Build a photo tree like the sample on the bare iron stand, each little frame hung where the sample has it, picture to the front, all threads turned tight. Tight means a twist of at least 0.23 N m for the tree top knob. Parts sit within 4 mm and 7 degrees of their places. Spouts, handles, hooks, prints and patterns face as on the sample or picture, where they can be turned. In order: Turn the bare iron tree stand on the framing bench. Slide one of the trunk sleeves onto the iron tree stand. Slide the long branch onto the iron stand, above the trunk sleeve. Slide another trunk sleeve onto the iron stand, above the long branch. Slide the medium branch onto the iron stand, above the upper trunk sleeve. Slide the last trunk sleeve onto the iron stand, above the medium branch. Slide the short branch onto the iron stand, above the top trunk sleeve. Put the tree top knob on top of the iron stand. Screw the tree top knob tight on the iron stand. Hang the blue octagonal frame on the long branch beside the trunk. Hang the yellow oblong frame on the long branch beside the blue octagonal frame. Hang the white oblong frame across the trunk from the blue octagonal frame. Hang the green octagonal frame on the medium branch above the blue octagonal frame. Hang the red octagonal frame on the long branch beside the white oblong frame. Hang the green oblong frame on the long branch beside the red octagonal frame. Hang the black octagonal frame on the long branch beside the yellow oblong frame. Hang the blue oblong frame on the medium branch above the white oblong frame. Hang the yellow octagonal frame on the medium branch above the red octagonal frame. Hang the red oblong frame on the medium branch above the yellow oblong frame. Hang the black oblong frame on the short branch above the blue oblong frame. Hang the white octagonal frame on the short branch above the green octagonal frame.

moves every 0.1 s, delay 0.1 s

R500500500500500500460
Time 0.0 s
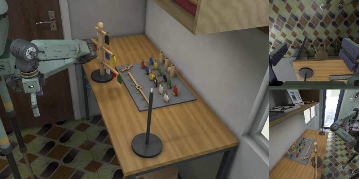C537 R411677449500600500472500596120e449654521

R499500502500501502460
R497501504501502504460
R494501508502504508460
R491501511503505512460e504510506
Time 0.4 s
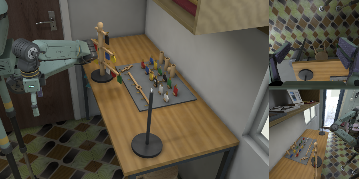C537 R410677449497600500473499596110e450655522

R489500513503506515460e502507512
R487498514503506517460e502508512
R486496515503507517460e505514508
R487495515502508517465e505515506
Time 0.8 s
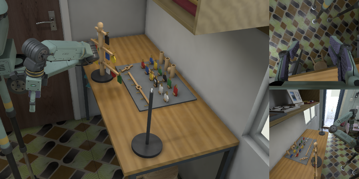C537 R405676455474597505483491598069e451659526

R488493515502508517500e502509511
R488491515502508517500e502509510
R488489515501508516500e504513505
R489488516501509516500e505516501
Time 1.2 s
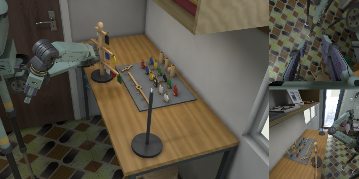C537 R399673461453588511498487599039e452663529

R490487517501509516500
R490486517501509516500
R492485517501510515500
R493484518500511515500
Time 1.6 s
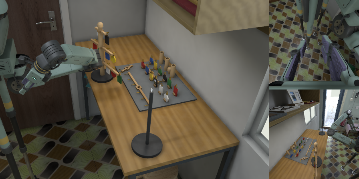C537 R395667468436575518514488598039e454671530

R494484519500511515500
R495484521501511514500
R497484521501511513500
R499483521500512513500
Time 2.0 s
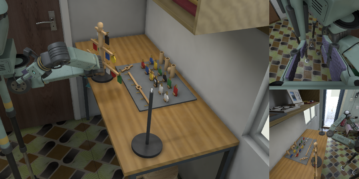C537 R392660477426560529531494595039e456678528

R501485520500512512500e503518489
R502486520500512511500
R503487520500512509500
R504488519500512508500
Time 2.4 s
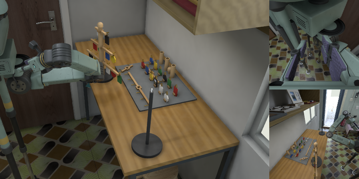C537 R392654485423548541547502588039e457685525

R505490518501512507500
R506492517501511506500
R507493516500511505500e501512486
R508494516500512505500
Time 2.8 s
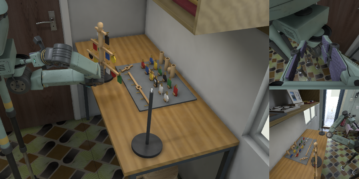C537 R394650493426541553561507579039e458688522

R509495517500513505500e498531460
R510495517499512504500e496538451
R512497515499512503500e492532450
R513499515499513501500e491524459
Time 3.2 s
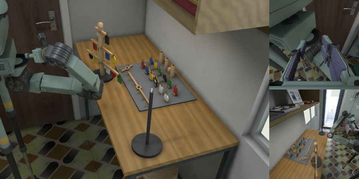C537 R398648500434538565573512567039e458699509

R514500515499513501500e488519459
R514502513499512500500e488516465
R514503511498512500500e486514464
R513504510498511499500e486511467
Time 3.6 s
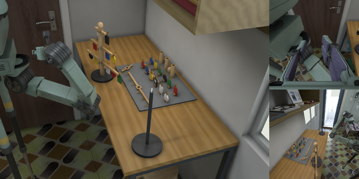C537 R404648507446539575584514553039e454707492

R513505508498511499500e485510469
R514506507498510499500e485509472
R514506506497509498500e485507473
R514507505497509498500e484506474
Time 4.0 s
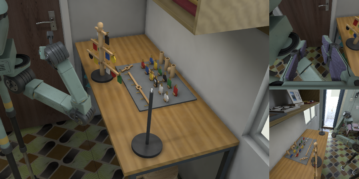C537 R409650510458543580591514540039e449712479

R514508504497509498500e484506476
R515509504496509499500e483505476
R516509503496509499500e482505476
R517510503496509499500e481505476
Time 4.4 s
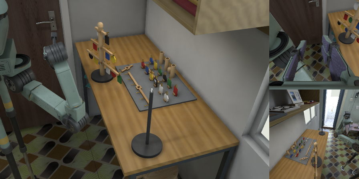C537 R415654512469548582595514527039e442714469

R519511502496510499500e482505479
R521512501496510500500e483505482
R525514500495511501500e482505482
R530516500495513501500e480505481
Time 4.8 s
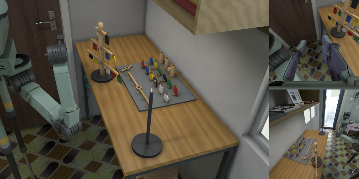C537 R424659514481553583598515513039e435716460

R535516499495515502500e475503477
R539516499495516502500e470499473
R543516498495517502500e466493470
R544514498495518501500e466487471
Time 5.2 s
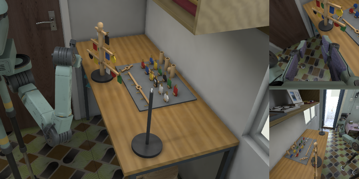C537 R439666514496559580598518491039e426717450

R544511498495518500500e469479474
R545508499495517499500e469472475
R544505500496516498500e479472483
R542502502496515497500e494479493
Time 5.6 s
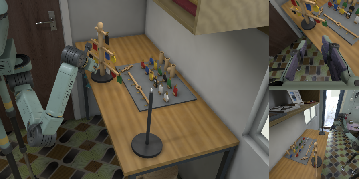C537 R458671514515565574593517467039e413709438

R536499503497512496500
R527498504498509496500
R516497503498506497500
R506498502499503499500
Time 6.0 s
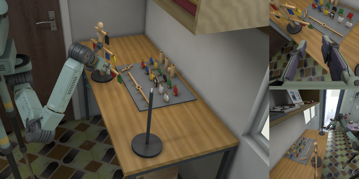C537 R471671516529567568587511453039e413702437

hold
hold
R500499500
B502503495
B506508487
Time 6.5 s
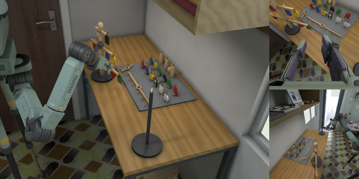C537 R472670516530568567587510451039e413701437

B510514478
B514520470
B518525462
B522529455
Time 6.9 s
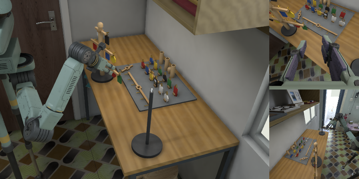C537 R475670512535567565583510445039e412701438

B525532449
B527535444
B529538440
B531541435
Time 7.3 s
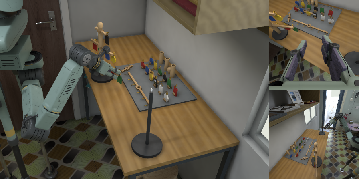C537 R482670503544567559574510433039e408701439

B533542434
B533541434
B533542433
B531540435
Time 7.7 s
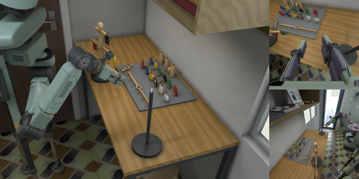C537 R489670491555567549559510420039e404701443

B530539437
B528537442
B526533448
R500500500 B523529453
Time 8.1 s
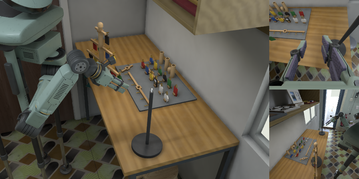C537 R493670479563567539544510411039e400701446

B519525460
B515521467
B511517475
B507511483
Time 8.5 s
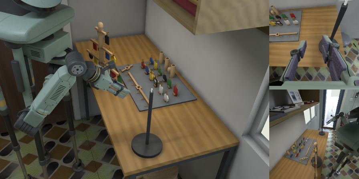C537 R494670471566567532535510407039e398701449

B504505492
hold
hold
hold
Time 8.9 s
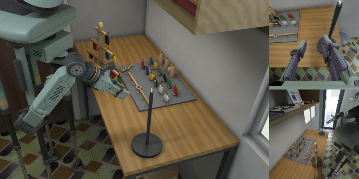C537 R494670469567567530532510406039e398701449

hold
hold
R505498498499503500500
R510496497499506499500
R516494495498510499500
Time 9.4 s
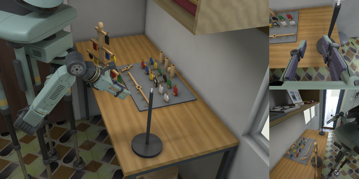C537 R496670468568568528529510405039e398700449

R519494493497512499500
R518494494497511499500
R515494495498510499500
R514494495498510499500
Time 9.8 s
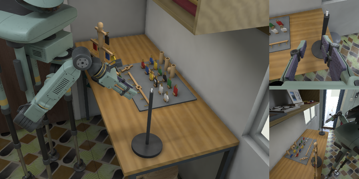C537 R503667466572567515514506401039e400695449

R516495495497510500500
R518494494497511500500
R518493494497512499500
R515494495498510499500
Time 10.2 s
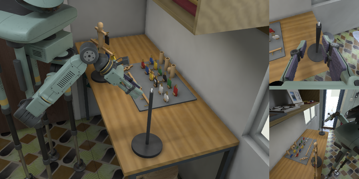C537 R509665464574568503501503400039e402688449

R509496497498506499500
R505498498499503500500
R501500499
hold
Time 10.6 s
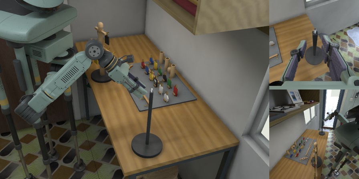C537 R514663463574567493491500400039e404683449

hold
R506506498500497500500
R511511496500495500500
R515515496500495500500
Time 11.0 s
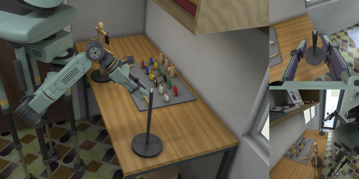C537 R515665462574567495493500400039e404683449

R515514497500497500500
R514513498
R513512499
R512511500
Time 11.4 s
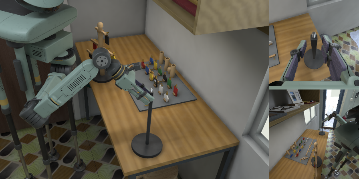C537 R521670461574567498497500400039e408687448

R510509500
R505505500
hold
hold
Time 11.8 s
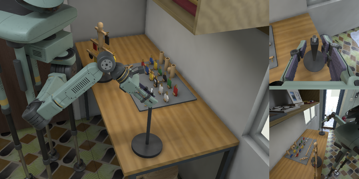C537 R525674462574567498497500400039e410689448

hold
hold
R500500500500499500461
hold
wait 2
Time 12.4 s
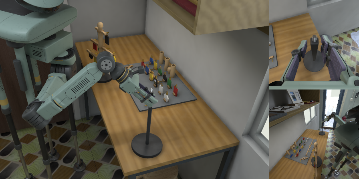C537 R525674462574567499498500400032e410689448

hold
R500500500
hold
hold
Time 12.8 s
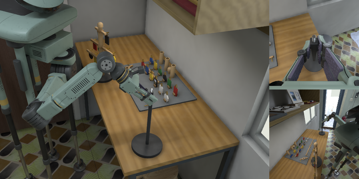C537 R525674461574567499498500400015e410689448

hold
hold
hold
hold
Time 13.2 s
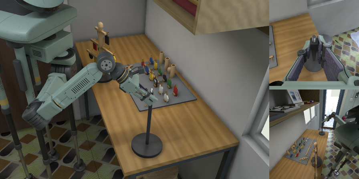C537 R525674461574567499498500400015e410689448

R500492500
R500485500500501500500
R500478500500504499500
R498473501499507498500
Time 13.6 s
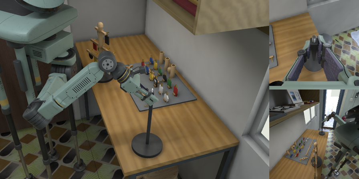C537 R526673461573569498497500400015e411688448

R497477501499511497500
R496480501499514498500
R497485500500517499500
R497488500500518499500e503480503
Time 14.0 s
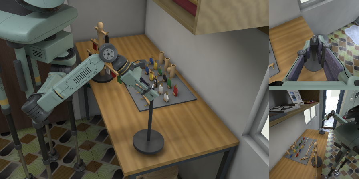C537 R526667461572568485480500402015e411680448

R498492501499519499500e505481503
R498493500499519499500e506479504
R498493501499519499500e507477505
R497492501500518499500e509476506
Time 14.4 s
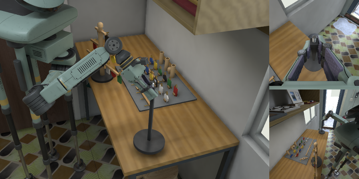C537 R526666460565567465453500412015e413671450

R498492502500518500500e511474507
R498492501499519500500e514474508
R498493501498519499500e516476509
R498493501498519499500e517477510
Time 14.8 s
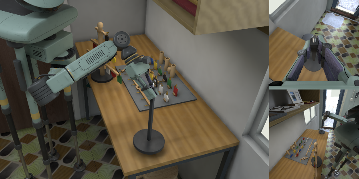C537 R526666460553568449431500428015e419661453

R498492502499519499500e519477511
R497493502500519499500e520479511
R498494502500517499500e519482510
R498496502498515499500e517486509
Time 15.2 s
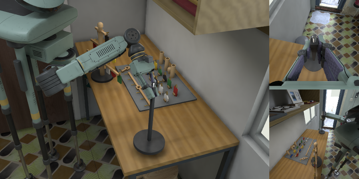C537 R526666460537568436414500450015e426653457

R498501502498511499500e512493505
R498506502498506500500
R498508503500502500500
R497505502
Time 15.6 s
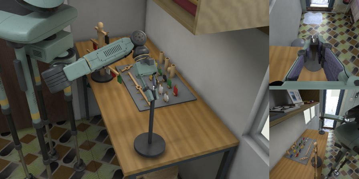C537 R526671460529566431408500462015e432650459

R497502503
R498500502
hold
hold
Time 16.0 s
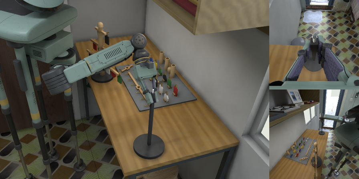C537 R526674460528567432407500462015e432652458

hold
R499501500499501500523
hold
hold
R498502501
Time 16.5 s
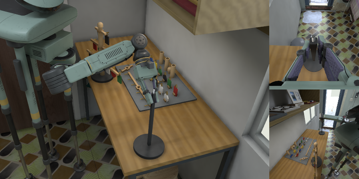C537 R526673460528567431407500463021e433652458

hold
hold
hold
hold
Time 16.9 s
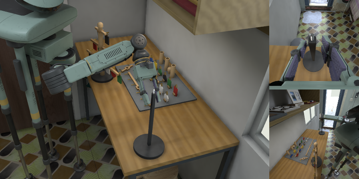C537 R526674460528567431407500463038e432652458

R498494507
R495487514
R493479523500499500500
R493479529500498500500
R497486535500495500500
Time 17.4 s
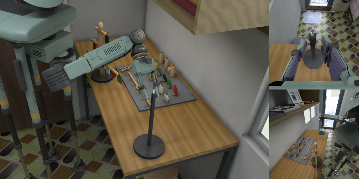C537 R524669465528567431407500462038e433649460

R503498540500490500500
R508508547500486500500
R510512551500484500500
R511514555500482500500
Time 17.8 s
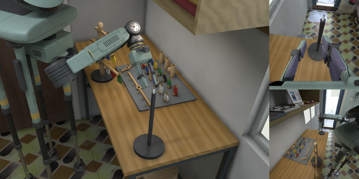C537 R523666479535566434412500453038e436646462

R511515555499481499500
R511515555500481499500
R512515554500481500500
R512515555500481500500
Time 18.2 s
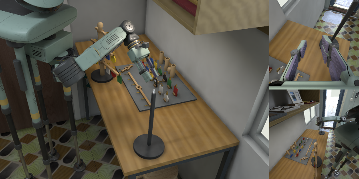C537 R527673505553565446429500430038e444647465

R511514554500482499500
R511514555500482499500e528505510
R511514554500482499500e535515509
R511515555501481500500e540523510
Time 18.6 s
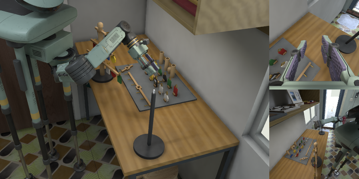C537 R531678526565564459447500415038e455647469

R511515554501481500500e535518512
R511515555500481499500e531511516
R510514554500482499500
R510514555500481499500e532517519
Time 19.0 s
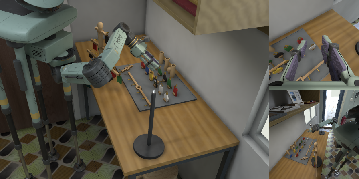C537 R535685552575564481475500403038e470654476

R510514555500481499500e535527519
R511515555501481499500
R511515555501482499500
R510514554500482499500
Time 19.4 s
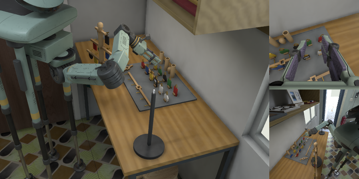C537 R538691573578563499498500400038e483662485

R509514555500481499500
R510514554501481499500
R510514555501481499500
R510514554501482499500
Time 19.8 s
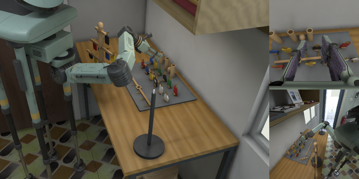C537 R541698599575562522528500404038e492667496

R510514555501481499500
R511514554501481499500
R510514554501481499500
R510514552501482499500
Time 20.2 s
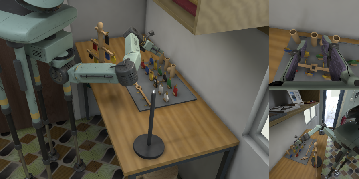C537 R544703620569561539549500413038e499673507

R509515547501484499500
R507520535501488499500
R505524521500493499500
R503522508
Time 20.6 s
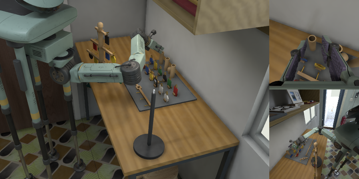C537 R547710641558561555569500427038e504680518

R502516501501499500500e500506498
R500509499e500504498
R500503498500500500500e500502499
hold
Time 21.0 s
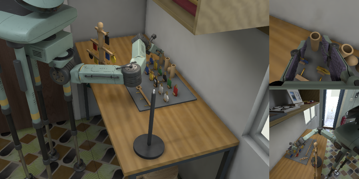C537 R548718644555560558572500431038e504684519

hold
hold
R501500500
R503503502
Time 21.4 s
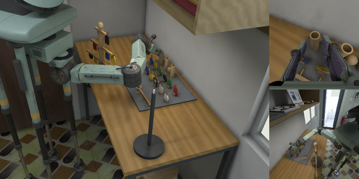C537 R547718644556560557572500430038e504684519

R507507505
R510510508
R511511509
R511511509
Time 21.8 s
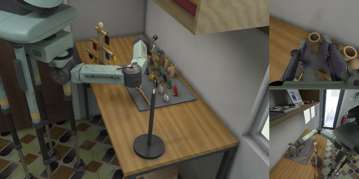C537 R551721647555560557572500430038e505686521

R510511509
R509510509
R508508508
R505505505
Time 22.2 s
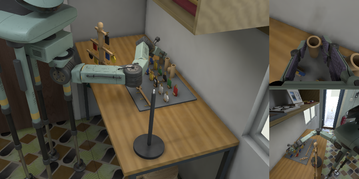C537 R555726651556560557572500430038e506689526

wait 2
R500500500
hold
R500500500500500500462
hold
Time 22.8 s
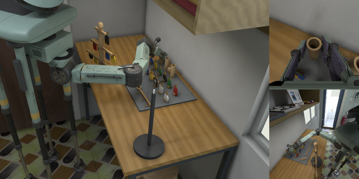C537 R556727652556560557572500430038e506690527

hold
hold
hold
hold
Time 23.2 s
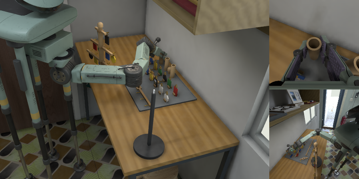C537 R556727651556560557572500431029e506690527

hold
hold
hold
hold
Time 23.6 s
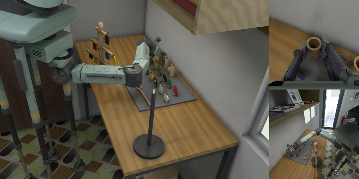C537 R556727651556560557572500431028e506690527

R500491500
R500480500
R500466500e499478502
R500457499e498473502
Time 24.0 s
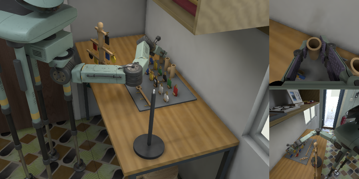C537 R556723651556560557572500430028e506688527

R499453496e496472497
R498455490
R496462476
R493473463
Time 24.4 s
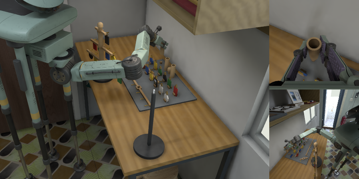C537 R555707650556560557572500430028e505677526

R492478452
R491481449
R491482447
R490482445
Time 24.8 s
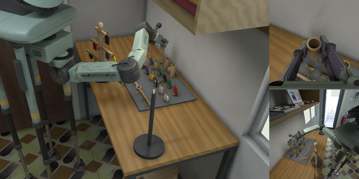C537 R553694631556560558572500430028e500673509

R490482446
R491482447500501500500
R491482446
R491482446
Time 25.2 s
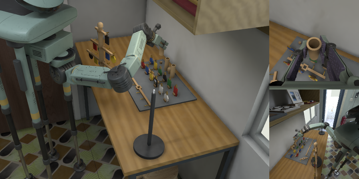C537 R549686609556560557571500430028e490672489

R491482447
R490482446
R490482446499501501500
R491482446
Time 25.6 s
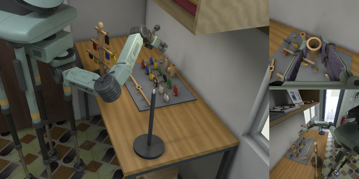C537 R546679589556560557571500430028e477674474

R491483447
R491483446
R491482445500501500500
R491482446
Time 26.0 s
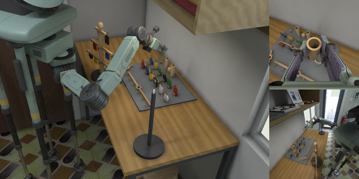C537 R543671563557560556571500429028e464677463

R491482445
R491482445
R491481445e479510490
R491481446
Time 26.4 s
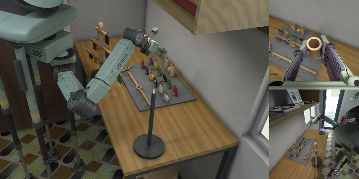C537 R539663541557560556570499429028e453681456

R491482445500501500500
R491482446
R491482447
R491483447
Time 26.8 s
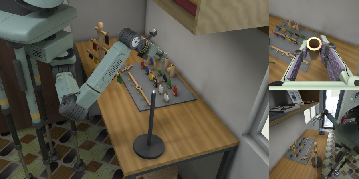C537 R536655518558560556570499428028e445683453

R491482445500501500500
R491482447
R491481446
R491483448
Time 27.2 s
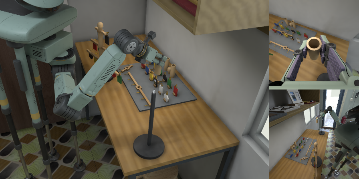C537 R533647495558560555569500428028e440680451

R491483448500501500500
R491484452
R493488461
R496494471
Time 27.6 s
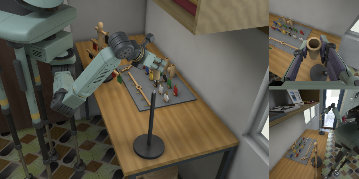C537 R530640474558560556569500428028e439674452

R499502484
R500508494499501501500
R500507499
R500503500
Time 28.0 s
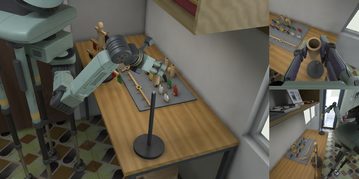C537 R529639465558560555569500428028e439672452

hold
hold
R498501492
R496503485
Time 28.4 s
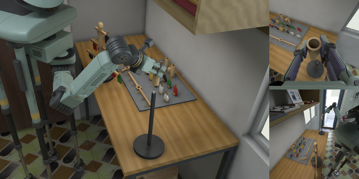C537 R529641465558561554569500427028e438673452

R496508485
R497514491
R499516496
R500516499
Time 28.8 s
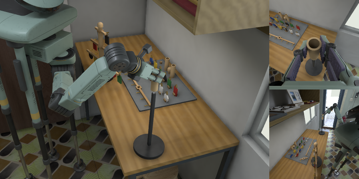C537 R527644460558560555569500427028e437674452

R500515500
R500515500
R499517500
R500522500
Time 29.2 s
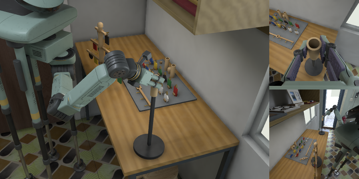C537 R527650460558560554569500427028e435680450

R500530500e495527497
R500537500
R500542499
R500542499
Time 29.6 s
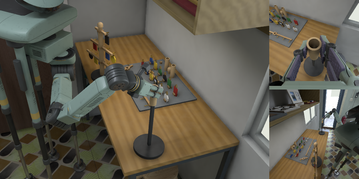C537 R527665460558560554568500427028e433691449

R500542500
R499542500
R499541500
R500542500
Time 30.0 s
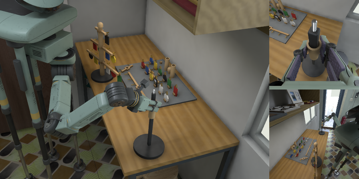C537 R527682460558560555569500427028e428704449

R500543500
R500543500
R500541499
R500541500
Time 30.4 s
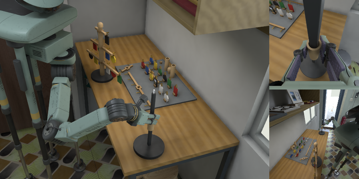C537 R527701460558560555569500427028e425717451

R500541500
R499540500
R499534500
R500526500
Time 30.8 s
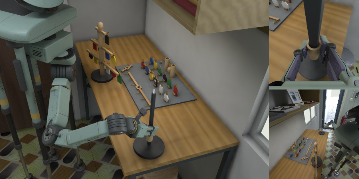C537 R527718460558560555569500427028e421728455

R500518500
R500512500
hold
R500501500
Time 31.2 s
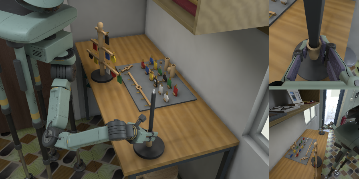C537 R527725460558560555569500427028e420733457

R500500500
hold
R500500500500500500510
hold
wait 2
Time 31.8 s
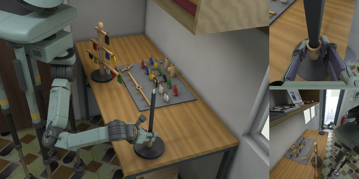C537 R527725460558560554569500427034e420733457

hold
hold
R494494495
R487488489
R478484483499499500500
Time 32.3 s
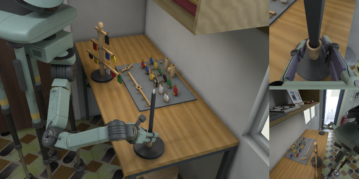C537 R526724459558560555569500427038e419733457

R472483481498498500500
R472490486496496501500
R475497493494494501500
R482503507492491502500
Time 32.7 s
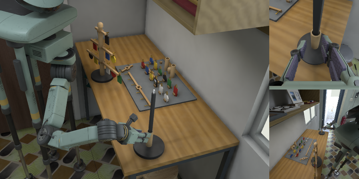C537 R516718452557562554571498429038e414729455

R490504521492489502500
R497504535491487503500e498490496
R502503545490485503500e502488495
R506503552489483503500e511489495
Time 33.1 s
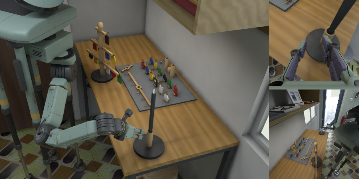C537 R511719459547570554580491441038e412727454

R509503556490483503500
R511504557490484503500
R512503556491484503500e524479493
R512502556491483503500e527471492
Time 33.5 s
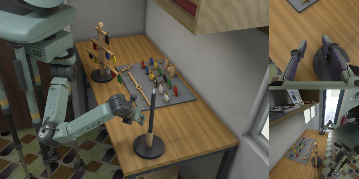C537 R513721482532580551592487463038e419722452

R512502556491484503500e534472495
R512503557492484503500
R511503555492484503500
R512503556493483503500
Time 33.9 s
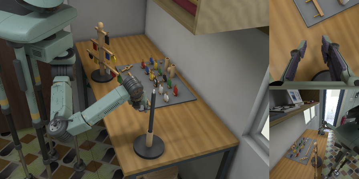C537 R517722506516587546599488488038e433711451

R512503556494483504500
R511502556495483504500
R511502555495483504500
R511502551496484504500
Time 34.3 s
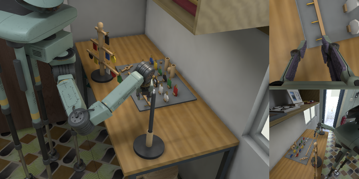C537 R521723530501592539599493514038e455703457

R509502544497486503500
R506502532498490502500
R504501520499494501500
R502500509
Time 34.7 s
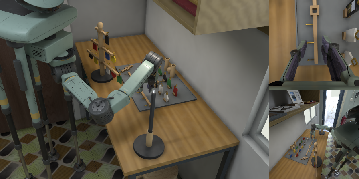C537 R524724549489594532594499534038e473698467

hold
R500500500501500500500
hold
R500501500500500500481
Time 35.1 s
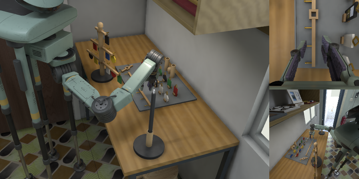C537 R525724551488594532593500536038e475698469

R498507501
R497514504
R497519505
R498519506
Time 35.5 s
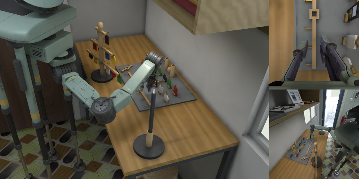C537 R524727552488594532593500536026e475699469

R497518506
R498517506
R498515505
R498511504
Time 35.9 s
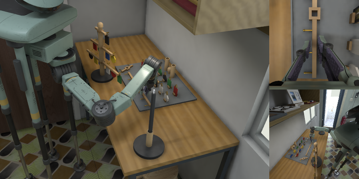C537 R523735554488594532593500536019e474703469

R499506502
hold
hold
hold
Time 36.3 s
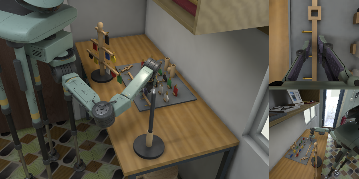C537 R523738555488594532593500536019e474705469

R500500500500500500481
hold
hold
hold
hold
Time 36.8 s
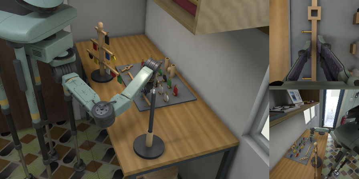C537 R523738555488594532593500536013e474705469

hold
hold
hold
hold
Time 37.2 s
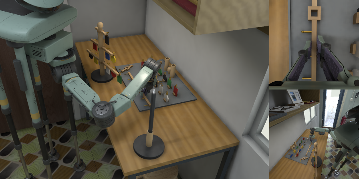C537 R523738555488594532593500536012e474705469

hold
R500490500
R500479500
R500466500
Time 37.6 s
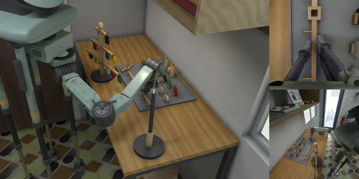C537 R523735555488594532593500536012e474704469

R500457498
R499452491500504500500
R498453482500508501500e488466490
R496459471501513501500e474465482
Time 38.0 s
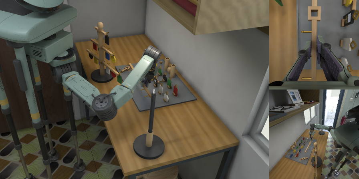C537 R522718553489594532594500533012e476695469

R494466463501517500500e467476479
R494470458500519500500
R494471458500519500500
R494472458500519501500
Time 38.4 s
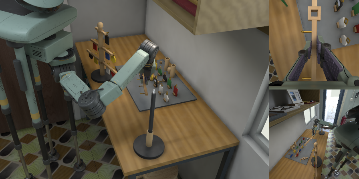C537 R521704539496594534599500512012e464684461

R494471456500520501500e462477487
R494471458500519500500e460470490
R494470457500519500500e462472493
R494470457500519500500e468481495
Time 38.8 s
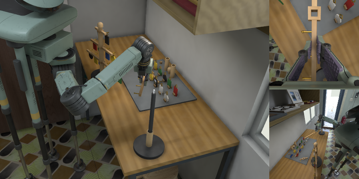C537 R519691519507594534598500480012e448675455

R494472458500519500500
R494472458499519500500
R494471457499520500500
R494471457500520500500
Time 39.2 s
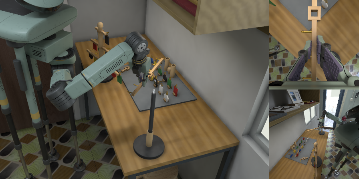C537 R517678501516594531589500454012e436667453

R494470457500519500500
R494470457500519500500
R494471458499519500500
R494471457499520500500
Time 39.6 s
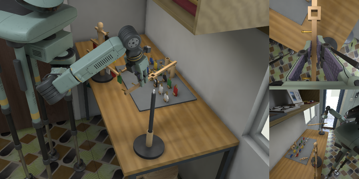C537 R515666482524594525572500431012e427660454

R494472458500519500500
R494472459500519500500
R494474461499517500500
R496482470499514500500
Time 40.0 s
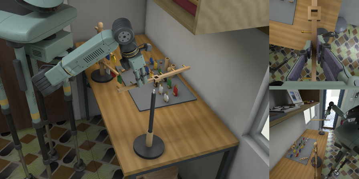C537 R513654465530594518550501414012e423652457

R497490478500510500500
R499500488500505500500
R500506495499502500500
R500506499
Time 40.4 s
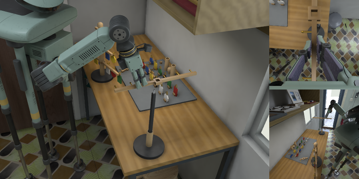C537 R512651457532594514539500408012e423649459

R500503501
hold
R500500500
R499500499
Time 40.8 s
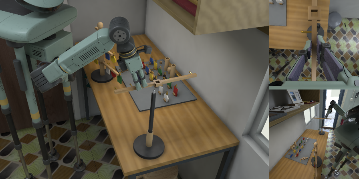C537 R512652457531594513539500408012e422650458

R495500494
R492502489501501501500
R492506489
R494511492500500501500
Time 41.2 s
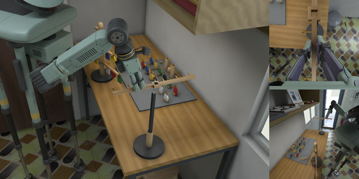C537 R510652454531594514538501408012e421650458

R497513497
R499514500
R500512500
R500509499
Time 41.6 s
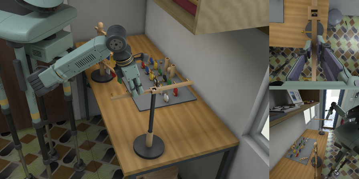C537 R509658452530594513539501408012e419653456

R500506500
R500505500
R500503500
hold
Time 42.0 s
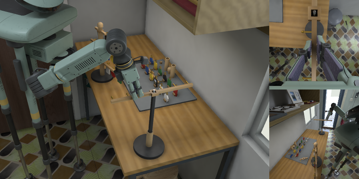C537 R509661452530594513539501408012e417655455

hold
R500509500
R500519500
R500529500
R500534500
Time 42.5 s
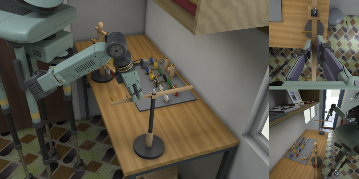C537 R509663452530594513539500408012e416657454

R499538500
R499538500
R500538500
R500537500
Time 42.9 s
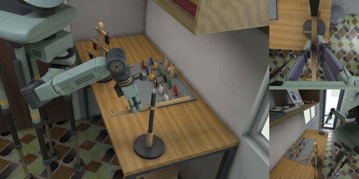C537 R509680452530594513538500408012e411666451

R500538500
R500537500
R500538500
R499538500
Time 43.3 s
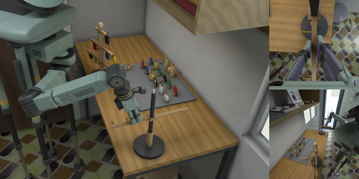C537 R509694452530594513539501408012e408675449

R499532500
R500526500
R500518500
R500511500
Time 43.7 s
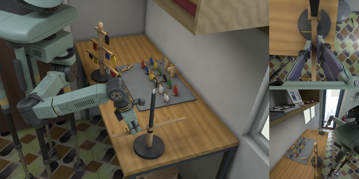C537 R509710452530594513538501408012e405683448

R500505500
hold
hold
hold
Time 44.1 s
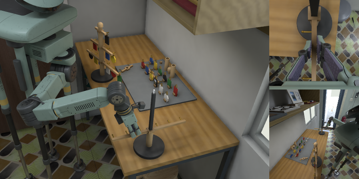C537 R509713452530594513539501408012e405685448

R499499500500500500526
hold
R500500500
hold
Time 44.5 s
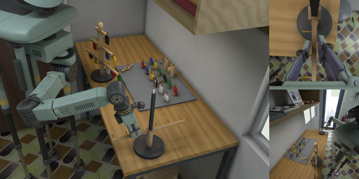C537 R509713452530594513539501408023e405684448

hold
hold
hold
hold
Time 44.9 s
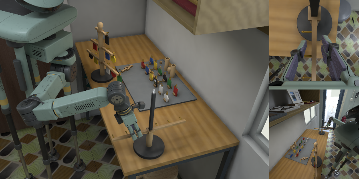C537 R509713452530594513539501408038e405684448

hold
R497491499
R495483499
R494478502
R497480508501499499500
R503487520501497498500
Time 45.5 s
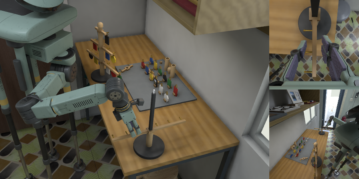C537 R507708452530594513538501408038e404682449

R510495532501496497500
R515500543502495496500
R518501549503494495500
R518502552503494495500
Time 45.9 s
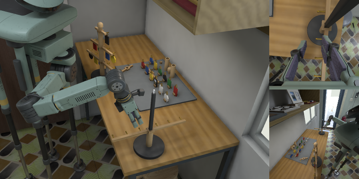C537 R509704462533593516542500409038e406681449

R518502553503494495500
R519502552503494495500
R519502553503494495500
R518502552503494496500
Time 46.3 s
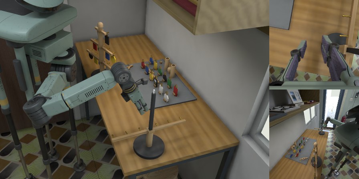C537 R516705484537590523550501413038e413683448

R518501553504493496500
R519501553504493495500
R519502552504494495500
R518502553504494495500
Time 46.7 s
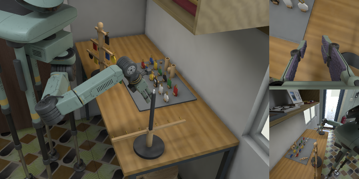C537 R524706510541586531559502419038e425683448

R518501553503494496500
R519501553503494496500
R519501552504494495500
R518502552504494495500
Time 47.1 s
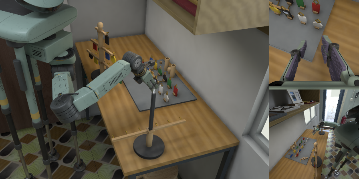C537 R531706532542582539566502425038e440682451

R518502552504494495500
R519501553504494495500
R519501553504494496500
R518501551504494496500
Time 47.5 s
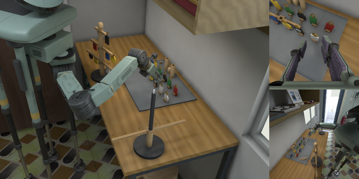C537 R538707555543577547573501431038e457681457

R518502553504494495500
R519502552504494495500
R519501552504494496500
R519501551505495496500
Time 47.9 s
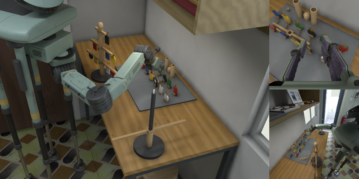C537 R544708578543572555579501438038e473682468

R519501553505495496500
R519502552505494496500
R519502551504494496500
R518503548504495496500
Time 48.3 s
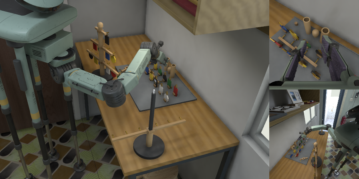C537 R551708600541566563584501445038e487684482

R516504543504495497500
R512512529503497498500
R507519515
R504520505501500499500
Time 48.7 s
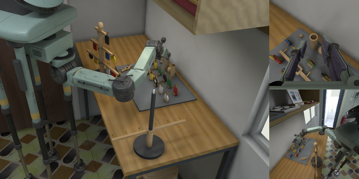C537 R556711618538561569587501451038e496687495

R502517501
R501509500
R500503499
hold
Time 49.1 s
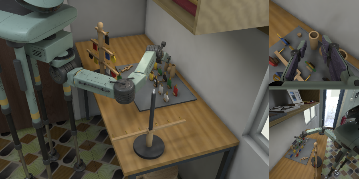C537 R557717620539560570587500452038e496691495

hold
R503506505
R506511511500499500500
R508514515
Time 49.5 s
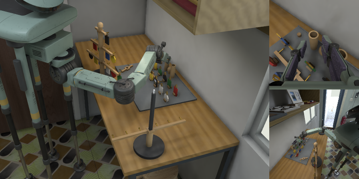C537 R557718620539560570587500451038e496692496

R509513514
R508511513
R507511512
R506509511
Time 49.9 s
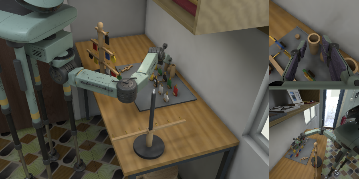C537 R561724626538560570588500452038e499694502

R505507508
R503504505
hold
hold
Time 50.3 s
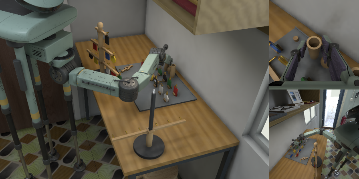C537 R563727630538560570588500452038e501696506

hold
R500499500500500500462
hold
R500500500
hold
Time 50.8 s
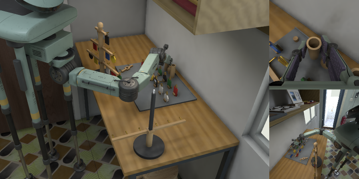C537 R563727630538560570588500452030e501696506

hold
hold
hold
hold
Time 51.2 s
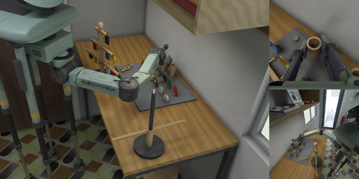C537 R563727630538560570588500452028e501696506

hold
hold
R500492500
R500481500
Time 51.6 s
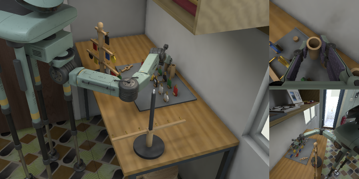C537 R563727630538560570588500452028e501696506

R500467500
R500459499
R499454497
R498454492
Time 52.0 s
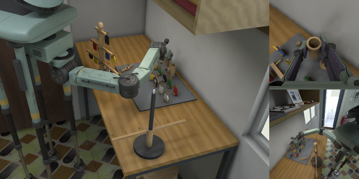C537 R563717630538560570588500452028e501690506

R495462479500501500500
R492471466500502500500
R490476455500503500500
R488479452500502500500
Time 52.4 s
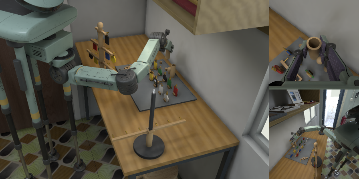C537 R561698622539560569587500451028e498682500

R487480449500502500500
R487481449500502500500
R488481449500503500500e474502468
R488481450500503501500
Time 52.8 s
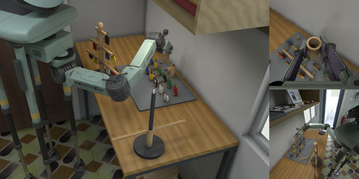C537 R557690601542560568585500447028e488680484

R488480449500503501500
R488480449500502500500
R487481449500502500500
R488481450500503501500
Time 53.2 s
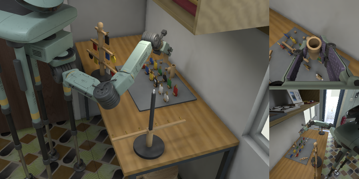C537 R552681579545560566583500444028e476681471

R488480449499503501500
R488481449499503500500
R488481449500503500500
R488480449
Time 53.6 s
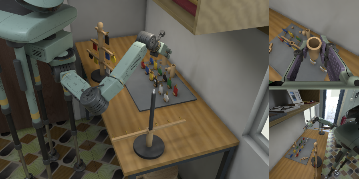C537 R548673558548560564580500440028e464681462

R488480448500502500500
R488480448500503500500
R488480449500503500500
R488481449500503501500
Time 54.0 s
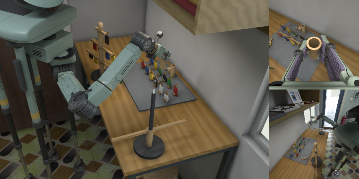C537 R544666539550560563579500438028e453682456

R489481450500503501500
R488480448500503500500
R488480449500503500500
R488480449500503500500
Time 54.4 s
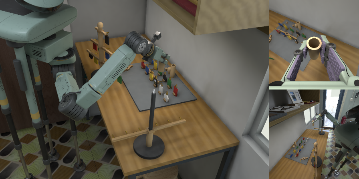C537 R539656515552560560575500434028e445681453

R488481451500503500500
R488481450499503500500
R488480450499503500500
R488481450500503500500
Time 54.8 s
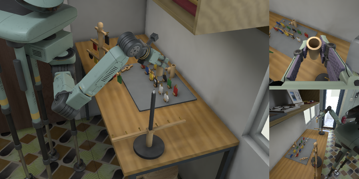C537 R534648493555560558573500431028e439677452

R489482452500503500500
R490483455
R491488464500502500500
R494494475500502500500
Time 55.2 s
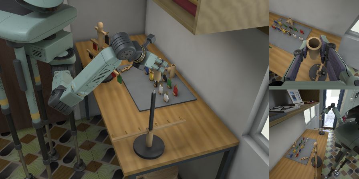C537 R530640473557560556570500429028e437671452

R497502486
R500507495
R501507499
R500503500
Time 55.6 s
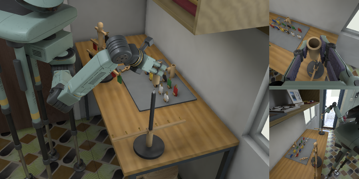C537 R529640465558560555569500428028e436670452

hold
hold
R498501492
R496503486
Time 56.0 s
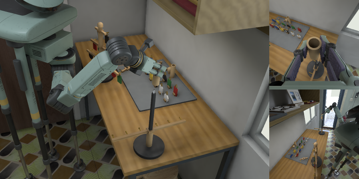C537 R529641465558560555569500428028e436671452

R495508486
R497513491
R499516496499500501500
R500516498
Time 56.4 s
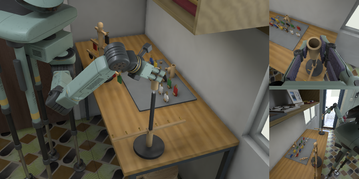C537 R527644460558560555569500428028e435673451

R500515500
R500515500
R500519500
R500523500
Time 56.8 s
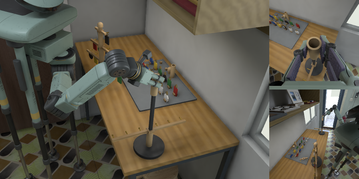C537 R527650460557561555569500428028e433677450

R500531500
R500537500e491532497
R499542499e491536497
R500543500
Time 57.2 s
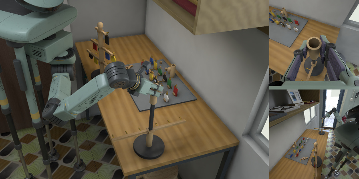C537 R527663460558561555569500427028e430687448

R500543500500500500500
R500542500
R500541500
R499540500
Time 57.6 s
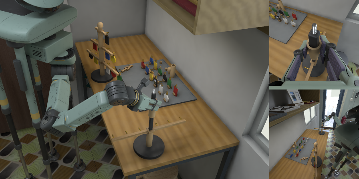C537 R527681460558560555569500427028e426702448

R499535500
R500526499
R500519500
R500512500
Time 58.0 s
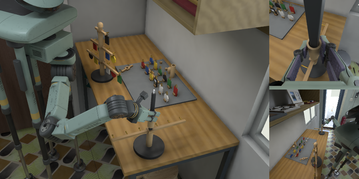C537 R527696460558560555569500428028e422712450

R500506500
hold
hold
hold
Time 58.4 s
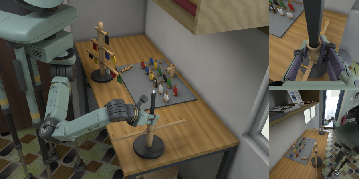C537 R527699460558561555569500428028e422714450

R500500500500500500510
hold
hold
hold
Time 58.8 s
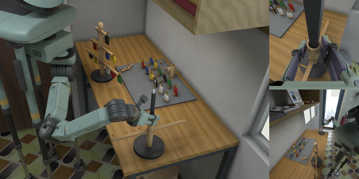C537 R527699460558561555569500428035e422714450

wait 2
R495494495
R488488490
R480484487
R475485488498499500500
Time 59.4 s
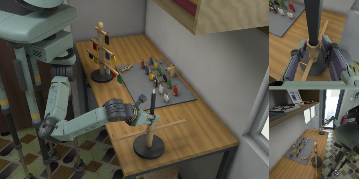C537 R525696458558561555569500428038e421712450

R467492496495498500500
R462500507493497501500
R460506514492496501500
R462508520490494501500
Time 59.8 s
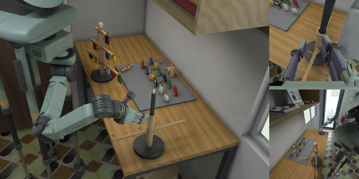C537 R512693456556564552570496429038e412711449

R471509532489493501500
R481509543488492502500
R492510551488491503500
R499509555488491503500
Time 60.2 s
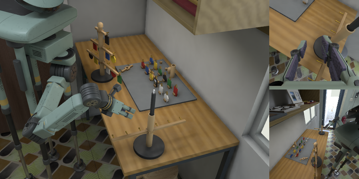C537 R499696468552572546576485437038e403715451

R505508555489491503500
R507507556489491503500
R510507554489492503500
R512506554490492503500
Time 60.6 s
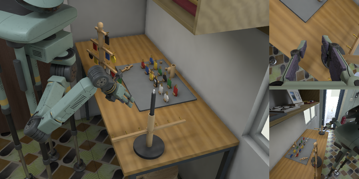C537 R499700488545580539583479449038e407711450

R513506554490492503500
R514506554490492502500
R515505553491492502500
R516505554491492502500
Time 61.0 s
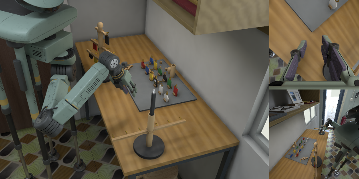C537 R503703514537588529590474464038e422698448

R516505553491493502500e559465512
R515505553491493502500e560467517
R515506553491492503500
R516506554491492503500
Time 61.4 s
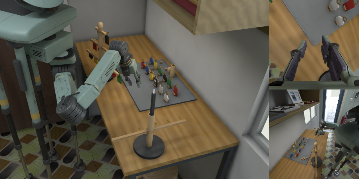C537 R508705534532592521593473476038e447683453

R516505553491493503500
R515505553491493503500
R515505552492492503500
R516505553492492503500
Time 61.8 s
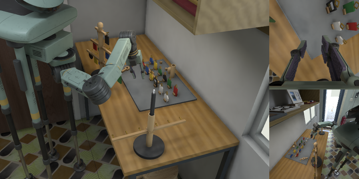C537 R514707556526596510596475490038e471668470

R516505554491492503500
R515505554491492503500e541488561
R515505553492492504500e536494562
R515506554492492504500e531497564
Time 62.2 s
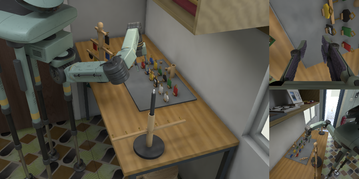C537 R520710582520598499598480506038e489660495

R515506553492492504500
R515505553493491505500
R515505554493491505500
R514506552493492505500
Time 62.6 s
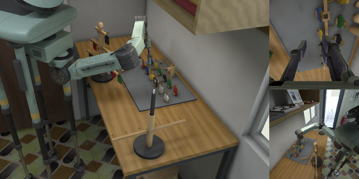C537 R525712605514598489597488520038e499660524

R514507549493493505500
R513509545494493505500
R509515531496495503500
R506521517498497501500
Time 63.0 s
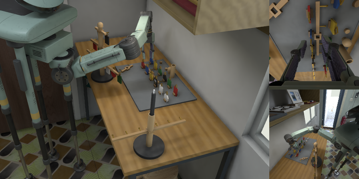C537 R530714624509598480595497530038e501663552

R504522506
R502518502
R500509500
R500503499500500500500
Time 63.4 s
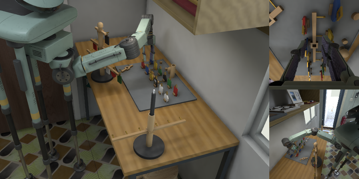C537 R531722631508597477594500534038e501668558

hold
hold
R501508498500500500482
R501516497
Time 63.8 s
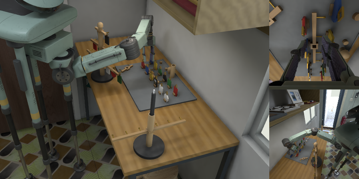C537 R531723631508597477594500534038e501668558

R501521495
R501520495500499500500
R502519495
R501518496
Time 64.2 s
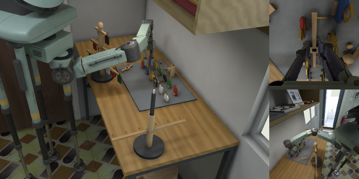C537 R532731629508597477594500534020e502672556

R501515496
R501512497
hold
R500502500
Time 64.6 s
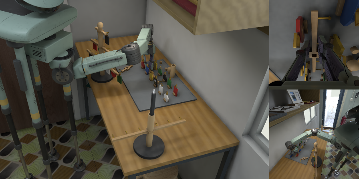C537 R532737628508597477594500535020e503675554

hold
hold
R500500500500500500480
hold
hold
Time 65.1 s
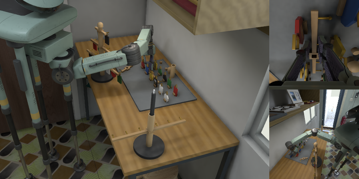C537 R532738627508597477594500535017e503675554

hold
hold
hold
hold
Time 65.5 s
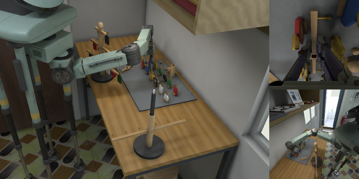C537 R532738627508597477594500535012e503675554

hold
hold
hold
R500491500
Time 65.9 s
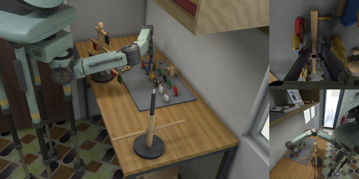C537 R532738627508597477594500535012e503675554

R500480500
R500465500
R500456499500501500500
R500453497500503500500
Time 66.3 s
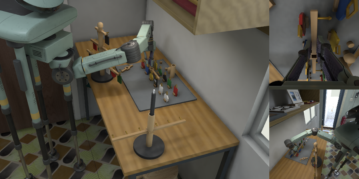C537 R532728627508597477594500535012e503671554

R498459493499506500500
R498468487499511500500
R497477482500515500500
R496486479500518500500
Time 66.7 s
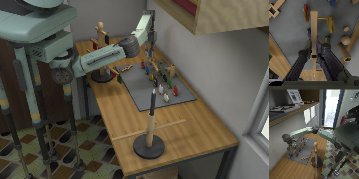C537 R532712623506597476597500523012e500663553

R496489477500519500500
R495491477500519501500
R495491477500519501500
R496491477499520500500
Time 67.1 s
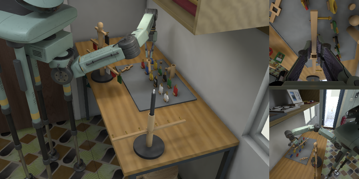C537 R531708615500597476600500500012e500659545

R496490477499520500500
R496490477500520500500
R495491477500519501500
R495491477500519501500
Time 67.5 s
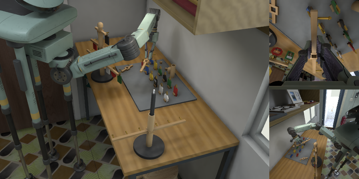C537 R529703604493597478595500467012e499657537

R496491478500519500500
R496490478499519500500
R496490477499519501500
R496491477500520501500
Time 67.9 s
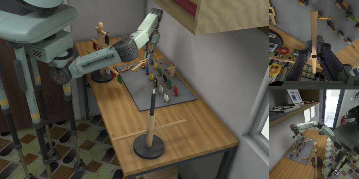C537 R528700596487597480584500446012e497654527

R496491477500519500500
R495491478500519500500
R495491478500519500500
R496491477500520500500
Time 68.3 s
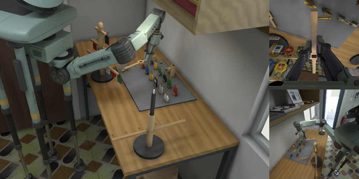C537 R526695585481597485562500422012e494650517

R496490477500519501500
R496490478500519501500
R496491478499519500500e491501479
R496491478499519500500e493507477
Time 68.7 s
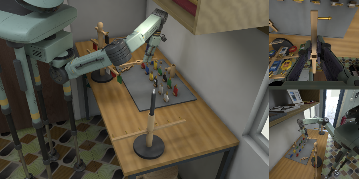C537 R524691575478597491537500407012e489647508

R496491477500519500500e490503478
R496491477500520501500
R496490477500520501500
R496490477500520500500e488503479
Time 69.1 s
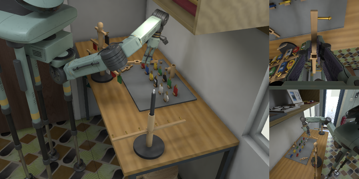C537 R523688566476597498510500400012e484648498

R496491477500519500500e490507479
R496492478500518501500
R496491478499519501500
R496490478499519500500
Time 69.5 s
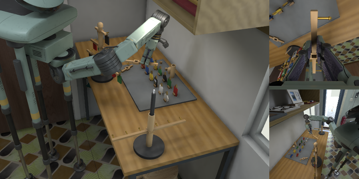C537 R522684556476597505482500402012e479648489

R496490477500520500500e482500482
R496491477500519500500e486508481
R496491477500519500500e485504483
R496491477500519500500
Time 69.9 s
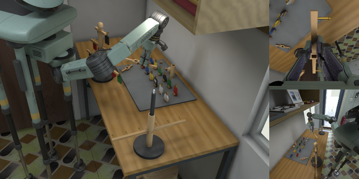C537 R520680546479597511455500411012e472648482

R496490478500519501500
R496491477499520501500e480497488
R497491477499520500500e485505486
R496491477500519500500e484506486
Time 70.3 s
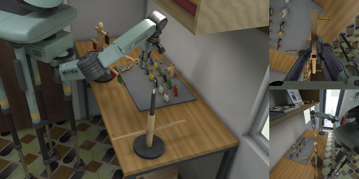C537 R519676537482597516431500428012e463647476

R496491477500519500500e481500489
R496491477500519500500
R496490477500519500500
R496490478500519500500
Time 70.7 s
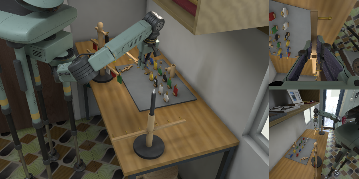C537 R518672527488597521414500450012e456647470

R497491478500520500500e483499492
R497491477500520500500e487506490
R497491477500519501500e486503492
R496491477500519501500e482497496
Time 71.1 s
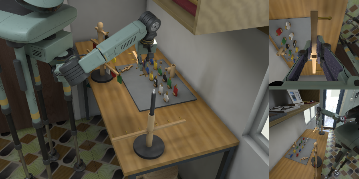C537 R517668517495597524403500476012e448647466

R496490477499519500500
R496491477499519500500
R496491477500520500500e485499496
R496491477500520500500e489506493
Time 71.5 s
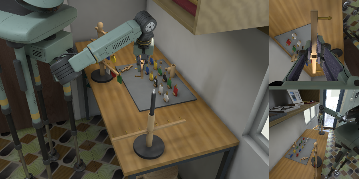C537 R516664507501597524400500504012e440645465

R497491477500519500500e488503495
R497491477500519500500
R496490477500519500500
R496491477500519500500
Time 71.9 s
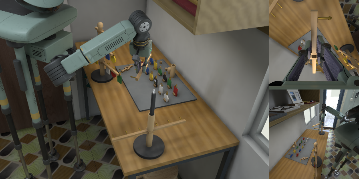C537 R514660498508597523406500533012e434645463

R497491477500519500500
R497491477499520500500
R496491477499520500500
R496490477500519500500
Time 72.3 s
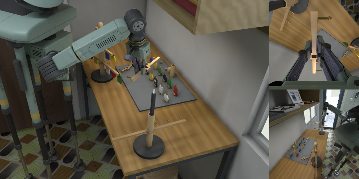C537 R513656488514597519419500558012e428641464

R496491477500519500500e490496503
R496491477500520500500e493498501
R496491477500520500500e495500500
R496491477500519500500e496500500
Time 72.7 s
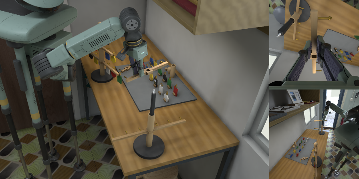C537 R512652478519597515438500579012e423639465

R496492478499517500500e497500500
R497495482499514500500e497499500
R498499487500511500500e497500500
R499505493500507500500e496502498
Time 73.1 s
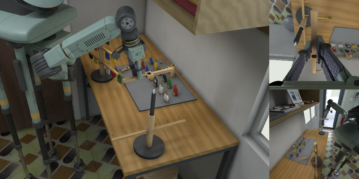C537 R511650470522597510458500591012e422639465

R500508497
R500506499
hold
hold
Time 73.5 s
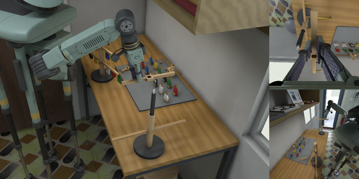C537 R511652468522597509462500593012e420640464

hold
R503500492
R506501484
R508501478
R508501477
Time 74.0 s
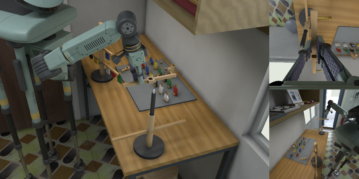C537 R512652464522597509462500592012e422640464

R507503479
R506507482
R504512489
R502516496
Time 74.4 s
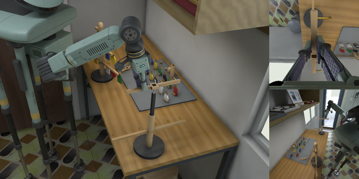C537 R515654456522597509462500592012e426642463

R500515500
R499511500
R500508500
R500506500
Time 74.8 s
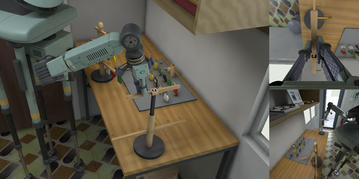C537 R516660455522597509462500592012e424644461

R500504500
hold
hold
hold
R500508500
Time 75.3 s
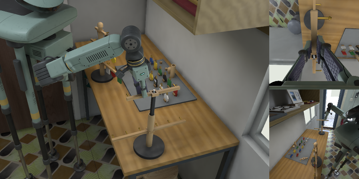C537 R516661455522597509462500592012e424645461

R500518500
R500528500
R500533500
R500535500
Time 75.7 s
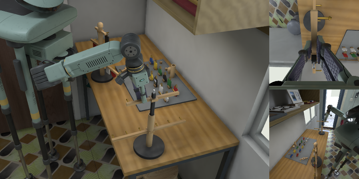C537 R516670455522597509462500593012e422648459

R500535500
R500531500e493517492
R500524500
R500518500
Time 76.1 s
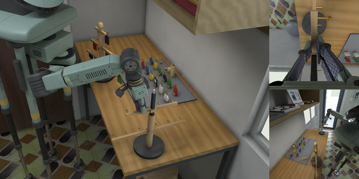C537 R516684455522597509462500593012e418655455

R500511500
R500505501
hold
hold
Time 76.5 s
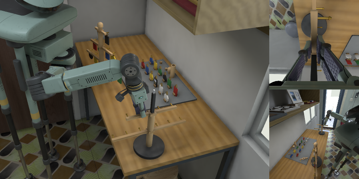C537 R516688455522597509462500593012e417658454

R500499500500500500510
R500499500500500500507
hold
hold
hold
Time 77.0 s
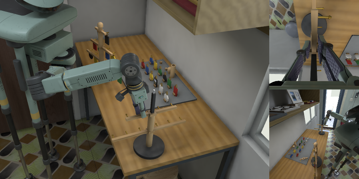C537 R516688455522597509462500593022e417657454

hold
hold
hold
R497491499500500500519
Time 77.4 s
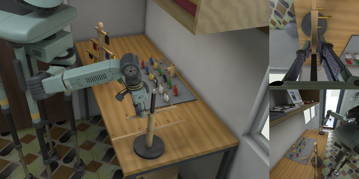C537 R516688455522597509462500593019e417657454

R495482499
R495478504499498499500
R496482510497496499500
R498491521495492498500
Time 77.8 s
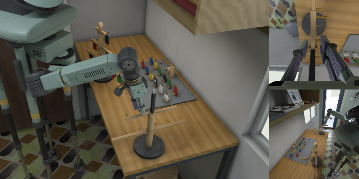C537 R514681456523597508460502592035e416655455

R500500531494489497500
R501506539493486497500
R501508543491485496500e496503499
R502509546491484496500
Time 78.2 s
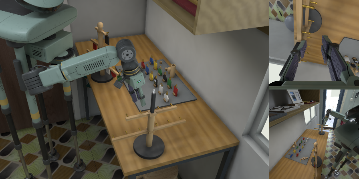C537 R513680467525597504448510585038e414653456

R503508545491484496500
R506508545491483497500
R508509547490483497500e519502498
R510509545490484498500e528507496
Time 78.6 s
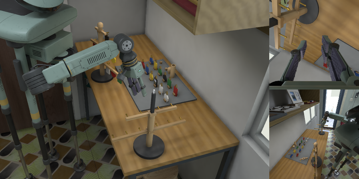C537 R514684489532595496429527565038e415652457

R512509544489484498500e531501500
R513508543489485498500e536500503
R514508544489485498500e541502504
R515509543489485499500e547505506
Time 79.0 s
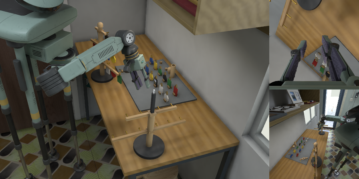C537 R519688508537592488418538543038e428653457

R516509544488484499500e550503510
R517508543488485499500e547498515
R518508544488485499500e551502518
R518509542488485499500e548500523
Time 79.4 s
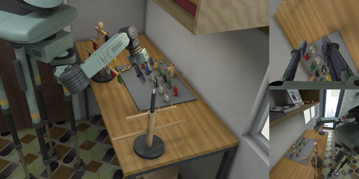C537 R525692526542589481412545516038e448654462

R519509543488485499500e545496527
R519508543488485499500e546501530
R519508543488485500500e545502532
R519509542488485500500e537496535
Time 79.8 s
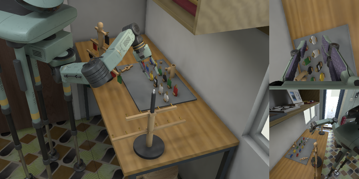C537 R532695545548584476412547488038e468653474

R518508542487486499500e533493538
R519507543487486499500e537506539
R519508542488486500500e534509539
R519510543487485501500e529503542
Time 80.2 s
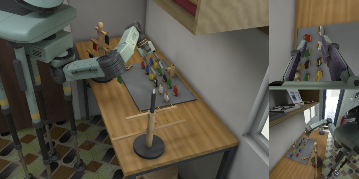C537 R540699563554579471418543462038e483653491

R519508543487486500500
R518507543487486500500
R518508542487486500500
R519509543486486501500
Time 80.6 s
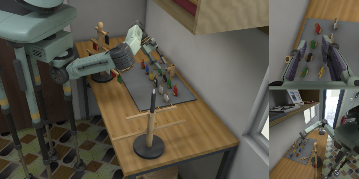C537 R547702582560573468428533439038e493653510

R519509543485487501500
R519508543485488501500
R519508543485488502500
R518508540486489502500
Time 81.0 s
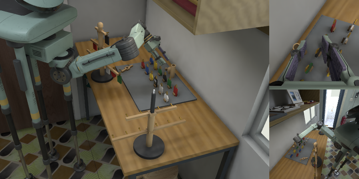C537 R554706600566566463440516422038e498654531

R516511537487489502500
R512517527491492501500
R508522517494495500500
R504522507
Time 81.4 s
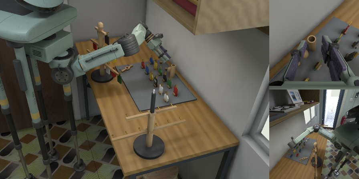C537 R559710613569561461450502414038e499659549

R501517502
R500509499
hold
hold
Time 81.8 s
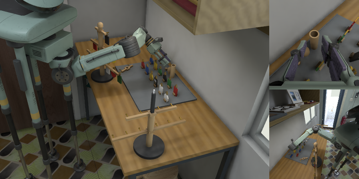C537 R560718615570560461451500413038e500663552

hold
R506505497
R512510493500499500500
R515513490
R515512490
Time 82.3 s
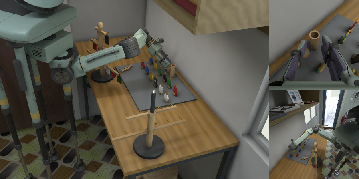C537 R562720614570560462452500412038e501664551

R513512492
R512511493
R511509494
R509507494
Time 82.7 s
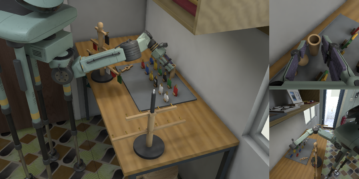C537 R568725610570560462452500412038e502667549

R505504497
hold
hold
R500500500
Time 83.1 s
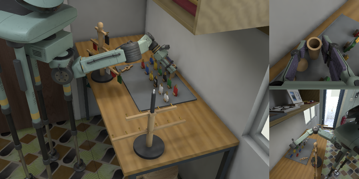C537 R571727609570560462452500412038e503668548

R500500500500500500462
hold
hold
hold
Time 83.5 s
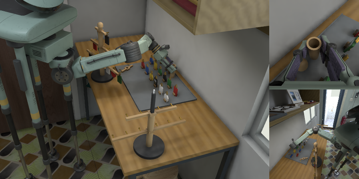C537 R571726609570560462452500412029e503668548

hold
hold
hold
hold
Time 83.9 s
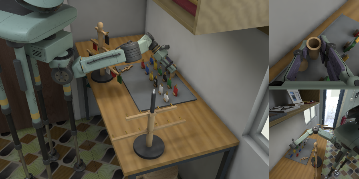C537 R571726609570560462452500412028e503668548

hold
hold
R500491500
R500480500
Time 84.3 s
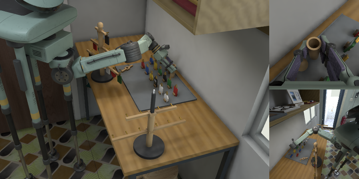C537 R571726609570560462452500412028e503668548

R500466499
R499458497
R497456490500498500500
R494460480500496500500e494484469
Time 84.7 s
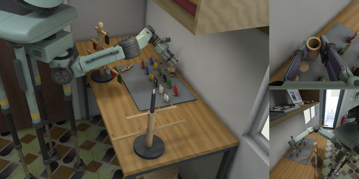C537 R570712608570560462453500412028e501662547

R490467465500493500500e494488451
R488474455500492500500e492496438
R486475450499491500500e489502432
R486477450500491500500e485507433
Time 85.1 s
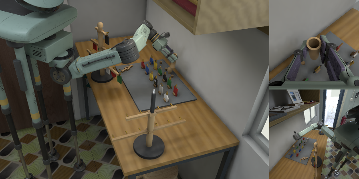C537 R566698593574560470462500407028e498656528

R486477450500491500500e477500436
R485477450500491500500e474506438
R485476449499490500500e472514440
R486477449500490500500e467514443
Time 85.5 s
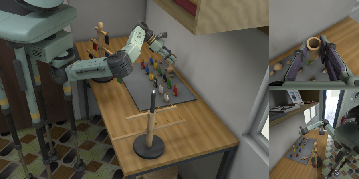C537 R561688572578560481476500403028e491658500

R486477449500491500500e461509447
R485477450500491500500e458510451
R485477451500491501500
R486477451500490501500
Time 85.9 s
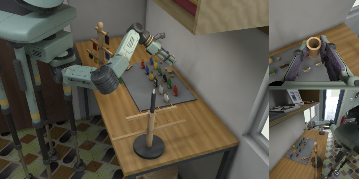C537 R556680553580560491488500401028e476663477

R486477449500490500500
R485477451500491500500e454513470
R485477451500491500500e456513475
R485476450500490500500
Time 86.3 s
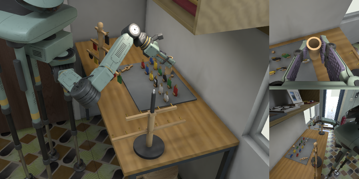C537 R550669530580560503504500400028e458669461

R486477450500490500500
R486477450500490500500
R485476450499490500500
R485477451499491500500
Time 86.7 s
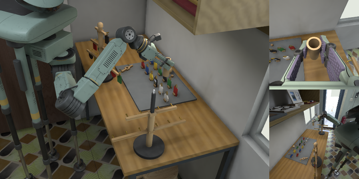C537 R544659508578560515519501402028e443677453

R485477451500491500500
R485477450500490500500
R485477451500490500500e496502499
R485477451500491500500e498498500
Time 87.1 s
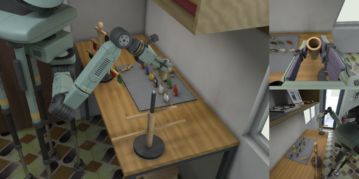C537 R539649487576560526533501405028e437680450

R486477452499491500500e502491502
R487479456499492500500e502486503
R490485465499493500500
R493492475500495500500
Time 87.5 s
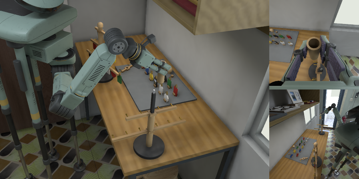C537 R533640468572560536545501411028e437677451

R496501486
R499507494
R500507498499500500500
hold
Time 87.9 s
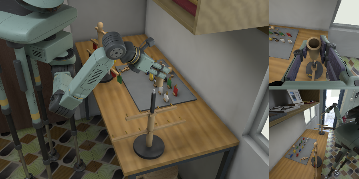C537 R532640462570560539548501412028e437676451

hold
hold
R493501497
R487503494
R487509494
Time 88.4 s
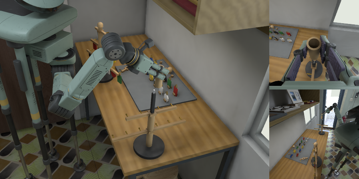C537 R530641461570560538548500412028e436677451

R492515496
R497517498
R499516499
R500515500
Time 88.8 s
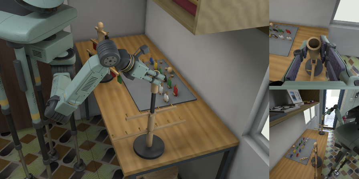C537 R527647460570560538548500412028e432682449

R500515500
R500519501
R500525500
R500532500
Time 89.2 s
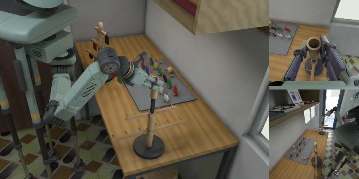C537 R527654460570560538548500412028e430688448

R500538500
R500535500
R500528500
R500518500
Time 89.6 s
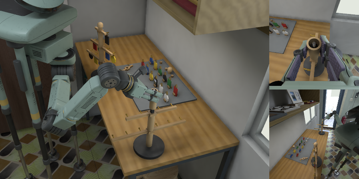C537 R527667460570560538548500412028e427700448

R500512500
R500506500
hold
hold
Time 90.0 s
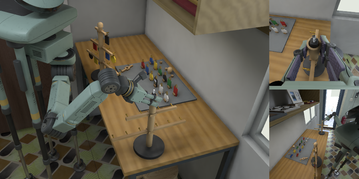C537 R527673460570560538548500412028e426704448

hold
R500500500500500500510
hold
hold
hold
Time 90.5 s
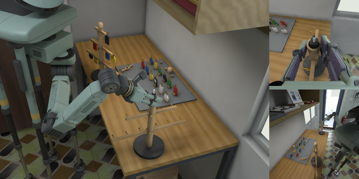C537 R527673460570560538548500412035e426704448

hold
hold
R493494496e500498500
R486488493
R479481493500500501500
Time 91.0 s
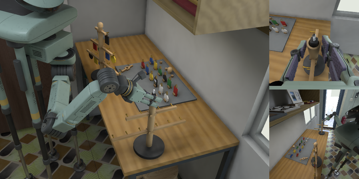C537 R525671459570560538548500412038e426704448

R476478497
R478473510498498503500
R482472525497497504500
R484470536497496506500
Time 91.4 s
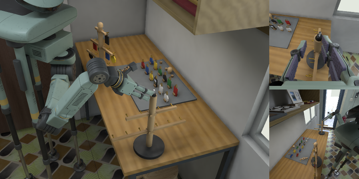C537 R516662460568563538549500413038e422698448

R484469540497496506500e497462501
R483468544496496507500e493456503
R484471546496496507500e493454506
R485479548496496507500e490457508
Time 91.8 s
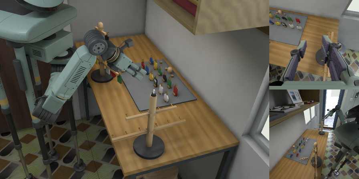C537 R510650475561570538553500415038e421682448

R487488551496495507500e493463509
R489497555495495507500
R491506554495495507500
R494513553495495507500
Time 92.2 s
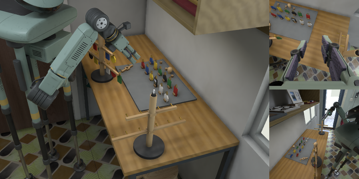C537 R503644496551578536558499419038e418665451

R495518553495495507500
R496522552496495507500
R497526550496495506500e522491505
R498528548496496506500e526493505
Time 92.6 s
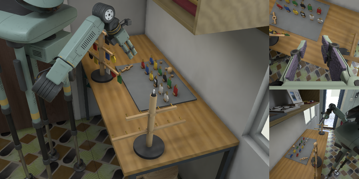C537 R499653521539586532564499423038e423658454

R499531548495496506500
R499532548495496506500
R500533547496496505500e534491511
R500532546496496505500e545498512
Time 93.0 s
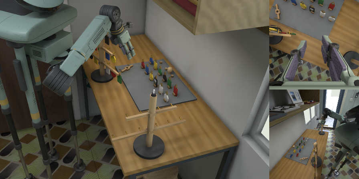C537 R498666541531592526568498427038e433653458

R500533546496496505500e557506515
R500532546496496505500e559508520
R500532546497497505500e558510525
R500533546497497504500e552506529
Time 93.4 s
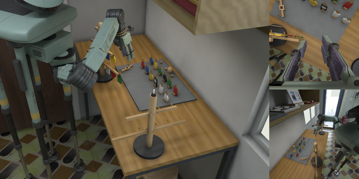C537 R497680561522595522573499431038e455653466

R500532546497497504500e551507533
R500532547497497504500e548506537
R500532547497498503500e548513540
R500532547498498503500e542511542
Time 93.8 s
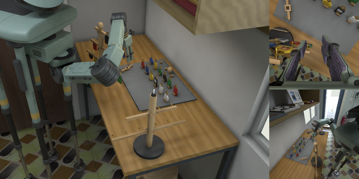C537 R497693581516597517575499434038e476656481

R500531546499498502500e533505542
R500532547499499501500e529503542
R500531547500499501500e531516545
R501531548e529520546
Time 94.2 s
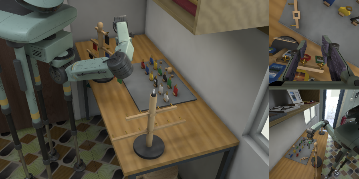C537 R495707600513598514577499436038e491659500

R501531547e522515545
R500528543e515508541
R500524538e511506536
R501516527e508507525
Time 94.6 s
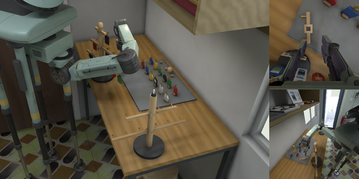C537 R494720619512598514577500436038e500665519

R502510516e504504515
R501505507e501501506
Re500501502
R501500500
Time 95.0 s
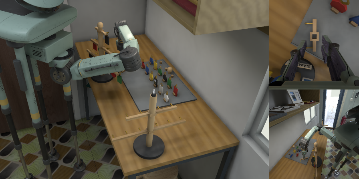C537 R494724626512598515577500436038e502666528

hold
R501501500
R502508501
R503515502
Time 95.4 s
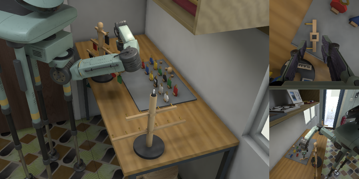C537 R495724626512598515577500436038e502667527

R503519503
R503520503
R502520503
R502519503
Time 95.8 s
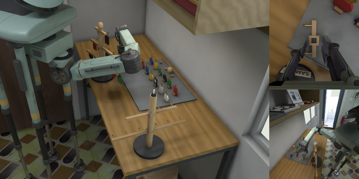C537 R496731627512598515577500436038e503670528

R502515502
R502512501
R501507501
hold
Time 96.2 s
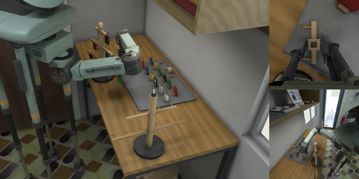C537 R497738628512598515577500436038e504673529

hold
R500500500499500500462
hold
hold
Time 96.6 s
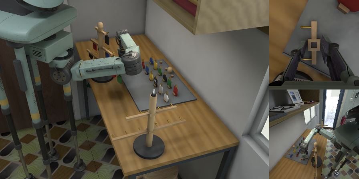C537 R497738628512598514577500436035e504673530

hold
hold
hold
hold
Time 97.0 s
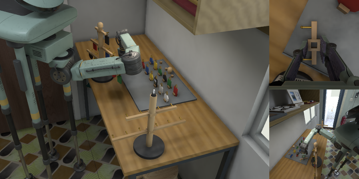C537 R497738628512598514577500436029e504673530

hold
hold
hold
R500490500
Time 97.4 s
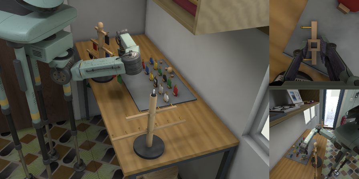C537 R497738628512598514577500436029e504673530

R500479500
R500465499
R500456498
R501454491
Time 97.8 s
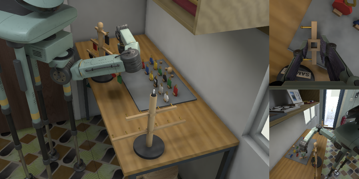C537 R497728628512598514577500436029e503670530

R502460481500501500500
R504468465500503500500e490490467
R504475454500504500500e487494457
R505478448500505500500e484497451
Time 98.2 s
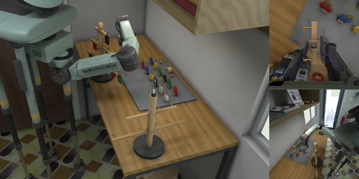C537 R498712617513598515575500434029e500662522

R505479447499505500500e481498453
R505479447499505501500
R505479446499504501500
R505479446499504501500
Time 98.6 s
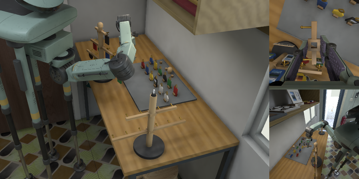C537 R501704598514598514571500430029e493662501

R505480446499505500500
R505479445499505500500
R505479445499505500500e471507465
R505479445500505501500e465501467
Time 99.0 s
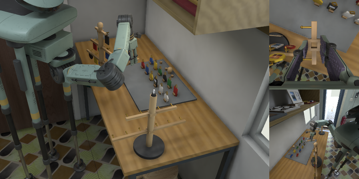C537 R503695575515598513566500425029e482663483

R506479446500504501500e460493470
R506478446499504500500e459492473
R505479446499505500500e457489477
R505480447499505500500e461492481
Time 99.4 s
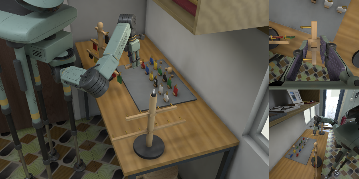C537 R507685550515598512561500421029e466662469

R505478446499505500500e465495484
R505478446500505500500e463491488
R505479446500505500500e466490491
R505479447499504500500e473493493
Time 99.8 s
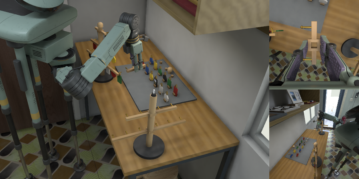C537 R510675527516598511555501416029e450659461

R506479448499504500500e473487498
R506479447499505500500e475486500
R505478446499505500500
R505479447499505500500
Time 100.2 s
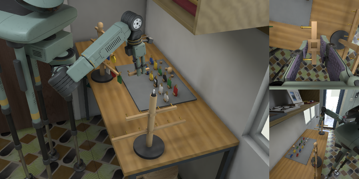C537 R513666505516598509550500413029e439654459

R505480447500505500500
R505479446500505500500
R506478446499504500500e499488506
R506480449499504500500e498482509
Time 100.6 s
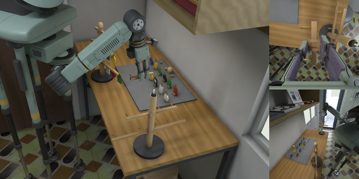C537 R515657482516598509544501410029e436653459

R505481453499504500500e499480511
R504486462499504499500e500484510
R504493472e501490507
R503502484499502500500
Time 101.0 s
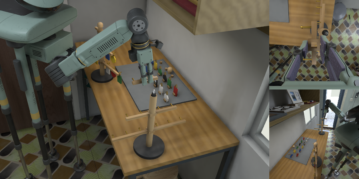C537 R518650464517598508539501408029e436645463

R502507493499501500500
R501506499
R500503500
hold
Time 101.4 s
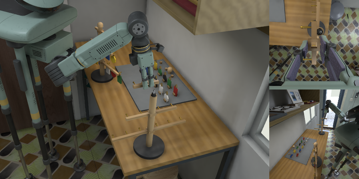C537 R518652461517598507538500407029e435645463

hold
R508500499
R516501497
R520504496
R519506496
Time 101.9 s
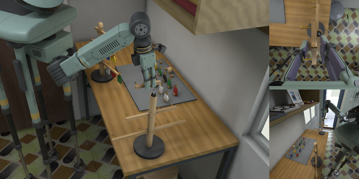C537 R520652461517598507538500407029e438645464

R512510497
R505514499
R501515500
R500512500
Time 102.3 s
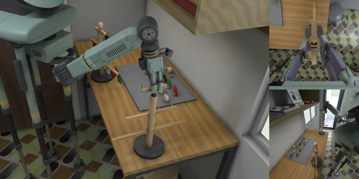C537 R527657460517598507538500408029e442647464

R500509500
R500508500
R500507500
R500507500
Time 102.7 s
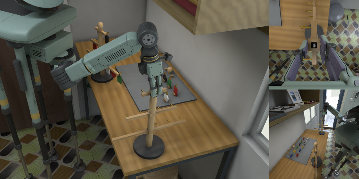C537 R527661460517598507538500407029e440649462

hold
hold
hold
R501500500500500500513
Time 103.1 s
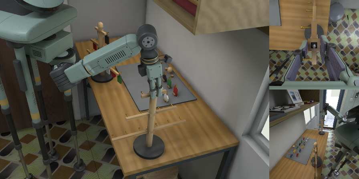C537 R527663460517598507538500407029e440650461

hold
hold
hold
hold
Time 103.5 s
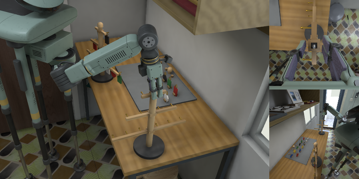C537 R527663460517598507538500407042e440650461

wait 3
R498491500
R496481499
R495473500500499500500
R495473502
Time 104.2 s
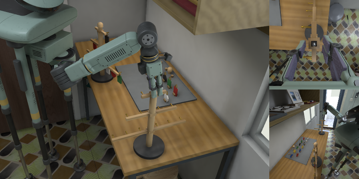C537 R526659459517598507538500407042e441648463

R496482510500498501500
R498494519499495501500
R499505531499493501500
R500513540499491501500
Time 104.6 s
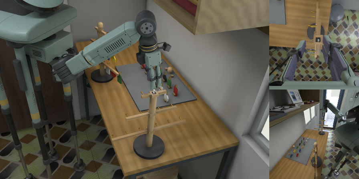C537 R525651462516598508540500408042e442644466

R501518548500490501500
R501519551500489501500
R503520551500489502500
R506520550500489502500
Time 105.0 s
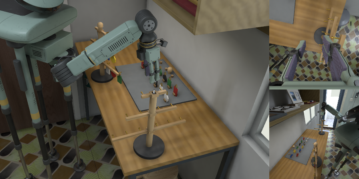C537 R524657480514599508552499415042e441647464

R509520552500488502500
R511520551499488501500
R513520551499488501500
R514520548500489501500
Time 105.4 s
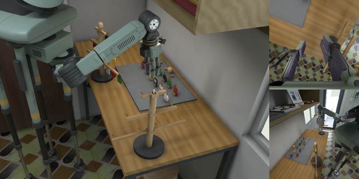C537 R526665501510599508566500425042e448648466

R516521549500489501500
R517521549499489501500
R518519549499488501500
R519519548499488500500
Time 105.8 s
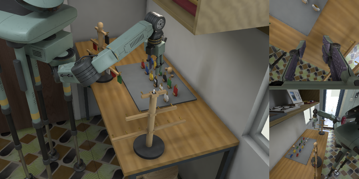C537 R532675525507599508578500438042e460650471

R519520546499489500500
R520520547499489500500
R520520548499489501500
R520520548499489500500
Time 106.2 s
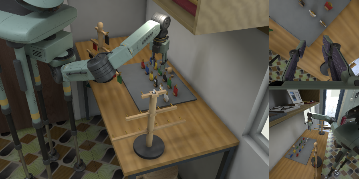C537 R539683545504600507588499452042e474651482

R520520548499489500500
R521520547499489500500
R520520547499489500500
R520520547499489500500
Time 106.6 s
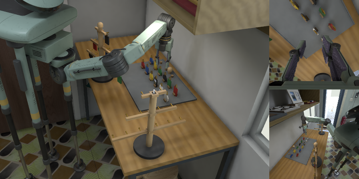C537 R547692566502600505594500467042e488655497

R520520547499489500500
R520520546499489500500
R520519546499489500500
R520520547499489499500
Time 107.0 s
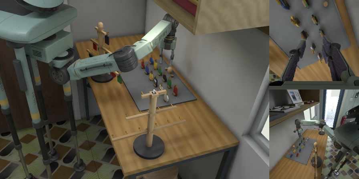C537 R554699584500600504598500481042e498660517

R520520547499489499500
R520520547499489499500
R519519544499489499500
R518520541499490499500
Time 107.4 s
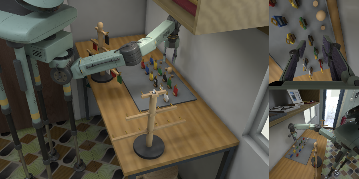C537 R562709606499600501600501499042e503666540

R513524530499493499500
R508526517500496499500
R505523506
R502517501
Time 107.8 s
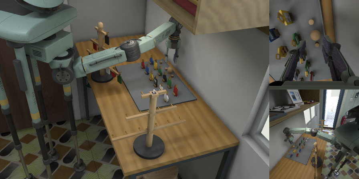C537 R567719620499600500599501510042e502672559

R501509499
hold
R500500500
hold
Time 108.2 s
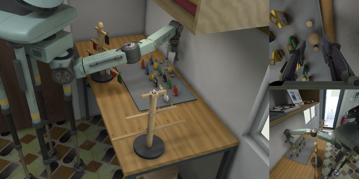C537 R567723620500600500599500511042e502674558

R500501500
R500508500
R500515500
R500520500
R500521500
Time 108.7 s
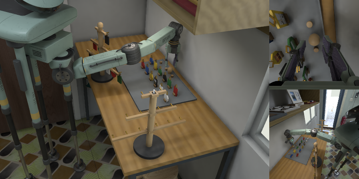C537 R567727620500600500599500511042e503676557

R500520500
R500518500
R500515500
R500513500
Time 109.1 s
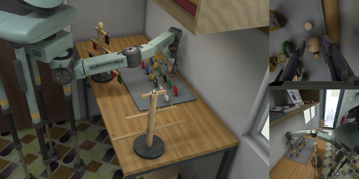C537 R567734620500600500599500511042e504680556

hold
R500502500
hold
hold
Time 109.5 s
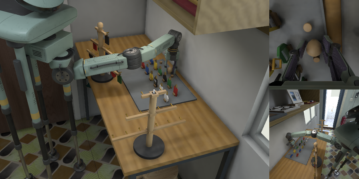C537 R567738620500600500599500511042e504681555

R500500500500499500460
R500500500500499500460
R500500500500500500460
R500500500500501500463
hold
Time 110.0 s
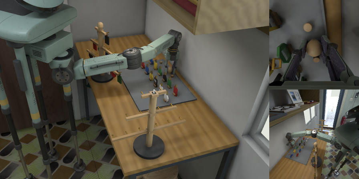C537 R567738620500600500599500511032e504681555

hold
hold
hold
hold
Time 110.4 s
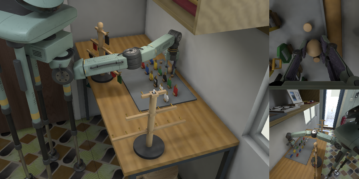C537 R567738620500600500599500511031e504681555

hold
R500491500
R500480500
R500466500
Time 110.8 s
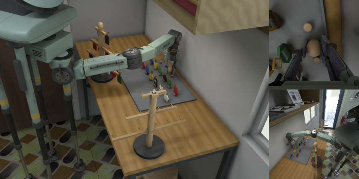C537 R567738620500600500599500511031e504681555

R499459500
R497459499
R493464498
R485470495
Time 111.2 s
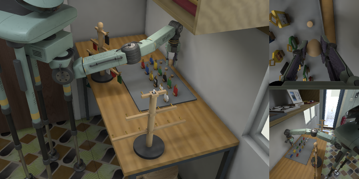C537 R567722620500600501599500511031e502674557

R476476492
R471478490
R470478490
R476483493
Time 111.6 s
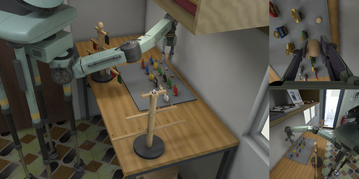C537 R558710617501600501599499511031e502666547

R484489496
R493495498
R498498499499500501500
hold
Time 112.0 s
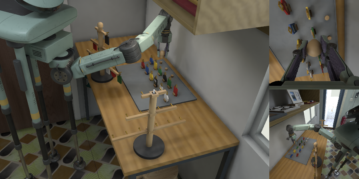C537 R551705614500600500599500511031e502663541

hold
B501499500
B508496499
B521490497
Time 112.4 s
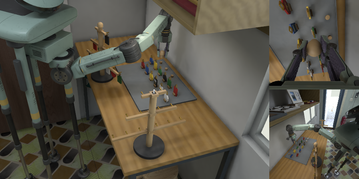C537 R551705614500600499599500511031e502663541

B535483494
B545477492
R501501498 B550475492
B548476492
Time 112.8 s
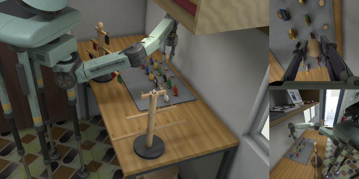C537 R561705600500600499600500509031e510663528

B542479493
B530485495
B515493498
hold
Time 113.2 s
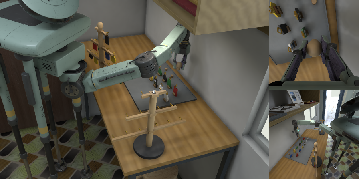C537 R573705581499600500600501507031e522663509

hold
hold
hold
hold
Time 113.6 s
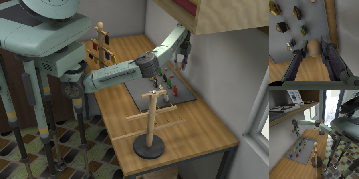C537 R574705580500600499600500507031e522663509

hold
R492496502
R482492504
R469487506500499499500
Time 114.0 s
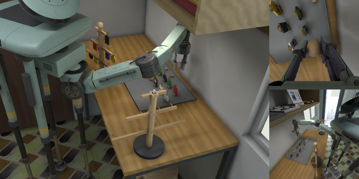C537 R572704580500600500600500507031e522662508

R460483508500498499500
R454480509
R451479510500498500500
R449478510
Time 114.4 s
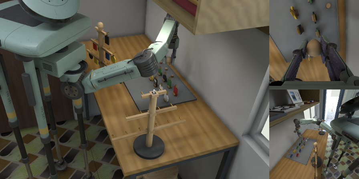C537 R555697583502600500600498509031e520657502

R448478510500498500500
R448477510
R448477510500498500500e495490503
R448477507500498500500e499497504
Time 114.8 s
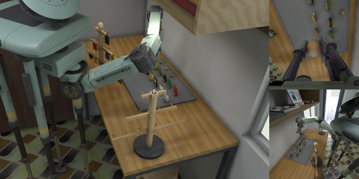C537 R533688586503600500599497512031e516650500

R449477504500498500500
R450475499500498500500
R449474495499498500500e490485499
R451474488500498500500e497495499
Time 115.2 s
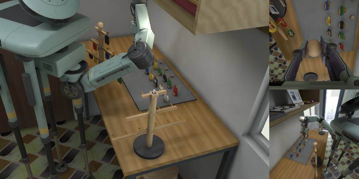C537 R512678586505600500599495515031e514646500

R454473481500498500500e498497495
R461474473500498500500e494494486
R465474465499498500500
R473476458499498500500
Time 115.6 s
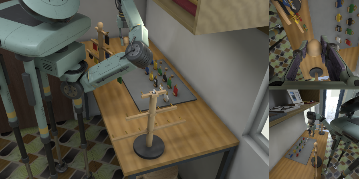C537 R494667576506600501598494518031e511643497

R481479453499498500500
R489482448500498500500e482498456
R495483445500498500500e470494446
R501486444499498500500e460492441
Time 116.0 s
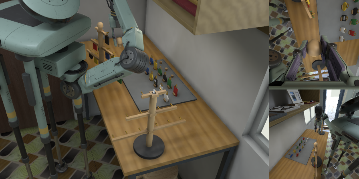C537 R487659556508600502598492520031e506641482

R506488444499498500500e452493442
R511491446499498500500e448496446
R514492445499498499500e444498451
R516493446500498499500e444500458
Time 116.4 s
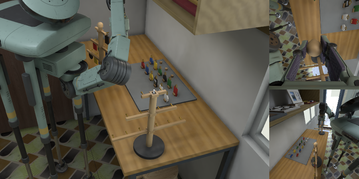C537 R490654536508600502597492523031e488639457

R519495446500498499500e445502466
R521496447e450503473
R522497448499499499500e456503480
R523497448499498498500e462503485
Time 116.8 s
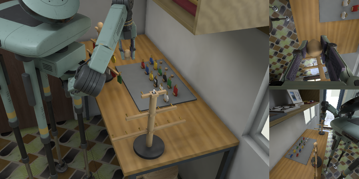C537 R500652511509600502596491525031e467640441

R524498449e468503489
R525498449500498499500e474503492
R526499448500498499500e479503494
R525499447e485503496
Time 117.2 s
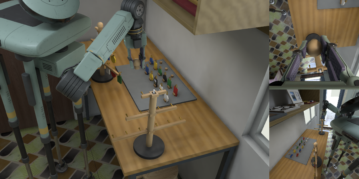C537 R510651490510599503595490528031e453641435

R525498448499499498500e490502497
R525498451499498498500e495502498
R523499455e498500500
R519501463499499500500e501499501
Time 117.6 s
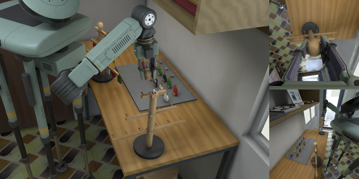C537 R521651469511599503595488530031e449642433

R513503475499499501500e502499501
R508506487499499502500e503497502
R504507496499500503500e502496503
hold
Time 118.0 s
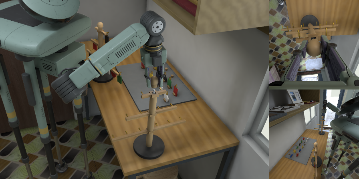C537 R526653460509600503594491532031e449642434

R500502500499500501500
hold
R500500500
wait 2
R500500501
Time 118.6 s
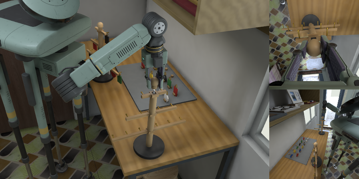C537 R526653460507600501595492532031e450641435

hold
hold
hold
R500504499500500502500
R500509498499500504500e501498502
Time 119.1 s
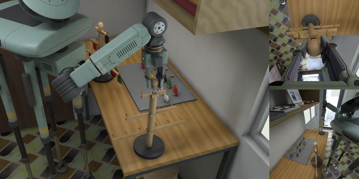C537 R526653460507600501595493531031e450641435

R501510499499500504500e501497503
R501508500499500504500e502497502
R500507500e502499501
R500506500500500502500
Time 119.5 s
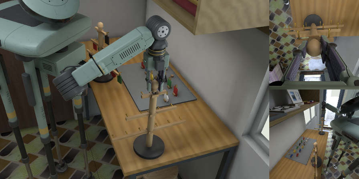C537 R527657460501600500595499532031e451640435

R500504500
hold
hold
R499501501499514500500
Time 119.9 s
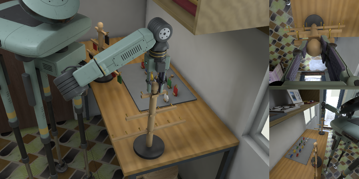C537 R527659460500600500595500532031e451640436

R499502501499530500500e495495503
R499502500500543500500e497498501
R499502500500550500500e499500499
R499502501499553500500e499500499
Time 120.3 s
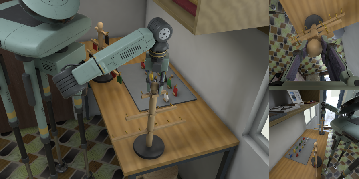C537 R527659460500600500599500486031e450639436

R499502501500553500500e500501499
R499502501500555500500e499501500
R499502500499554500500e499500500
R499502500500556500500e499500499
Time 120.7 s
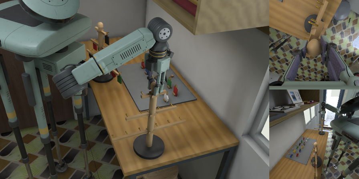C537 R527659460500600500562500421031e450639436

R499502501500555500500e499501499
R499502501500555500500e500501500
R499502501500555500500e500501500
R499502501500555500500e499500499
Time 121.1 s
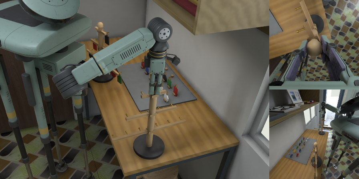C537 R527659460500600500498500400031e450639436

R498502501500555500500e499500499
R499502501500555500500e499501499
R499502501500555500500e500501500
R499502501500554500500e500501499
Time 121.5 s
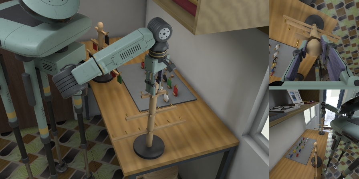C537 R527659460500600500421500439031e450639436

R499502501500554500500e499501499
R499502501500554500500e499501499
R499502501500555500500e499501500
R499502501500554500500e499501499
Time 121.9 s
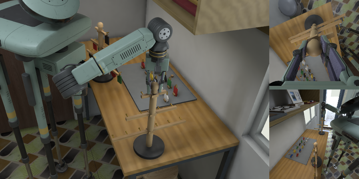C537 R527659460500600500401500512031e450639436

R499502501500553500500e499501499
R499502501500546500500e499501499
R499502501500538500500e499501499
R499502501500522500500
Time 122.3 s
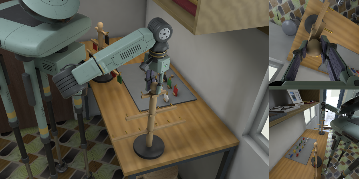C537 R527659460500600500432500574031e450639436

R499502501500509500500
hold
hold
R499502501500500500510
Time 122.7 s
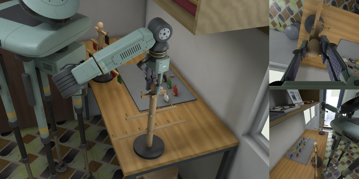C537 R527659460500600500443500582031e450638437

R499502501500500500509
hold
hold
R500500500500497500500
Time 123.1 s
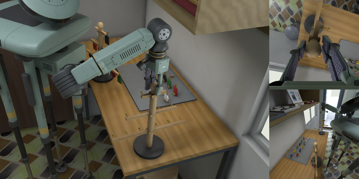C537 R527659460500600500443500582040e449639436

R500499500500485500500
R500498500500471500500e506506497
R501498500500457500500e503503499
R500499500500449500500e501499500
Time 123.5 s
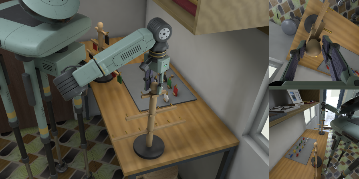C537 R527659460500600500422500562040e451640435

R500499500500444500500e500499500
R500500500500444500500e500499500
R500500500500444500500e500500501
R500500500500444500500e500500501
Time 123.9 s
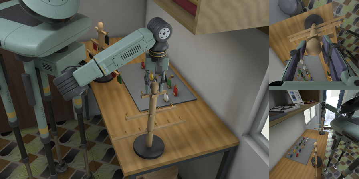C537 R527658460500600500401500487040e451640435

R500500500500444500500e500500500
R500500500500443500500e500499500
R500500500500444500500e500500500
R500500500500444500500e500500500
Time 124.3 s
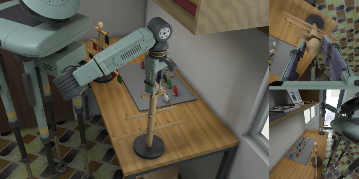C537 R527658460500600500442500419040e451640436

R500500500500444500500e500500500
R500500500500444500500e500500500
R500501500500444500500e500500500
R500500500500444500500e500499500
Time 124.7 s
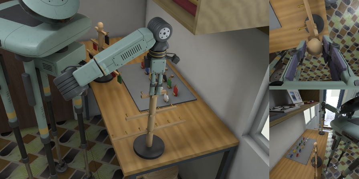C537 R527658460500600500519500402040e451640436

R500500500500444500500e500500500
R500500500500445500500e500500500
R500500500500444500500e500500500
R500500500500444500500e500499500
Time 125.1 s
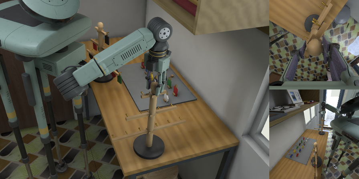C537 R527658460500600500584500446040e451640436

R500500500500443500500e500500500
R500500500500443500500e500500500
R500500500500444500500e500500500
R500500500500444500500e500500500
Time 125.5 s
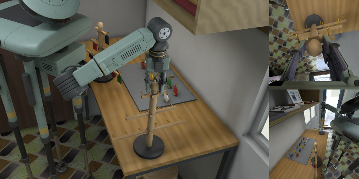C537 R527658460500600500597500526040e451640435

R500500500500444500500e500500501
R500500500500444500500e500499501
R500500500500443500500e500499500
R500500500499446500500e500499500
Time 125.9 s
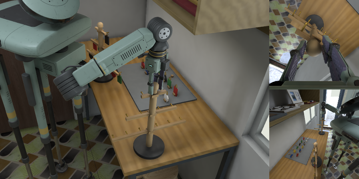C537 R527658460500600500548500588040e451640436

R500500499499452500500e500500500
R500500500500462500500e500500500
R500500500500477501500
hold
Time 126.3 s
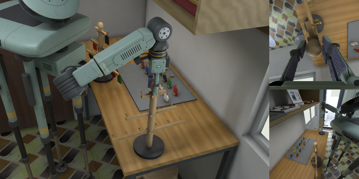C537 R527658460500600500491500600040e451640436

R500500500500499500500
hold
R500500500500500500460
hold
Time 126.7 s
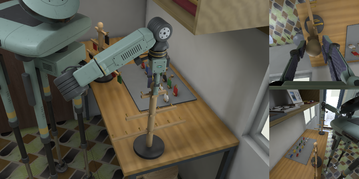C537 R527658460500600500483500599040e451640435

hold
hold
hold
hold
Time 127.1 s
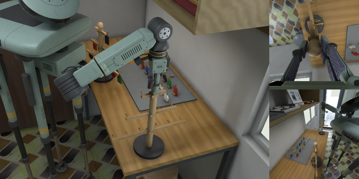C537 R527658460500600499483501599032e452640435

hold
hold
R500500501500503500500
R500501501500515500500
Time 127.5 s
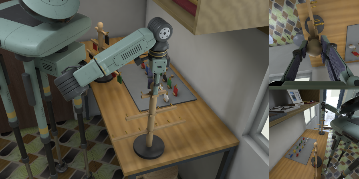C537 R527658460500600499483501599031e452640435

R500502501500529500500e495495503
R500502501500543499500e496498501
R500503501500553499500e497501500
R500503501500555499500e498501499
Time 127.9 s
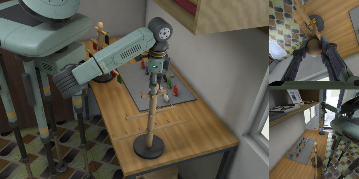C537 R527658460500600499530501595031e450639436

R500503501500556499500e498501499
R500503501500556499500e498501498
R500503500500557499500e498502499
R500503500500556499500e498502499
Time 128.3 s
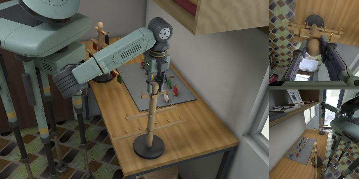C537 R527658460499600500590500544031e450639437

R499503500499557499500e498502499
R499503500499557499500e498501498
R499503500499558500500e498501498
R499503500499557500500e498500499
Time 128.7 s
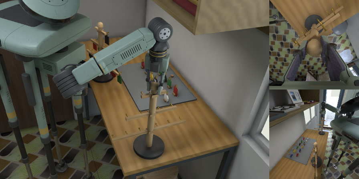C537 R527658460500600500593500464031e450639436

R499503500499556500500e498501499
R499503500499557500500e498501500
R499503500499557500500e498501500
R498503500499557500500e498500499
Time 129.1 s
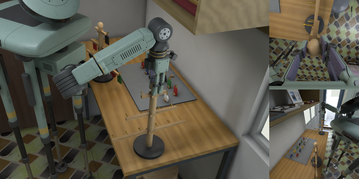C537 R527659460500600501539500408031e450639436

R498503500499557500500e498500499
R498503501499557501500e499500500
R499503501499557501500e499501500
R499503501499558501500e499501500
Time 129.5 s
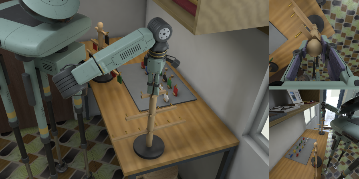C537 R527659460501600500459500409031e450639436

R498503501500558501500e499501499
R498503501500557501500e499500499
R499503501500556501500e500501499
R499503501500556501500e500501500
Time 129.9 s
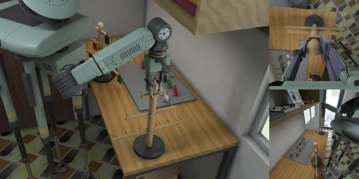C537 R527659460501600500405501468031e450639436

R499503501500557501500e500501500
R499503502500558501500e499501499
R499503502500555500500e500501499
R499503502500549500500e500501499
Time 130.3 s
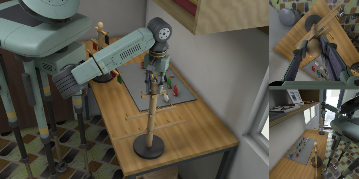C537 R527659460501600499412501547031e450639436

R499503502501539500500e500501499
R499503501501523500500
hold
R500503502500502500500
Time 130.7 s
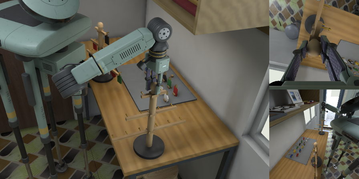C537 R527659460500600499441501581031e450638436

hold
hold
R499503501500500500510
R499503501501500500509
hold
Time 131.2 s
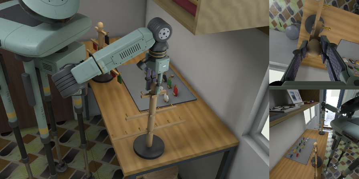C537 R527659460500600499442501582031e449638437

R500502501500500500500
R500500500500498500500
R500499500500485500500
R500498500500471500500e507507496
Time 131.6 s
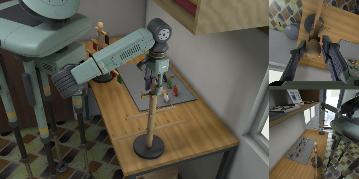C537 R527659460500600500441500581040e449639436

R501498500500458500500e505504498
R500498500500449500500e501499501
R500499500500444500500e500498501
R500500500499444500500e500499501
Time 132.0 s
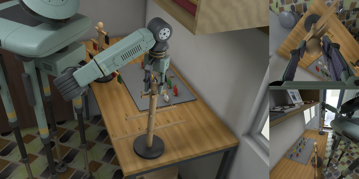C537 R527659460500600500407500537040e451640435

R500500500499445500500e500499500
R500500500500444500500e500499500
R500500500500443501500e500500500
R500500499500443501500e500500501
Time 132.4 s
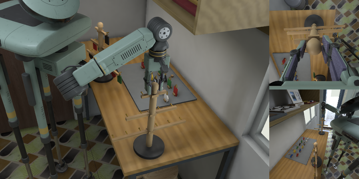C537 R527658460500600500409500458040e451640436

R500500500500444500500e499500500
R500500500500445500500e499500500
R500500500500443500500e500500500
R500500500500444500500e500500500
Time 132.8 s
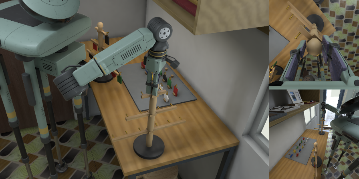C537 R527658460500600500459500409040e451640436

R500500500500444500500e500500500
R499500500500444500500e500500500
R500500500500443501500e500500500
R500500500500444501500e500499500
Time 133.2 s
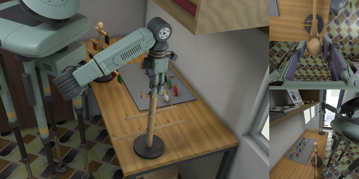C537 R527658460500600499548499412040e451640436

R500500500500443500500e500500500
R500500500500445500500e499500500
R500500500500444500500e500500500
R500500500500443500500e500500500
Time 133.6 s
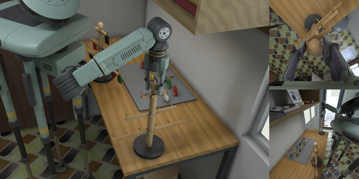C537 R527658460500600499597500474040e451640436

R500500500500444500500e500500500
R500500500500444501500e500499501
R500500500500443501500e500499501
R500500500500444500500e500500500
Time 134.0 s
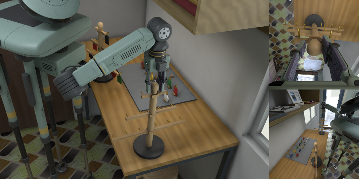C537 R527658460500600500585500553040e451640436

R500500500500444500500e500500500
R500500500500446500500e500500500
R500500500500452500500e500500500
R500500500500461500500e500500500
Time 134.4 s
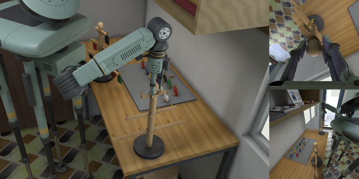C537 R527658460500600500520500598040e451640436

R500500500500477500500
hold
hold
hold
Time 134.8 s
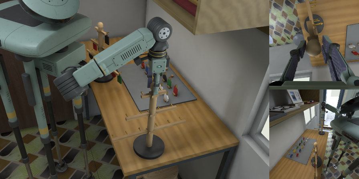C537 R527658460500600500483500599040e451641435

R500500500500500500460
hold
hold
hold
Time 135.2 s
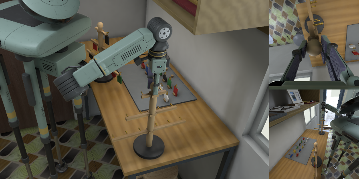C537 R527658460500600500483500599032e451641435

hold
hold
hold
hold
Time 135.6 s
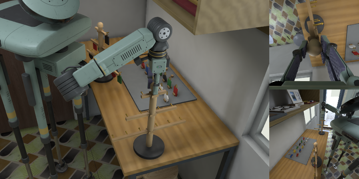C537 R527658460500600500483500599031e451641435

R500501501500508500500
R500502501500522500500
R500502501500537500500e496496502
R500503501500549500500e499499500
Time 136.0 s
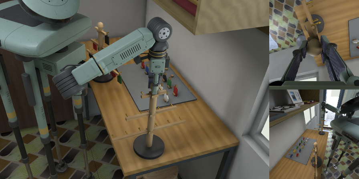C537 R527658460500600500497500600031e450639436

R500503501500554500500e499501499
R500503501500555500500e499501500
R500503501500557500500e499501499
R500503500500557500500e499502499
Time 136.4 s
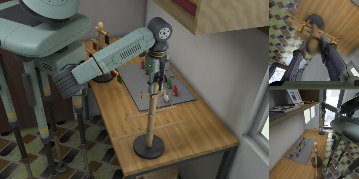C537 R527658460500600500566500576031e450639436

R500503500500557500500e499502499
R500503500500556500500e499502499
R499503500500556500500e498501498
R499503500500556500500e498501498
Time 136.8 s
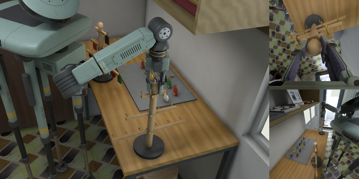C537 R527658460500600500600500495031e450639437

R499504500500558500500e498502499
R499503500500557500500e498502499
R499503500499558500500e498502499
R499503500499557500500e498501498
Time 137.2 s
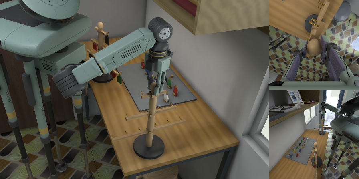C537 R527658460500600500564500423031e450639437

R498503500499557500500e498501499
R498503500499557500500e497501499
R498503500499557500500e498501499
R499504500499557500500e498501499
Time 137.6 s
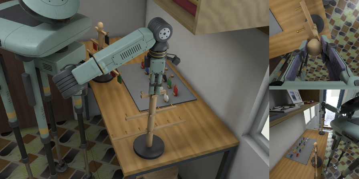C537 R527658460500600500489500401031e450639436

R499504501499558500500e499501500
R499504501499558500500e499501500
R499504501499556500500e498500499
R499504501500556500500e498500499
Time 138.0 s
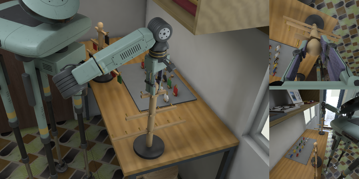C537 R527658460500600500419500442031e450639436

R499504501500556500500e499501499
R499504501500556501500e499501499
R499504501500557500500e499501499
R499503502500557500500e499501499
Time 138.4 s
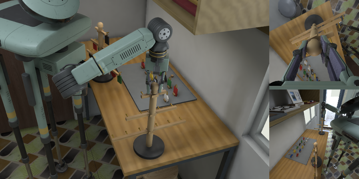C537 R527659460500600500402500518031e450639436

R499503502500552501500e500501499
R499503502500545500500e500501499
R499503502500532500500e500501499
R500503501500514501500
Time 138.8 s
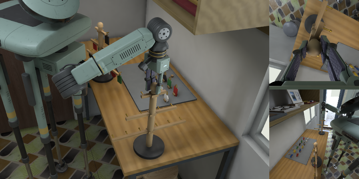C537 R527659460500600500437500577031e450639436

R500503501500504500500
hold
hold
R500503502500500500510
R500503502500500500509
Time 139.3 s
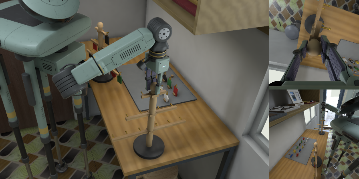C537 R527659460500600500442500582031e450639436

hold
hold
R500500499500492500500
R500499500500478500500
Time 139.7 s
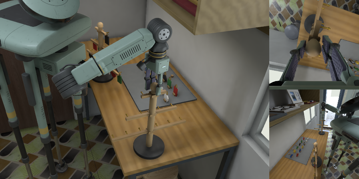C537 R527659460500600500442500582040e450639436

R500498500500464500500e504504498
R500498500500453501500e501499501
R499498500500447501500e500498502
R500499500500444500500e500499501
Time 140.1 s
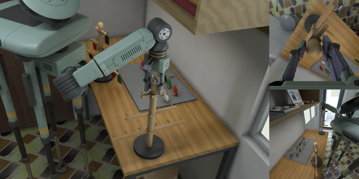C537 R527659460500600500411500546040e451640435

R500500500500443500500e499500500
R500500500500444500500e499499500
R500500500500444500500e500500500
R500500500500443500500e500500500
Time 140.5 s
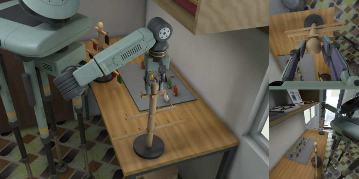C537 R527658460500600500405500468040e451640436

R500500500500444500500e500500500
R500500500500443500500e499500500
R500501500500443500500e499500500
R500500500500444500500e500500500
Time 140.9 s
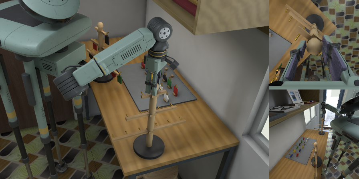C537 R527658460500600500450500413040e451640436

R500500500500443500500e500500500
R500500500500444500500e500500500
R500500500500444500500e500500500
R500500500500445500500e500500500
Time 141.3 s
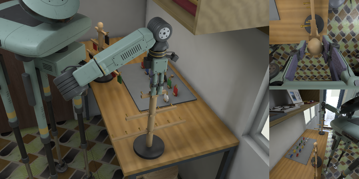C537 R527658460500600500540500408040e451640436

R500500500500445500500e500499500
R500500500500444500500e500499500
R500500500500444500500e500500500
R500501500500444500500e500500501
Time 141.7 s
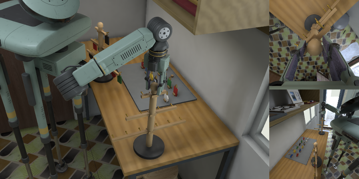C537 R527658460500600500594500465040e451640435

R500500500500445501500e500500501
R500500499500444501500e500500500
R500500500500443500500e500500500
R500500500500444500500e499500500
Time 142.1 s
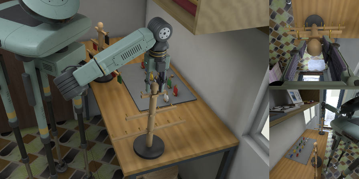C537 R527658460500600500594500535040e451640436

R500500500500443500500e500500500
R500500500500445500500e500500500
R500500500500449500500e500500500
R500500500500456500500e500499500
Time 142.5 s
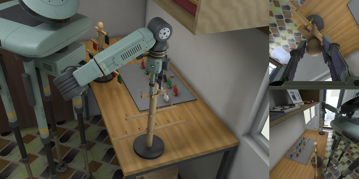C537 R527658460500600500538500592040e451640436

R500500500500469500500e500499500
R500500500500485500500
hold
R500500500
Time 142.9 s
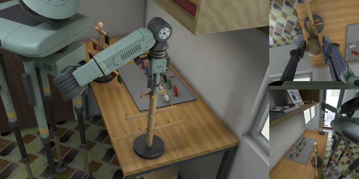C537 R527658460500600500484500599040e451640436

hold
R500500500500500500460
hold
hold
hold
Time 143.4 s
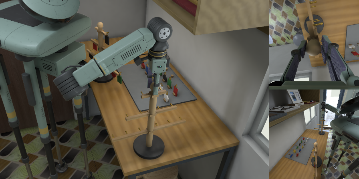C537 R527658460500600500483500599034e451640435

hold
hold
hold
hold
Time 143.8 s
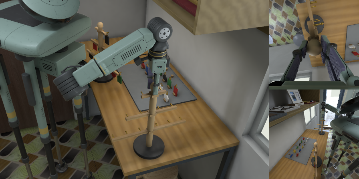C537 R527658460500600500483500599031e451640435

R500501501500508500500
R500501501500522500500e496495503
R500502501500537500500e497497502
R500503501500548500500e498500500
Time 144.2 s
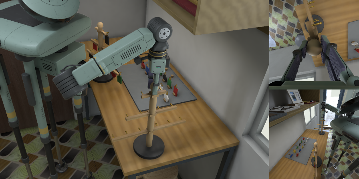C537 R527658460500600500497500600031e450639436

R500503501500554500500e499501500
R500503501500556500500e499501499
R500503501500558500500e499501499
R500503500500557500500e499501499
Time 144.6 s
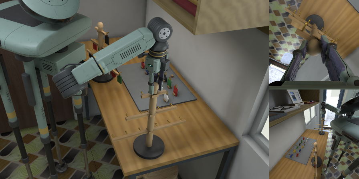C537 R527658460500600500565500576031e450639436

R500503500500557500500e499501499
R500503500500557500500e499501499
R499503500500556500500e499502499
R499503500499558500500e499502499
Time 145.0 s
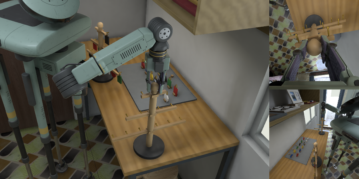C537 R527658460500600500599500515031e450639436

R499503500499557500500e498501499
R499503500499556500500e498501499
R499503500499558500500e498501499
R499503500499557500500e498501499
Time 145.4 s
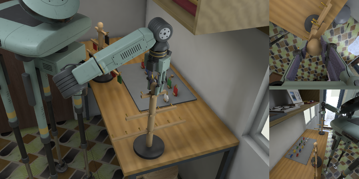C537 R527658460500600500572500430031e450639436

R498504500499557500500e498501499
R498504500499557500500e498501499
R498504500499556500500e498501499
R499505500500557500500e498501499
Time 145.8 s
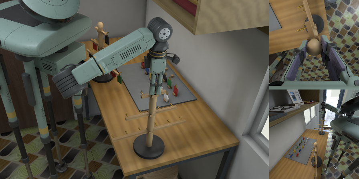C537 R527658460500600500508500400031e450639436

R499505501500558500500e498501499
R499505501500557501500e498501499
R498505501500556500500e498501499
R498505501500556500500e499502499
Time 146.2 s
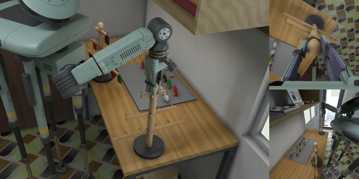C537 R527659460500600500425500434031e450639436

R499505501500557500500e499502499
R499505501500557501500e500501499
R499505502500556500500e499501498
R499505502500557500500e499502498
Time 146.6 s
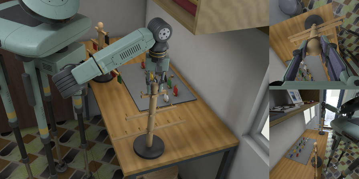C537 R527659459500600500400500508031e450639437

R499505502500552500500e500502499
R500505502500544500500e499502499
R500505502500532500500e499501499
R500505502500515500500e499501498
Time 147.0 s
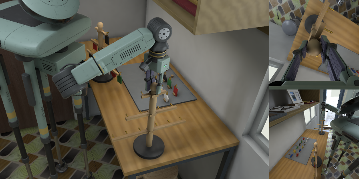C537 R527659460500600500427500569031e450639436

hold
hold
hold
R500505502500500500510
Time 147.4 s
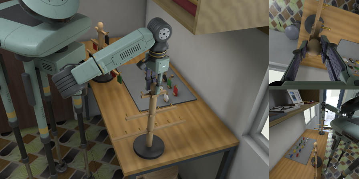C537 R527659460500600500443500582031e450639436

R500505502500500500509
hold
hold
R500499499500492500500
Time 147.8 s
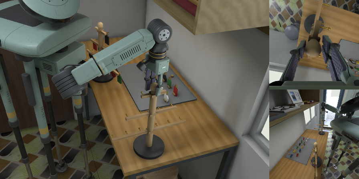C537 R527660460500600500443500582040e450639436

R500498499500478500500
R500498500500463500500e505505497
R500498500500452500500e502501500
R500498500500446501500e500498502
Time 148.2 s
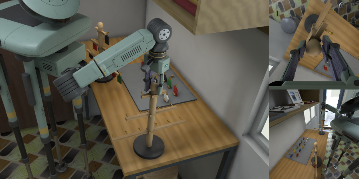C537 R527659460500600500416500555040e451641435

R500498500500444501500e500498502
R500499500500444500500e499498501
R500499500500443500500e499499500
R500500500500445500500e499499500
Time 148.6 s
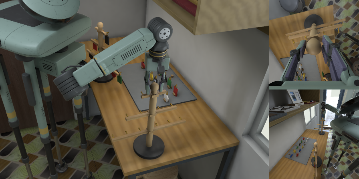C537 R527658460500600500403500476040e451640436

R500500500500445500500e500500500
R500500500500444500500e500500500
R500500500500443500500e500500500
R500500500500444500500e500500500
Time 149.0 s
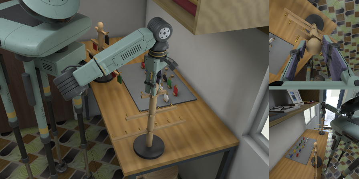C537 R527658460500600500441500419040e451640436

R500501500500444500500e500500500
R500500500500444500500e500500500
R500500500500444500500e500500500
R500500500500444500500e500500500
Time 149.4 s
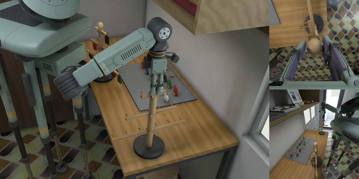C537 R527658460500600500529500404040e451640435

R500500500500443500500e500500500
R500500500500443501500e500499501
R500500500500445501500e500499501
R500500500500443500500e500500500
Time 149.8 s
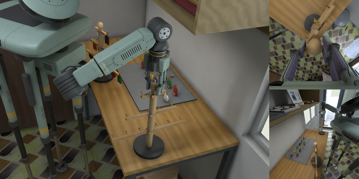C537 R527658460500600500590500456040e451640436

R500500500500444500500e499500500
R500500500500444500500e499500500
R500500500500443500500e500500500
R500500500500443500500e500500500
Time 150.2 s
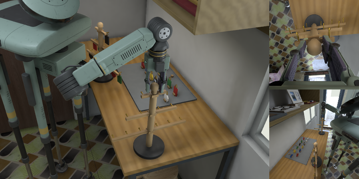C537 R527658460500600500594500534040e451640436

R500500500500443500500e500500500
R500500500500444500500e500500500
R500500500500443500500e500500500
R500500500500449501500e500500500
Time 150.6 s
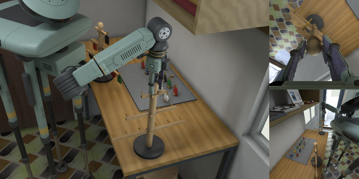C537 R527658460500600500538500592040e451640436

R500500500500455501500e500500500
R500500500500470500500e499500500
R500500500500486500500
hold
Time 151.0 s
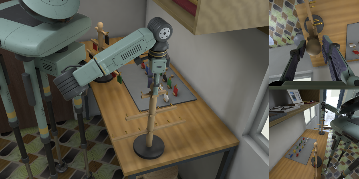C537 R527658460500600500484500599040e451640436

hold
R500501500500500500460
hold
R500500500
hold
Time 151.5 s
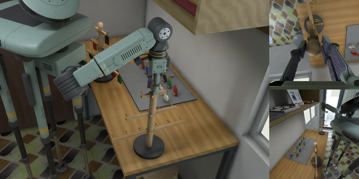C537 R527659460500600500483500598035e451640435

hold
hold
hold
hold
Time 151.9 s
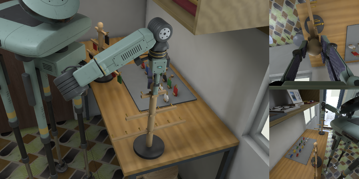C537 R527659460500600500483500599031e451640435

R500500501500501500500
R500500501500505500500
R500501501500510500500e499500500
R500502501500512500500
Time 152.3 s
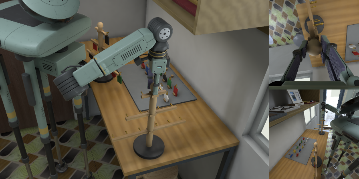C537 R527659460500600500485500599031e451640436

R500503501500512500500
R500503501500508500500
hold
hold
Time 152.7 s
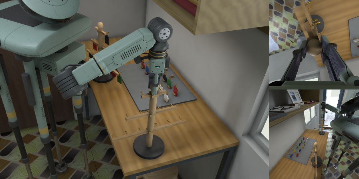C537 R527659460500600500500500600031e451639436

R500503501500515500500e502506496
R500504501500531500500
R500504501500545500500e495497501
R500504501500552500500e496498501
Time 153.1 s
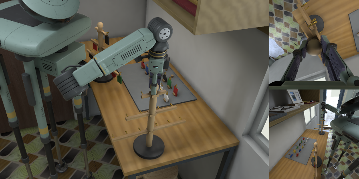C537 R527659460500600500521500598031e451640436

R500504501500549500500e498501499
R500504501499540500500e498502499
R500504500499523500500e499502499
R500504500500509500500
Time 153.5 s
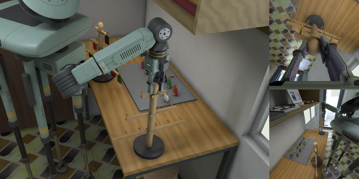C537 R527659460500600500577500564031e450639436

hold
hold
R500504500499515500500e498501499
R500504500499531500500e498501499
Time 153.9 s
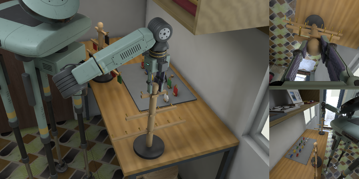C537 R527659460500600500582500558031e450639436

R500504500499545500500e498501499
R500504500499552500500e498501499
R499504500499549500500e498501499
R499504500499539500500e498501499
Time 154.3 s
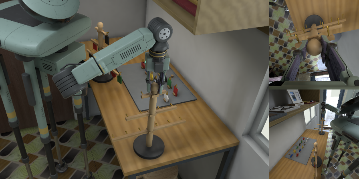C537 R527659460500600500599500513031e450639436

R499504500499524500500e498501499
hold
R499504500499502500500
hold
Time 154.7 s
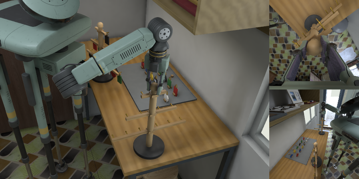C537 R527659460500600500595500468031e450639436

hold
R499504500499515500500e499501499
R499504500499531500500e499502499
R499504500499545500500e498501499
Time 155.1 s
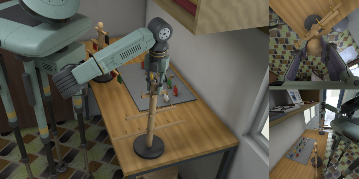C537 R527659460500600500592500460031e450639436

R499504500499551500500e498501499
R499504500499549500500e498501499
R498504500499539500500e498501499
R498504500500523500500e498501499
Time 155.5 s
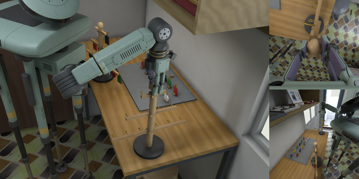C537 R527659460500600500547500412031e450639436

R498504500500510500500e498501499
hold
hold
R499504500499515500500e499501499
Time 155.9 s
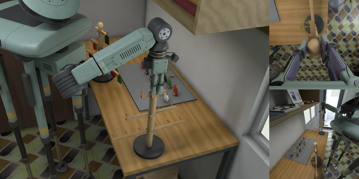C537 R527659460500600500528500404031e450639436

R499504500500531500500e499501499
R498504500500545500500e499501499
R498504501500551500500e498501499
R498504501500548500500e499501499
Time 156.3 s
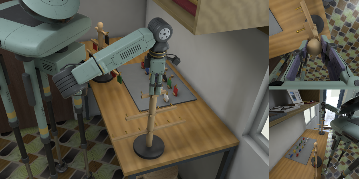C537 R527659460500600500490500401031e450639436

R499504501500539501500e499501499
R499504501500523501500e499502498
hold
hold
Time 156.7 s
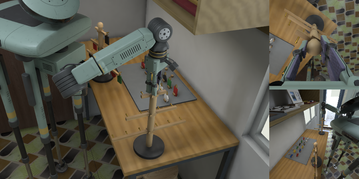C537 R527659460500600500439500421031e450639436

hold
R498504501500515500500e499501499
R498504501500531500500e499501499
R499504501500545500500e499501499
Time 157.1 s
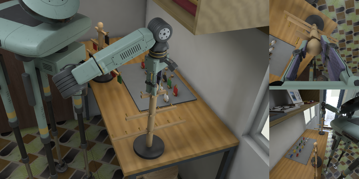C537 R527659460500600500432500426031e450639436

R499504501500551500500e499501499
R499504501500548500500e499501499
R499504502500539500500e499501499
R499504502500523500500e499501499
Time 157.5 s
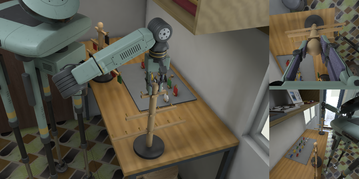C537 R527659460500600500401500484031e450639436

R499504502500510500500e499502499
hold
hold
R499504502500514500500e499501498
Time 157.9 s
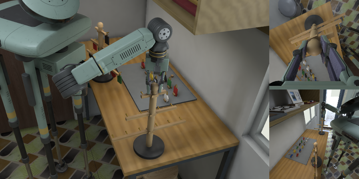C537 R527659460500600500400500505031e450639436

R499504502500530500500e499501498
R499504502500543500500e499501499
R500504501500550500500e499501499
R500504502500548500500e499501499
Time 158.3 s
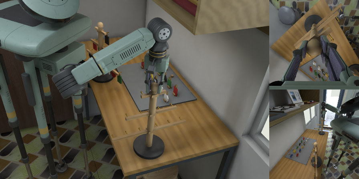C537 R527659460500600500408500540031e450639436

R500504502500539500500e499501499
R501504501500525500500e499501500
R501504499
hold
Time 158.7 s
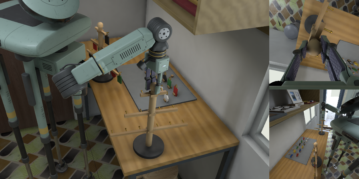C537 R527659460500600500442500581031e450639436

hold
R501504499500502500511
hold
R500503499500502500500
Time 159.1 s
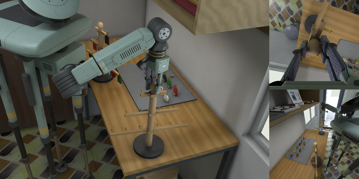C537 R527659460500600500443500582033e450639436

hold
hold
hold
hold
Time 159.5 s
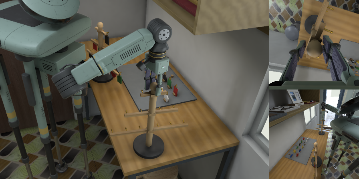C537 R527660460500600500444500583042e449639436

R500494500500500497500
R499488500501500495500
R498481499502500492500
R497477499503500490500
R494479498502500491500
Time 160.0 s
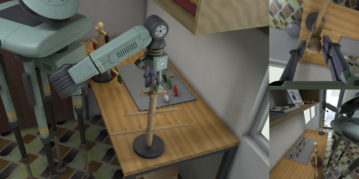C537 R526655460507600501444503583042e447638436

R490485497501500493500
R483493495
R476498493
R472500491e479510493
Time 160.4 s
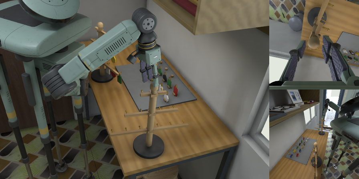C537 R523648459517598504445506583042e440639435

R472500491
R478500493
R485500495e492508496
R493500498
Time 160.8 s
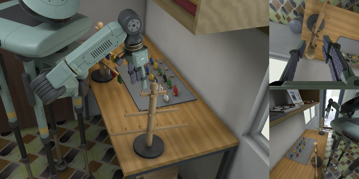C537 R511648455517598504445507583042e431643433

hold
hold
hold
B497502500
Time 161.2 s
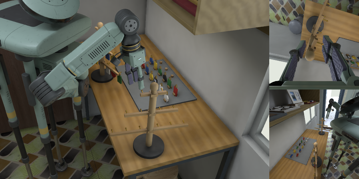C537 R509648454517599504445506583042e431644432

B491508501
B483517503
B475525505
B468531506
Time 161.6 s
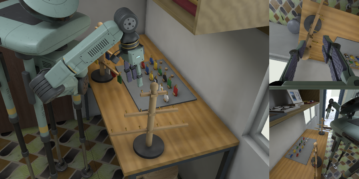C537 R508648461517599504444506583042e430644436

B464535506
B461538506
B461538507
B464534506
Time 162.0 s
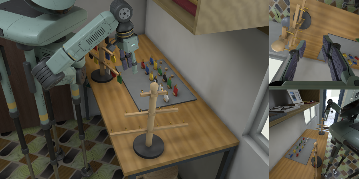C537 R502648484517599504443506582042e425644457

B470529505
B477523504
B484516503
hold
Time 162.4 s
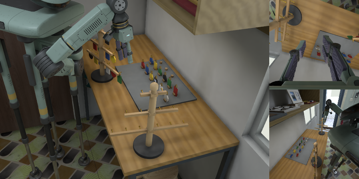C537 R498648502517599504442506581042e421644475

hold
hold
hold
hold
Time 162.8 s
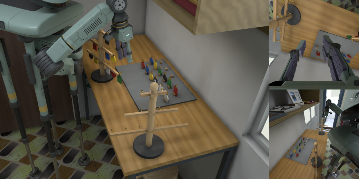C537 R497648502517599504441506581042e420644477

hold
hold
hold
hold
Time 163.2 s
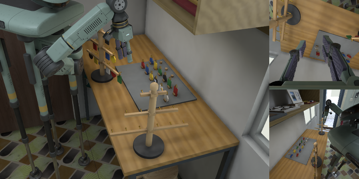C537 R497648502517599504441506581042e420644477

R502503506499497500500
R503506512499493499500
R506510521498488498500e502500500
R508512527498485498500e500496503
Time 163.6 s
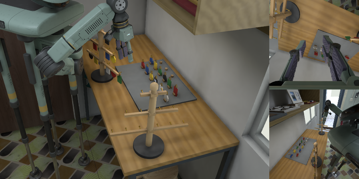C537 R498650506517598504436508577042e421644477

R508514532497483498500e504498501
R509515533497481497500
R510516534497480497500
R510516534497481497500
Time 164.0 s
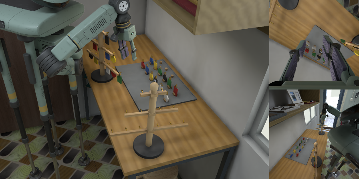C537 R501656520520598505419514557042e423644477

R509516534497481497500
R509516535496481497500
R509516534496481497500e525505499
R510516535496480497500
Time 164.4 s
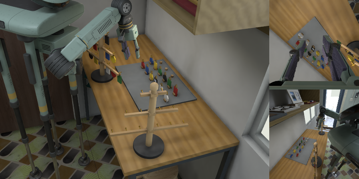C537 R504662532522597505408519535042e431645477

R510516534496481497500e531507501
R509516534496481497500e533507502
R509516534496481497500e532505505
R509516534496481497500e529502508
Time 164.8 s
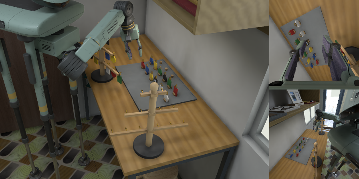C537 R508670549525597505403525503042e444648478

R509515534495482497500e528500510
R510516534495481497500
R510516534495481497500e532503512
R509516533495481497500e535506513
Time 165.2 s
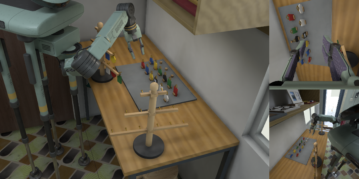C537 R512677564528596506407528475042e456648483

R509516535495481497500e538510514
R510516534496481497500e541516517
R510516535495481497500e539514519
R509515534495482496500e530506520
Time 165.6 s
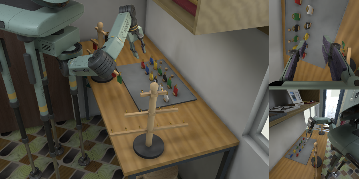C537 R515684578530595507420529448042e472652490

R509516535495482496500e526502522
R509516534495481497500
R510516534495481497500
R510515534495482496500e528511525
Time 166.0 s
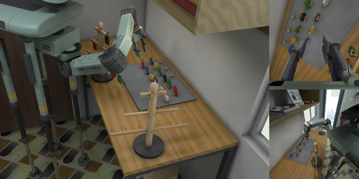C537 R519690593533594508438528426042e484653500

R509516534495481496500e532520527
R509517535495481497500e528517528
R510516534494482497500e521507528
R509515534494482496500
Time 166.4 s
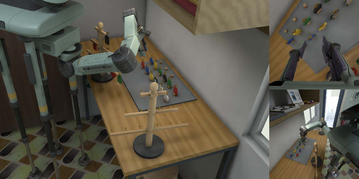C537 R522697608535593510462524411042e495659512

R509515534494481496500
R510516534494481496500
R510516534494482496500
R509516534494482496500
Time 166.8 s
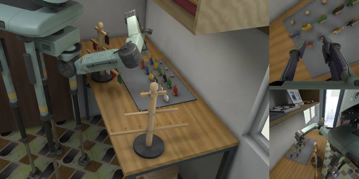C537 R526704622537592511489516402042e502660525

R509516535494481496500
R510516534494482496500
R510516534494483496500
R508516531494484496500
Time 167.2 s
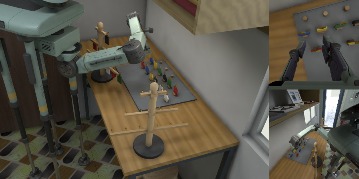C537 R529710635539591512513508401042e506662538

R506521524496487497500
R505525516497491498500
R503523507499496499500
R501518502
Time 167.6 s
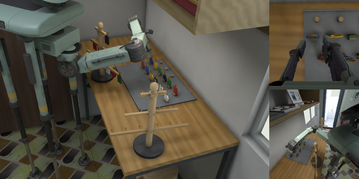C537 R531719646541590513532499405042e509665548

R500510499
hold
hold
hold
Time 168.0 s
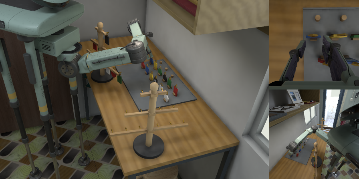C537 R531724646541590514533499405042e509667548

hold
hold
R500500499
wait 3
R503507502500499499514
R507513504500498499500
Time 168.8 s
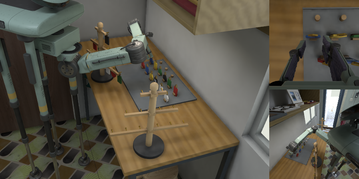C537 R531724646541590514532500405042e509667547

R509517504500498500500
R508517503
R507517503
R507516503
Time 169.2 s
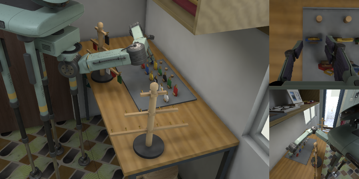C537 R534730648541590515535499406056e510671549

R507514502
R505510501
R503506500
hold
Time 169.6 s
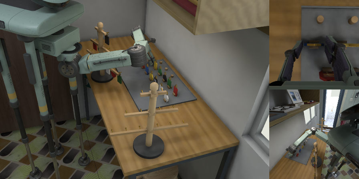C537 R537736649541590515535499406056e511674550

hold
hold
R500500500500500500460
R500500500500500500460
R500500500500500500460
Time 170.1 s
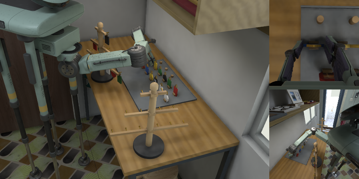C537 R537737649541590515535499406053e511674550

R500500500500500500460
R500500500500500500490
R500500500500500500490
R500500500500500500490
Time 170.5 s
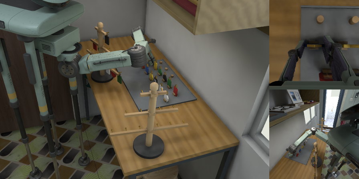C537 R537737649541590515535499406046e511674550

hold
hold
hold
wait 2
R500491501
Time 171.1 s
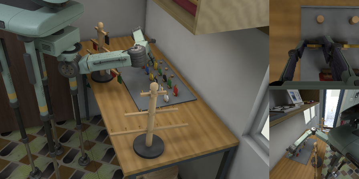C537 R537737649541590515535499406045e511674550

R500481501
R500468500
R500460499
R499460494500498500500e495485492
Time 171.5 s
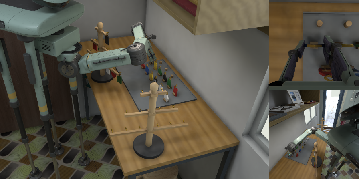C537 R537727649541590515535500406045e510671550

R498467486500495500500e495490483
R498477472500492500500
R496488461500488500500
R495495451500485500500
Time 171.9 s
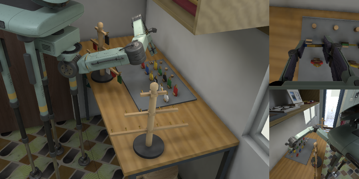C537 R537714641540590518543499410045e508666542

R494498446500484500500
R494499444499483501500
R494499446499483501500
R494499445499483501500
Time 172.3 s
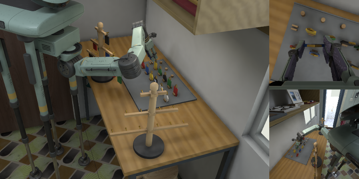C537 R535713618535590527563499422045e502669516

R494498445500484500500
R494498444500483500500e466526454
R494499445499483501500e466528459
R494500444499483501500
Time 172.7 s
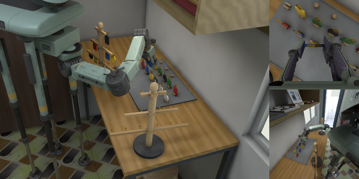C537 R533712595528590535580499440045e489679494

R494502445499483501500
R494505446499483501500
R494508446499483500500
R495513446500483500500
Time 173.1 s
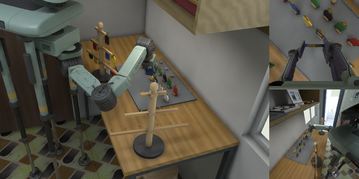C537 R531713575519590539591499458045e474689479

R495517448500483501500
R495523450499483501500
R495526454499484500500
R496529465499488500500
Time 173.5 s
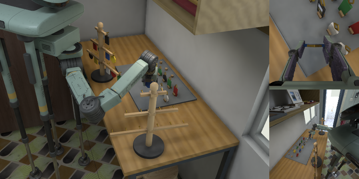C537 R530721550508590543599499485045e461700472

R497531477499492500500
R499528490e494517501
R500522497e497515502
R500515500
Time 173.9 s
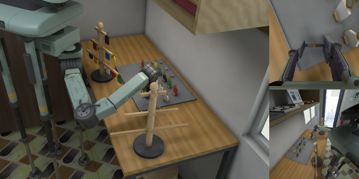C537 R529733542504590543600499495045e455709471

R500510500
hold
hold
hold
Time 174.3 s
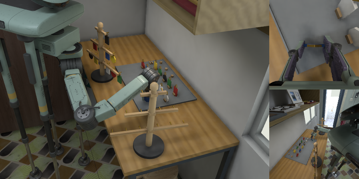C537 R529736542504590543600499494045e454712471

R500500500500500500511
hold
hold
hold
hold
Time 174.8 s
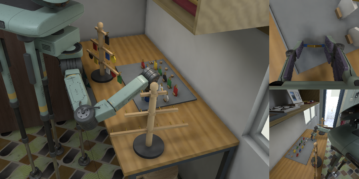C537 R529736542504590543600499494057e454712471

hold
hold
hold
hold
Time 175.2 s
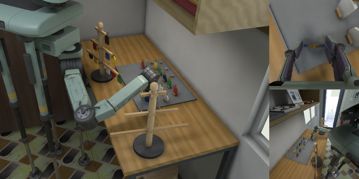C537 R529736542504590543600499494057e454712471

hold
R500499501497500501500
R500498501493500501500
R500497501488500501500
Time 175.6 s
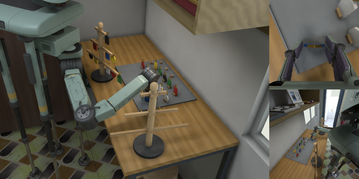C537 R529736542503591542600499494057e455711471

R500497501485500501500
R500497502483500502500
R501498502482500502500
R501498502481500502500e525465510
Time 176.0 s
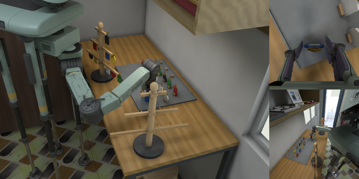C537 R529735542502597522600499494057e462701472

R500499502481500502500e522453512
R500499502481500502500e521448515
R500500502481500502500e522451520
R500500502481500502500
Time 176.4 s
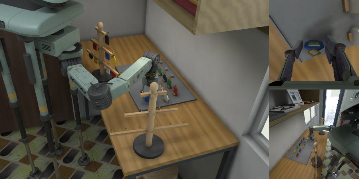C537 R529735543500600495600499495057e471683478

R500500502481500502500
R501501502481500502500
R501502502482500502500
R500502502483500501500
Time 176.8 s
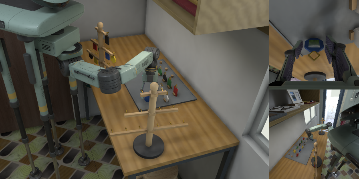C537 R529735544499596471600500495057e481670488

R500502501485500501500
R500502501489500501500e514489520
R501501501493500501500e508487515
hold
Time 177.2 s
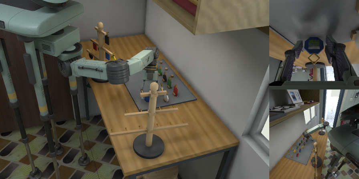C537 R530736544497585448600500494057e489666499

R500500500
R500501500500500500500
hold
R500500500500500500460
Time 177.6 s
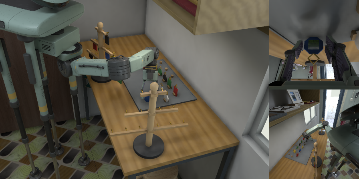C537 R530736545497584445600500494057e490663501

R499500500500500500460
R500500500500500500460
R500500500500500500460
R500500500500500500460
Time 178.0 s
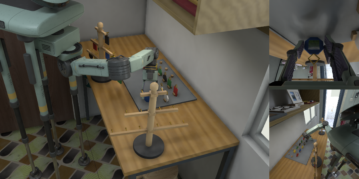C537 R530736545497584445600500494046e490664501

R500500500500500500490
R500500500500500500490
R500500500500500500490
hold
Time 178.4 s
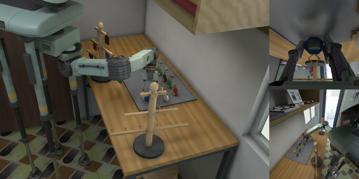C537 R530736545497584445600500494046e490663501

hold
hold
hold
R500492500
R499484499
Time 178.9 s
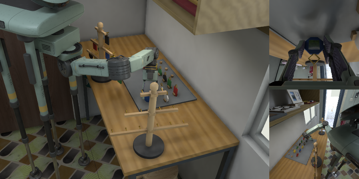C537 R530736545497584445600500494045e490663501

R497481493501498500500
R495483484501495500500
R491489471501492500500
R488494460502489500500
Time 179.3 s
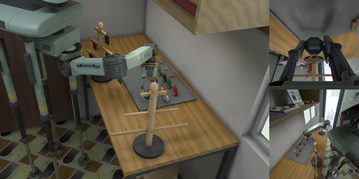C537 R528728540500584446600499500045e485660497

R485496454503487501500
R484496451503486501500
R483496450503486501500
R483497451503486501500
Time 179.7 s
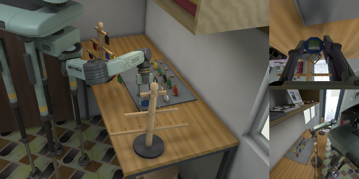C537 R523727520509586451598500519045e466658482

R484497451502486501500
R484496450502485500500
R484496451503486501500
R484496452503486501500e438518490
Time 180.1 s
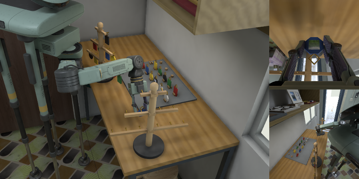C537 R517725499518589457592500539045e439660471

R486497457502487501500
R488497463501489501500
R491498473501492501500
R494499484501495500500
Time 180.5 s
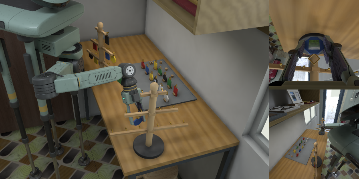C537 R512724482524590464584500554045e416666467

R497500492500498500500
hold
hold
hold
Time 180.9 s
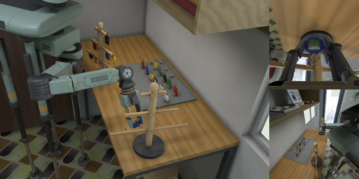C537 R511724479525590465582500557045e411668467

R502500493
R503500486
R504501480
R504501478500499500500
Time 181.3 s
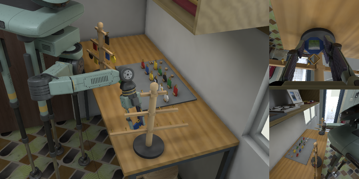C537 R512724475524590465582500557045e411668467

R503500480
R502500484
R502500487
R502501488
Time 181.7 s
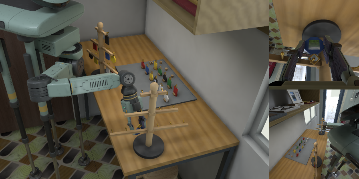C537 R513724467525591465582500557045e410670467

R501503493
R500505498
R500504500
hold
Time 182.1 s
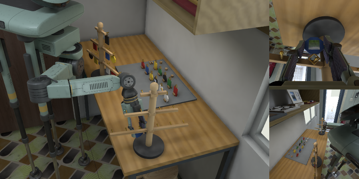C537 R514725465525590465582500557045e410671467

hold
hold
R500501500500500501510
R500501500500500501506
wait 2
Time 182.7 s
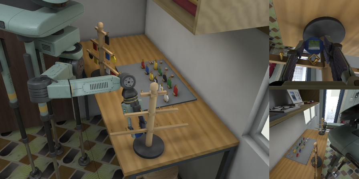C537 R514726465524591465582500557049e411671467

hold
hold
hold
hold
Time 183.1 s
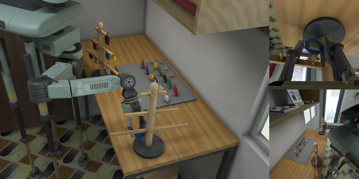C537 R514726465524591465582500557051e411671467

hold
R496497508
R490495516
R485492525500501500500
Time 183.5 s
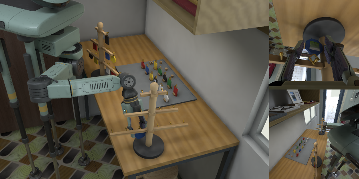C537 R513725466524591465582500557051e410670467

R485491532501502500500
R493492540501507500500
R503493546501512500500
R512494550501515500500
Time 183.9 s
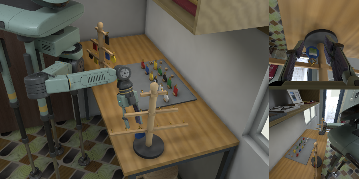C537 R507722479523591464585500553051e409666468

R515494551501517501500e558481503
R516494553501518501500
R516494552501518500500
R516494552502518500500
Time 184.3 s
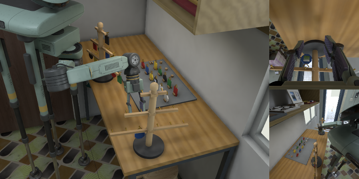C537 R511720498515591461594500535051e432658471

R516494553502518500500e563500515
R516494552501518500500e562505518
R516495553501518500500
R516494552501518500500
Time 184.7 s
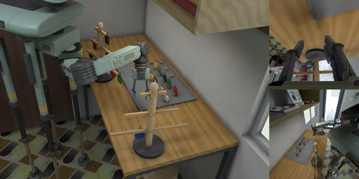C537 R518717523503592460600500506051e457655479

R516493553502518499500
R515493552502518499500
R516494552501518499500
R516494553501518499500
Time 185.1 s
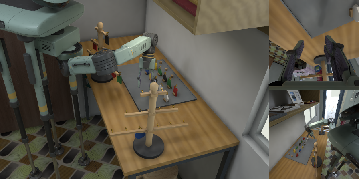C537 R524714545493592462598499480051e477651494

R516494553502518499500
R515495552502518499500
R515496552501517499500
R516497553501517499500
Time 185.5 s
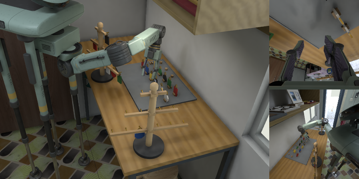C537 R529711568484593467589499454051e491650512

R517499553502518499500
R516501552502518499500
R516502552501518499500
R516504554501518499500
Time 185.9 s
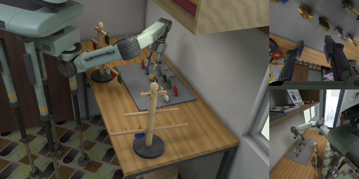C537 R535711591476593473574500433051e501653531

R516507553501518499500
R516511552501518498500
R516513550501517498500
R515513546501516498500e505512544
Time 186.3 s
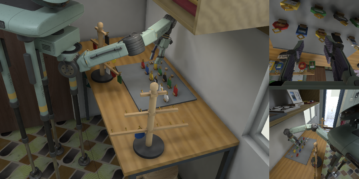C537 R541713613471594481554499416051e506658552

R513512538501514499500e501510537
R509508528501510499500
R507506518501506499500
R504503508501503499500
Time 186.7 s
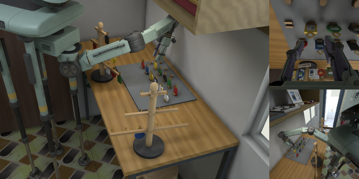C537 R545718630468594488536500407051e507664569

hold
R500500499500500499500
hold
hold
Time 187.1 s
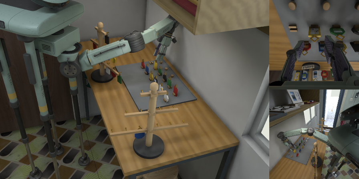C537 R546718633469594489533500406051e507665570

R501509500500500500496
R501517500
R501522500
R500521500
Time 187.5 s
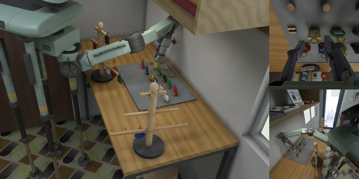C537 R546722633469595489534500406047e507666570

R500520500
R500519500
R500516500500499500500
R500513500
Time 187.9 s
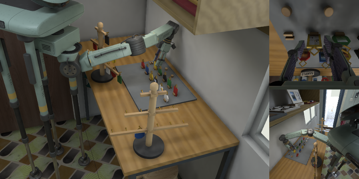C537 R546729633469594489534500406047e509670569

R500507500
hold
hold
R500500500500500500460
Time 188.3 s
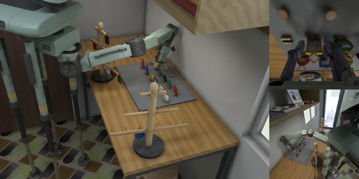C537 R546734632469594488534500406047e509671569

R500500500500500500460
R500500500500500500460
R500499500500500500460
hold
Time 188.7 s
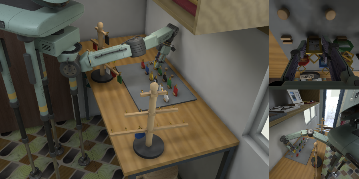C537 R546734632469594488534500406038e509671569

R500500500
hold
hold
hold
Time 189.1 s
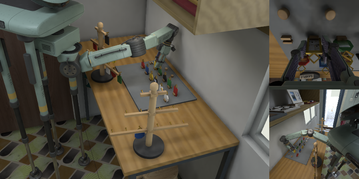C537 R546734632469594488534500406037e509671569

hold
R500491500
R500481500
R500467501
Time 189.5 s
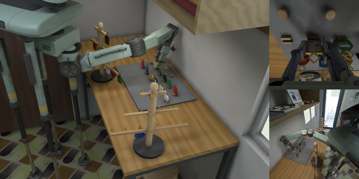C537 R546733632469594488534500406037e509671569

R499460500
R498460494500499500500
R495467486500497501500
R491478473499493501500
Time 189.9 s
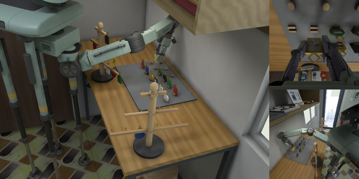C537 R546718632470595488535500406037e507664569

R487489462499490502500
R483497453499488502500
R481499448499487503500e491484451
R480500446499486503500
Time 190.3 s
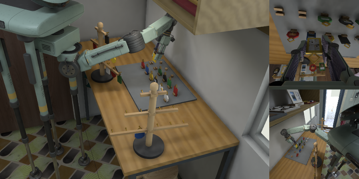C537 R542711620470594485544499410037e506658555

R481499447499486503500
R481499446498485502500
R481500446498486502500
R481500447498486502500e483498456
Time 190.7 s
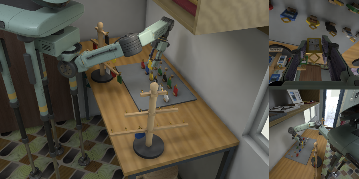C537 R534711594472593476564499423037e501651534

R481499446498486502500e483505454
R481499445498486502500e479504456
R481499446498486502500
R481499446498486502500
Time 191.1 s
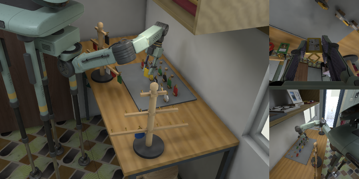C537 R527711572476592469578499437037e493651515

R481499447498486502500
R481500446498486502500
R482500447497486501500
R482501447497486501500
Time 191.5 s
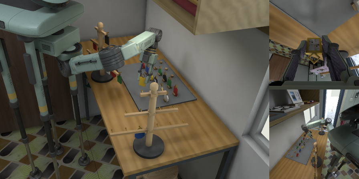C537 R521710552481591463588499452037e480650498

R481502447498486501500
R481503447498486502500e452500471
R482504448498487501500e451499476
R481505448497486501500
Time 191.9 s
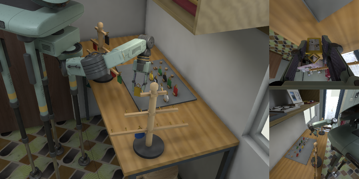C537 R513711526489589456597499474037e462652483

R481507449498486501500
R482510448497486501500
R482513448497486500500
R482515449498486500500
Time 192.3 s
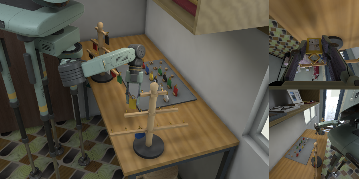C537 R506714504498588452600500494037e440655473

R482516450498486500500
R484516455498487500500
R487514463498489500500
R491510473498492500500
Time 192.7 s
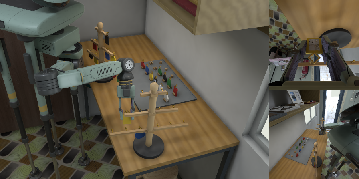C537 R499721483507586450599500514037e416663468

R494507482499495500500
R497503492
R499501498
R500500500
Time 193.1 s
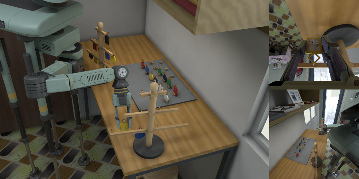C537 R497724474512586450597500522037e407667468

hold
R500500499
R501500493
R503500486
R504500480
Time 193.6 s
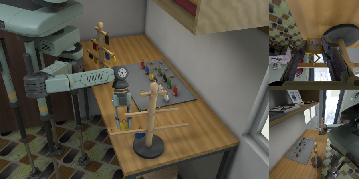C537 R497724473512586450597500522037e407667468

R504500478e497506499
R503500480499500500500
R503500484
R502501487
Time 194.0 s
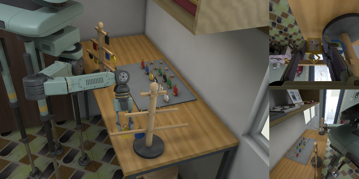C537 R499724464511586450598500522037e406669468

R502501488
R501503492
R501505496
hold
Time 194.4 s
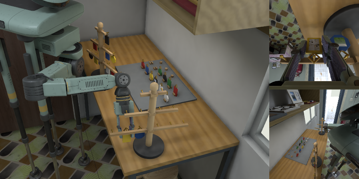C537 R500725460511585449598500522037e405669468

R500502500
hold
hold
R500500500500500500510
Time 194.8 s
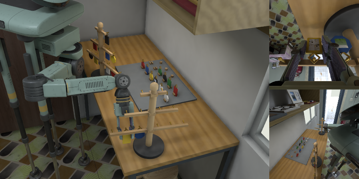C537 R500726459511585449598500522037e405670468

R500500500500500500506
hold
hold
hold
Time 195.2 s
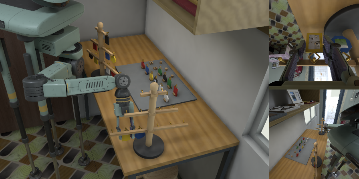C537 R500726459511585449598500522043e405670468

hold
hold
hold
R499498509
R497495520
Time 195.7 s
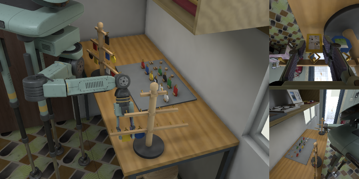C537 R500726459511585449598500522043e405670468

R496492532500501500500
R498492539500503500500
R507494541500508501500
R517497540500514501500
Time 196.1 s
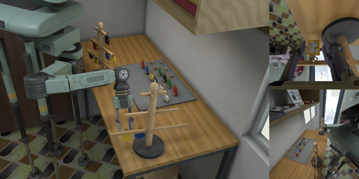C537 R498723472511585449598500520043e408666468

R524499541500518500500e568490500
R526499540500520500500e570494504
R527499542500520500500
R527499542500520500500
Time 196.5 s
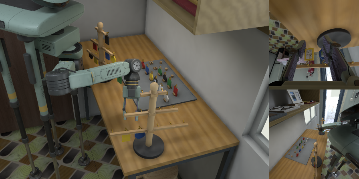C537 R506722489498585448600500497043e434662469

R526499541500519500500e560488522
R526499541500519500500e555483528
R527499543500520500500e554489530
R527499543500520500500
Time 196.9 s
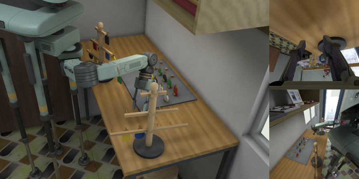C537 R517722507483585450595500469043e460657479

R527499541500520500500
R527499541500520500500
R527500542500519500500
R526500541500519500500
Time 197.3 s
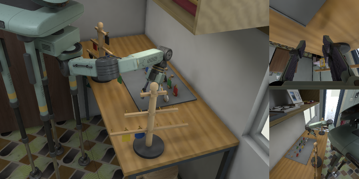C537 R528721525468584457581501442043e480658492

R526499541499519499500
R527499542499519499500e531505537
R526500542500519500500e527502539
R527499542500520500500e524502540
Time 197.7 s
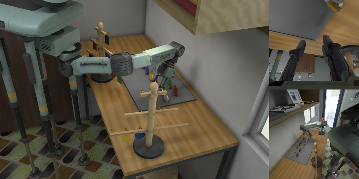C537 R538721543457584466562500421043e494661508

R524499537500518500500e521503537
R521500532500515500500e516503533
R516500524500511499500e511502525
R510500515500507499500e506501515
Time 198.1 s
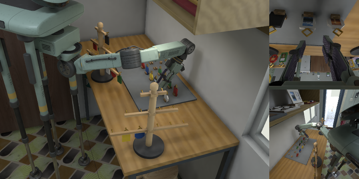C537 R548720560449583479539500408043e503663525

R504500507
R501500502
hold
hold
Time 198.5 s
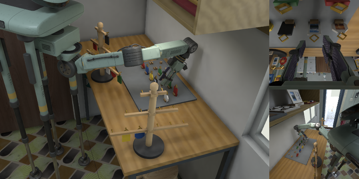C537 R550720564448584482533500406043e505663529

R500509500500500500504
R500517500500501500500
R500522499
R500521500
R500520500
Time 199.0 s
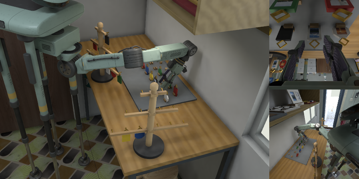C537 R550725564448584482532500405047e505666528

R500519500
R500517500
R500513500
R500507500
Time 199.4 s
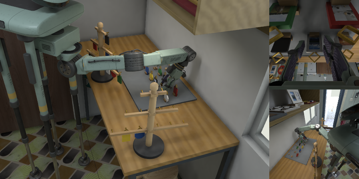C537 R550734564448584482532500405047e506670528

hold
hold
hold
R500500500500500500460
R500500500500500500460
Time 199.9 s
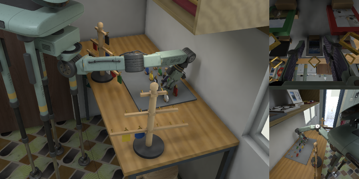C537 R550736564448584482532500405047e506671527

R500500500500500500460
R500500500500500500460
R500500500500500500490
R500500500500500500490
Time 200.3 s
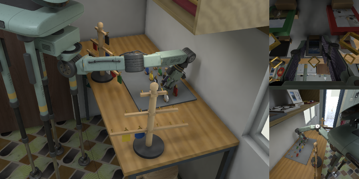C537 R550736564448584482532500405038e506671527

R500500500500500500490
hold
hold
hold
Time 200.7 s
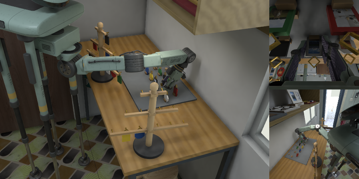C537 R550736564448584482532500405037e506671527

R500491500
R500480500
R500467500
R500460499
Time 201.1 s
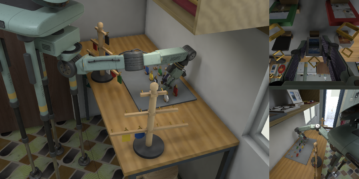C537 R550731564448584482532500405037e506669528

R499461494500498500500e493476504
R497469488500494500500e490473503
R494482478500490500500e488478494
R492494469500486500500e487485483
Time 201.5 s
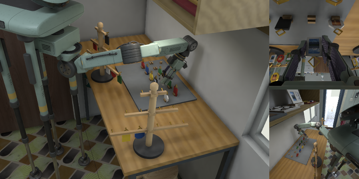C537 R550716561450584479538500407037e503659528

R490502462501483500500e485489476
R490505460501481500500
R489506459501480499500
R489506459501481499500
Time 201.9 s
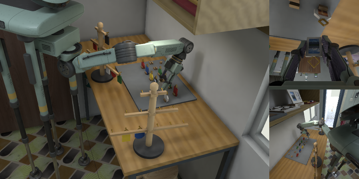C537 R546716547456584470557500418037e497654519

R489506458500481499500
R490506458500481500500
R490506459501481500500e476500469
R489506458501480500500e473504466
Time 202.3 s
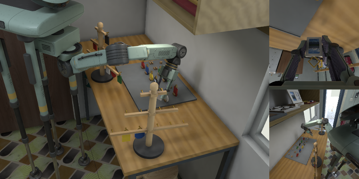C537 R542719527468585459579500439037e488650508

R489506458501480499500e471505467
R490506459501481499500e470509467
R490506460501482500500e468508469
R490507459501481500500e466506473
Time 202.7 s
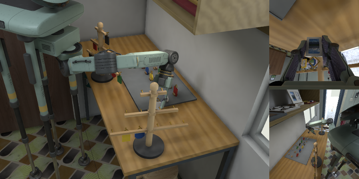C537 R538722510482586453593500464037e476652493

R489506459501481500500e463512471
R490505461501481500500e463515472
R491505464501483500500
R492505468500485500500
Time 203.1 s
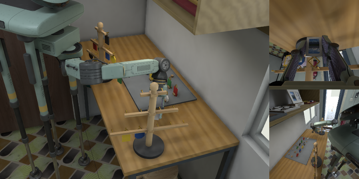C537 R535724492495587451600501492037e462657480

R494504478500489500500
R496503485500493500500
R498501493
R500500498500499500500
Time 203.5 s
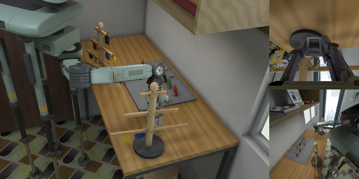C537 R533726484502587451600501505037e451658475

hold
R500500500
R500500498
R501500493
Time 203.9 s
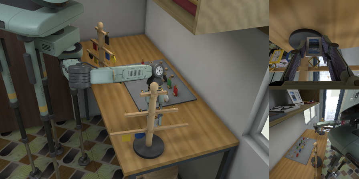C537 R533726483502587451600501506037e451658475

R502500486e496512494
R503500480e495519491
R503501477e495515493
R503500480e496507496
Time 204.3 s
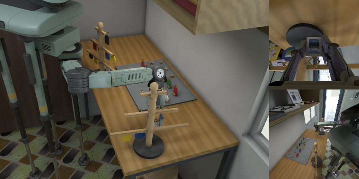C537 R534726478502588452600501506037e450662473

R503500485
R503500487
R502502489
R501503493
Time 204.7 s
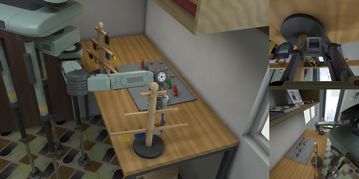C537 R535726470502587451600501506037e449664472

R501505497
hold
hold
hold
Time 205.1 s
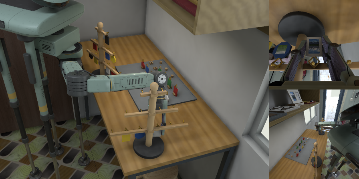C537 R536727469502587451600501506037e449665471

R500500501500499500510
R500500500500499500506
R500500500
hold
hold
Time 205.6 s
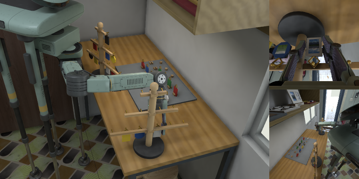C537 R536727469503587451600501507043e449665471

hold
hold
R500498509
R499495520
R500492532500501500500
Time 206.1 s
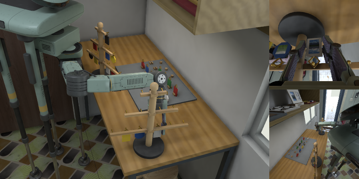C537 R536727469503587451600501507043e449665471

R501491540501503500500
R503491547502507500500
R507492554503512499500
R509492555503515499500
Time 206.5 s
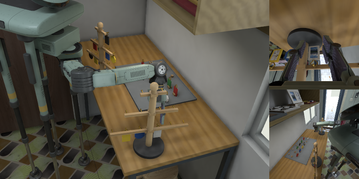C537 R535724487501588452600500502043e455662475

R510493557504516500500
R509493555504515500500
R509493555504516499500
R509492556503516498500
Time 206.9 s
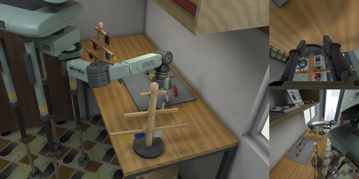C537 R538721507493590457599500483043e470661484

R510492557503516498500
R510492556503516498500
R510492557504516498500
R509492556504516498500
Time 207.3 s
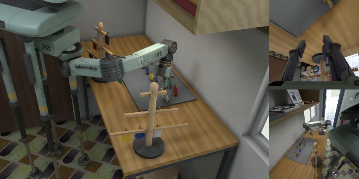C537 R542717534485592464591499458043e484660496

R509493555503516498500
R510494555503515498500
R510495556503515497500
R510497557503516497500
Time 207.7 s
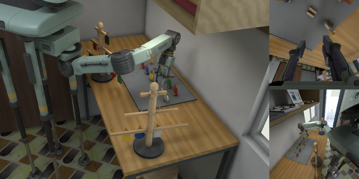C537 R545714558480594473579499438043e495660510

R510498557503517497500
R510501557503516497500
R510504557503516496500
R510509556503516496500
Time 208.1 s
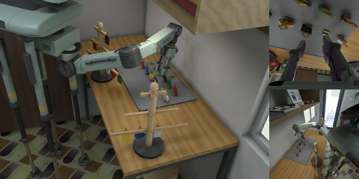C537 R548713582478596482562499421043e503661525

R510513554502516497500
R509514548502514497500
R508514542502512497500
R506510529501509497500
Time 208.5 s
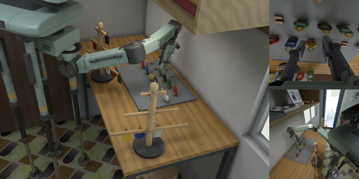C537 R551718605478597489542500409043e508664542

R504507519501506498500
R502503509
R501501503501501499500
hold
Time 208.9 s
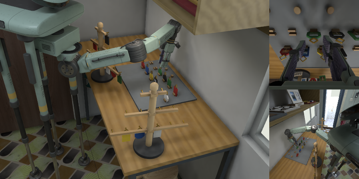C537 R552721615480598492533500406043e509666548

hold
R500508499500500500513
R500516499
R500522500500499500500
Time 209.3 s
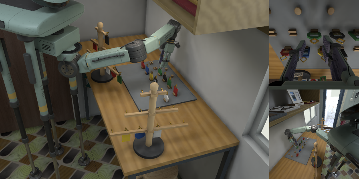C537 R553722615481598493533500406044e509667548

R500522500
R500521500
R500518500
R500515500
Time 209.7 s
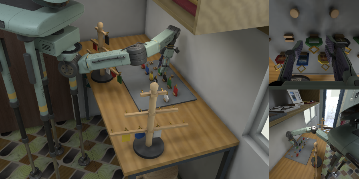C537 R553731615481598493534500406056e510671547

R500513500
R500507500
R500502500
hold
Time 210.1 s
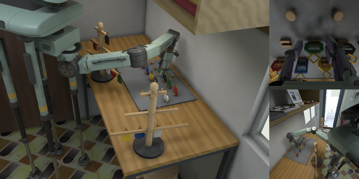C537 R553736615480598493534500406056e511673546

hold
R500500500500500500460
R500500500500500500460
R500500500500500500460
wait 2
R500500500500500500460
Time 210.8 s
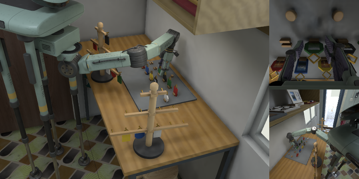C537 R553736615481598493534500406050e511673546

R500500500500500500460
R500500500500500500490
R500500500500500500490
R500500500500500500490
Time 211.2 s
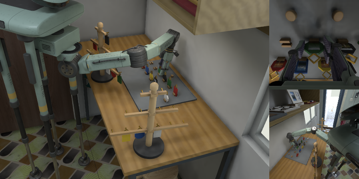C537 R553736615481598493534500406046e511673546

hold
hold
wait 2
R500491500
R500481500
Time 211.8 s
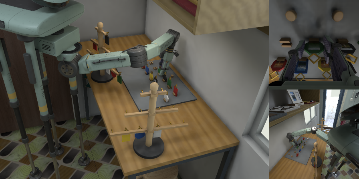C537 R553736615481598493534500406045e511673546

R500467500
R499459499
R498457493500497500500
R495461485500493501500
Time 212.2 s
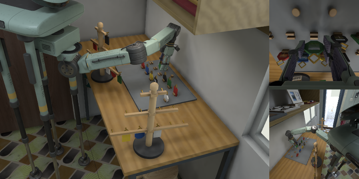C537 R552724614481598493534500406045e509668547

R491471473500488501500
R488480463499484500500
R487488457500482500500
R486492455500481501500
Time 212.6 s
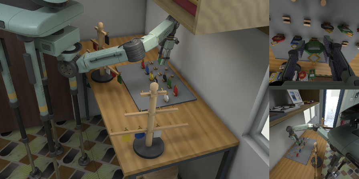C537 R550712606482598491546500411045e506661539

R486497454500481501500
R486501455499481501500
R486505455500481501500
R485507455500480500500
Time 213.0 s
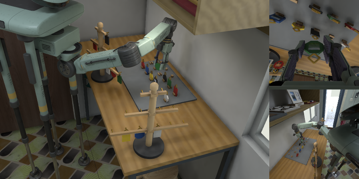C537 R544709585486598486570500429045e500658521

R486509455500480500500
R486510456500481501500
R486512456500481501500
R486513455499481500500
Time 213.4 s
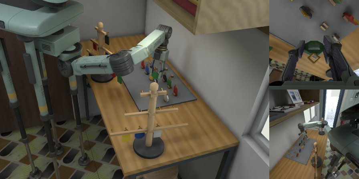C537 R539713566490598483588500452045e491660504

R486513455499481500500
R486512456500481501500e470514467
R486512455500481501500e466513468
R486512455500481500500e460499473
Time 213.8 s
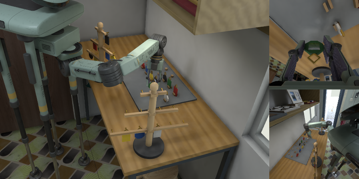C537 R534718547496598480598500479045e479665489

R486512456500481500500e458496476
R485512457500481500500
R486513456500481500500
R487514458500482501500
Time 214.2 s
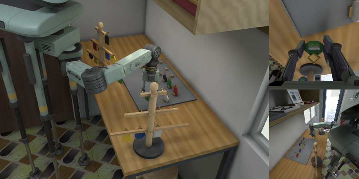C537 R528723527502598480600500507045e463666477

R490519468499486501500
R493524479499490500500
R497524490
R499520497
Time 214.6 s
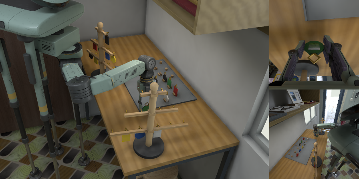C537 R525731513505598480596500528045e450673470

R500515500
R500511501
hold
hold
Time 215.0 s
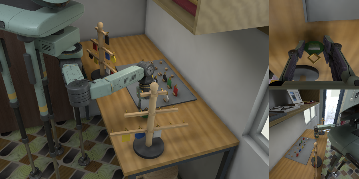C537 R524738512506598480596500529045e450676469

R500500500
hold
R500500500500500500511
hold
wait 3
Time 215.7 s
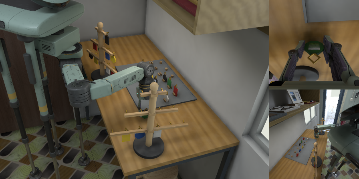C537 R524738513506598480596500529045e450676469

hold
hold
hold
hold
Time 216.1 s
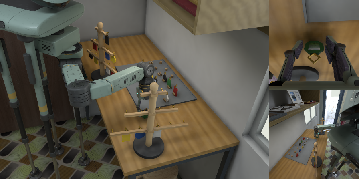C537 R524738513506598480596500529056e450676469

hold
hold
hold
hold
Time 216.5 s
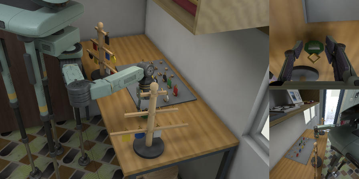C537 R524738513506598480596500529056e450676469

hold
hold
hold
R500499500498500500500
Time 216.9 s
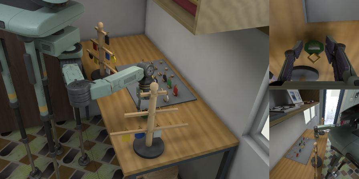C537 R524738513506598480596500529056e450676469

R500498500495500499500
R500497500491500498500
R500497500488500497500
R500498500486500496500
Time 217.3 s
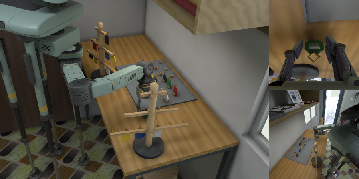C537 R524738513507596473596501529056e451674470

R500500500486500496500
R500502499487500496500
R500503500489500497500
R500503500492500498500
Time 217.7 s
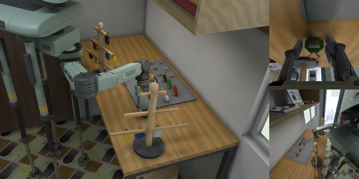C537 R524737513513589457596500529056e457668473

R500502500495500499500
R500501500497500499500
hold
hold
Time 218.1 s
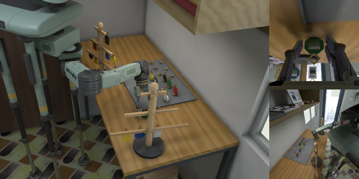C537 R524738512516584448596500528056e460667475

hold
R500500500500500500460
R500500500500500500460
R500500500500500500460
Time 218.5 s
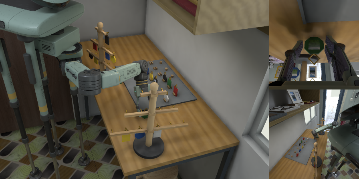C537 R524738512516584447596500529053e460667475

R500500500500500500460
R500500500500500500490
R500500500500500500490
R500500500500500500490
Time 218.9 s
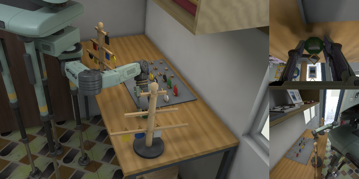C537 R524738512516584447596500529046e460667475

hold
hold
hold
R500492500
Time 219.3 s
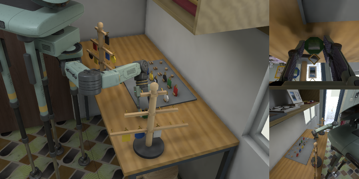C537 R524738512516584447596500529045e460667475

R499483499
R496474492501498501500e482492495
R493468484502495501500
R489467474503492501500
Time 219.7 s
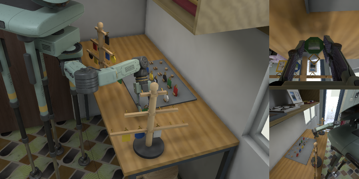C537 R523730510516584449595500531045e457664475

R486466468503490501500
R484466465504489502500
R484466464504489502500
R484466464504489502500
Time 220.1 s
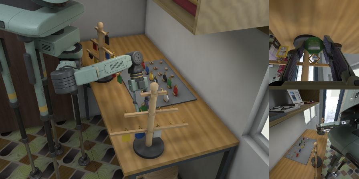C537 R519718499521587455591500542045e435661470

R485467465503489502500
R487471470503491502500
R489475474502492502500
R492482481501494501500
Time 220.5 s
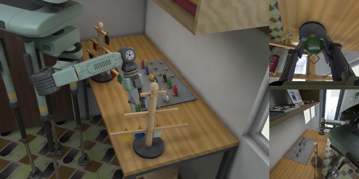C537 R512703483525590465582499557045e417662469

R494489487501496501500
R497495494
hold
hold
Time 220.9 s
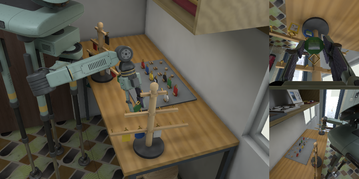C537 R510698478526591467579500561045e412663469

hold
hold
R502500493
R504500486
R505501480
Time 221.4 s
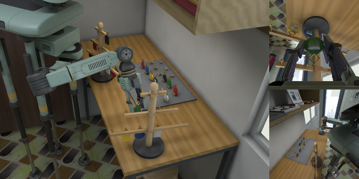C537 R511698477526591467579500561045e412663469

R505501478499501500500
R503500481
R502500485e501506498
R502500487
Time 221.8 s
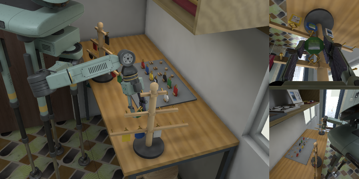C537 R513699469525591466580500560045e413664468

R502501489
R501503493
R500505497
R500504500
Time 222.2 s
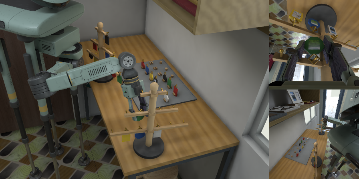C537 R514699465525591466580500560045e413666468

hold
hold
R500501500501500500510
R501501500501500500506
hold
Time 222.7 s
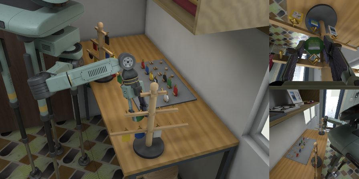C537 R514700465525591466580500560046e412667467

hold
R499500500
hold
R500500500
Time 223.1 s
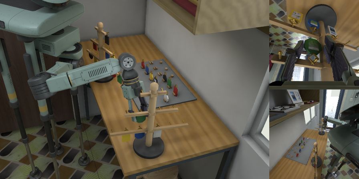C537 R514700465525591466580500560052e413667467

hold
hold
hold
hold
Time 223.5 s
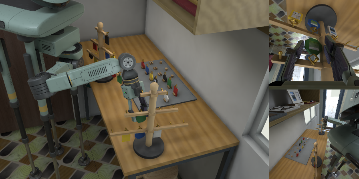C537 R514700465525591467580500560052e413667467

hold
R495498507
R489496515
R484493525
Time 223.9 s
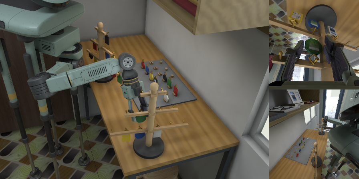C537 R514700465525591467580500560052e412667467

R483492532500502500500
R490496539499507500500
R498500546499512500500
R505503551499516500500
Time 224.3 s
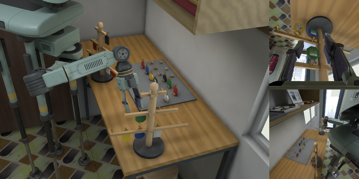C537 R507697478524590465582500557052e409663469

R508505554500518500500
R509506553500518500500
R509505552499518500500e555480511
R509505553499518500500e561489512
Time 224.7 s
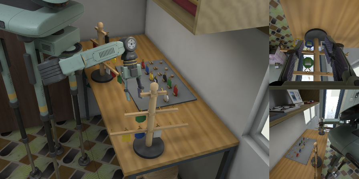C537 R509699500515590458594500535052e426650474

R509505553500518500500e561489518
R509505553499519500500e562495519
R509505554499519500500e561495525
R509506553499518500500e555493531
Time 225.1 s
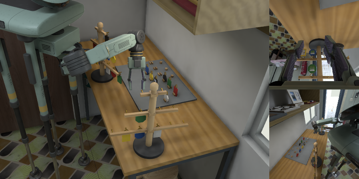C537 R511701523503589454600501508052e452646482

R508505554499518500500e555501532
R508505554499519500500e552505534
R509506554500519500500
R509505553499518500500
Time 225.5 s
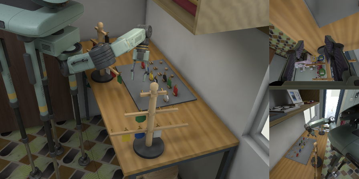C537 R514704546490588453598501481052e475645497

R509505555499518500500
R509505554499518500500
R509506554500518500500
R508506555500519500500
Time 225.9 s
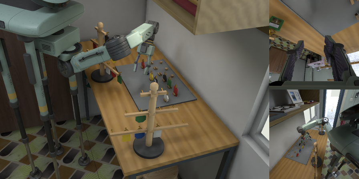C537 R517705566479586454591501459052e490645516

R508505553500518500500
R509505554499518500500
R509506553499518500500
R509506555500519500500
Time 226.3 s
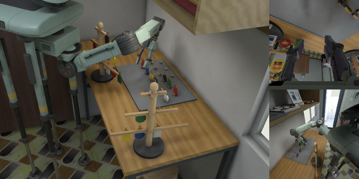C537 R520708592465585461575500434052e499649535

R509506555500519500500
R509506555500518501500
R509506553500518501500
R509506550500517500500
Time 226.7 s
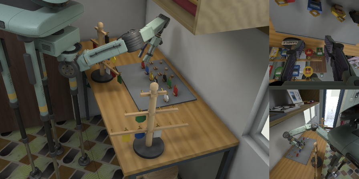C537 R522710612456585469557500418052e505655554

R508508544500515500500
R506515531500511500500e501510526
R504521517501506500500e501507513
R502520506501503500500
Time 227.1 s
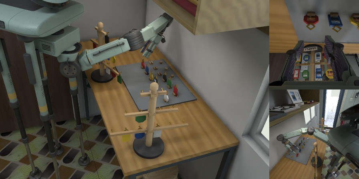C537 R525714633449584480535499407052e506662570

R501517501
R500509499
R500503500
hold
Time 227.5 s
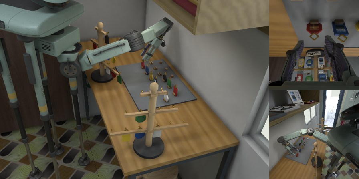C537 R525721635448584482533500406052e507664571

hold
R500508499500499500504
R500517499
R500522499
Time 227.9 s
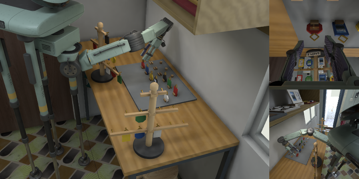C537 R525722635449584482534500406053e507665571

R501521499
R500520500
R500519500
R500517500
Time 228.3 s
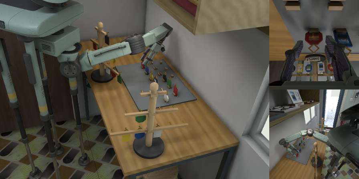C537 R525731635448584481534500406056e508669571

R500512500
R500507500
hold
hold
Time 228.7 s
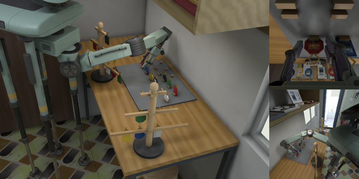C537 R525736635448584481534500406056e509672571

hold
R500500500500500500460
R500500500500500500460
R500500500500500500460
R500500500500500500460
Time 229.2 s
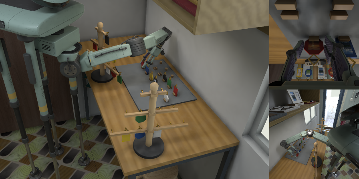C537 R525736635448584481534500406048e509672571

R500500500500500500490
R500500500500500500490
R500500500500500500490
hold
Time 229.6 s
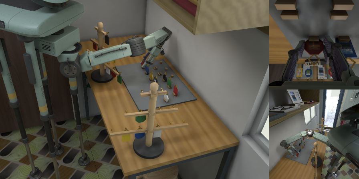C537 R525736635448584481534500406046e509672571

hold
hold
R500491500
R500481500
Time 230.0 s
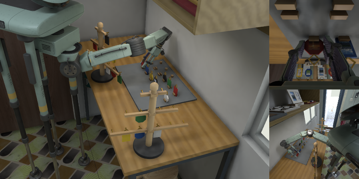C537 R525736635448584481534500406045e509672571

R500468500
R500461499500499500500
R501461494500498500500
R501467488500497500500e494480495
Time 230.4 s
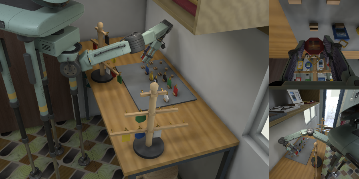C537 R525724635449584481534500406045e508666570

R503477474500493500500
R504487462499489501500
R505495453500487501500
R506498447500486500500
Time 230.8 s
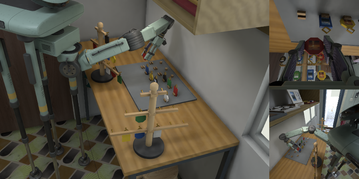C537 R527714622451584475545500411045e506659564

R506499445500486500500
R506498446499485500500
R506498446499485500500
R506498444499485500500
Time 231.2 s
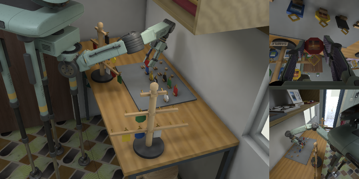C537 R530713599458584466563500423045e505655549

R506498445500485501500
R507498446500485501500e486489468
R507498446499485500500
R506498445499485500500
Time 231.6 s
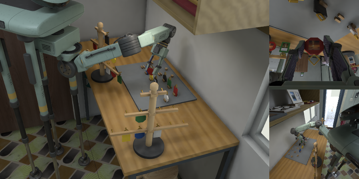C537 R534713579465584459577501436045e500651533

R506498446500485500500
R507499446500486500500
R507499445499486500500
R507500445499485500500
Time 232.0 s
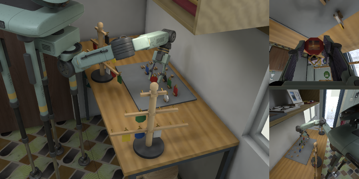C537 R537712556475584452589500454045e493648519

R506501446500485500500e478502466
R506503447500485500500e478509464
R507505446500485500500e476508466
R507507445499485500500e474505470
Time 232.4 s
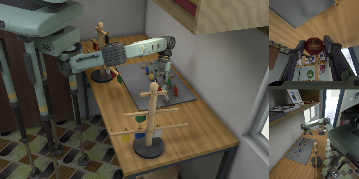C537 R541712533486584447597500474045e484648504

R506508446499485500500
R506511448500485500500e473513470
R506515448500485499500e474521468
R506518449500485499500e474520471
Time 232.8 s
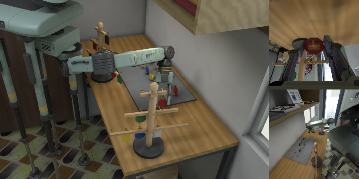C537 R545717508499584445600500499045e474652491

R506516455500486500500e476512479
R505514462500488500500e479509484
R503510472499492499500e485508489
R502507483499495499500e490511490
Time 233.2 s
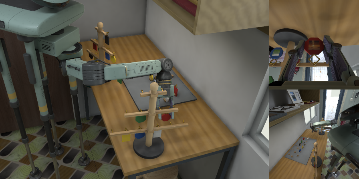C537 R548723490509584446598500517045e464658481

R501503492e496509494
hold
R500500500500500500500
hold
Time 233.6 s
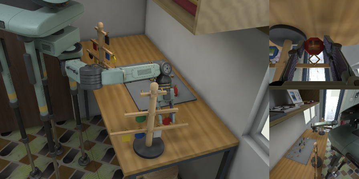C537 R548725486511583446598500520045e462661478

R500500499
R501500493
R503500486
R504500480
R504500478
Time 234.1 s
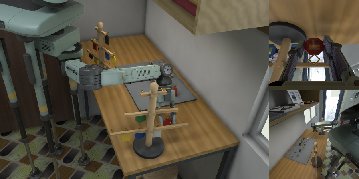C537 R549725482511583446598500520045e461662478

R503500481
R502500485
R502501487
R502502488
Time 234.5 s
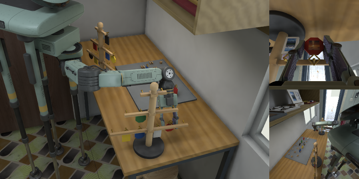C537 R551725475511584446598500520045e460663477

R501503492
R501505497
hold
R500502501
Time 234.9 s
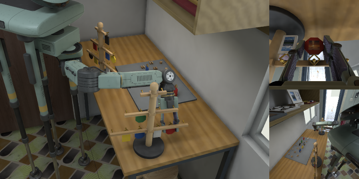C537 R551726472511583446598500520045e459664476

hold
hold
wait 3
R500500500500500501510
R500500500500500501506
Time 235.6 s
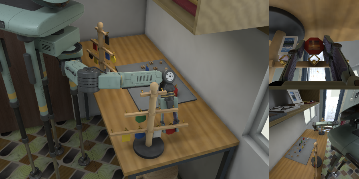C537 R551726472511583446598500520045e459664476

hold
hold
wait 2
R499498509
R497495519
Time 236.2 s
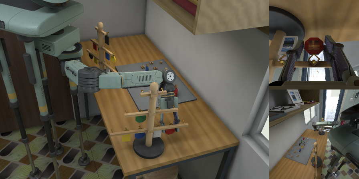C537 R551726472511584446598500520052e460664476

R496491531500501500500
R496490539501503500500
R500490544502508500500
R505491544502514500500
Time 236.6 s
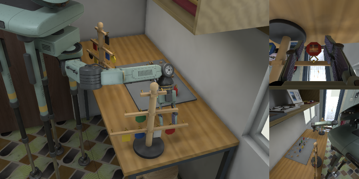C537 R549723484510584446598500519052e462661479

R508491546503518500500
R509491546504519500500
R509491546504519500500
R509491545503519499500
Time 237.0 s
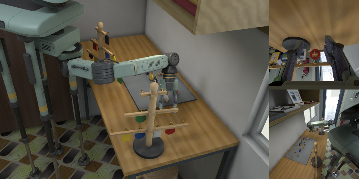C537 R551719503498586449600499495052e475660488

R510491545503519499500e531506526
R510491544503519499500
R509492545503519499500e525497531
R509491545503519498500e521490533
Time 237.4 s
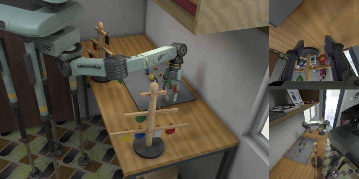C537 R554716523485588456595499467052e488661500

R509490545503519498500e520494532
R509492544503519498500
R510495544503519498500
R510496546503519497500
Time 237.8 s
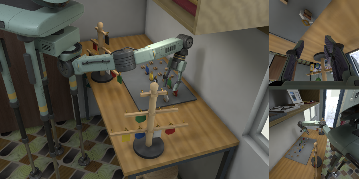C537 R557712539477590463584499445052e497659514

R509499544503519497500
R509502544503519498500
R510508544502519498500
R510512544502519497500
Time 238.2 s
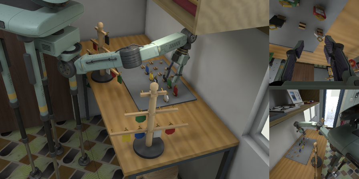C537 R561711561471593476562500422052e503662526

R508514539502517497500
R507513532501515497500
R505510524501511498500
R503507516501507498500
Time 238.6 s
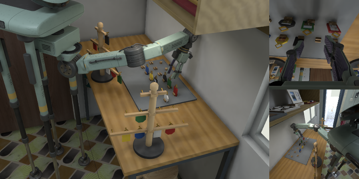C537 R563716576469594485543500410052e508667536

R502503507
hold
R500500500500500500500
hold
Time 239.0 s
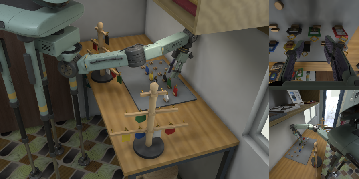C537 R564718582470595489535500406052e508668538

R500501500500500500496
R500508499500499500500
R500516499500498500500
R500521500
R500522500500499500500
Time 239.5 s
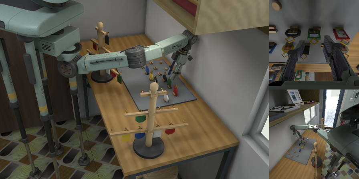C537 R564723582470595488536500407048e509669538

R500521500
R500519500
R500516500
R500512500
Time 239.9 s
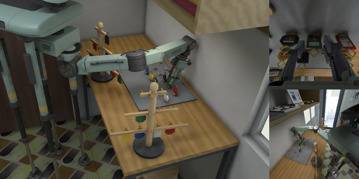C537 R564731582470595488537500407048e509673537

R500507500
hold
hold
hold
R500500500500500500460
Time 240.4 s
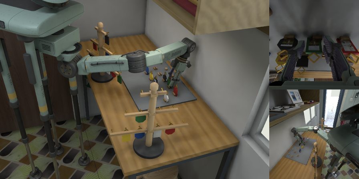C537 R564734582470595488537500407048e510675536

R500500500500500500460
R500500500500500500460
R500500500500500500460
hold
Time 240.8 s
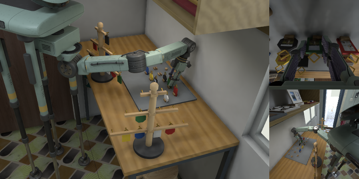C537 R564734581470595488537500407038e510675536

hold
hold
hold
hold
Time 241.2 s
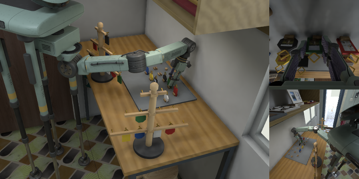C537 R564734581470595488537500407037e510675536

hold
R500491500
R500481500
R500469501
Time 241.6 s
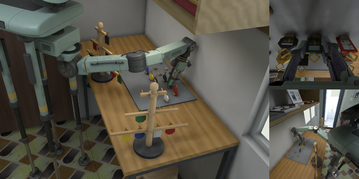C537 R564731581470595488537500407037e509674536

R500461500
R500460494500497500500
R499465487500494501500
R499478476500490501500
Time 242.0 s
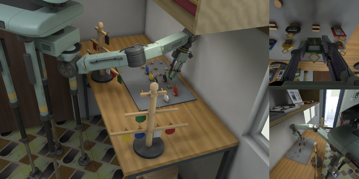C537 R564716580471595487540500408037e508668538

R498488467500486500500
R497496460500484500500
R498498456500482500500
R498499455500481501500
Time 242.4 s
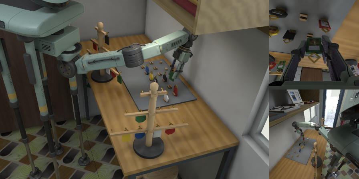C537 R564711566474595481557500418037e505663530

R498499455500481500500
R497499455499481500500
R497498456499482500500
R498498456500481500500
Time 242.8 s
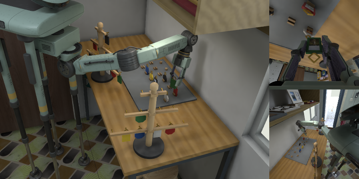C537 R564711547480595474578500437037e500661518

R498498455500481500500
R498500456500481500500
R498501456500481500500
R498503456500481500500
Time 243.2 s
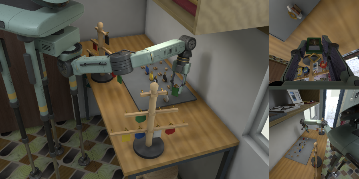C537 R564710528487595470592500461037e492660506

R498505457500481500500
R498508459499481500500
R498511460499482500500
R498516461500482500500
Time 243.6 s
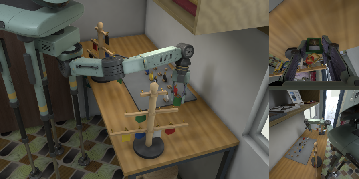C537 R564713510496594467599500488037e484660496

R498519463500482500500
R499519466500483500500
R499517471500485500500
R499513480500489500500
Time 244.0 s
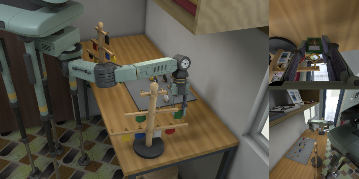C537 R563721495504595468599500513037e476664486

R499508488500493500500
R500504494
hold
hold
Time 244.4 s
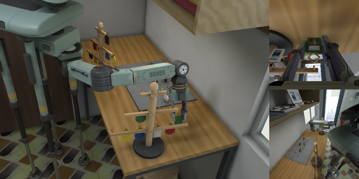C537 R563724490507595468598500522037e473666483

hold
R501499493
R502500485
R503500479
R503500478
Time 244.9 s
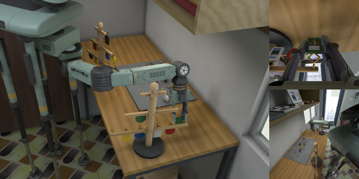C537 R564724487507595468598500522037e473666483

R503500480
R503500484
R503500487
R502501489
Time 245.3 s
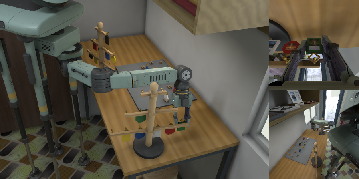C537 R565724479507595468598500522037e473668482

R501504493
R501506497
hold
hold
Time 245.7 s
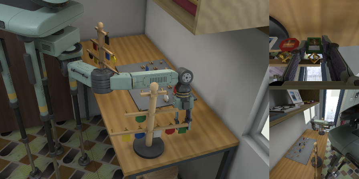C537 R566725476507595468598500522037e473669482

hold
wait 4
R500500500500499500510
R500500500500499500506
R500500500500500500500
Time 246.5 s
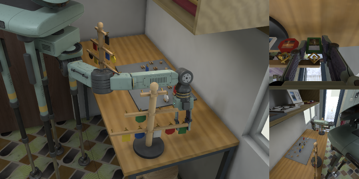C537 R566725476507594468597500522039e473669482

hold
hold
hold
R498498508
R496496518
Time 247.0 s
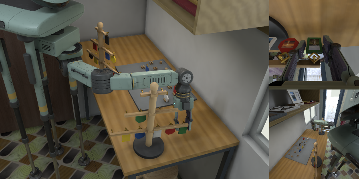C537 R566725476507594468597500522043e473669482

R495493529
R494491537500502500500
R496491542501507500500
R497492544501513500500
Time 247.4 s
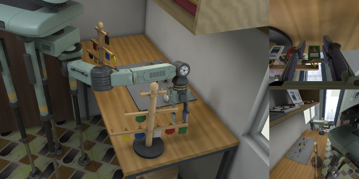C537 R564723487507594468598500521043e472666483

R499493547502516500500
R500493548502518500500
R500493548502519501500
R500493548502519500500
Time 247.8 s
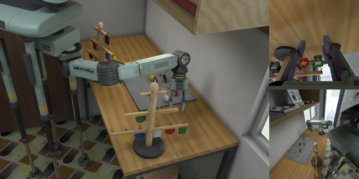C537 R562719508499595469600499496043e479663489

R500493548502518500500
R499493547501518500500
R500493547501519499500
R500493547502519499500
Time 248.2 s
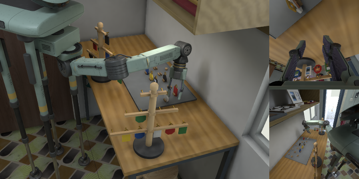C537 R561716528492596472595500470043e488661499

R500492548502518499500
R500493547502518499500
R500494548502519499500
R500496547501519500500
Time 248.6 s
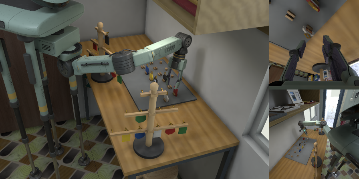C537 R561713549486597478583499445043e495660509

R500498546501518499500
R500500547502518499500
R499502547502519499500
R500505546501519499500
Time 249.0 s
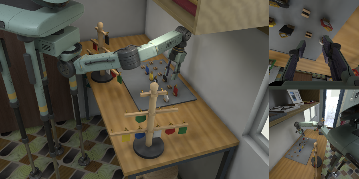C537 R560712566482597483568500427043e500661520

R500510547501519498500
R500514544501518498500
R500515539501516499500
R500513534501514499500
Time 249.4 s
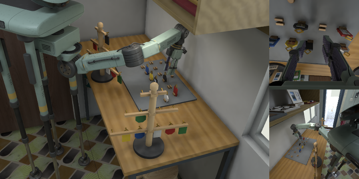C537 R559717587480598490543500410043e505663531

R500510525501510499500
R500506515501506499500
R500503507500503499500
hold
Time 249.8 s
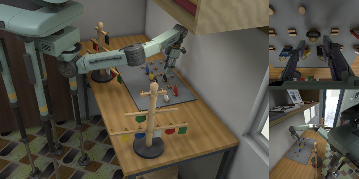C537 R559720597480598493531500405043e507665537

R500500500500500500500
hold
R501501500500500500513
R501509500
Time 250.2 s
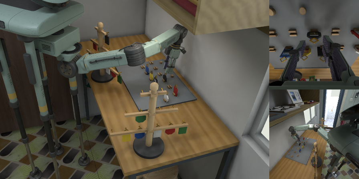C537 R559721597480598493531500405043e507665537

R500517500
R500521499
R500521500
R500520500
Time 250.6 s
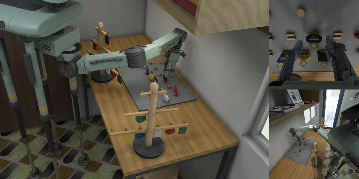C537 R559727597480598493531500405056e508668536

R500519500
R500516499
R500513500
R500507500
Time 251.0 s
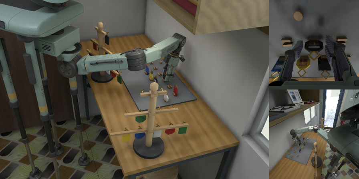C537 R559735597480598493531500405056e509672536

hold
hold
R500500500500500500460
R500500500500500500460
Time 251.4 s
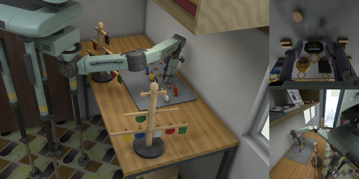C537 R559736597480598493531500405056e509673535

R500500500500500500460
R500500500500500500460
R500500500500500500490
R500500500500500500490
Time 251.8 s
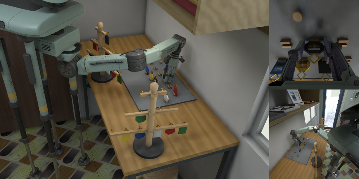C537 R559736597480598493531500405046e509673535

R500500500500500500490
hold
hold
hold
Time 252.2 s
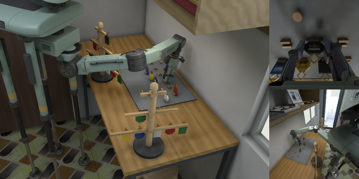C537 R559736597480598493531500405045e509673535

R500491500
R500480500
R500466500
R499457499
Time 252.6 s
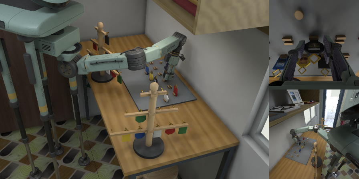C537 R559731597480598493531500405045e509671536

R495457493500498500500
R490463485500495500500
R482473473500490501500
R475481463500487501500
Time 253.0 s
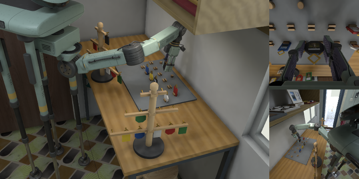C537 R556714593481598493536500407045e506662534

R470486455500485501500
R468490453500484501500
R468494453500483501500
R468497452500483501500
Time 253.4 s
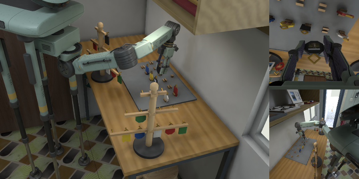C537 R544708574484598489556500417045e497657516

R468501452500483501500
R467503452500483501500
R468505453499484501500
R468507452499484501500
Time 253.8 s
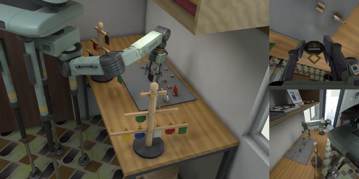C537 R532709553487598485574499433045e483656496

R468509453500484501500
R468510452500483501500
R468510452500483501500
R468510453500484501500e448511474
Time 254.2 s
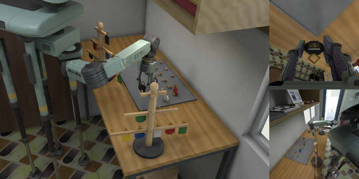C537 R519712533491598482588499453045e465660480

R468510453499484500500e441500480
R468510453499484500500e439501484
R469509454500484500500e440509487
R468510453500484501500e437505493
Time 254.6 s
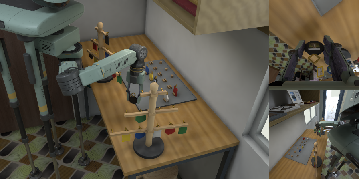C537 R506716512496598480597499475045e441663470

R469510454500484501500e439505498
R469509454499484501500e441514499
R468510453500483500500e442523502
R469509454500484500500e443512509
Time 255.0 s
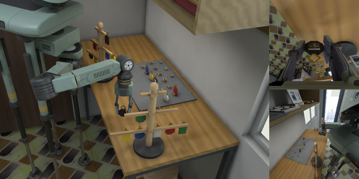C537 R494721492500598479600500498045e415668467

R472508458499485500500e449502514
R475507463499487500500e459505513
R482505474499491500500e473507509
R489503483500494500500e484507505
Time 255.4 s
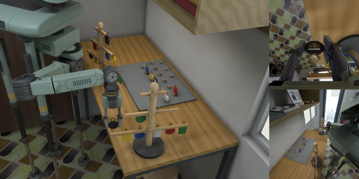C537 R484724476504598480599499516045e393672471

R495501492
hold
hold
hold
R502500493
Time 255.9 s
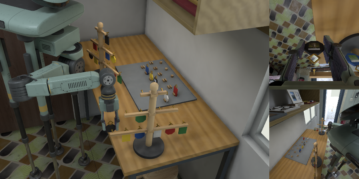C537 R481725472505598480598499522045e389674472

R503500485
R504500480
R504500479
R503500481
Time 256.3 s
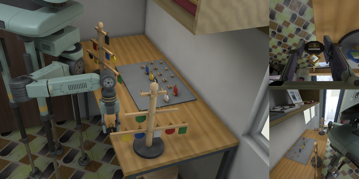C537 R482725466505598480598499522045e389674471

R503500484499500500500
R502501487
R502501489
R501503493
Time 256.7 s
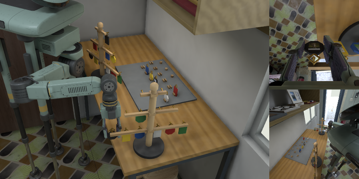C537 R484725460505598480598499522045e391675471

R500505497
R500504499
hold
hold
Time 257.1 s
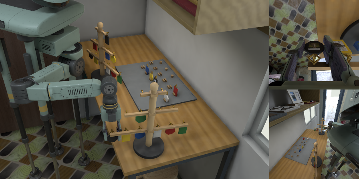C537 R484726457505598480598500522045e391676470

R500500500500500500510
R500500500500500500506
hold
hold
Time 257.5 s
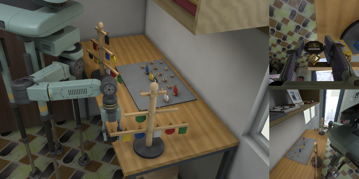C537 R484726457505598480598500522052e391676470

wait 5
R498498509
R497495520
R496492531
R496492539500502501500
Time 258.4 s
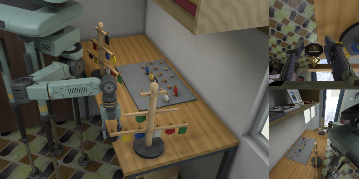C537 R483725461505598480598499522051e390675471

R502494546499506501500
R509497552498511500500
R514499554497514500500
R515499555497515500500
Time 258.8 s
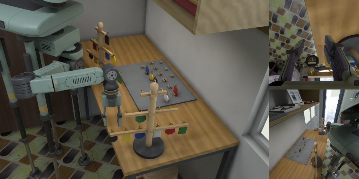C537 R483723480503597477599500513051e394669471

R515499554497515501500
R516499555497515501500
R516500554497515501500e566484501
R516499555497515501500e571493502
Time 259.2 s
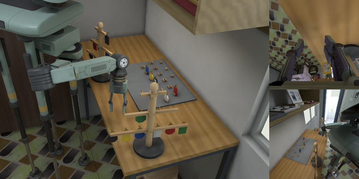C537 R489722503497596472600501492051e416657470

R515499555497515501500e572492509
R515499554497515501500e573497514
R515499555497516501500e571496522
R515500554497516502500e566494528
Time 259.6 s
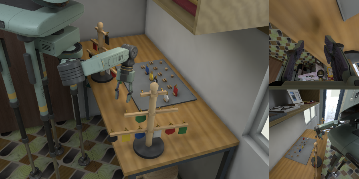C537 R494722524490594468596501473051e446654475

R514499554497515502500e564502531
R514499555498515502500e559505534
R516500555498515502500e553500540
R517499554497515501500e546495544
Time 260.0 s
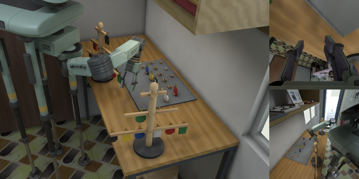C537 R499722550479592467586502449051e474654490

R517499554497515501500
R519499554498515502500
R521500553498515502500
R523499552498515502500
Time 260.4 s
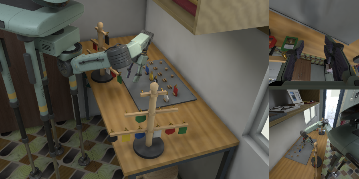C537 R505721570470590468575501434051e491653510

R525499550498515502500
R529499549498516502500
R532500546498515503500
R534500545499515503500
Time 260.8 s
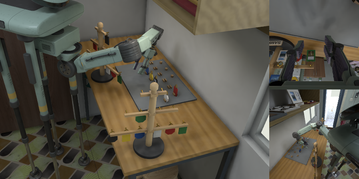C537 R514721593460587472558500419051e502656531

R532501540499514502500e513513546
R528500533499512502500e508509541
R521499524500508501500
R514500516500505500500
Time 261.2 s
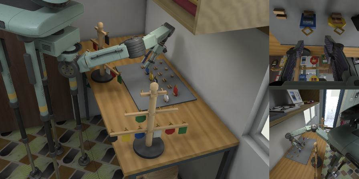C537 R528720613450584479538500408051e508662551

R507501507500503500500
hold
R501500499
hold
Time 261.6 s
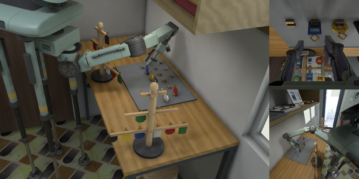C537 R531720618448584482533500406051e509664557

hold
hold
R500509499500500500496
R500517499
R500522500500499500500
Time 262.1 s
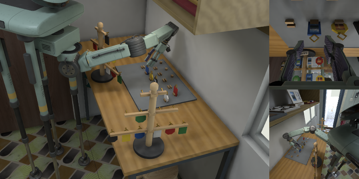C537 R531721617449584482533500406051e509665556

R500521500
R500520500
R500519500
R500516500
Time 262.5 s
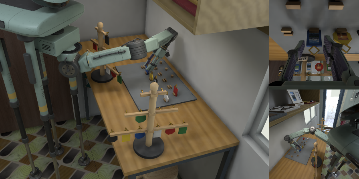C537 R531729617449584481534500406047e510669556

R500513500
R500507500
hold
R500500500
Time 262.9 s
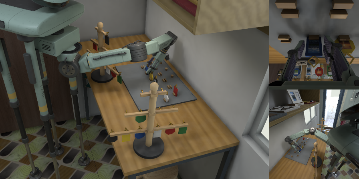C537 R531736617449584481534500406047e511672556

hold
R501500500500500500460
R500500500500500500460
R500500500500500500460
R500500500500500500460
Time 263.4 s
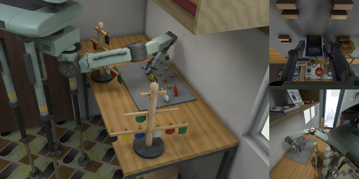C537 R531736617449584481534500406043e511672556

R500500500500500500490
R500500500500500500490
R500500500500500500490
hold
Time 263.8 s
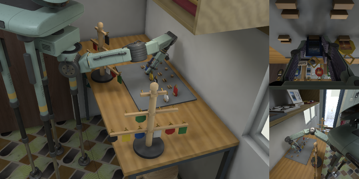C537 R531736617449584481534500406037e511672556

hold
hold
R500491500
R500481500
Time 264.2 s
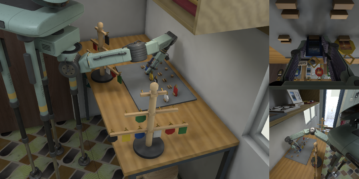C537 R531736617449584481534500406037e511672556

R500468500
R500460498
R500461491500498500500
R499467482500495500500
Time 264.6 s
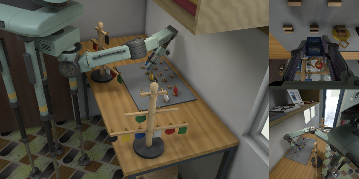C537 R531726617449584482534500406037e509666556

R499479468500490500500
R499488455500486500500e491484471
R498492446500484500500e489484464
R498493444500484500500e487486462
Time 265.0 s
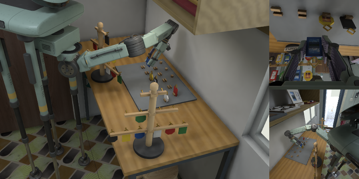C537 R532714604452585476546500411037e506659547

R498494444500484500500e486488462
R498494445500483500500e484489463
R499493445500483500500e481489463
R499493443500483500500e478489462
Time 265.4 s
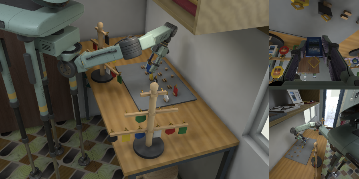C537 R532711581460585466566500425037e501653531

R499494443500483500500
R498494445501484499500
R498494444501484499500
R499493445500483500500
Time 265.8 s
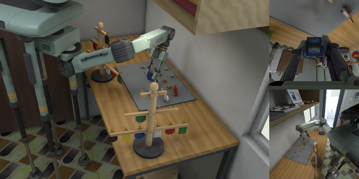C537 R532709557470586458582500443037e492649514

R499493445500483500500
R499493445500484500500
R498494444500484500500
R498494444500483500500
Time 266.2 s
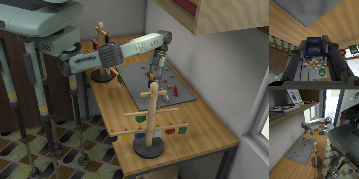C537 R532706534482586453593500464037e479647499

R498494445501483500500
R499493445501483500500
R499493444501483500500
R498494446500484499500
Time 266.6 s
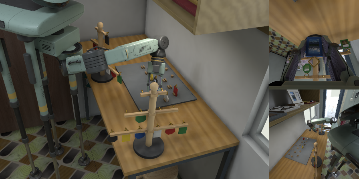C537 R532703510494587451599501488037e463647486

R498495451500485499500
R499495458500487500500
R500496469500491500500
R500498481500494500500
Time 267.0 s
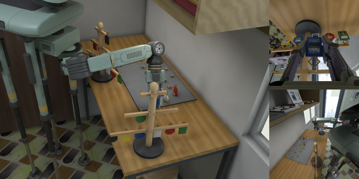C537 R532701489505588452599500510037e449650478

R499499491
hold
R500500500
hold
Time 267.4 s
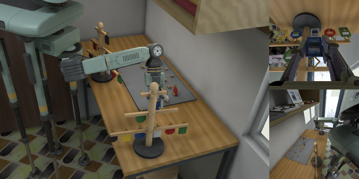C537 R532700484507588452599500515037e445651477

R501500499
R502500493
R503501486
R504501480
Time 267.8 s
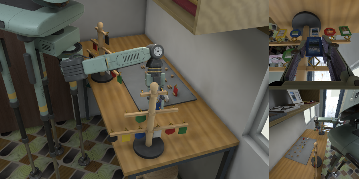C537 R533700482507588452599500515037e445651476

R504500478
R503499480499500500500
R502500484
R502501486
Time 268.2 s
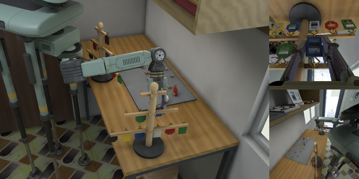C537 R535700474507588452599500515037e445652476

R502502489
R502503493
R501505497
hold
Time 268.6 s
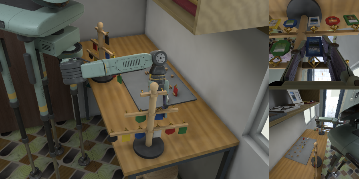C537 R536701469507587452599500515037e444653475

hold
hold
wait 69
R500501500500500500510
R500501500500500500506
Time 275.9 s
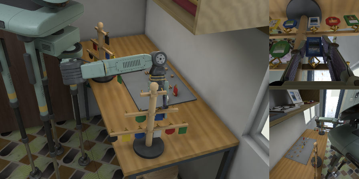C537 R536702469507587452599500515037e444654475

hold
hold
hold
hold
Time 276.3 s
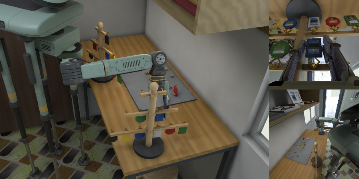C537 R536702469507587452599500515043e444654475

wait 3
R499497509
R498495519
R497492530500501500500
R497493539500503500500
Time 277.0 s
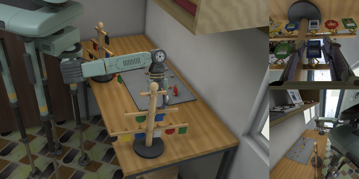C537 R535701474507587452599500515043e445653475

R499496547500507500500
R502501552500513500500
R503505553499517501500
R504506555499519501500
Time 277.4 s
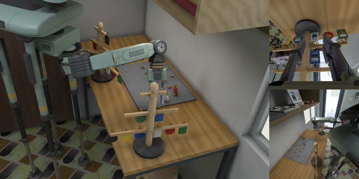C537 R534700494501587451600500502043e452648480

R504506554500519500500
R504506554500519500500
R504507555500519501500
R504507556499519501500
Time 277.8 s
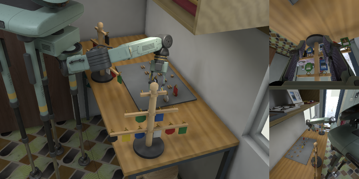C537 R535702517487586451597500474043e469647491

R504507556499519500500
R504507556500519500500
R504506554500519500500
R504506555500519500500e529503536
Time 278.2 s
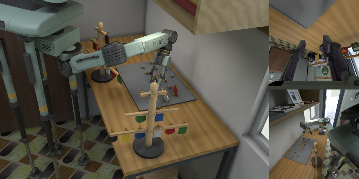C537 R536705541473586456586500449043e484648505

R504506554499519500500e525502537
R504506555499519501500e524505538
R504507555500519501500e522508536
R504507556500519500500
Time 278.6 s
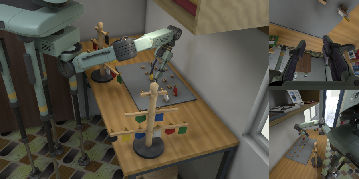C537 R536708564461584463569500427043e495650521

R504507555500519500500
R504507554500518500500
R504507551500517500500
R503509546500516500500
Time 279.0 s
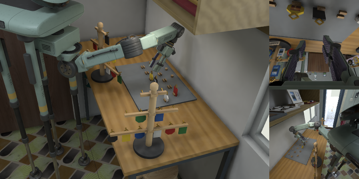C537 R537711588452584475546500411043e503655536

R502515531500511500500
R502521518500507500500
R501521508
R500517502
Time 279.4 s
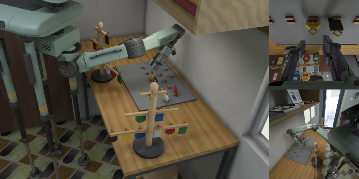C537 R538717599449584481533499406043e507661545

R500509500
hold
hold
hold
R500508500500499500513
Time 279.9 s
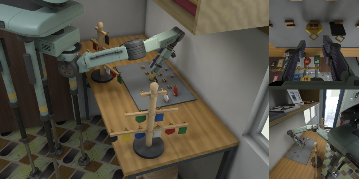C537 R538721600449584482533500406043e508663545

R500517500
R499522500
R499521500
R500520500
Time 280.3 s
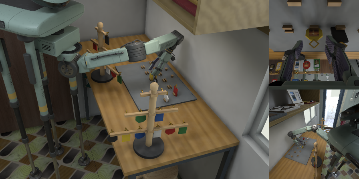C537 R538728600449584481534500406056e508665545

R501519500
R500516500e501504500
R500513500
R500507500
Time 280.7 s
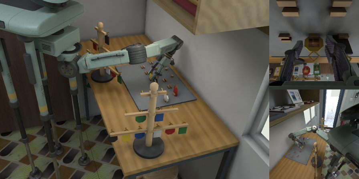C537 R538734599449584481534499406056e509669545

hold
hold
hold
R500499500501500500460
R500500500501500500460
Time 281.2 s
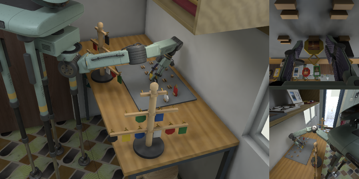C537 R538736599449584481534500406056e510669545

R500500500500500500460
R500500500500500500460
R500500500500500500490
R500500500500500500490
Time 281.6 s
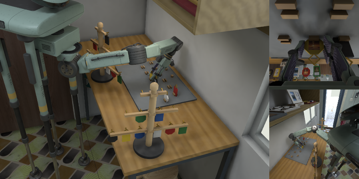C537 R538736599449584482534500406046e510669544

R500500500500500500490
hold
hold
hold
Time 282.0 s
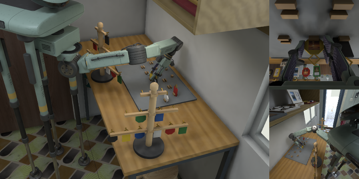C537 R538736599449584482534500406045e510669544

R500491501
R500480501
R500468500
R500460498500499500500
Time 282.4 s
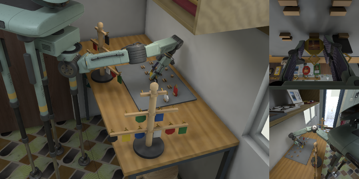C537 R538734600449584482534500406045e509667544

R500459493500497501500
R501464485499494501500
R501475471499490500500
R502484459500486500500e490484481
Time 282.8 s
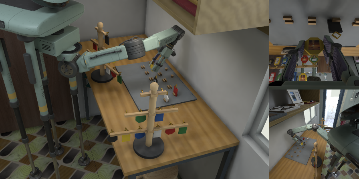C537 R538716597450584480538500407045e507660544

R502491452500483500500e488484477
R503493449500481500500e486484475
R502493447500480500500e485485473
R502493447499481500500
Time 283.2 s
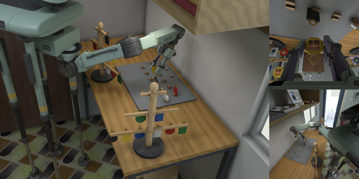C537 R539712580455584470556500417045e502653534

R503493447499481500500
R503493448500481500500
R503493448500481500500
R503493448500481500500
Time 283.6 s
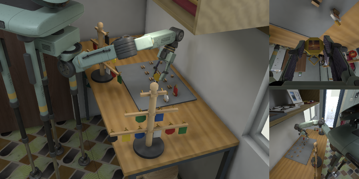C537 R541708555467584458579500438045e495649521

R503493447499480500500
R503493449500481500500
R503493447500480500500
R503493448500481500500e473501469
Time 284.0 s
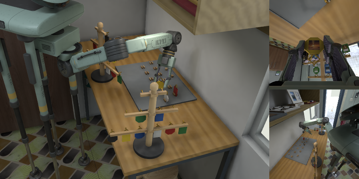C537 R544705533480584450593500463045e485645508

R503493448499481500500e473509466
R503493448500481500500e471509467
R503493448500481500500e470513467
R502493448500481500500e469513470
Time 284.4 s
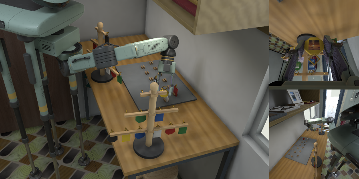C537 R545703514493584447599500487045e473647494

R502494454499483500500e470508477
R502495461499485500500e474505483
R502495471499489500500e481506487
R501498480500493500500e488508490
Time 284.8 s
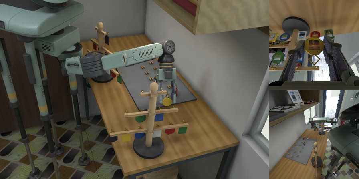C537 R547700492508584447599500515045e462651483

R501499491500496500500e495505495
hold
hold
hold
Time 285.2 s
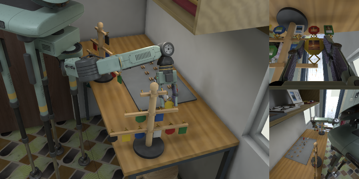C537 R548699486512584448597500522045e459653481

R501501493
R503501485500501500500
R504501479
R504500478
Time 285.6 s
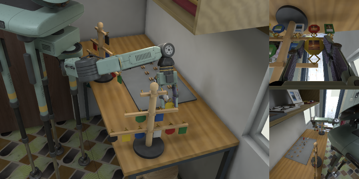C537 R548699484512584447598500522045e458653480

R503500481
R502500484
R502501487
R502501489
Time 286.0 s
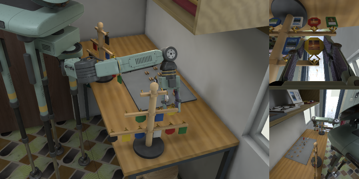C537 R550699475511584447598500521045e458654479

R502503493
R501505497
R500504499
hold
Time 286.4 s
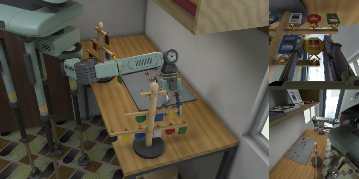C537 R551701472511584447598500522045e458655479

hold
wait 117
R500501500500500500510
R500501500500500500506
hold
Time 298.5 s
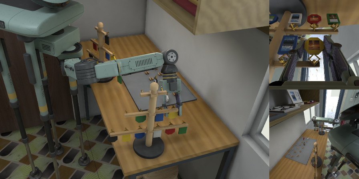C537 R551701472511584447598500522046e458655479

hold
hold
hold
hold
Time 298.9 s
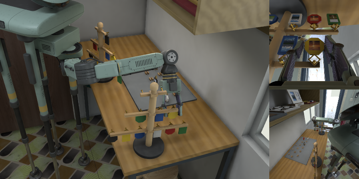C537 R551701472511584447598500522052e458656479

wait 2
R498497508
R497495518
R496493529500501500500
R496494536501503500500
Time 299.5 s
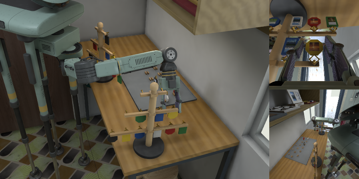C537 R550700477512584447598500521052e458655479

R500498537502507500500
R505502534503512500500
R509506532504516500500
R510509533505518500500
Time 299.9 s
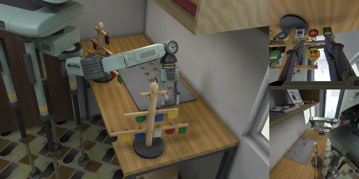C537 R550699492505586449600499509052e464652484

R511510533505518500500
R511509532504518499500
R511509532504518499500
R511509533504518498500e527512517
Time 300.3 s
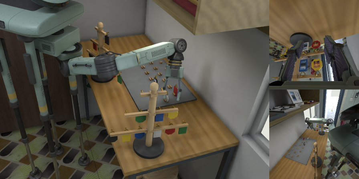C537 R554703504494589454599499486052e477655492

R511509533504518498500
R512510533504518498500
R512509533505518498500
R511509532504518497500e518504519
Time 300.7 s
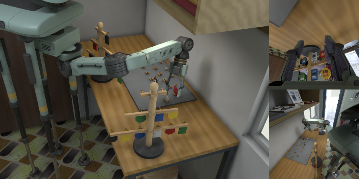C537 R558706518485591462592499460052e487659500

R511509533504518497500e515498520
R512509533504518497500e515500520
R512509532504518497500
R511509532504518497500
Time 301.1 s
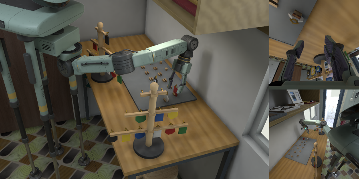C537 R563711534479594474576499435052e494660509

R511508533503518496500
R512508533503518496500
R512509532503517496500
R512509532503517496500
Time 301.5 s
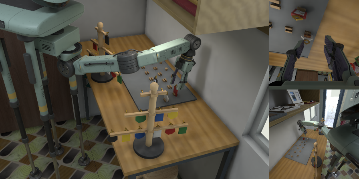C537 R567714548478596484556499417052e500664516

R510508529502516497500
R509507524502514497500
R507505518501510497500
R504503511501506498500
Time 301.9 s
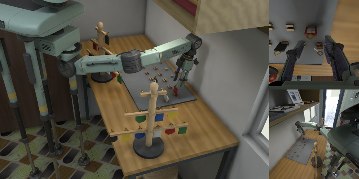C537 R571718559479597492536500407052e504667522

R502501506501503499500
hold
R500500500
hold
R500501500500500500496
R500508500500499500500
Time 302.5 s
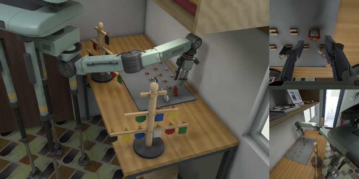C537 R571718562480598493532500405052e504667523

R500517500
R499522499500499500500
R500522499500499500500
R500520499
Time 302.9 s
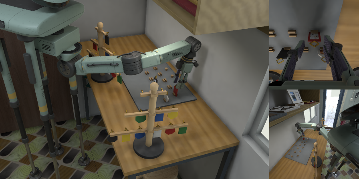C537 R571724562480598493533500406048e504670522

R500519500
R500516500
R500512500
R500508500
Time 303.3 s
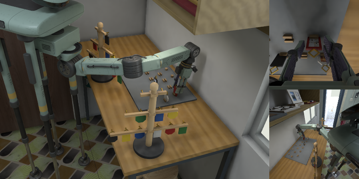C537 R571732561480598493534500406048e505673521

hold
hold
hold
R500499501500500500460
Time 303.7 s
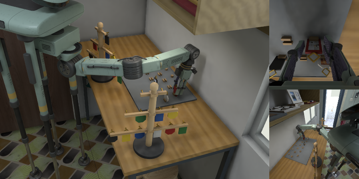C537 R571734561480598493534500406048e505674521

R500499501500500500460
R500500500500500500460
R500500500500500500460
hold
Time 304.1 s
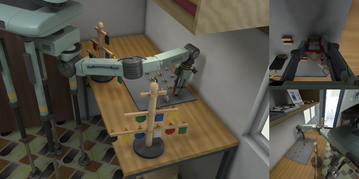C537 R571733562480598493534500406038e505674521

hold
hold
hold
hold
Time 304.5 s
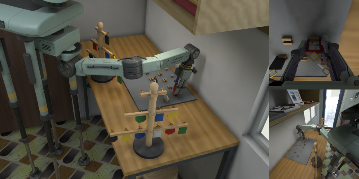C537 R571733562480598493534500406037e505674521

hold
R500491500
R500481500
R500468500
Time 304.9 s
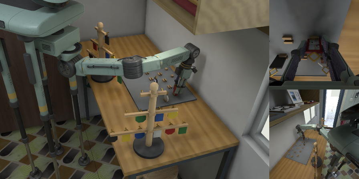C537 R571731562480598493534500406037e505674521

R499460498500499500500
R494460493500497500500
R486468486500493501500
R478479476500488501500
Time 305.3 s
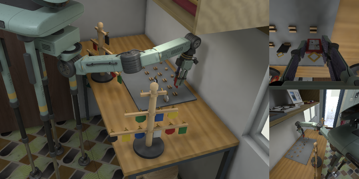C537 R570716560481598493537500407037e503667522

R471487468500484500500
R466491463500482500500
R464493462500481501500
R463494461500480501500
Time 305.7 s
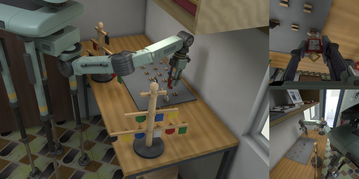C537 R558710546484598488558500418037e494661507

R464493462500480501500
R464493461500481501500
R464493461500481501500
R464494462500481501500
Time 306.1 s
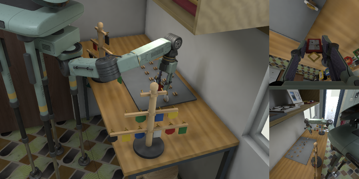C537 R543707529488598484578499438037e478658491

R464494461500480501500
R464494461500480501500
R465493462500481501500
R465493462500481501500
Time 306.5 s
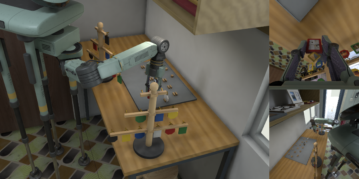C537 R529705513493598481593500463037e460658478

R464493461500481500500e447501485
R464493462500480500500e444496490
R464493462500480501500e446501492
R464493462500481501500e448507494
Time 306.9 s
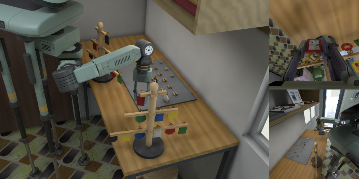C537 R516702498498598480599499486037e438659471

R466494463500482501500e447501500
R468494466500482501500e452499503
R472494471500484501500
R480496479500489500500
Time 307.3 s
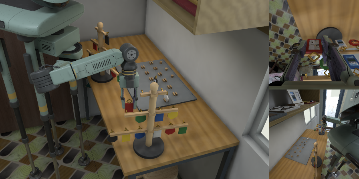C537 R502699482503598480599500514037e416660469

R487498486500493500500
R494499494
R498500498
hold
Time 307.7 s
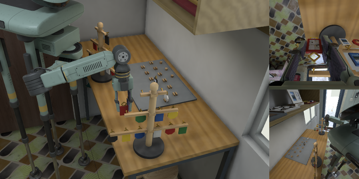C537 R496698475505598481597500526037e408663469

hold
R502500493
R504500485
R505500480
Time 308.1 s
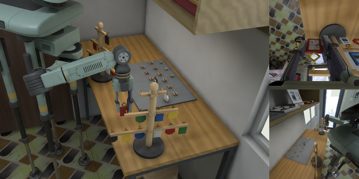C537 R497698473505598481597500525037e408663469

R504500479499500500500
R503500481
R503500484
R503500486
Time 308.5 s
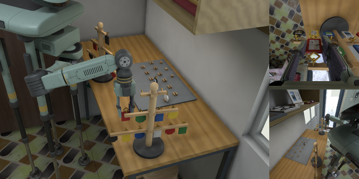C537 R499698465505598480597500525037e410664469

R502501489
R501504493e499498501
R500505497e498496502
R500504499e498496502
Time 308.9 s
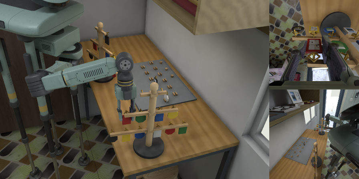C537 R500699461505598480597500525037e410665468

R500501500
hold
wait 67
R500500500500500500510
R500500500500500500506
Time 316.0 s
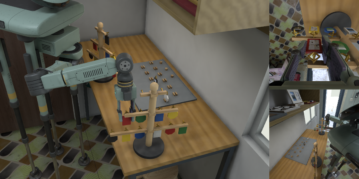C537 R500700461505598480597500525037e409664469

hold
hold
hold
hold
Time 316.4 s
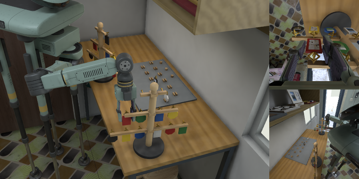C537 R500700461505598480597500525043e409664469

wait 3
R498498509
R496496519
R495493530
R496493536500498500500
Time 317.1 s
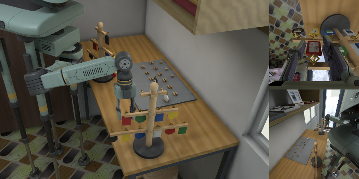C537 R499699465505598480597500525043e409663469

R502498540499492500500
R510504541499487500500
R516507540499484499500
R518509541498482499500
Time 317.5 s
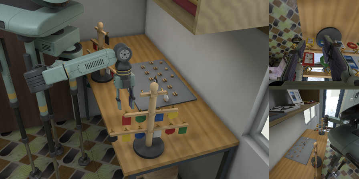C537 R499698481508597479594500535043e410661470

R519510542498481499500
R520510542498481498500
R520510541499481498500
R519510542499481498500
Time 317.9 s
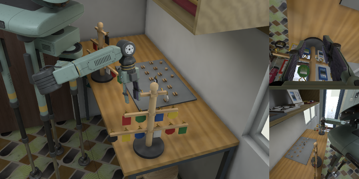C537 R506702499515596479581500558043e419661469

R519510542499481498500
R519510542499481497500
R519510542499481497500
R519510543499481497500
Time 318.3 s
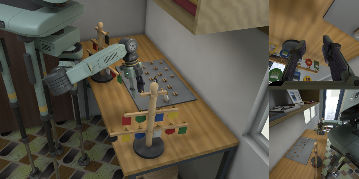C537 R513706516523595482562500578043e432662469

R519509541499481497500
R519509542499481497500
R519510542499481497500
R519510542499481497500
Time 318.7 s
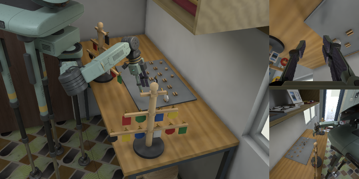C537 R521710534532594488538499592043e446663471

R519510542500481497500
R519509542500481497500
R519509543500481497500
R518509542500482497500
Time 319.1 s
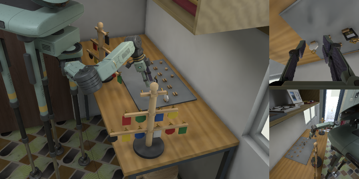C537 R528714553537593496511500599043e461664477

R518509541500481497500
R518509541500481497500
R516509537501483497500
R515508533501486497500
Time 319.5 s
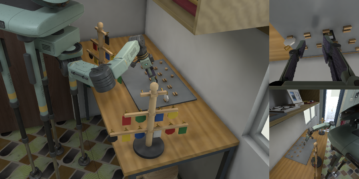C537 R535718571541591506484500599043e474666484

R511505523501490498500
R506503514500493499500
R502501506
R501500502
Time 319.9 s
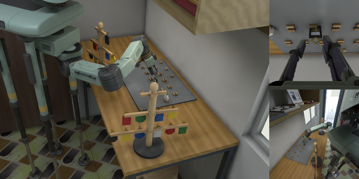C537 R540721582541590513468500595043e482669489

hold
hold
R500508500501500500504
R499516500
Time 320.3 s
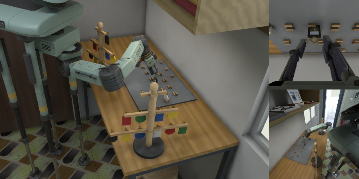C537 R540721582541590514468500595043e482669489

R500521500
R500521500
R500521500
R500518500
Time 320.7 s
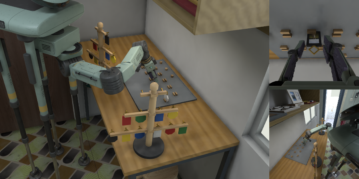C537 R540730582541590515467500595047e483673489

R499515500
R499513500
R500508500
hold
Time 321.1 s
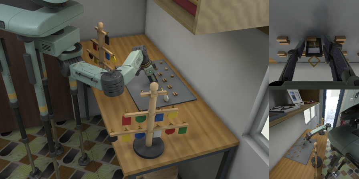C537 R540736582541590515467500595047e483676488

hold
hold
R500500500499500500460
R500500500499500500460
R500500500500500500460
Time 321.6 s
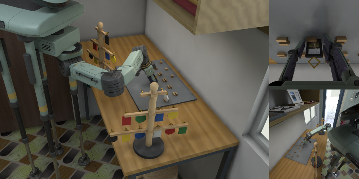C537 R540736582541590514467500595046e483676489

R500500500500500500460
R499500500500500500462
hold
hold
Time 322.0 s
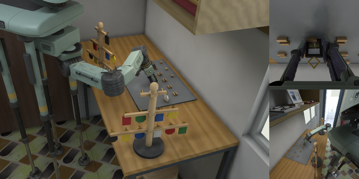C537 R540736582541590514468501595037e484676489

hold
hold
hold
R500491501
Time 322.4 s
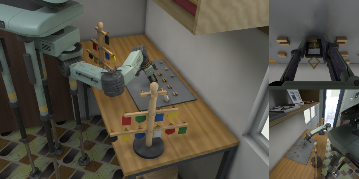C537 R540736582542590514468501595037e483676489

R500482500
R500473498500501500500e496490499
R499470494500503500500e494490498
R498472483500508500500e488487494
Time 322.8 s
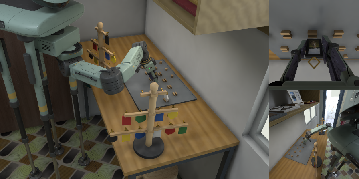C537 R540730582541590514468500595037e483673489

R498474472500513501500
R497478465500517501500
R497480462500519501500
R496481461500519501500
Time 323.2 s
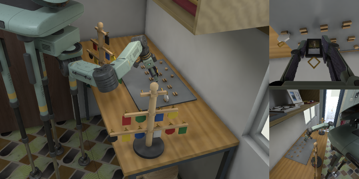C537 R539718570542590506488500599037e476667485

R496481461500519501500
R496481461499519501500
R496481460499520501500
R496481462500519501500
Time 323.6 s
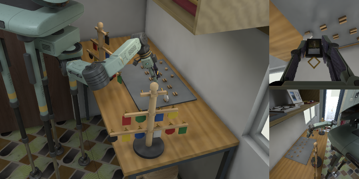C537 R538709553541591494515500599037e466662480

R496481461500519501500e485500493
R496481461500519501500e490508492
R496482461500520501500e489503494
R496481461500520501500
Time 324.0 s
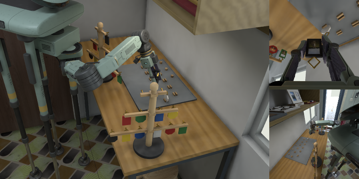C537 R537701537537591484542499591037e459661477

R496481462500519501500
R496481462500519501500
R496481461500519501500
R496480461500519500500
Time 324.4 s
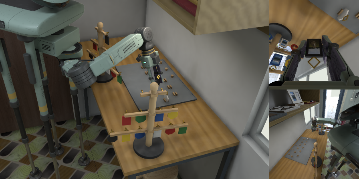C537 R535694522531592476563500578037e453658476

R495481461500519500500
R495481462500519501500
R496481462500519501500
R496481462500519501500
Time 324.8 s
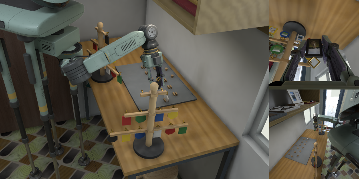C537 R534685504520593468584500554037e448653476

R496482463500518500500
R496483467500516500500
R496485471500515500500
R498490479500511500500
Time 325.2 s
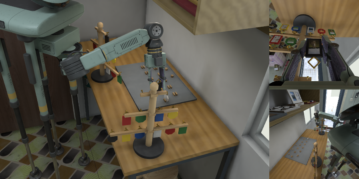C537 R533677489511593465595500531037e446649478

R498494487499506500500
R499497494499503500500
hold
hold
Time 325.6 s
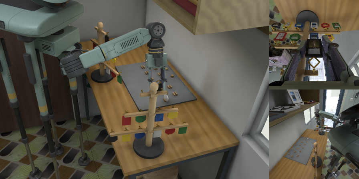C537 R532675484508593464598500522037e446647479

hold
hold
R502500492
R504500485
R504500479
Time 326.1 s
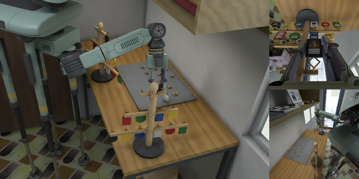C537 R533675481508593464598500522037e446647479

R504500478
R504500481
R503500484
R502500487
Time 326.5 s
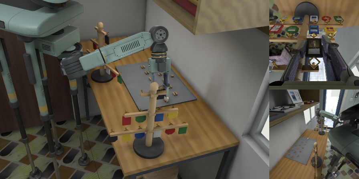C537 R535675473508593464598500522037e447648478

R502501489
R501504493
R501506497
hold
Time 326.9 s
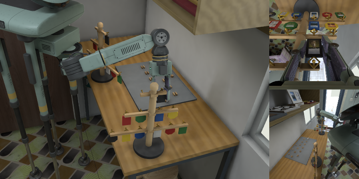C537 R536676469508593464598500522037e447649478

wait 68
R500501500500500500510
R500501500500500500506
hold
hold
hold
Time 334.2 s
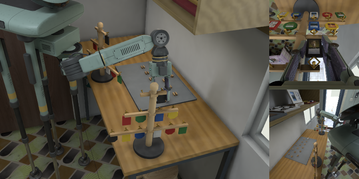C537 R536677469508593464598500522037e446650478

hold
hold
hold
hold
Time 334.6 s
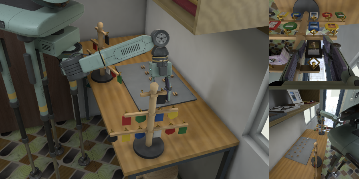C537 R536677469508593464597500522043e446650478

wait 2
R498497509
R497495520
R496493531500501500500
R496496536500504501500e507495505
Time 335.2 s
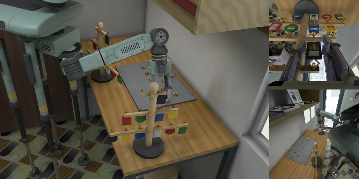C537 R535676473508593464598500522043e446649478

R501504536500509501500
R507512532500513500500
R510519529499517500500
R512522529499519500500
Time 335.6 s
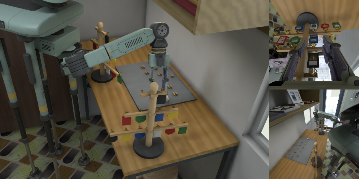C537 R535677487504593463599500511043e451647481

R512522529499519500500
R512522530499520500500
R513523530499520500500
R513523530500520500500
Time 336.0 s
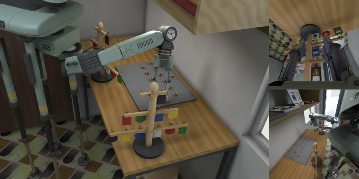C537 R539686500493592461599500483043e463647486

R512522529500519500500
R512522529500519501500
R513522529499520501500
R513523530499520500500
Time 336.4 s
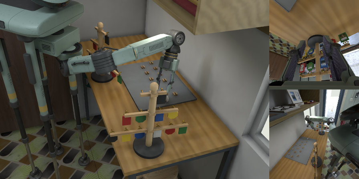C537 R544696513481592464589501455043e476651493

R513523531499520500500
R512522529499519500500
R512522529499519500500e523511519
R512523530500520500500e522512519
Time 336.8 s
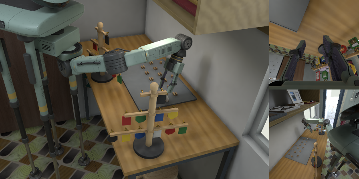C537 R549705526471591470573500431043e487656502

R513523531500520500500
R513523530500519500500
R512520527499518500500
R510518524499516501500e514510518
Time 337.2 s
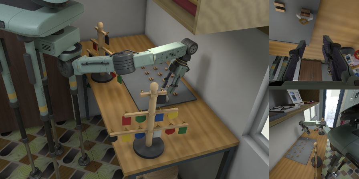C537 R554715538463590479550500414043e496662510

R507513517500511500500e509502514
R504508511500507500500e504498509
R502503505
hold
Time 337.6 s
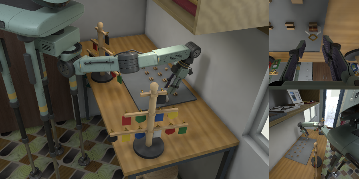C537 R557721546458590485534500406043e500664517

hold
hold
R500508499501500500513
R500516499
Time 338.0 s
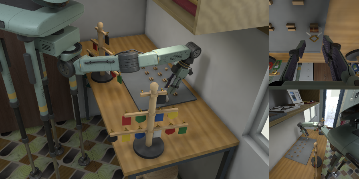C537 R557721547458590485534500406043e501664517

R500522499500500500500
R500521500
R500520501
R500519500
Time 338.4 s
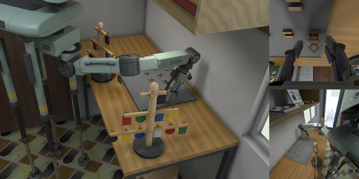C537 R557730547458590485534500406056e501668516

R500516500
R500513500
R500507500
hold
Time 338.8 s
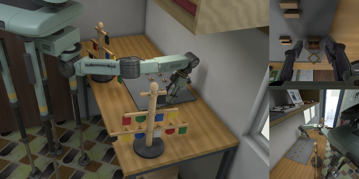C537 R557736547458590485534500406056e502671515

hold
hold
R500500500500500500460
R500500500500500500460
R500500500500500500460
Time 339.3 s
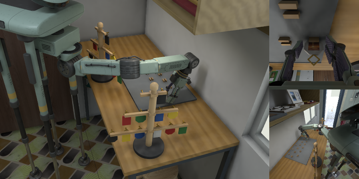C537 R557736546458590485534500406055e502672515

R500500500500499500460
R500500500500499500460
R500500500500500500490
R500500500500501500490
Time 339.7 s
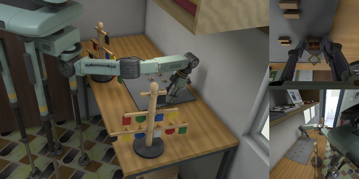C537 R557736546459590485534500406046e502672515

R500500500500500500490
hold
hold
hold
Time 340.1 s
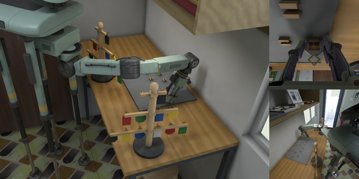C537 R557736546459590485534500406045e502672515

hold
R500491500
R500482500
R499472499500499500500
R497469496500497500500
R492471489500492500500
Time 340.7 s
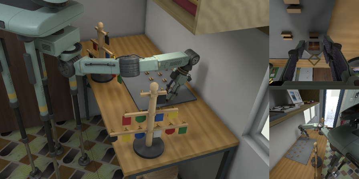C537 R557732546459590485534500406045e501668516

R487476483501487500500
R484479478501484500500
R483481476501482500500
R482482476501481500500
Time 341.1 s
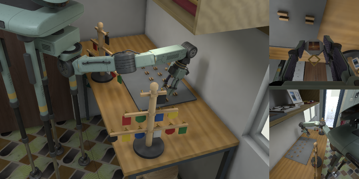C537 R552719540463590479550501413045e495661510

R482482476501481500500
R482482476500482501500
R483481476500482501500
R483482476501482501500
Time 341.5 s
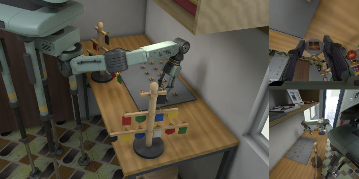C537 R545711529470591470572501431045e486654501

R482482475501481500500
R482482475501481500500
R483482476501482501500e469486486
R483481476501481501500e468488487
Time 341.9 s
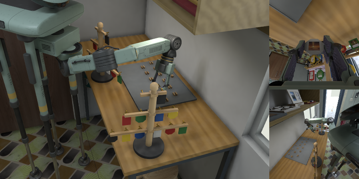C537 R538704519479591464588502453045e474649493

R483481477501481501500
R482482476501482501500
R482482476500482500500
R483482476500481500500
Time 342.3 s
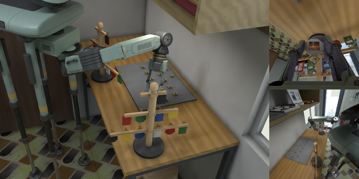C537 R531696508489592461598503479045e460645486

R483482476501481501500
R482482476501482501500
R482482476501482501500
R483482476500481501500
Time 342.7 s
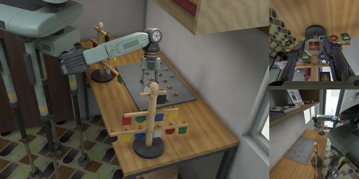C537 R524688498500592461600503507045e445645480

R483482476500481501500
R483482477500481501500
R482482477501482501500
R484484479500484501500
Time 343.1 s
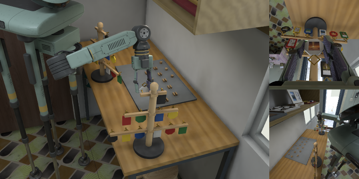C537 R517680487510592463594504534045e431648475

R487487481500486501500
R491490487500489501500
R494494492500493501500
R497497496
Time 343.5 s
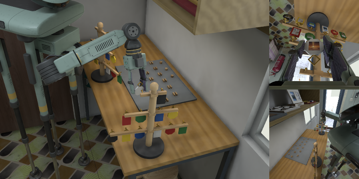C537 R511674480516593466585505553045e422652473

hold
hold
hold
R501500493
R503500485
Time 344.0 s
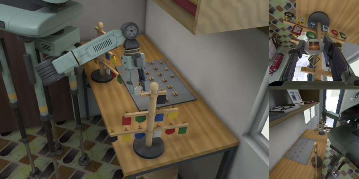C537 R511673478517593466583505555045e421652473

R504501479
R504501478
R503500481
R503500485
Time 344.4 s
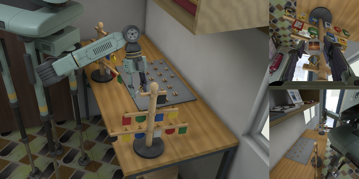C537 R512674471516593466583505555045e422653472

R503500487
R502501489
R501503492
R500505497
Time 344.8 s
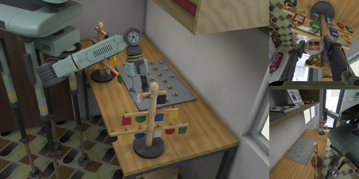C537 R514674465516593466583505555045e422654472

R500504499
R500502500
hold
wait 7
R500501500500500500510
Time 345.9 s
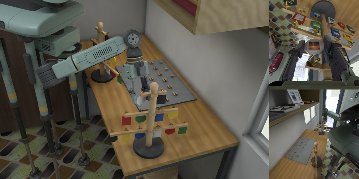C537 R514675464517593466583505555045e422655471

R500501500500500500506
hold
hold
hold
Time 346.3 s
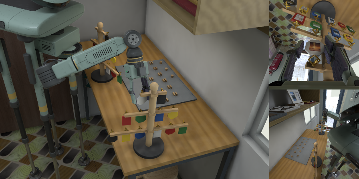C537 R514675464517593466583505555051e422655471

hold
hold
hold
hold
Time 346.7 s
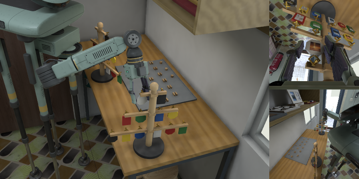C537 R514675464517593466583505555051e422655471

R496498507
R490495516
R484491527
R482489535
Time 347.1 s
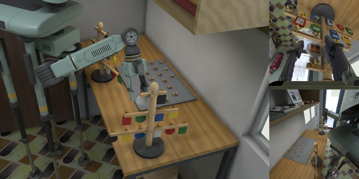C537 R512674467517593466583505555051e420654472

R484487542
R488485546
R491485545
R492487541
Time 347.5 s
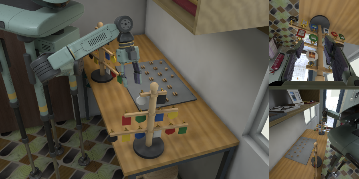C537 R504668486517592466583505555051e417649474

R494490530
R497494520
R499497510
hold
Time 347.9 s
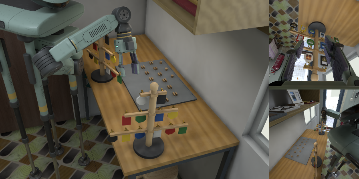C537 R501664498517592466583505555051e419644477

hold
hold
hold
hold
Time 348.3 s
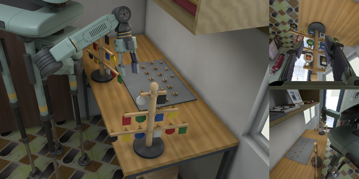C537 R501664498517593466583505555051e419644477

hold
hold
hold
hold
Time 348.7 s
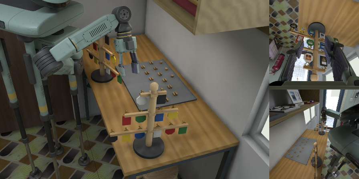C537 R501664498517593466583505555051e419644477

hold
hold
hold
hold
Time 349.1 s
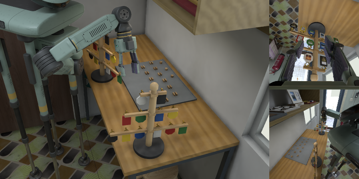C537 R501664498517593466583505555051e419644477

done
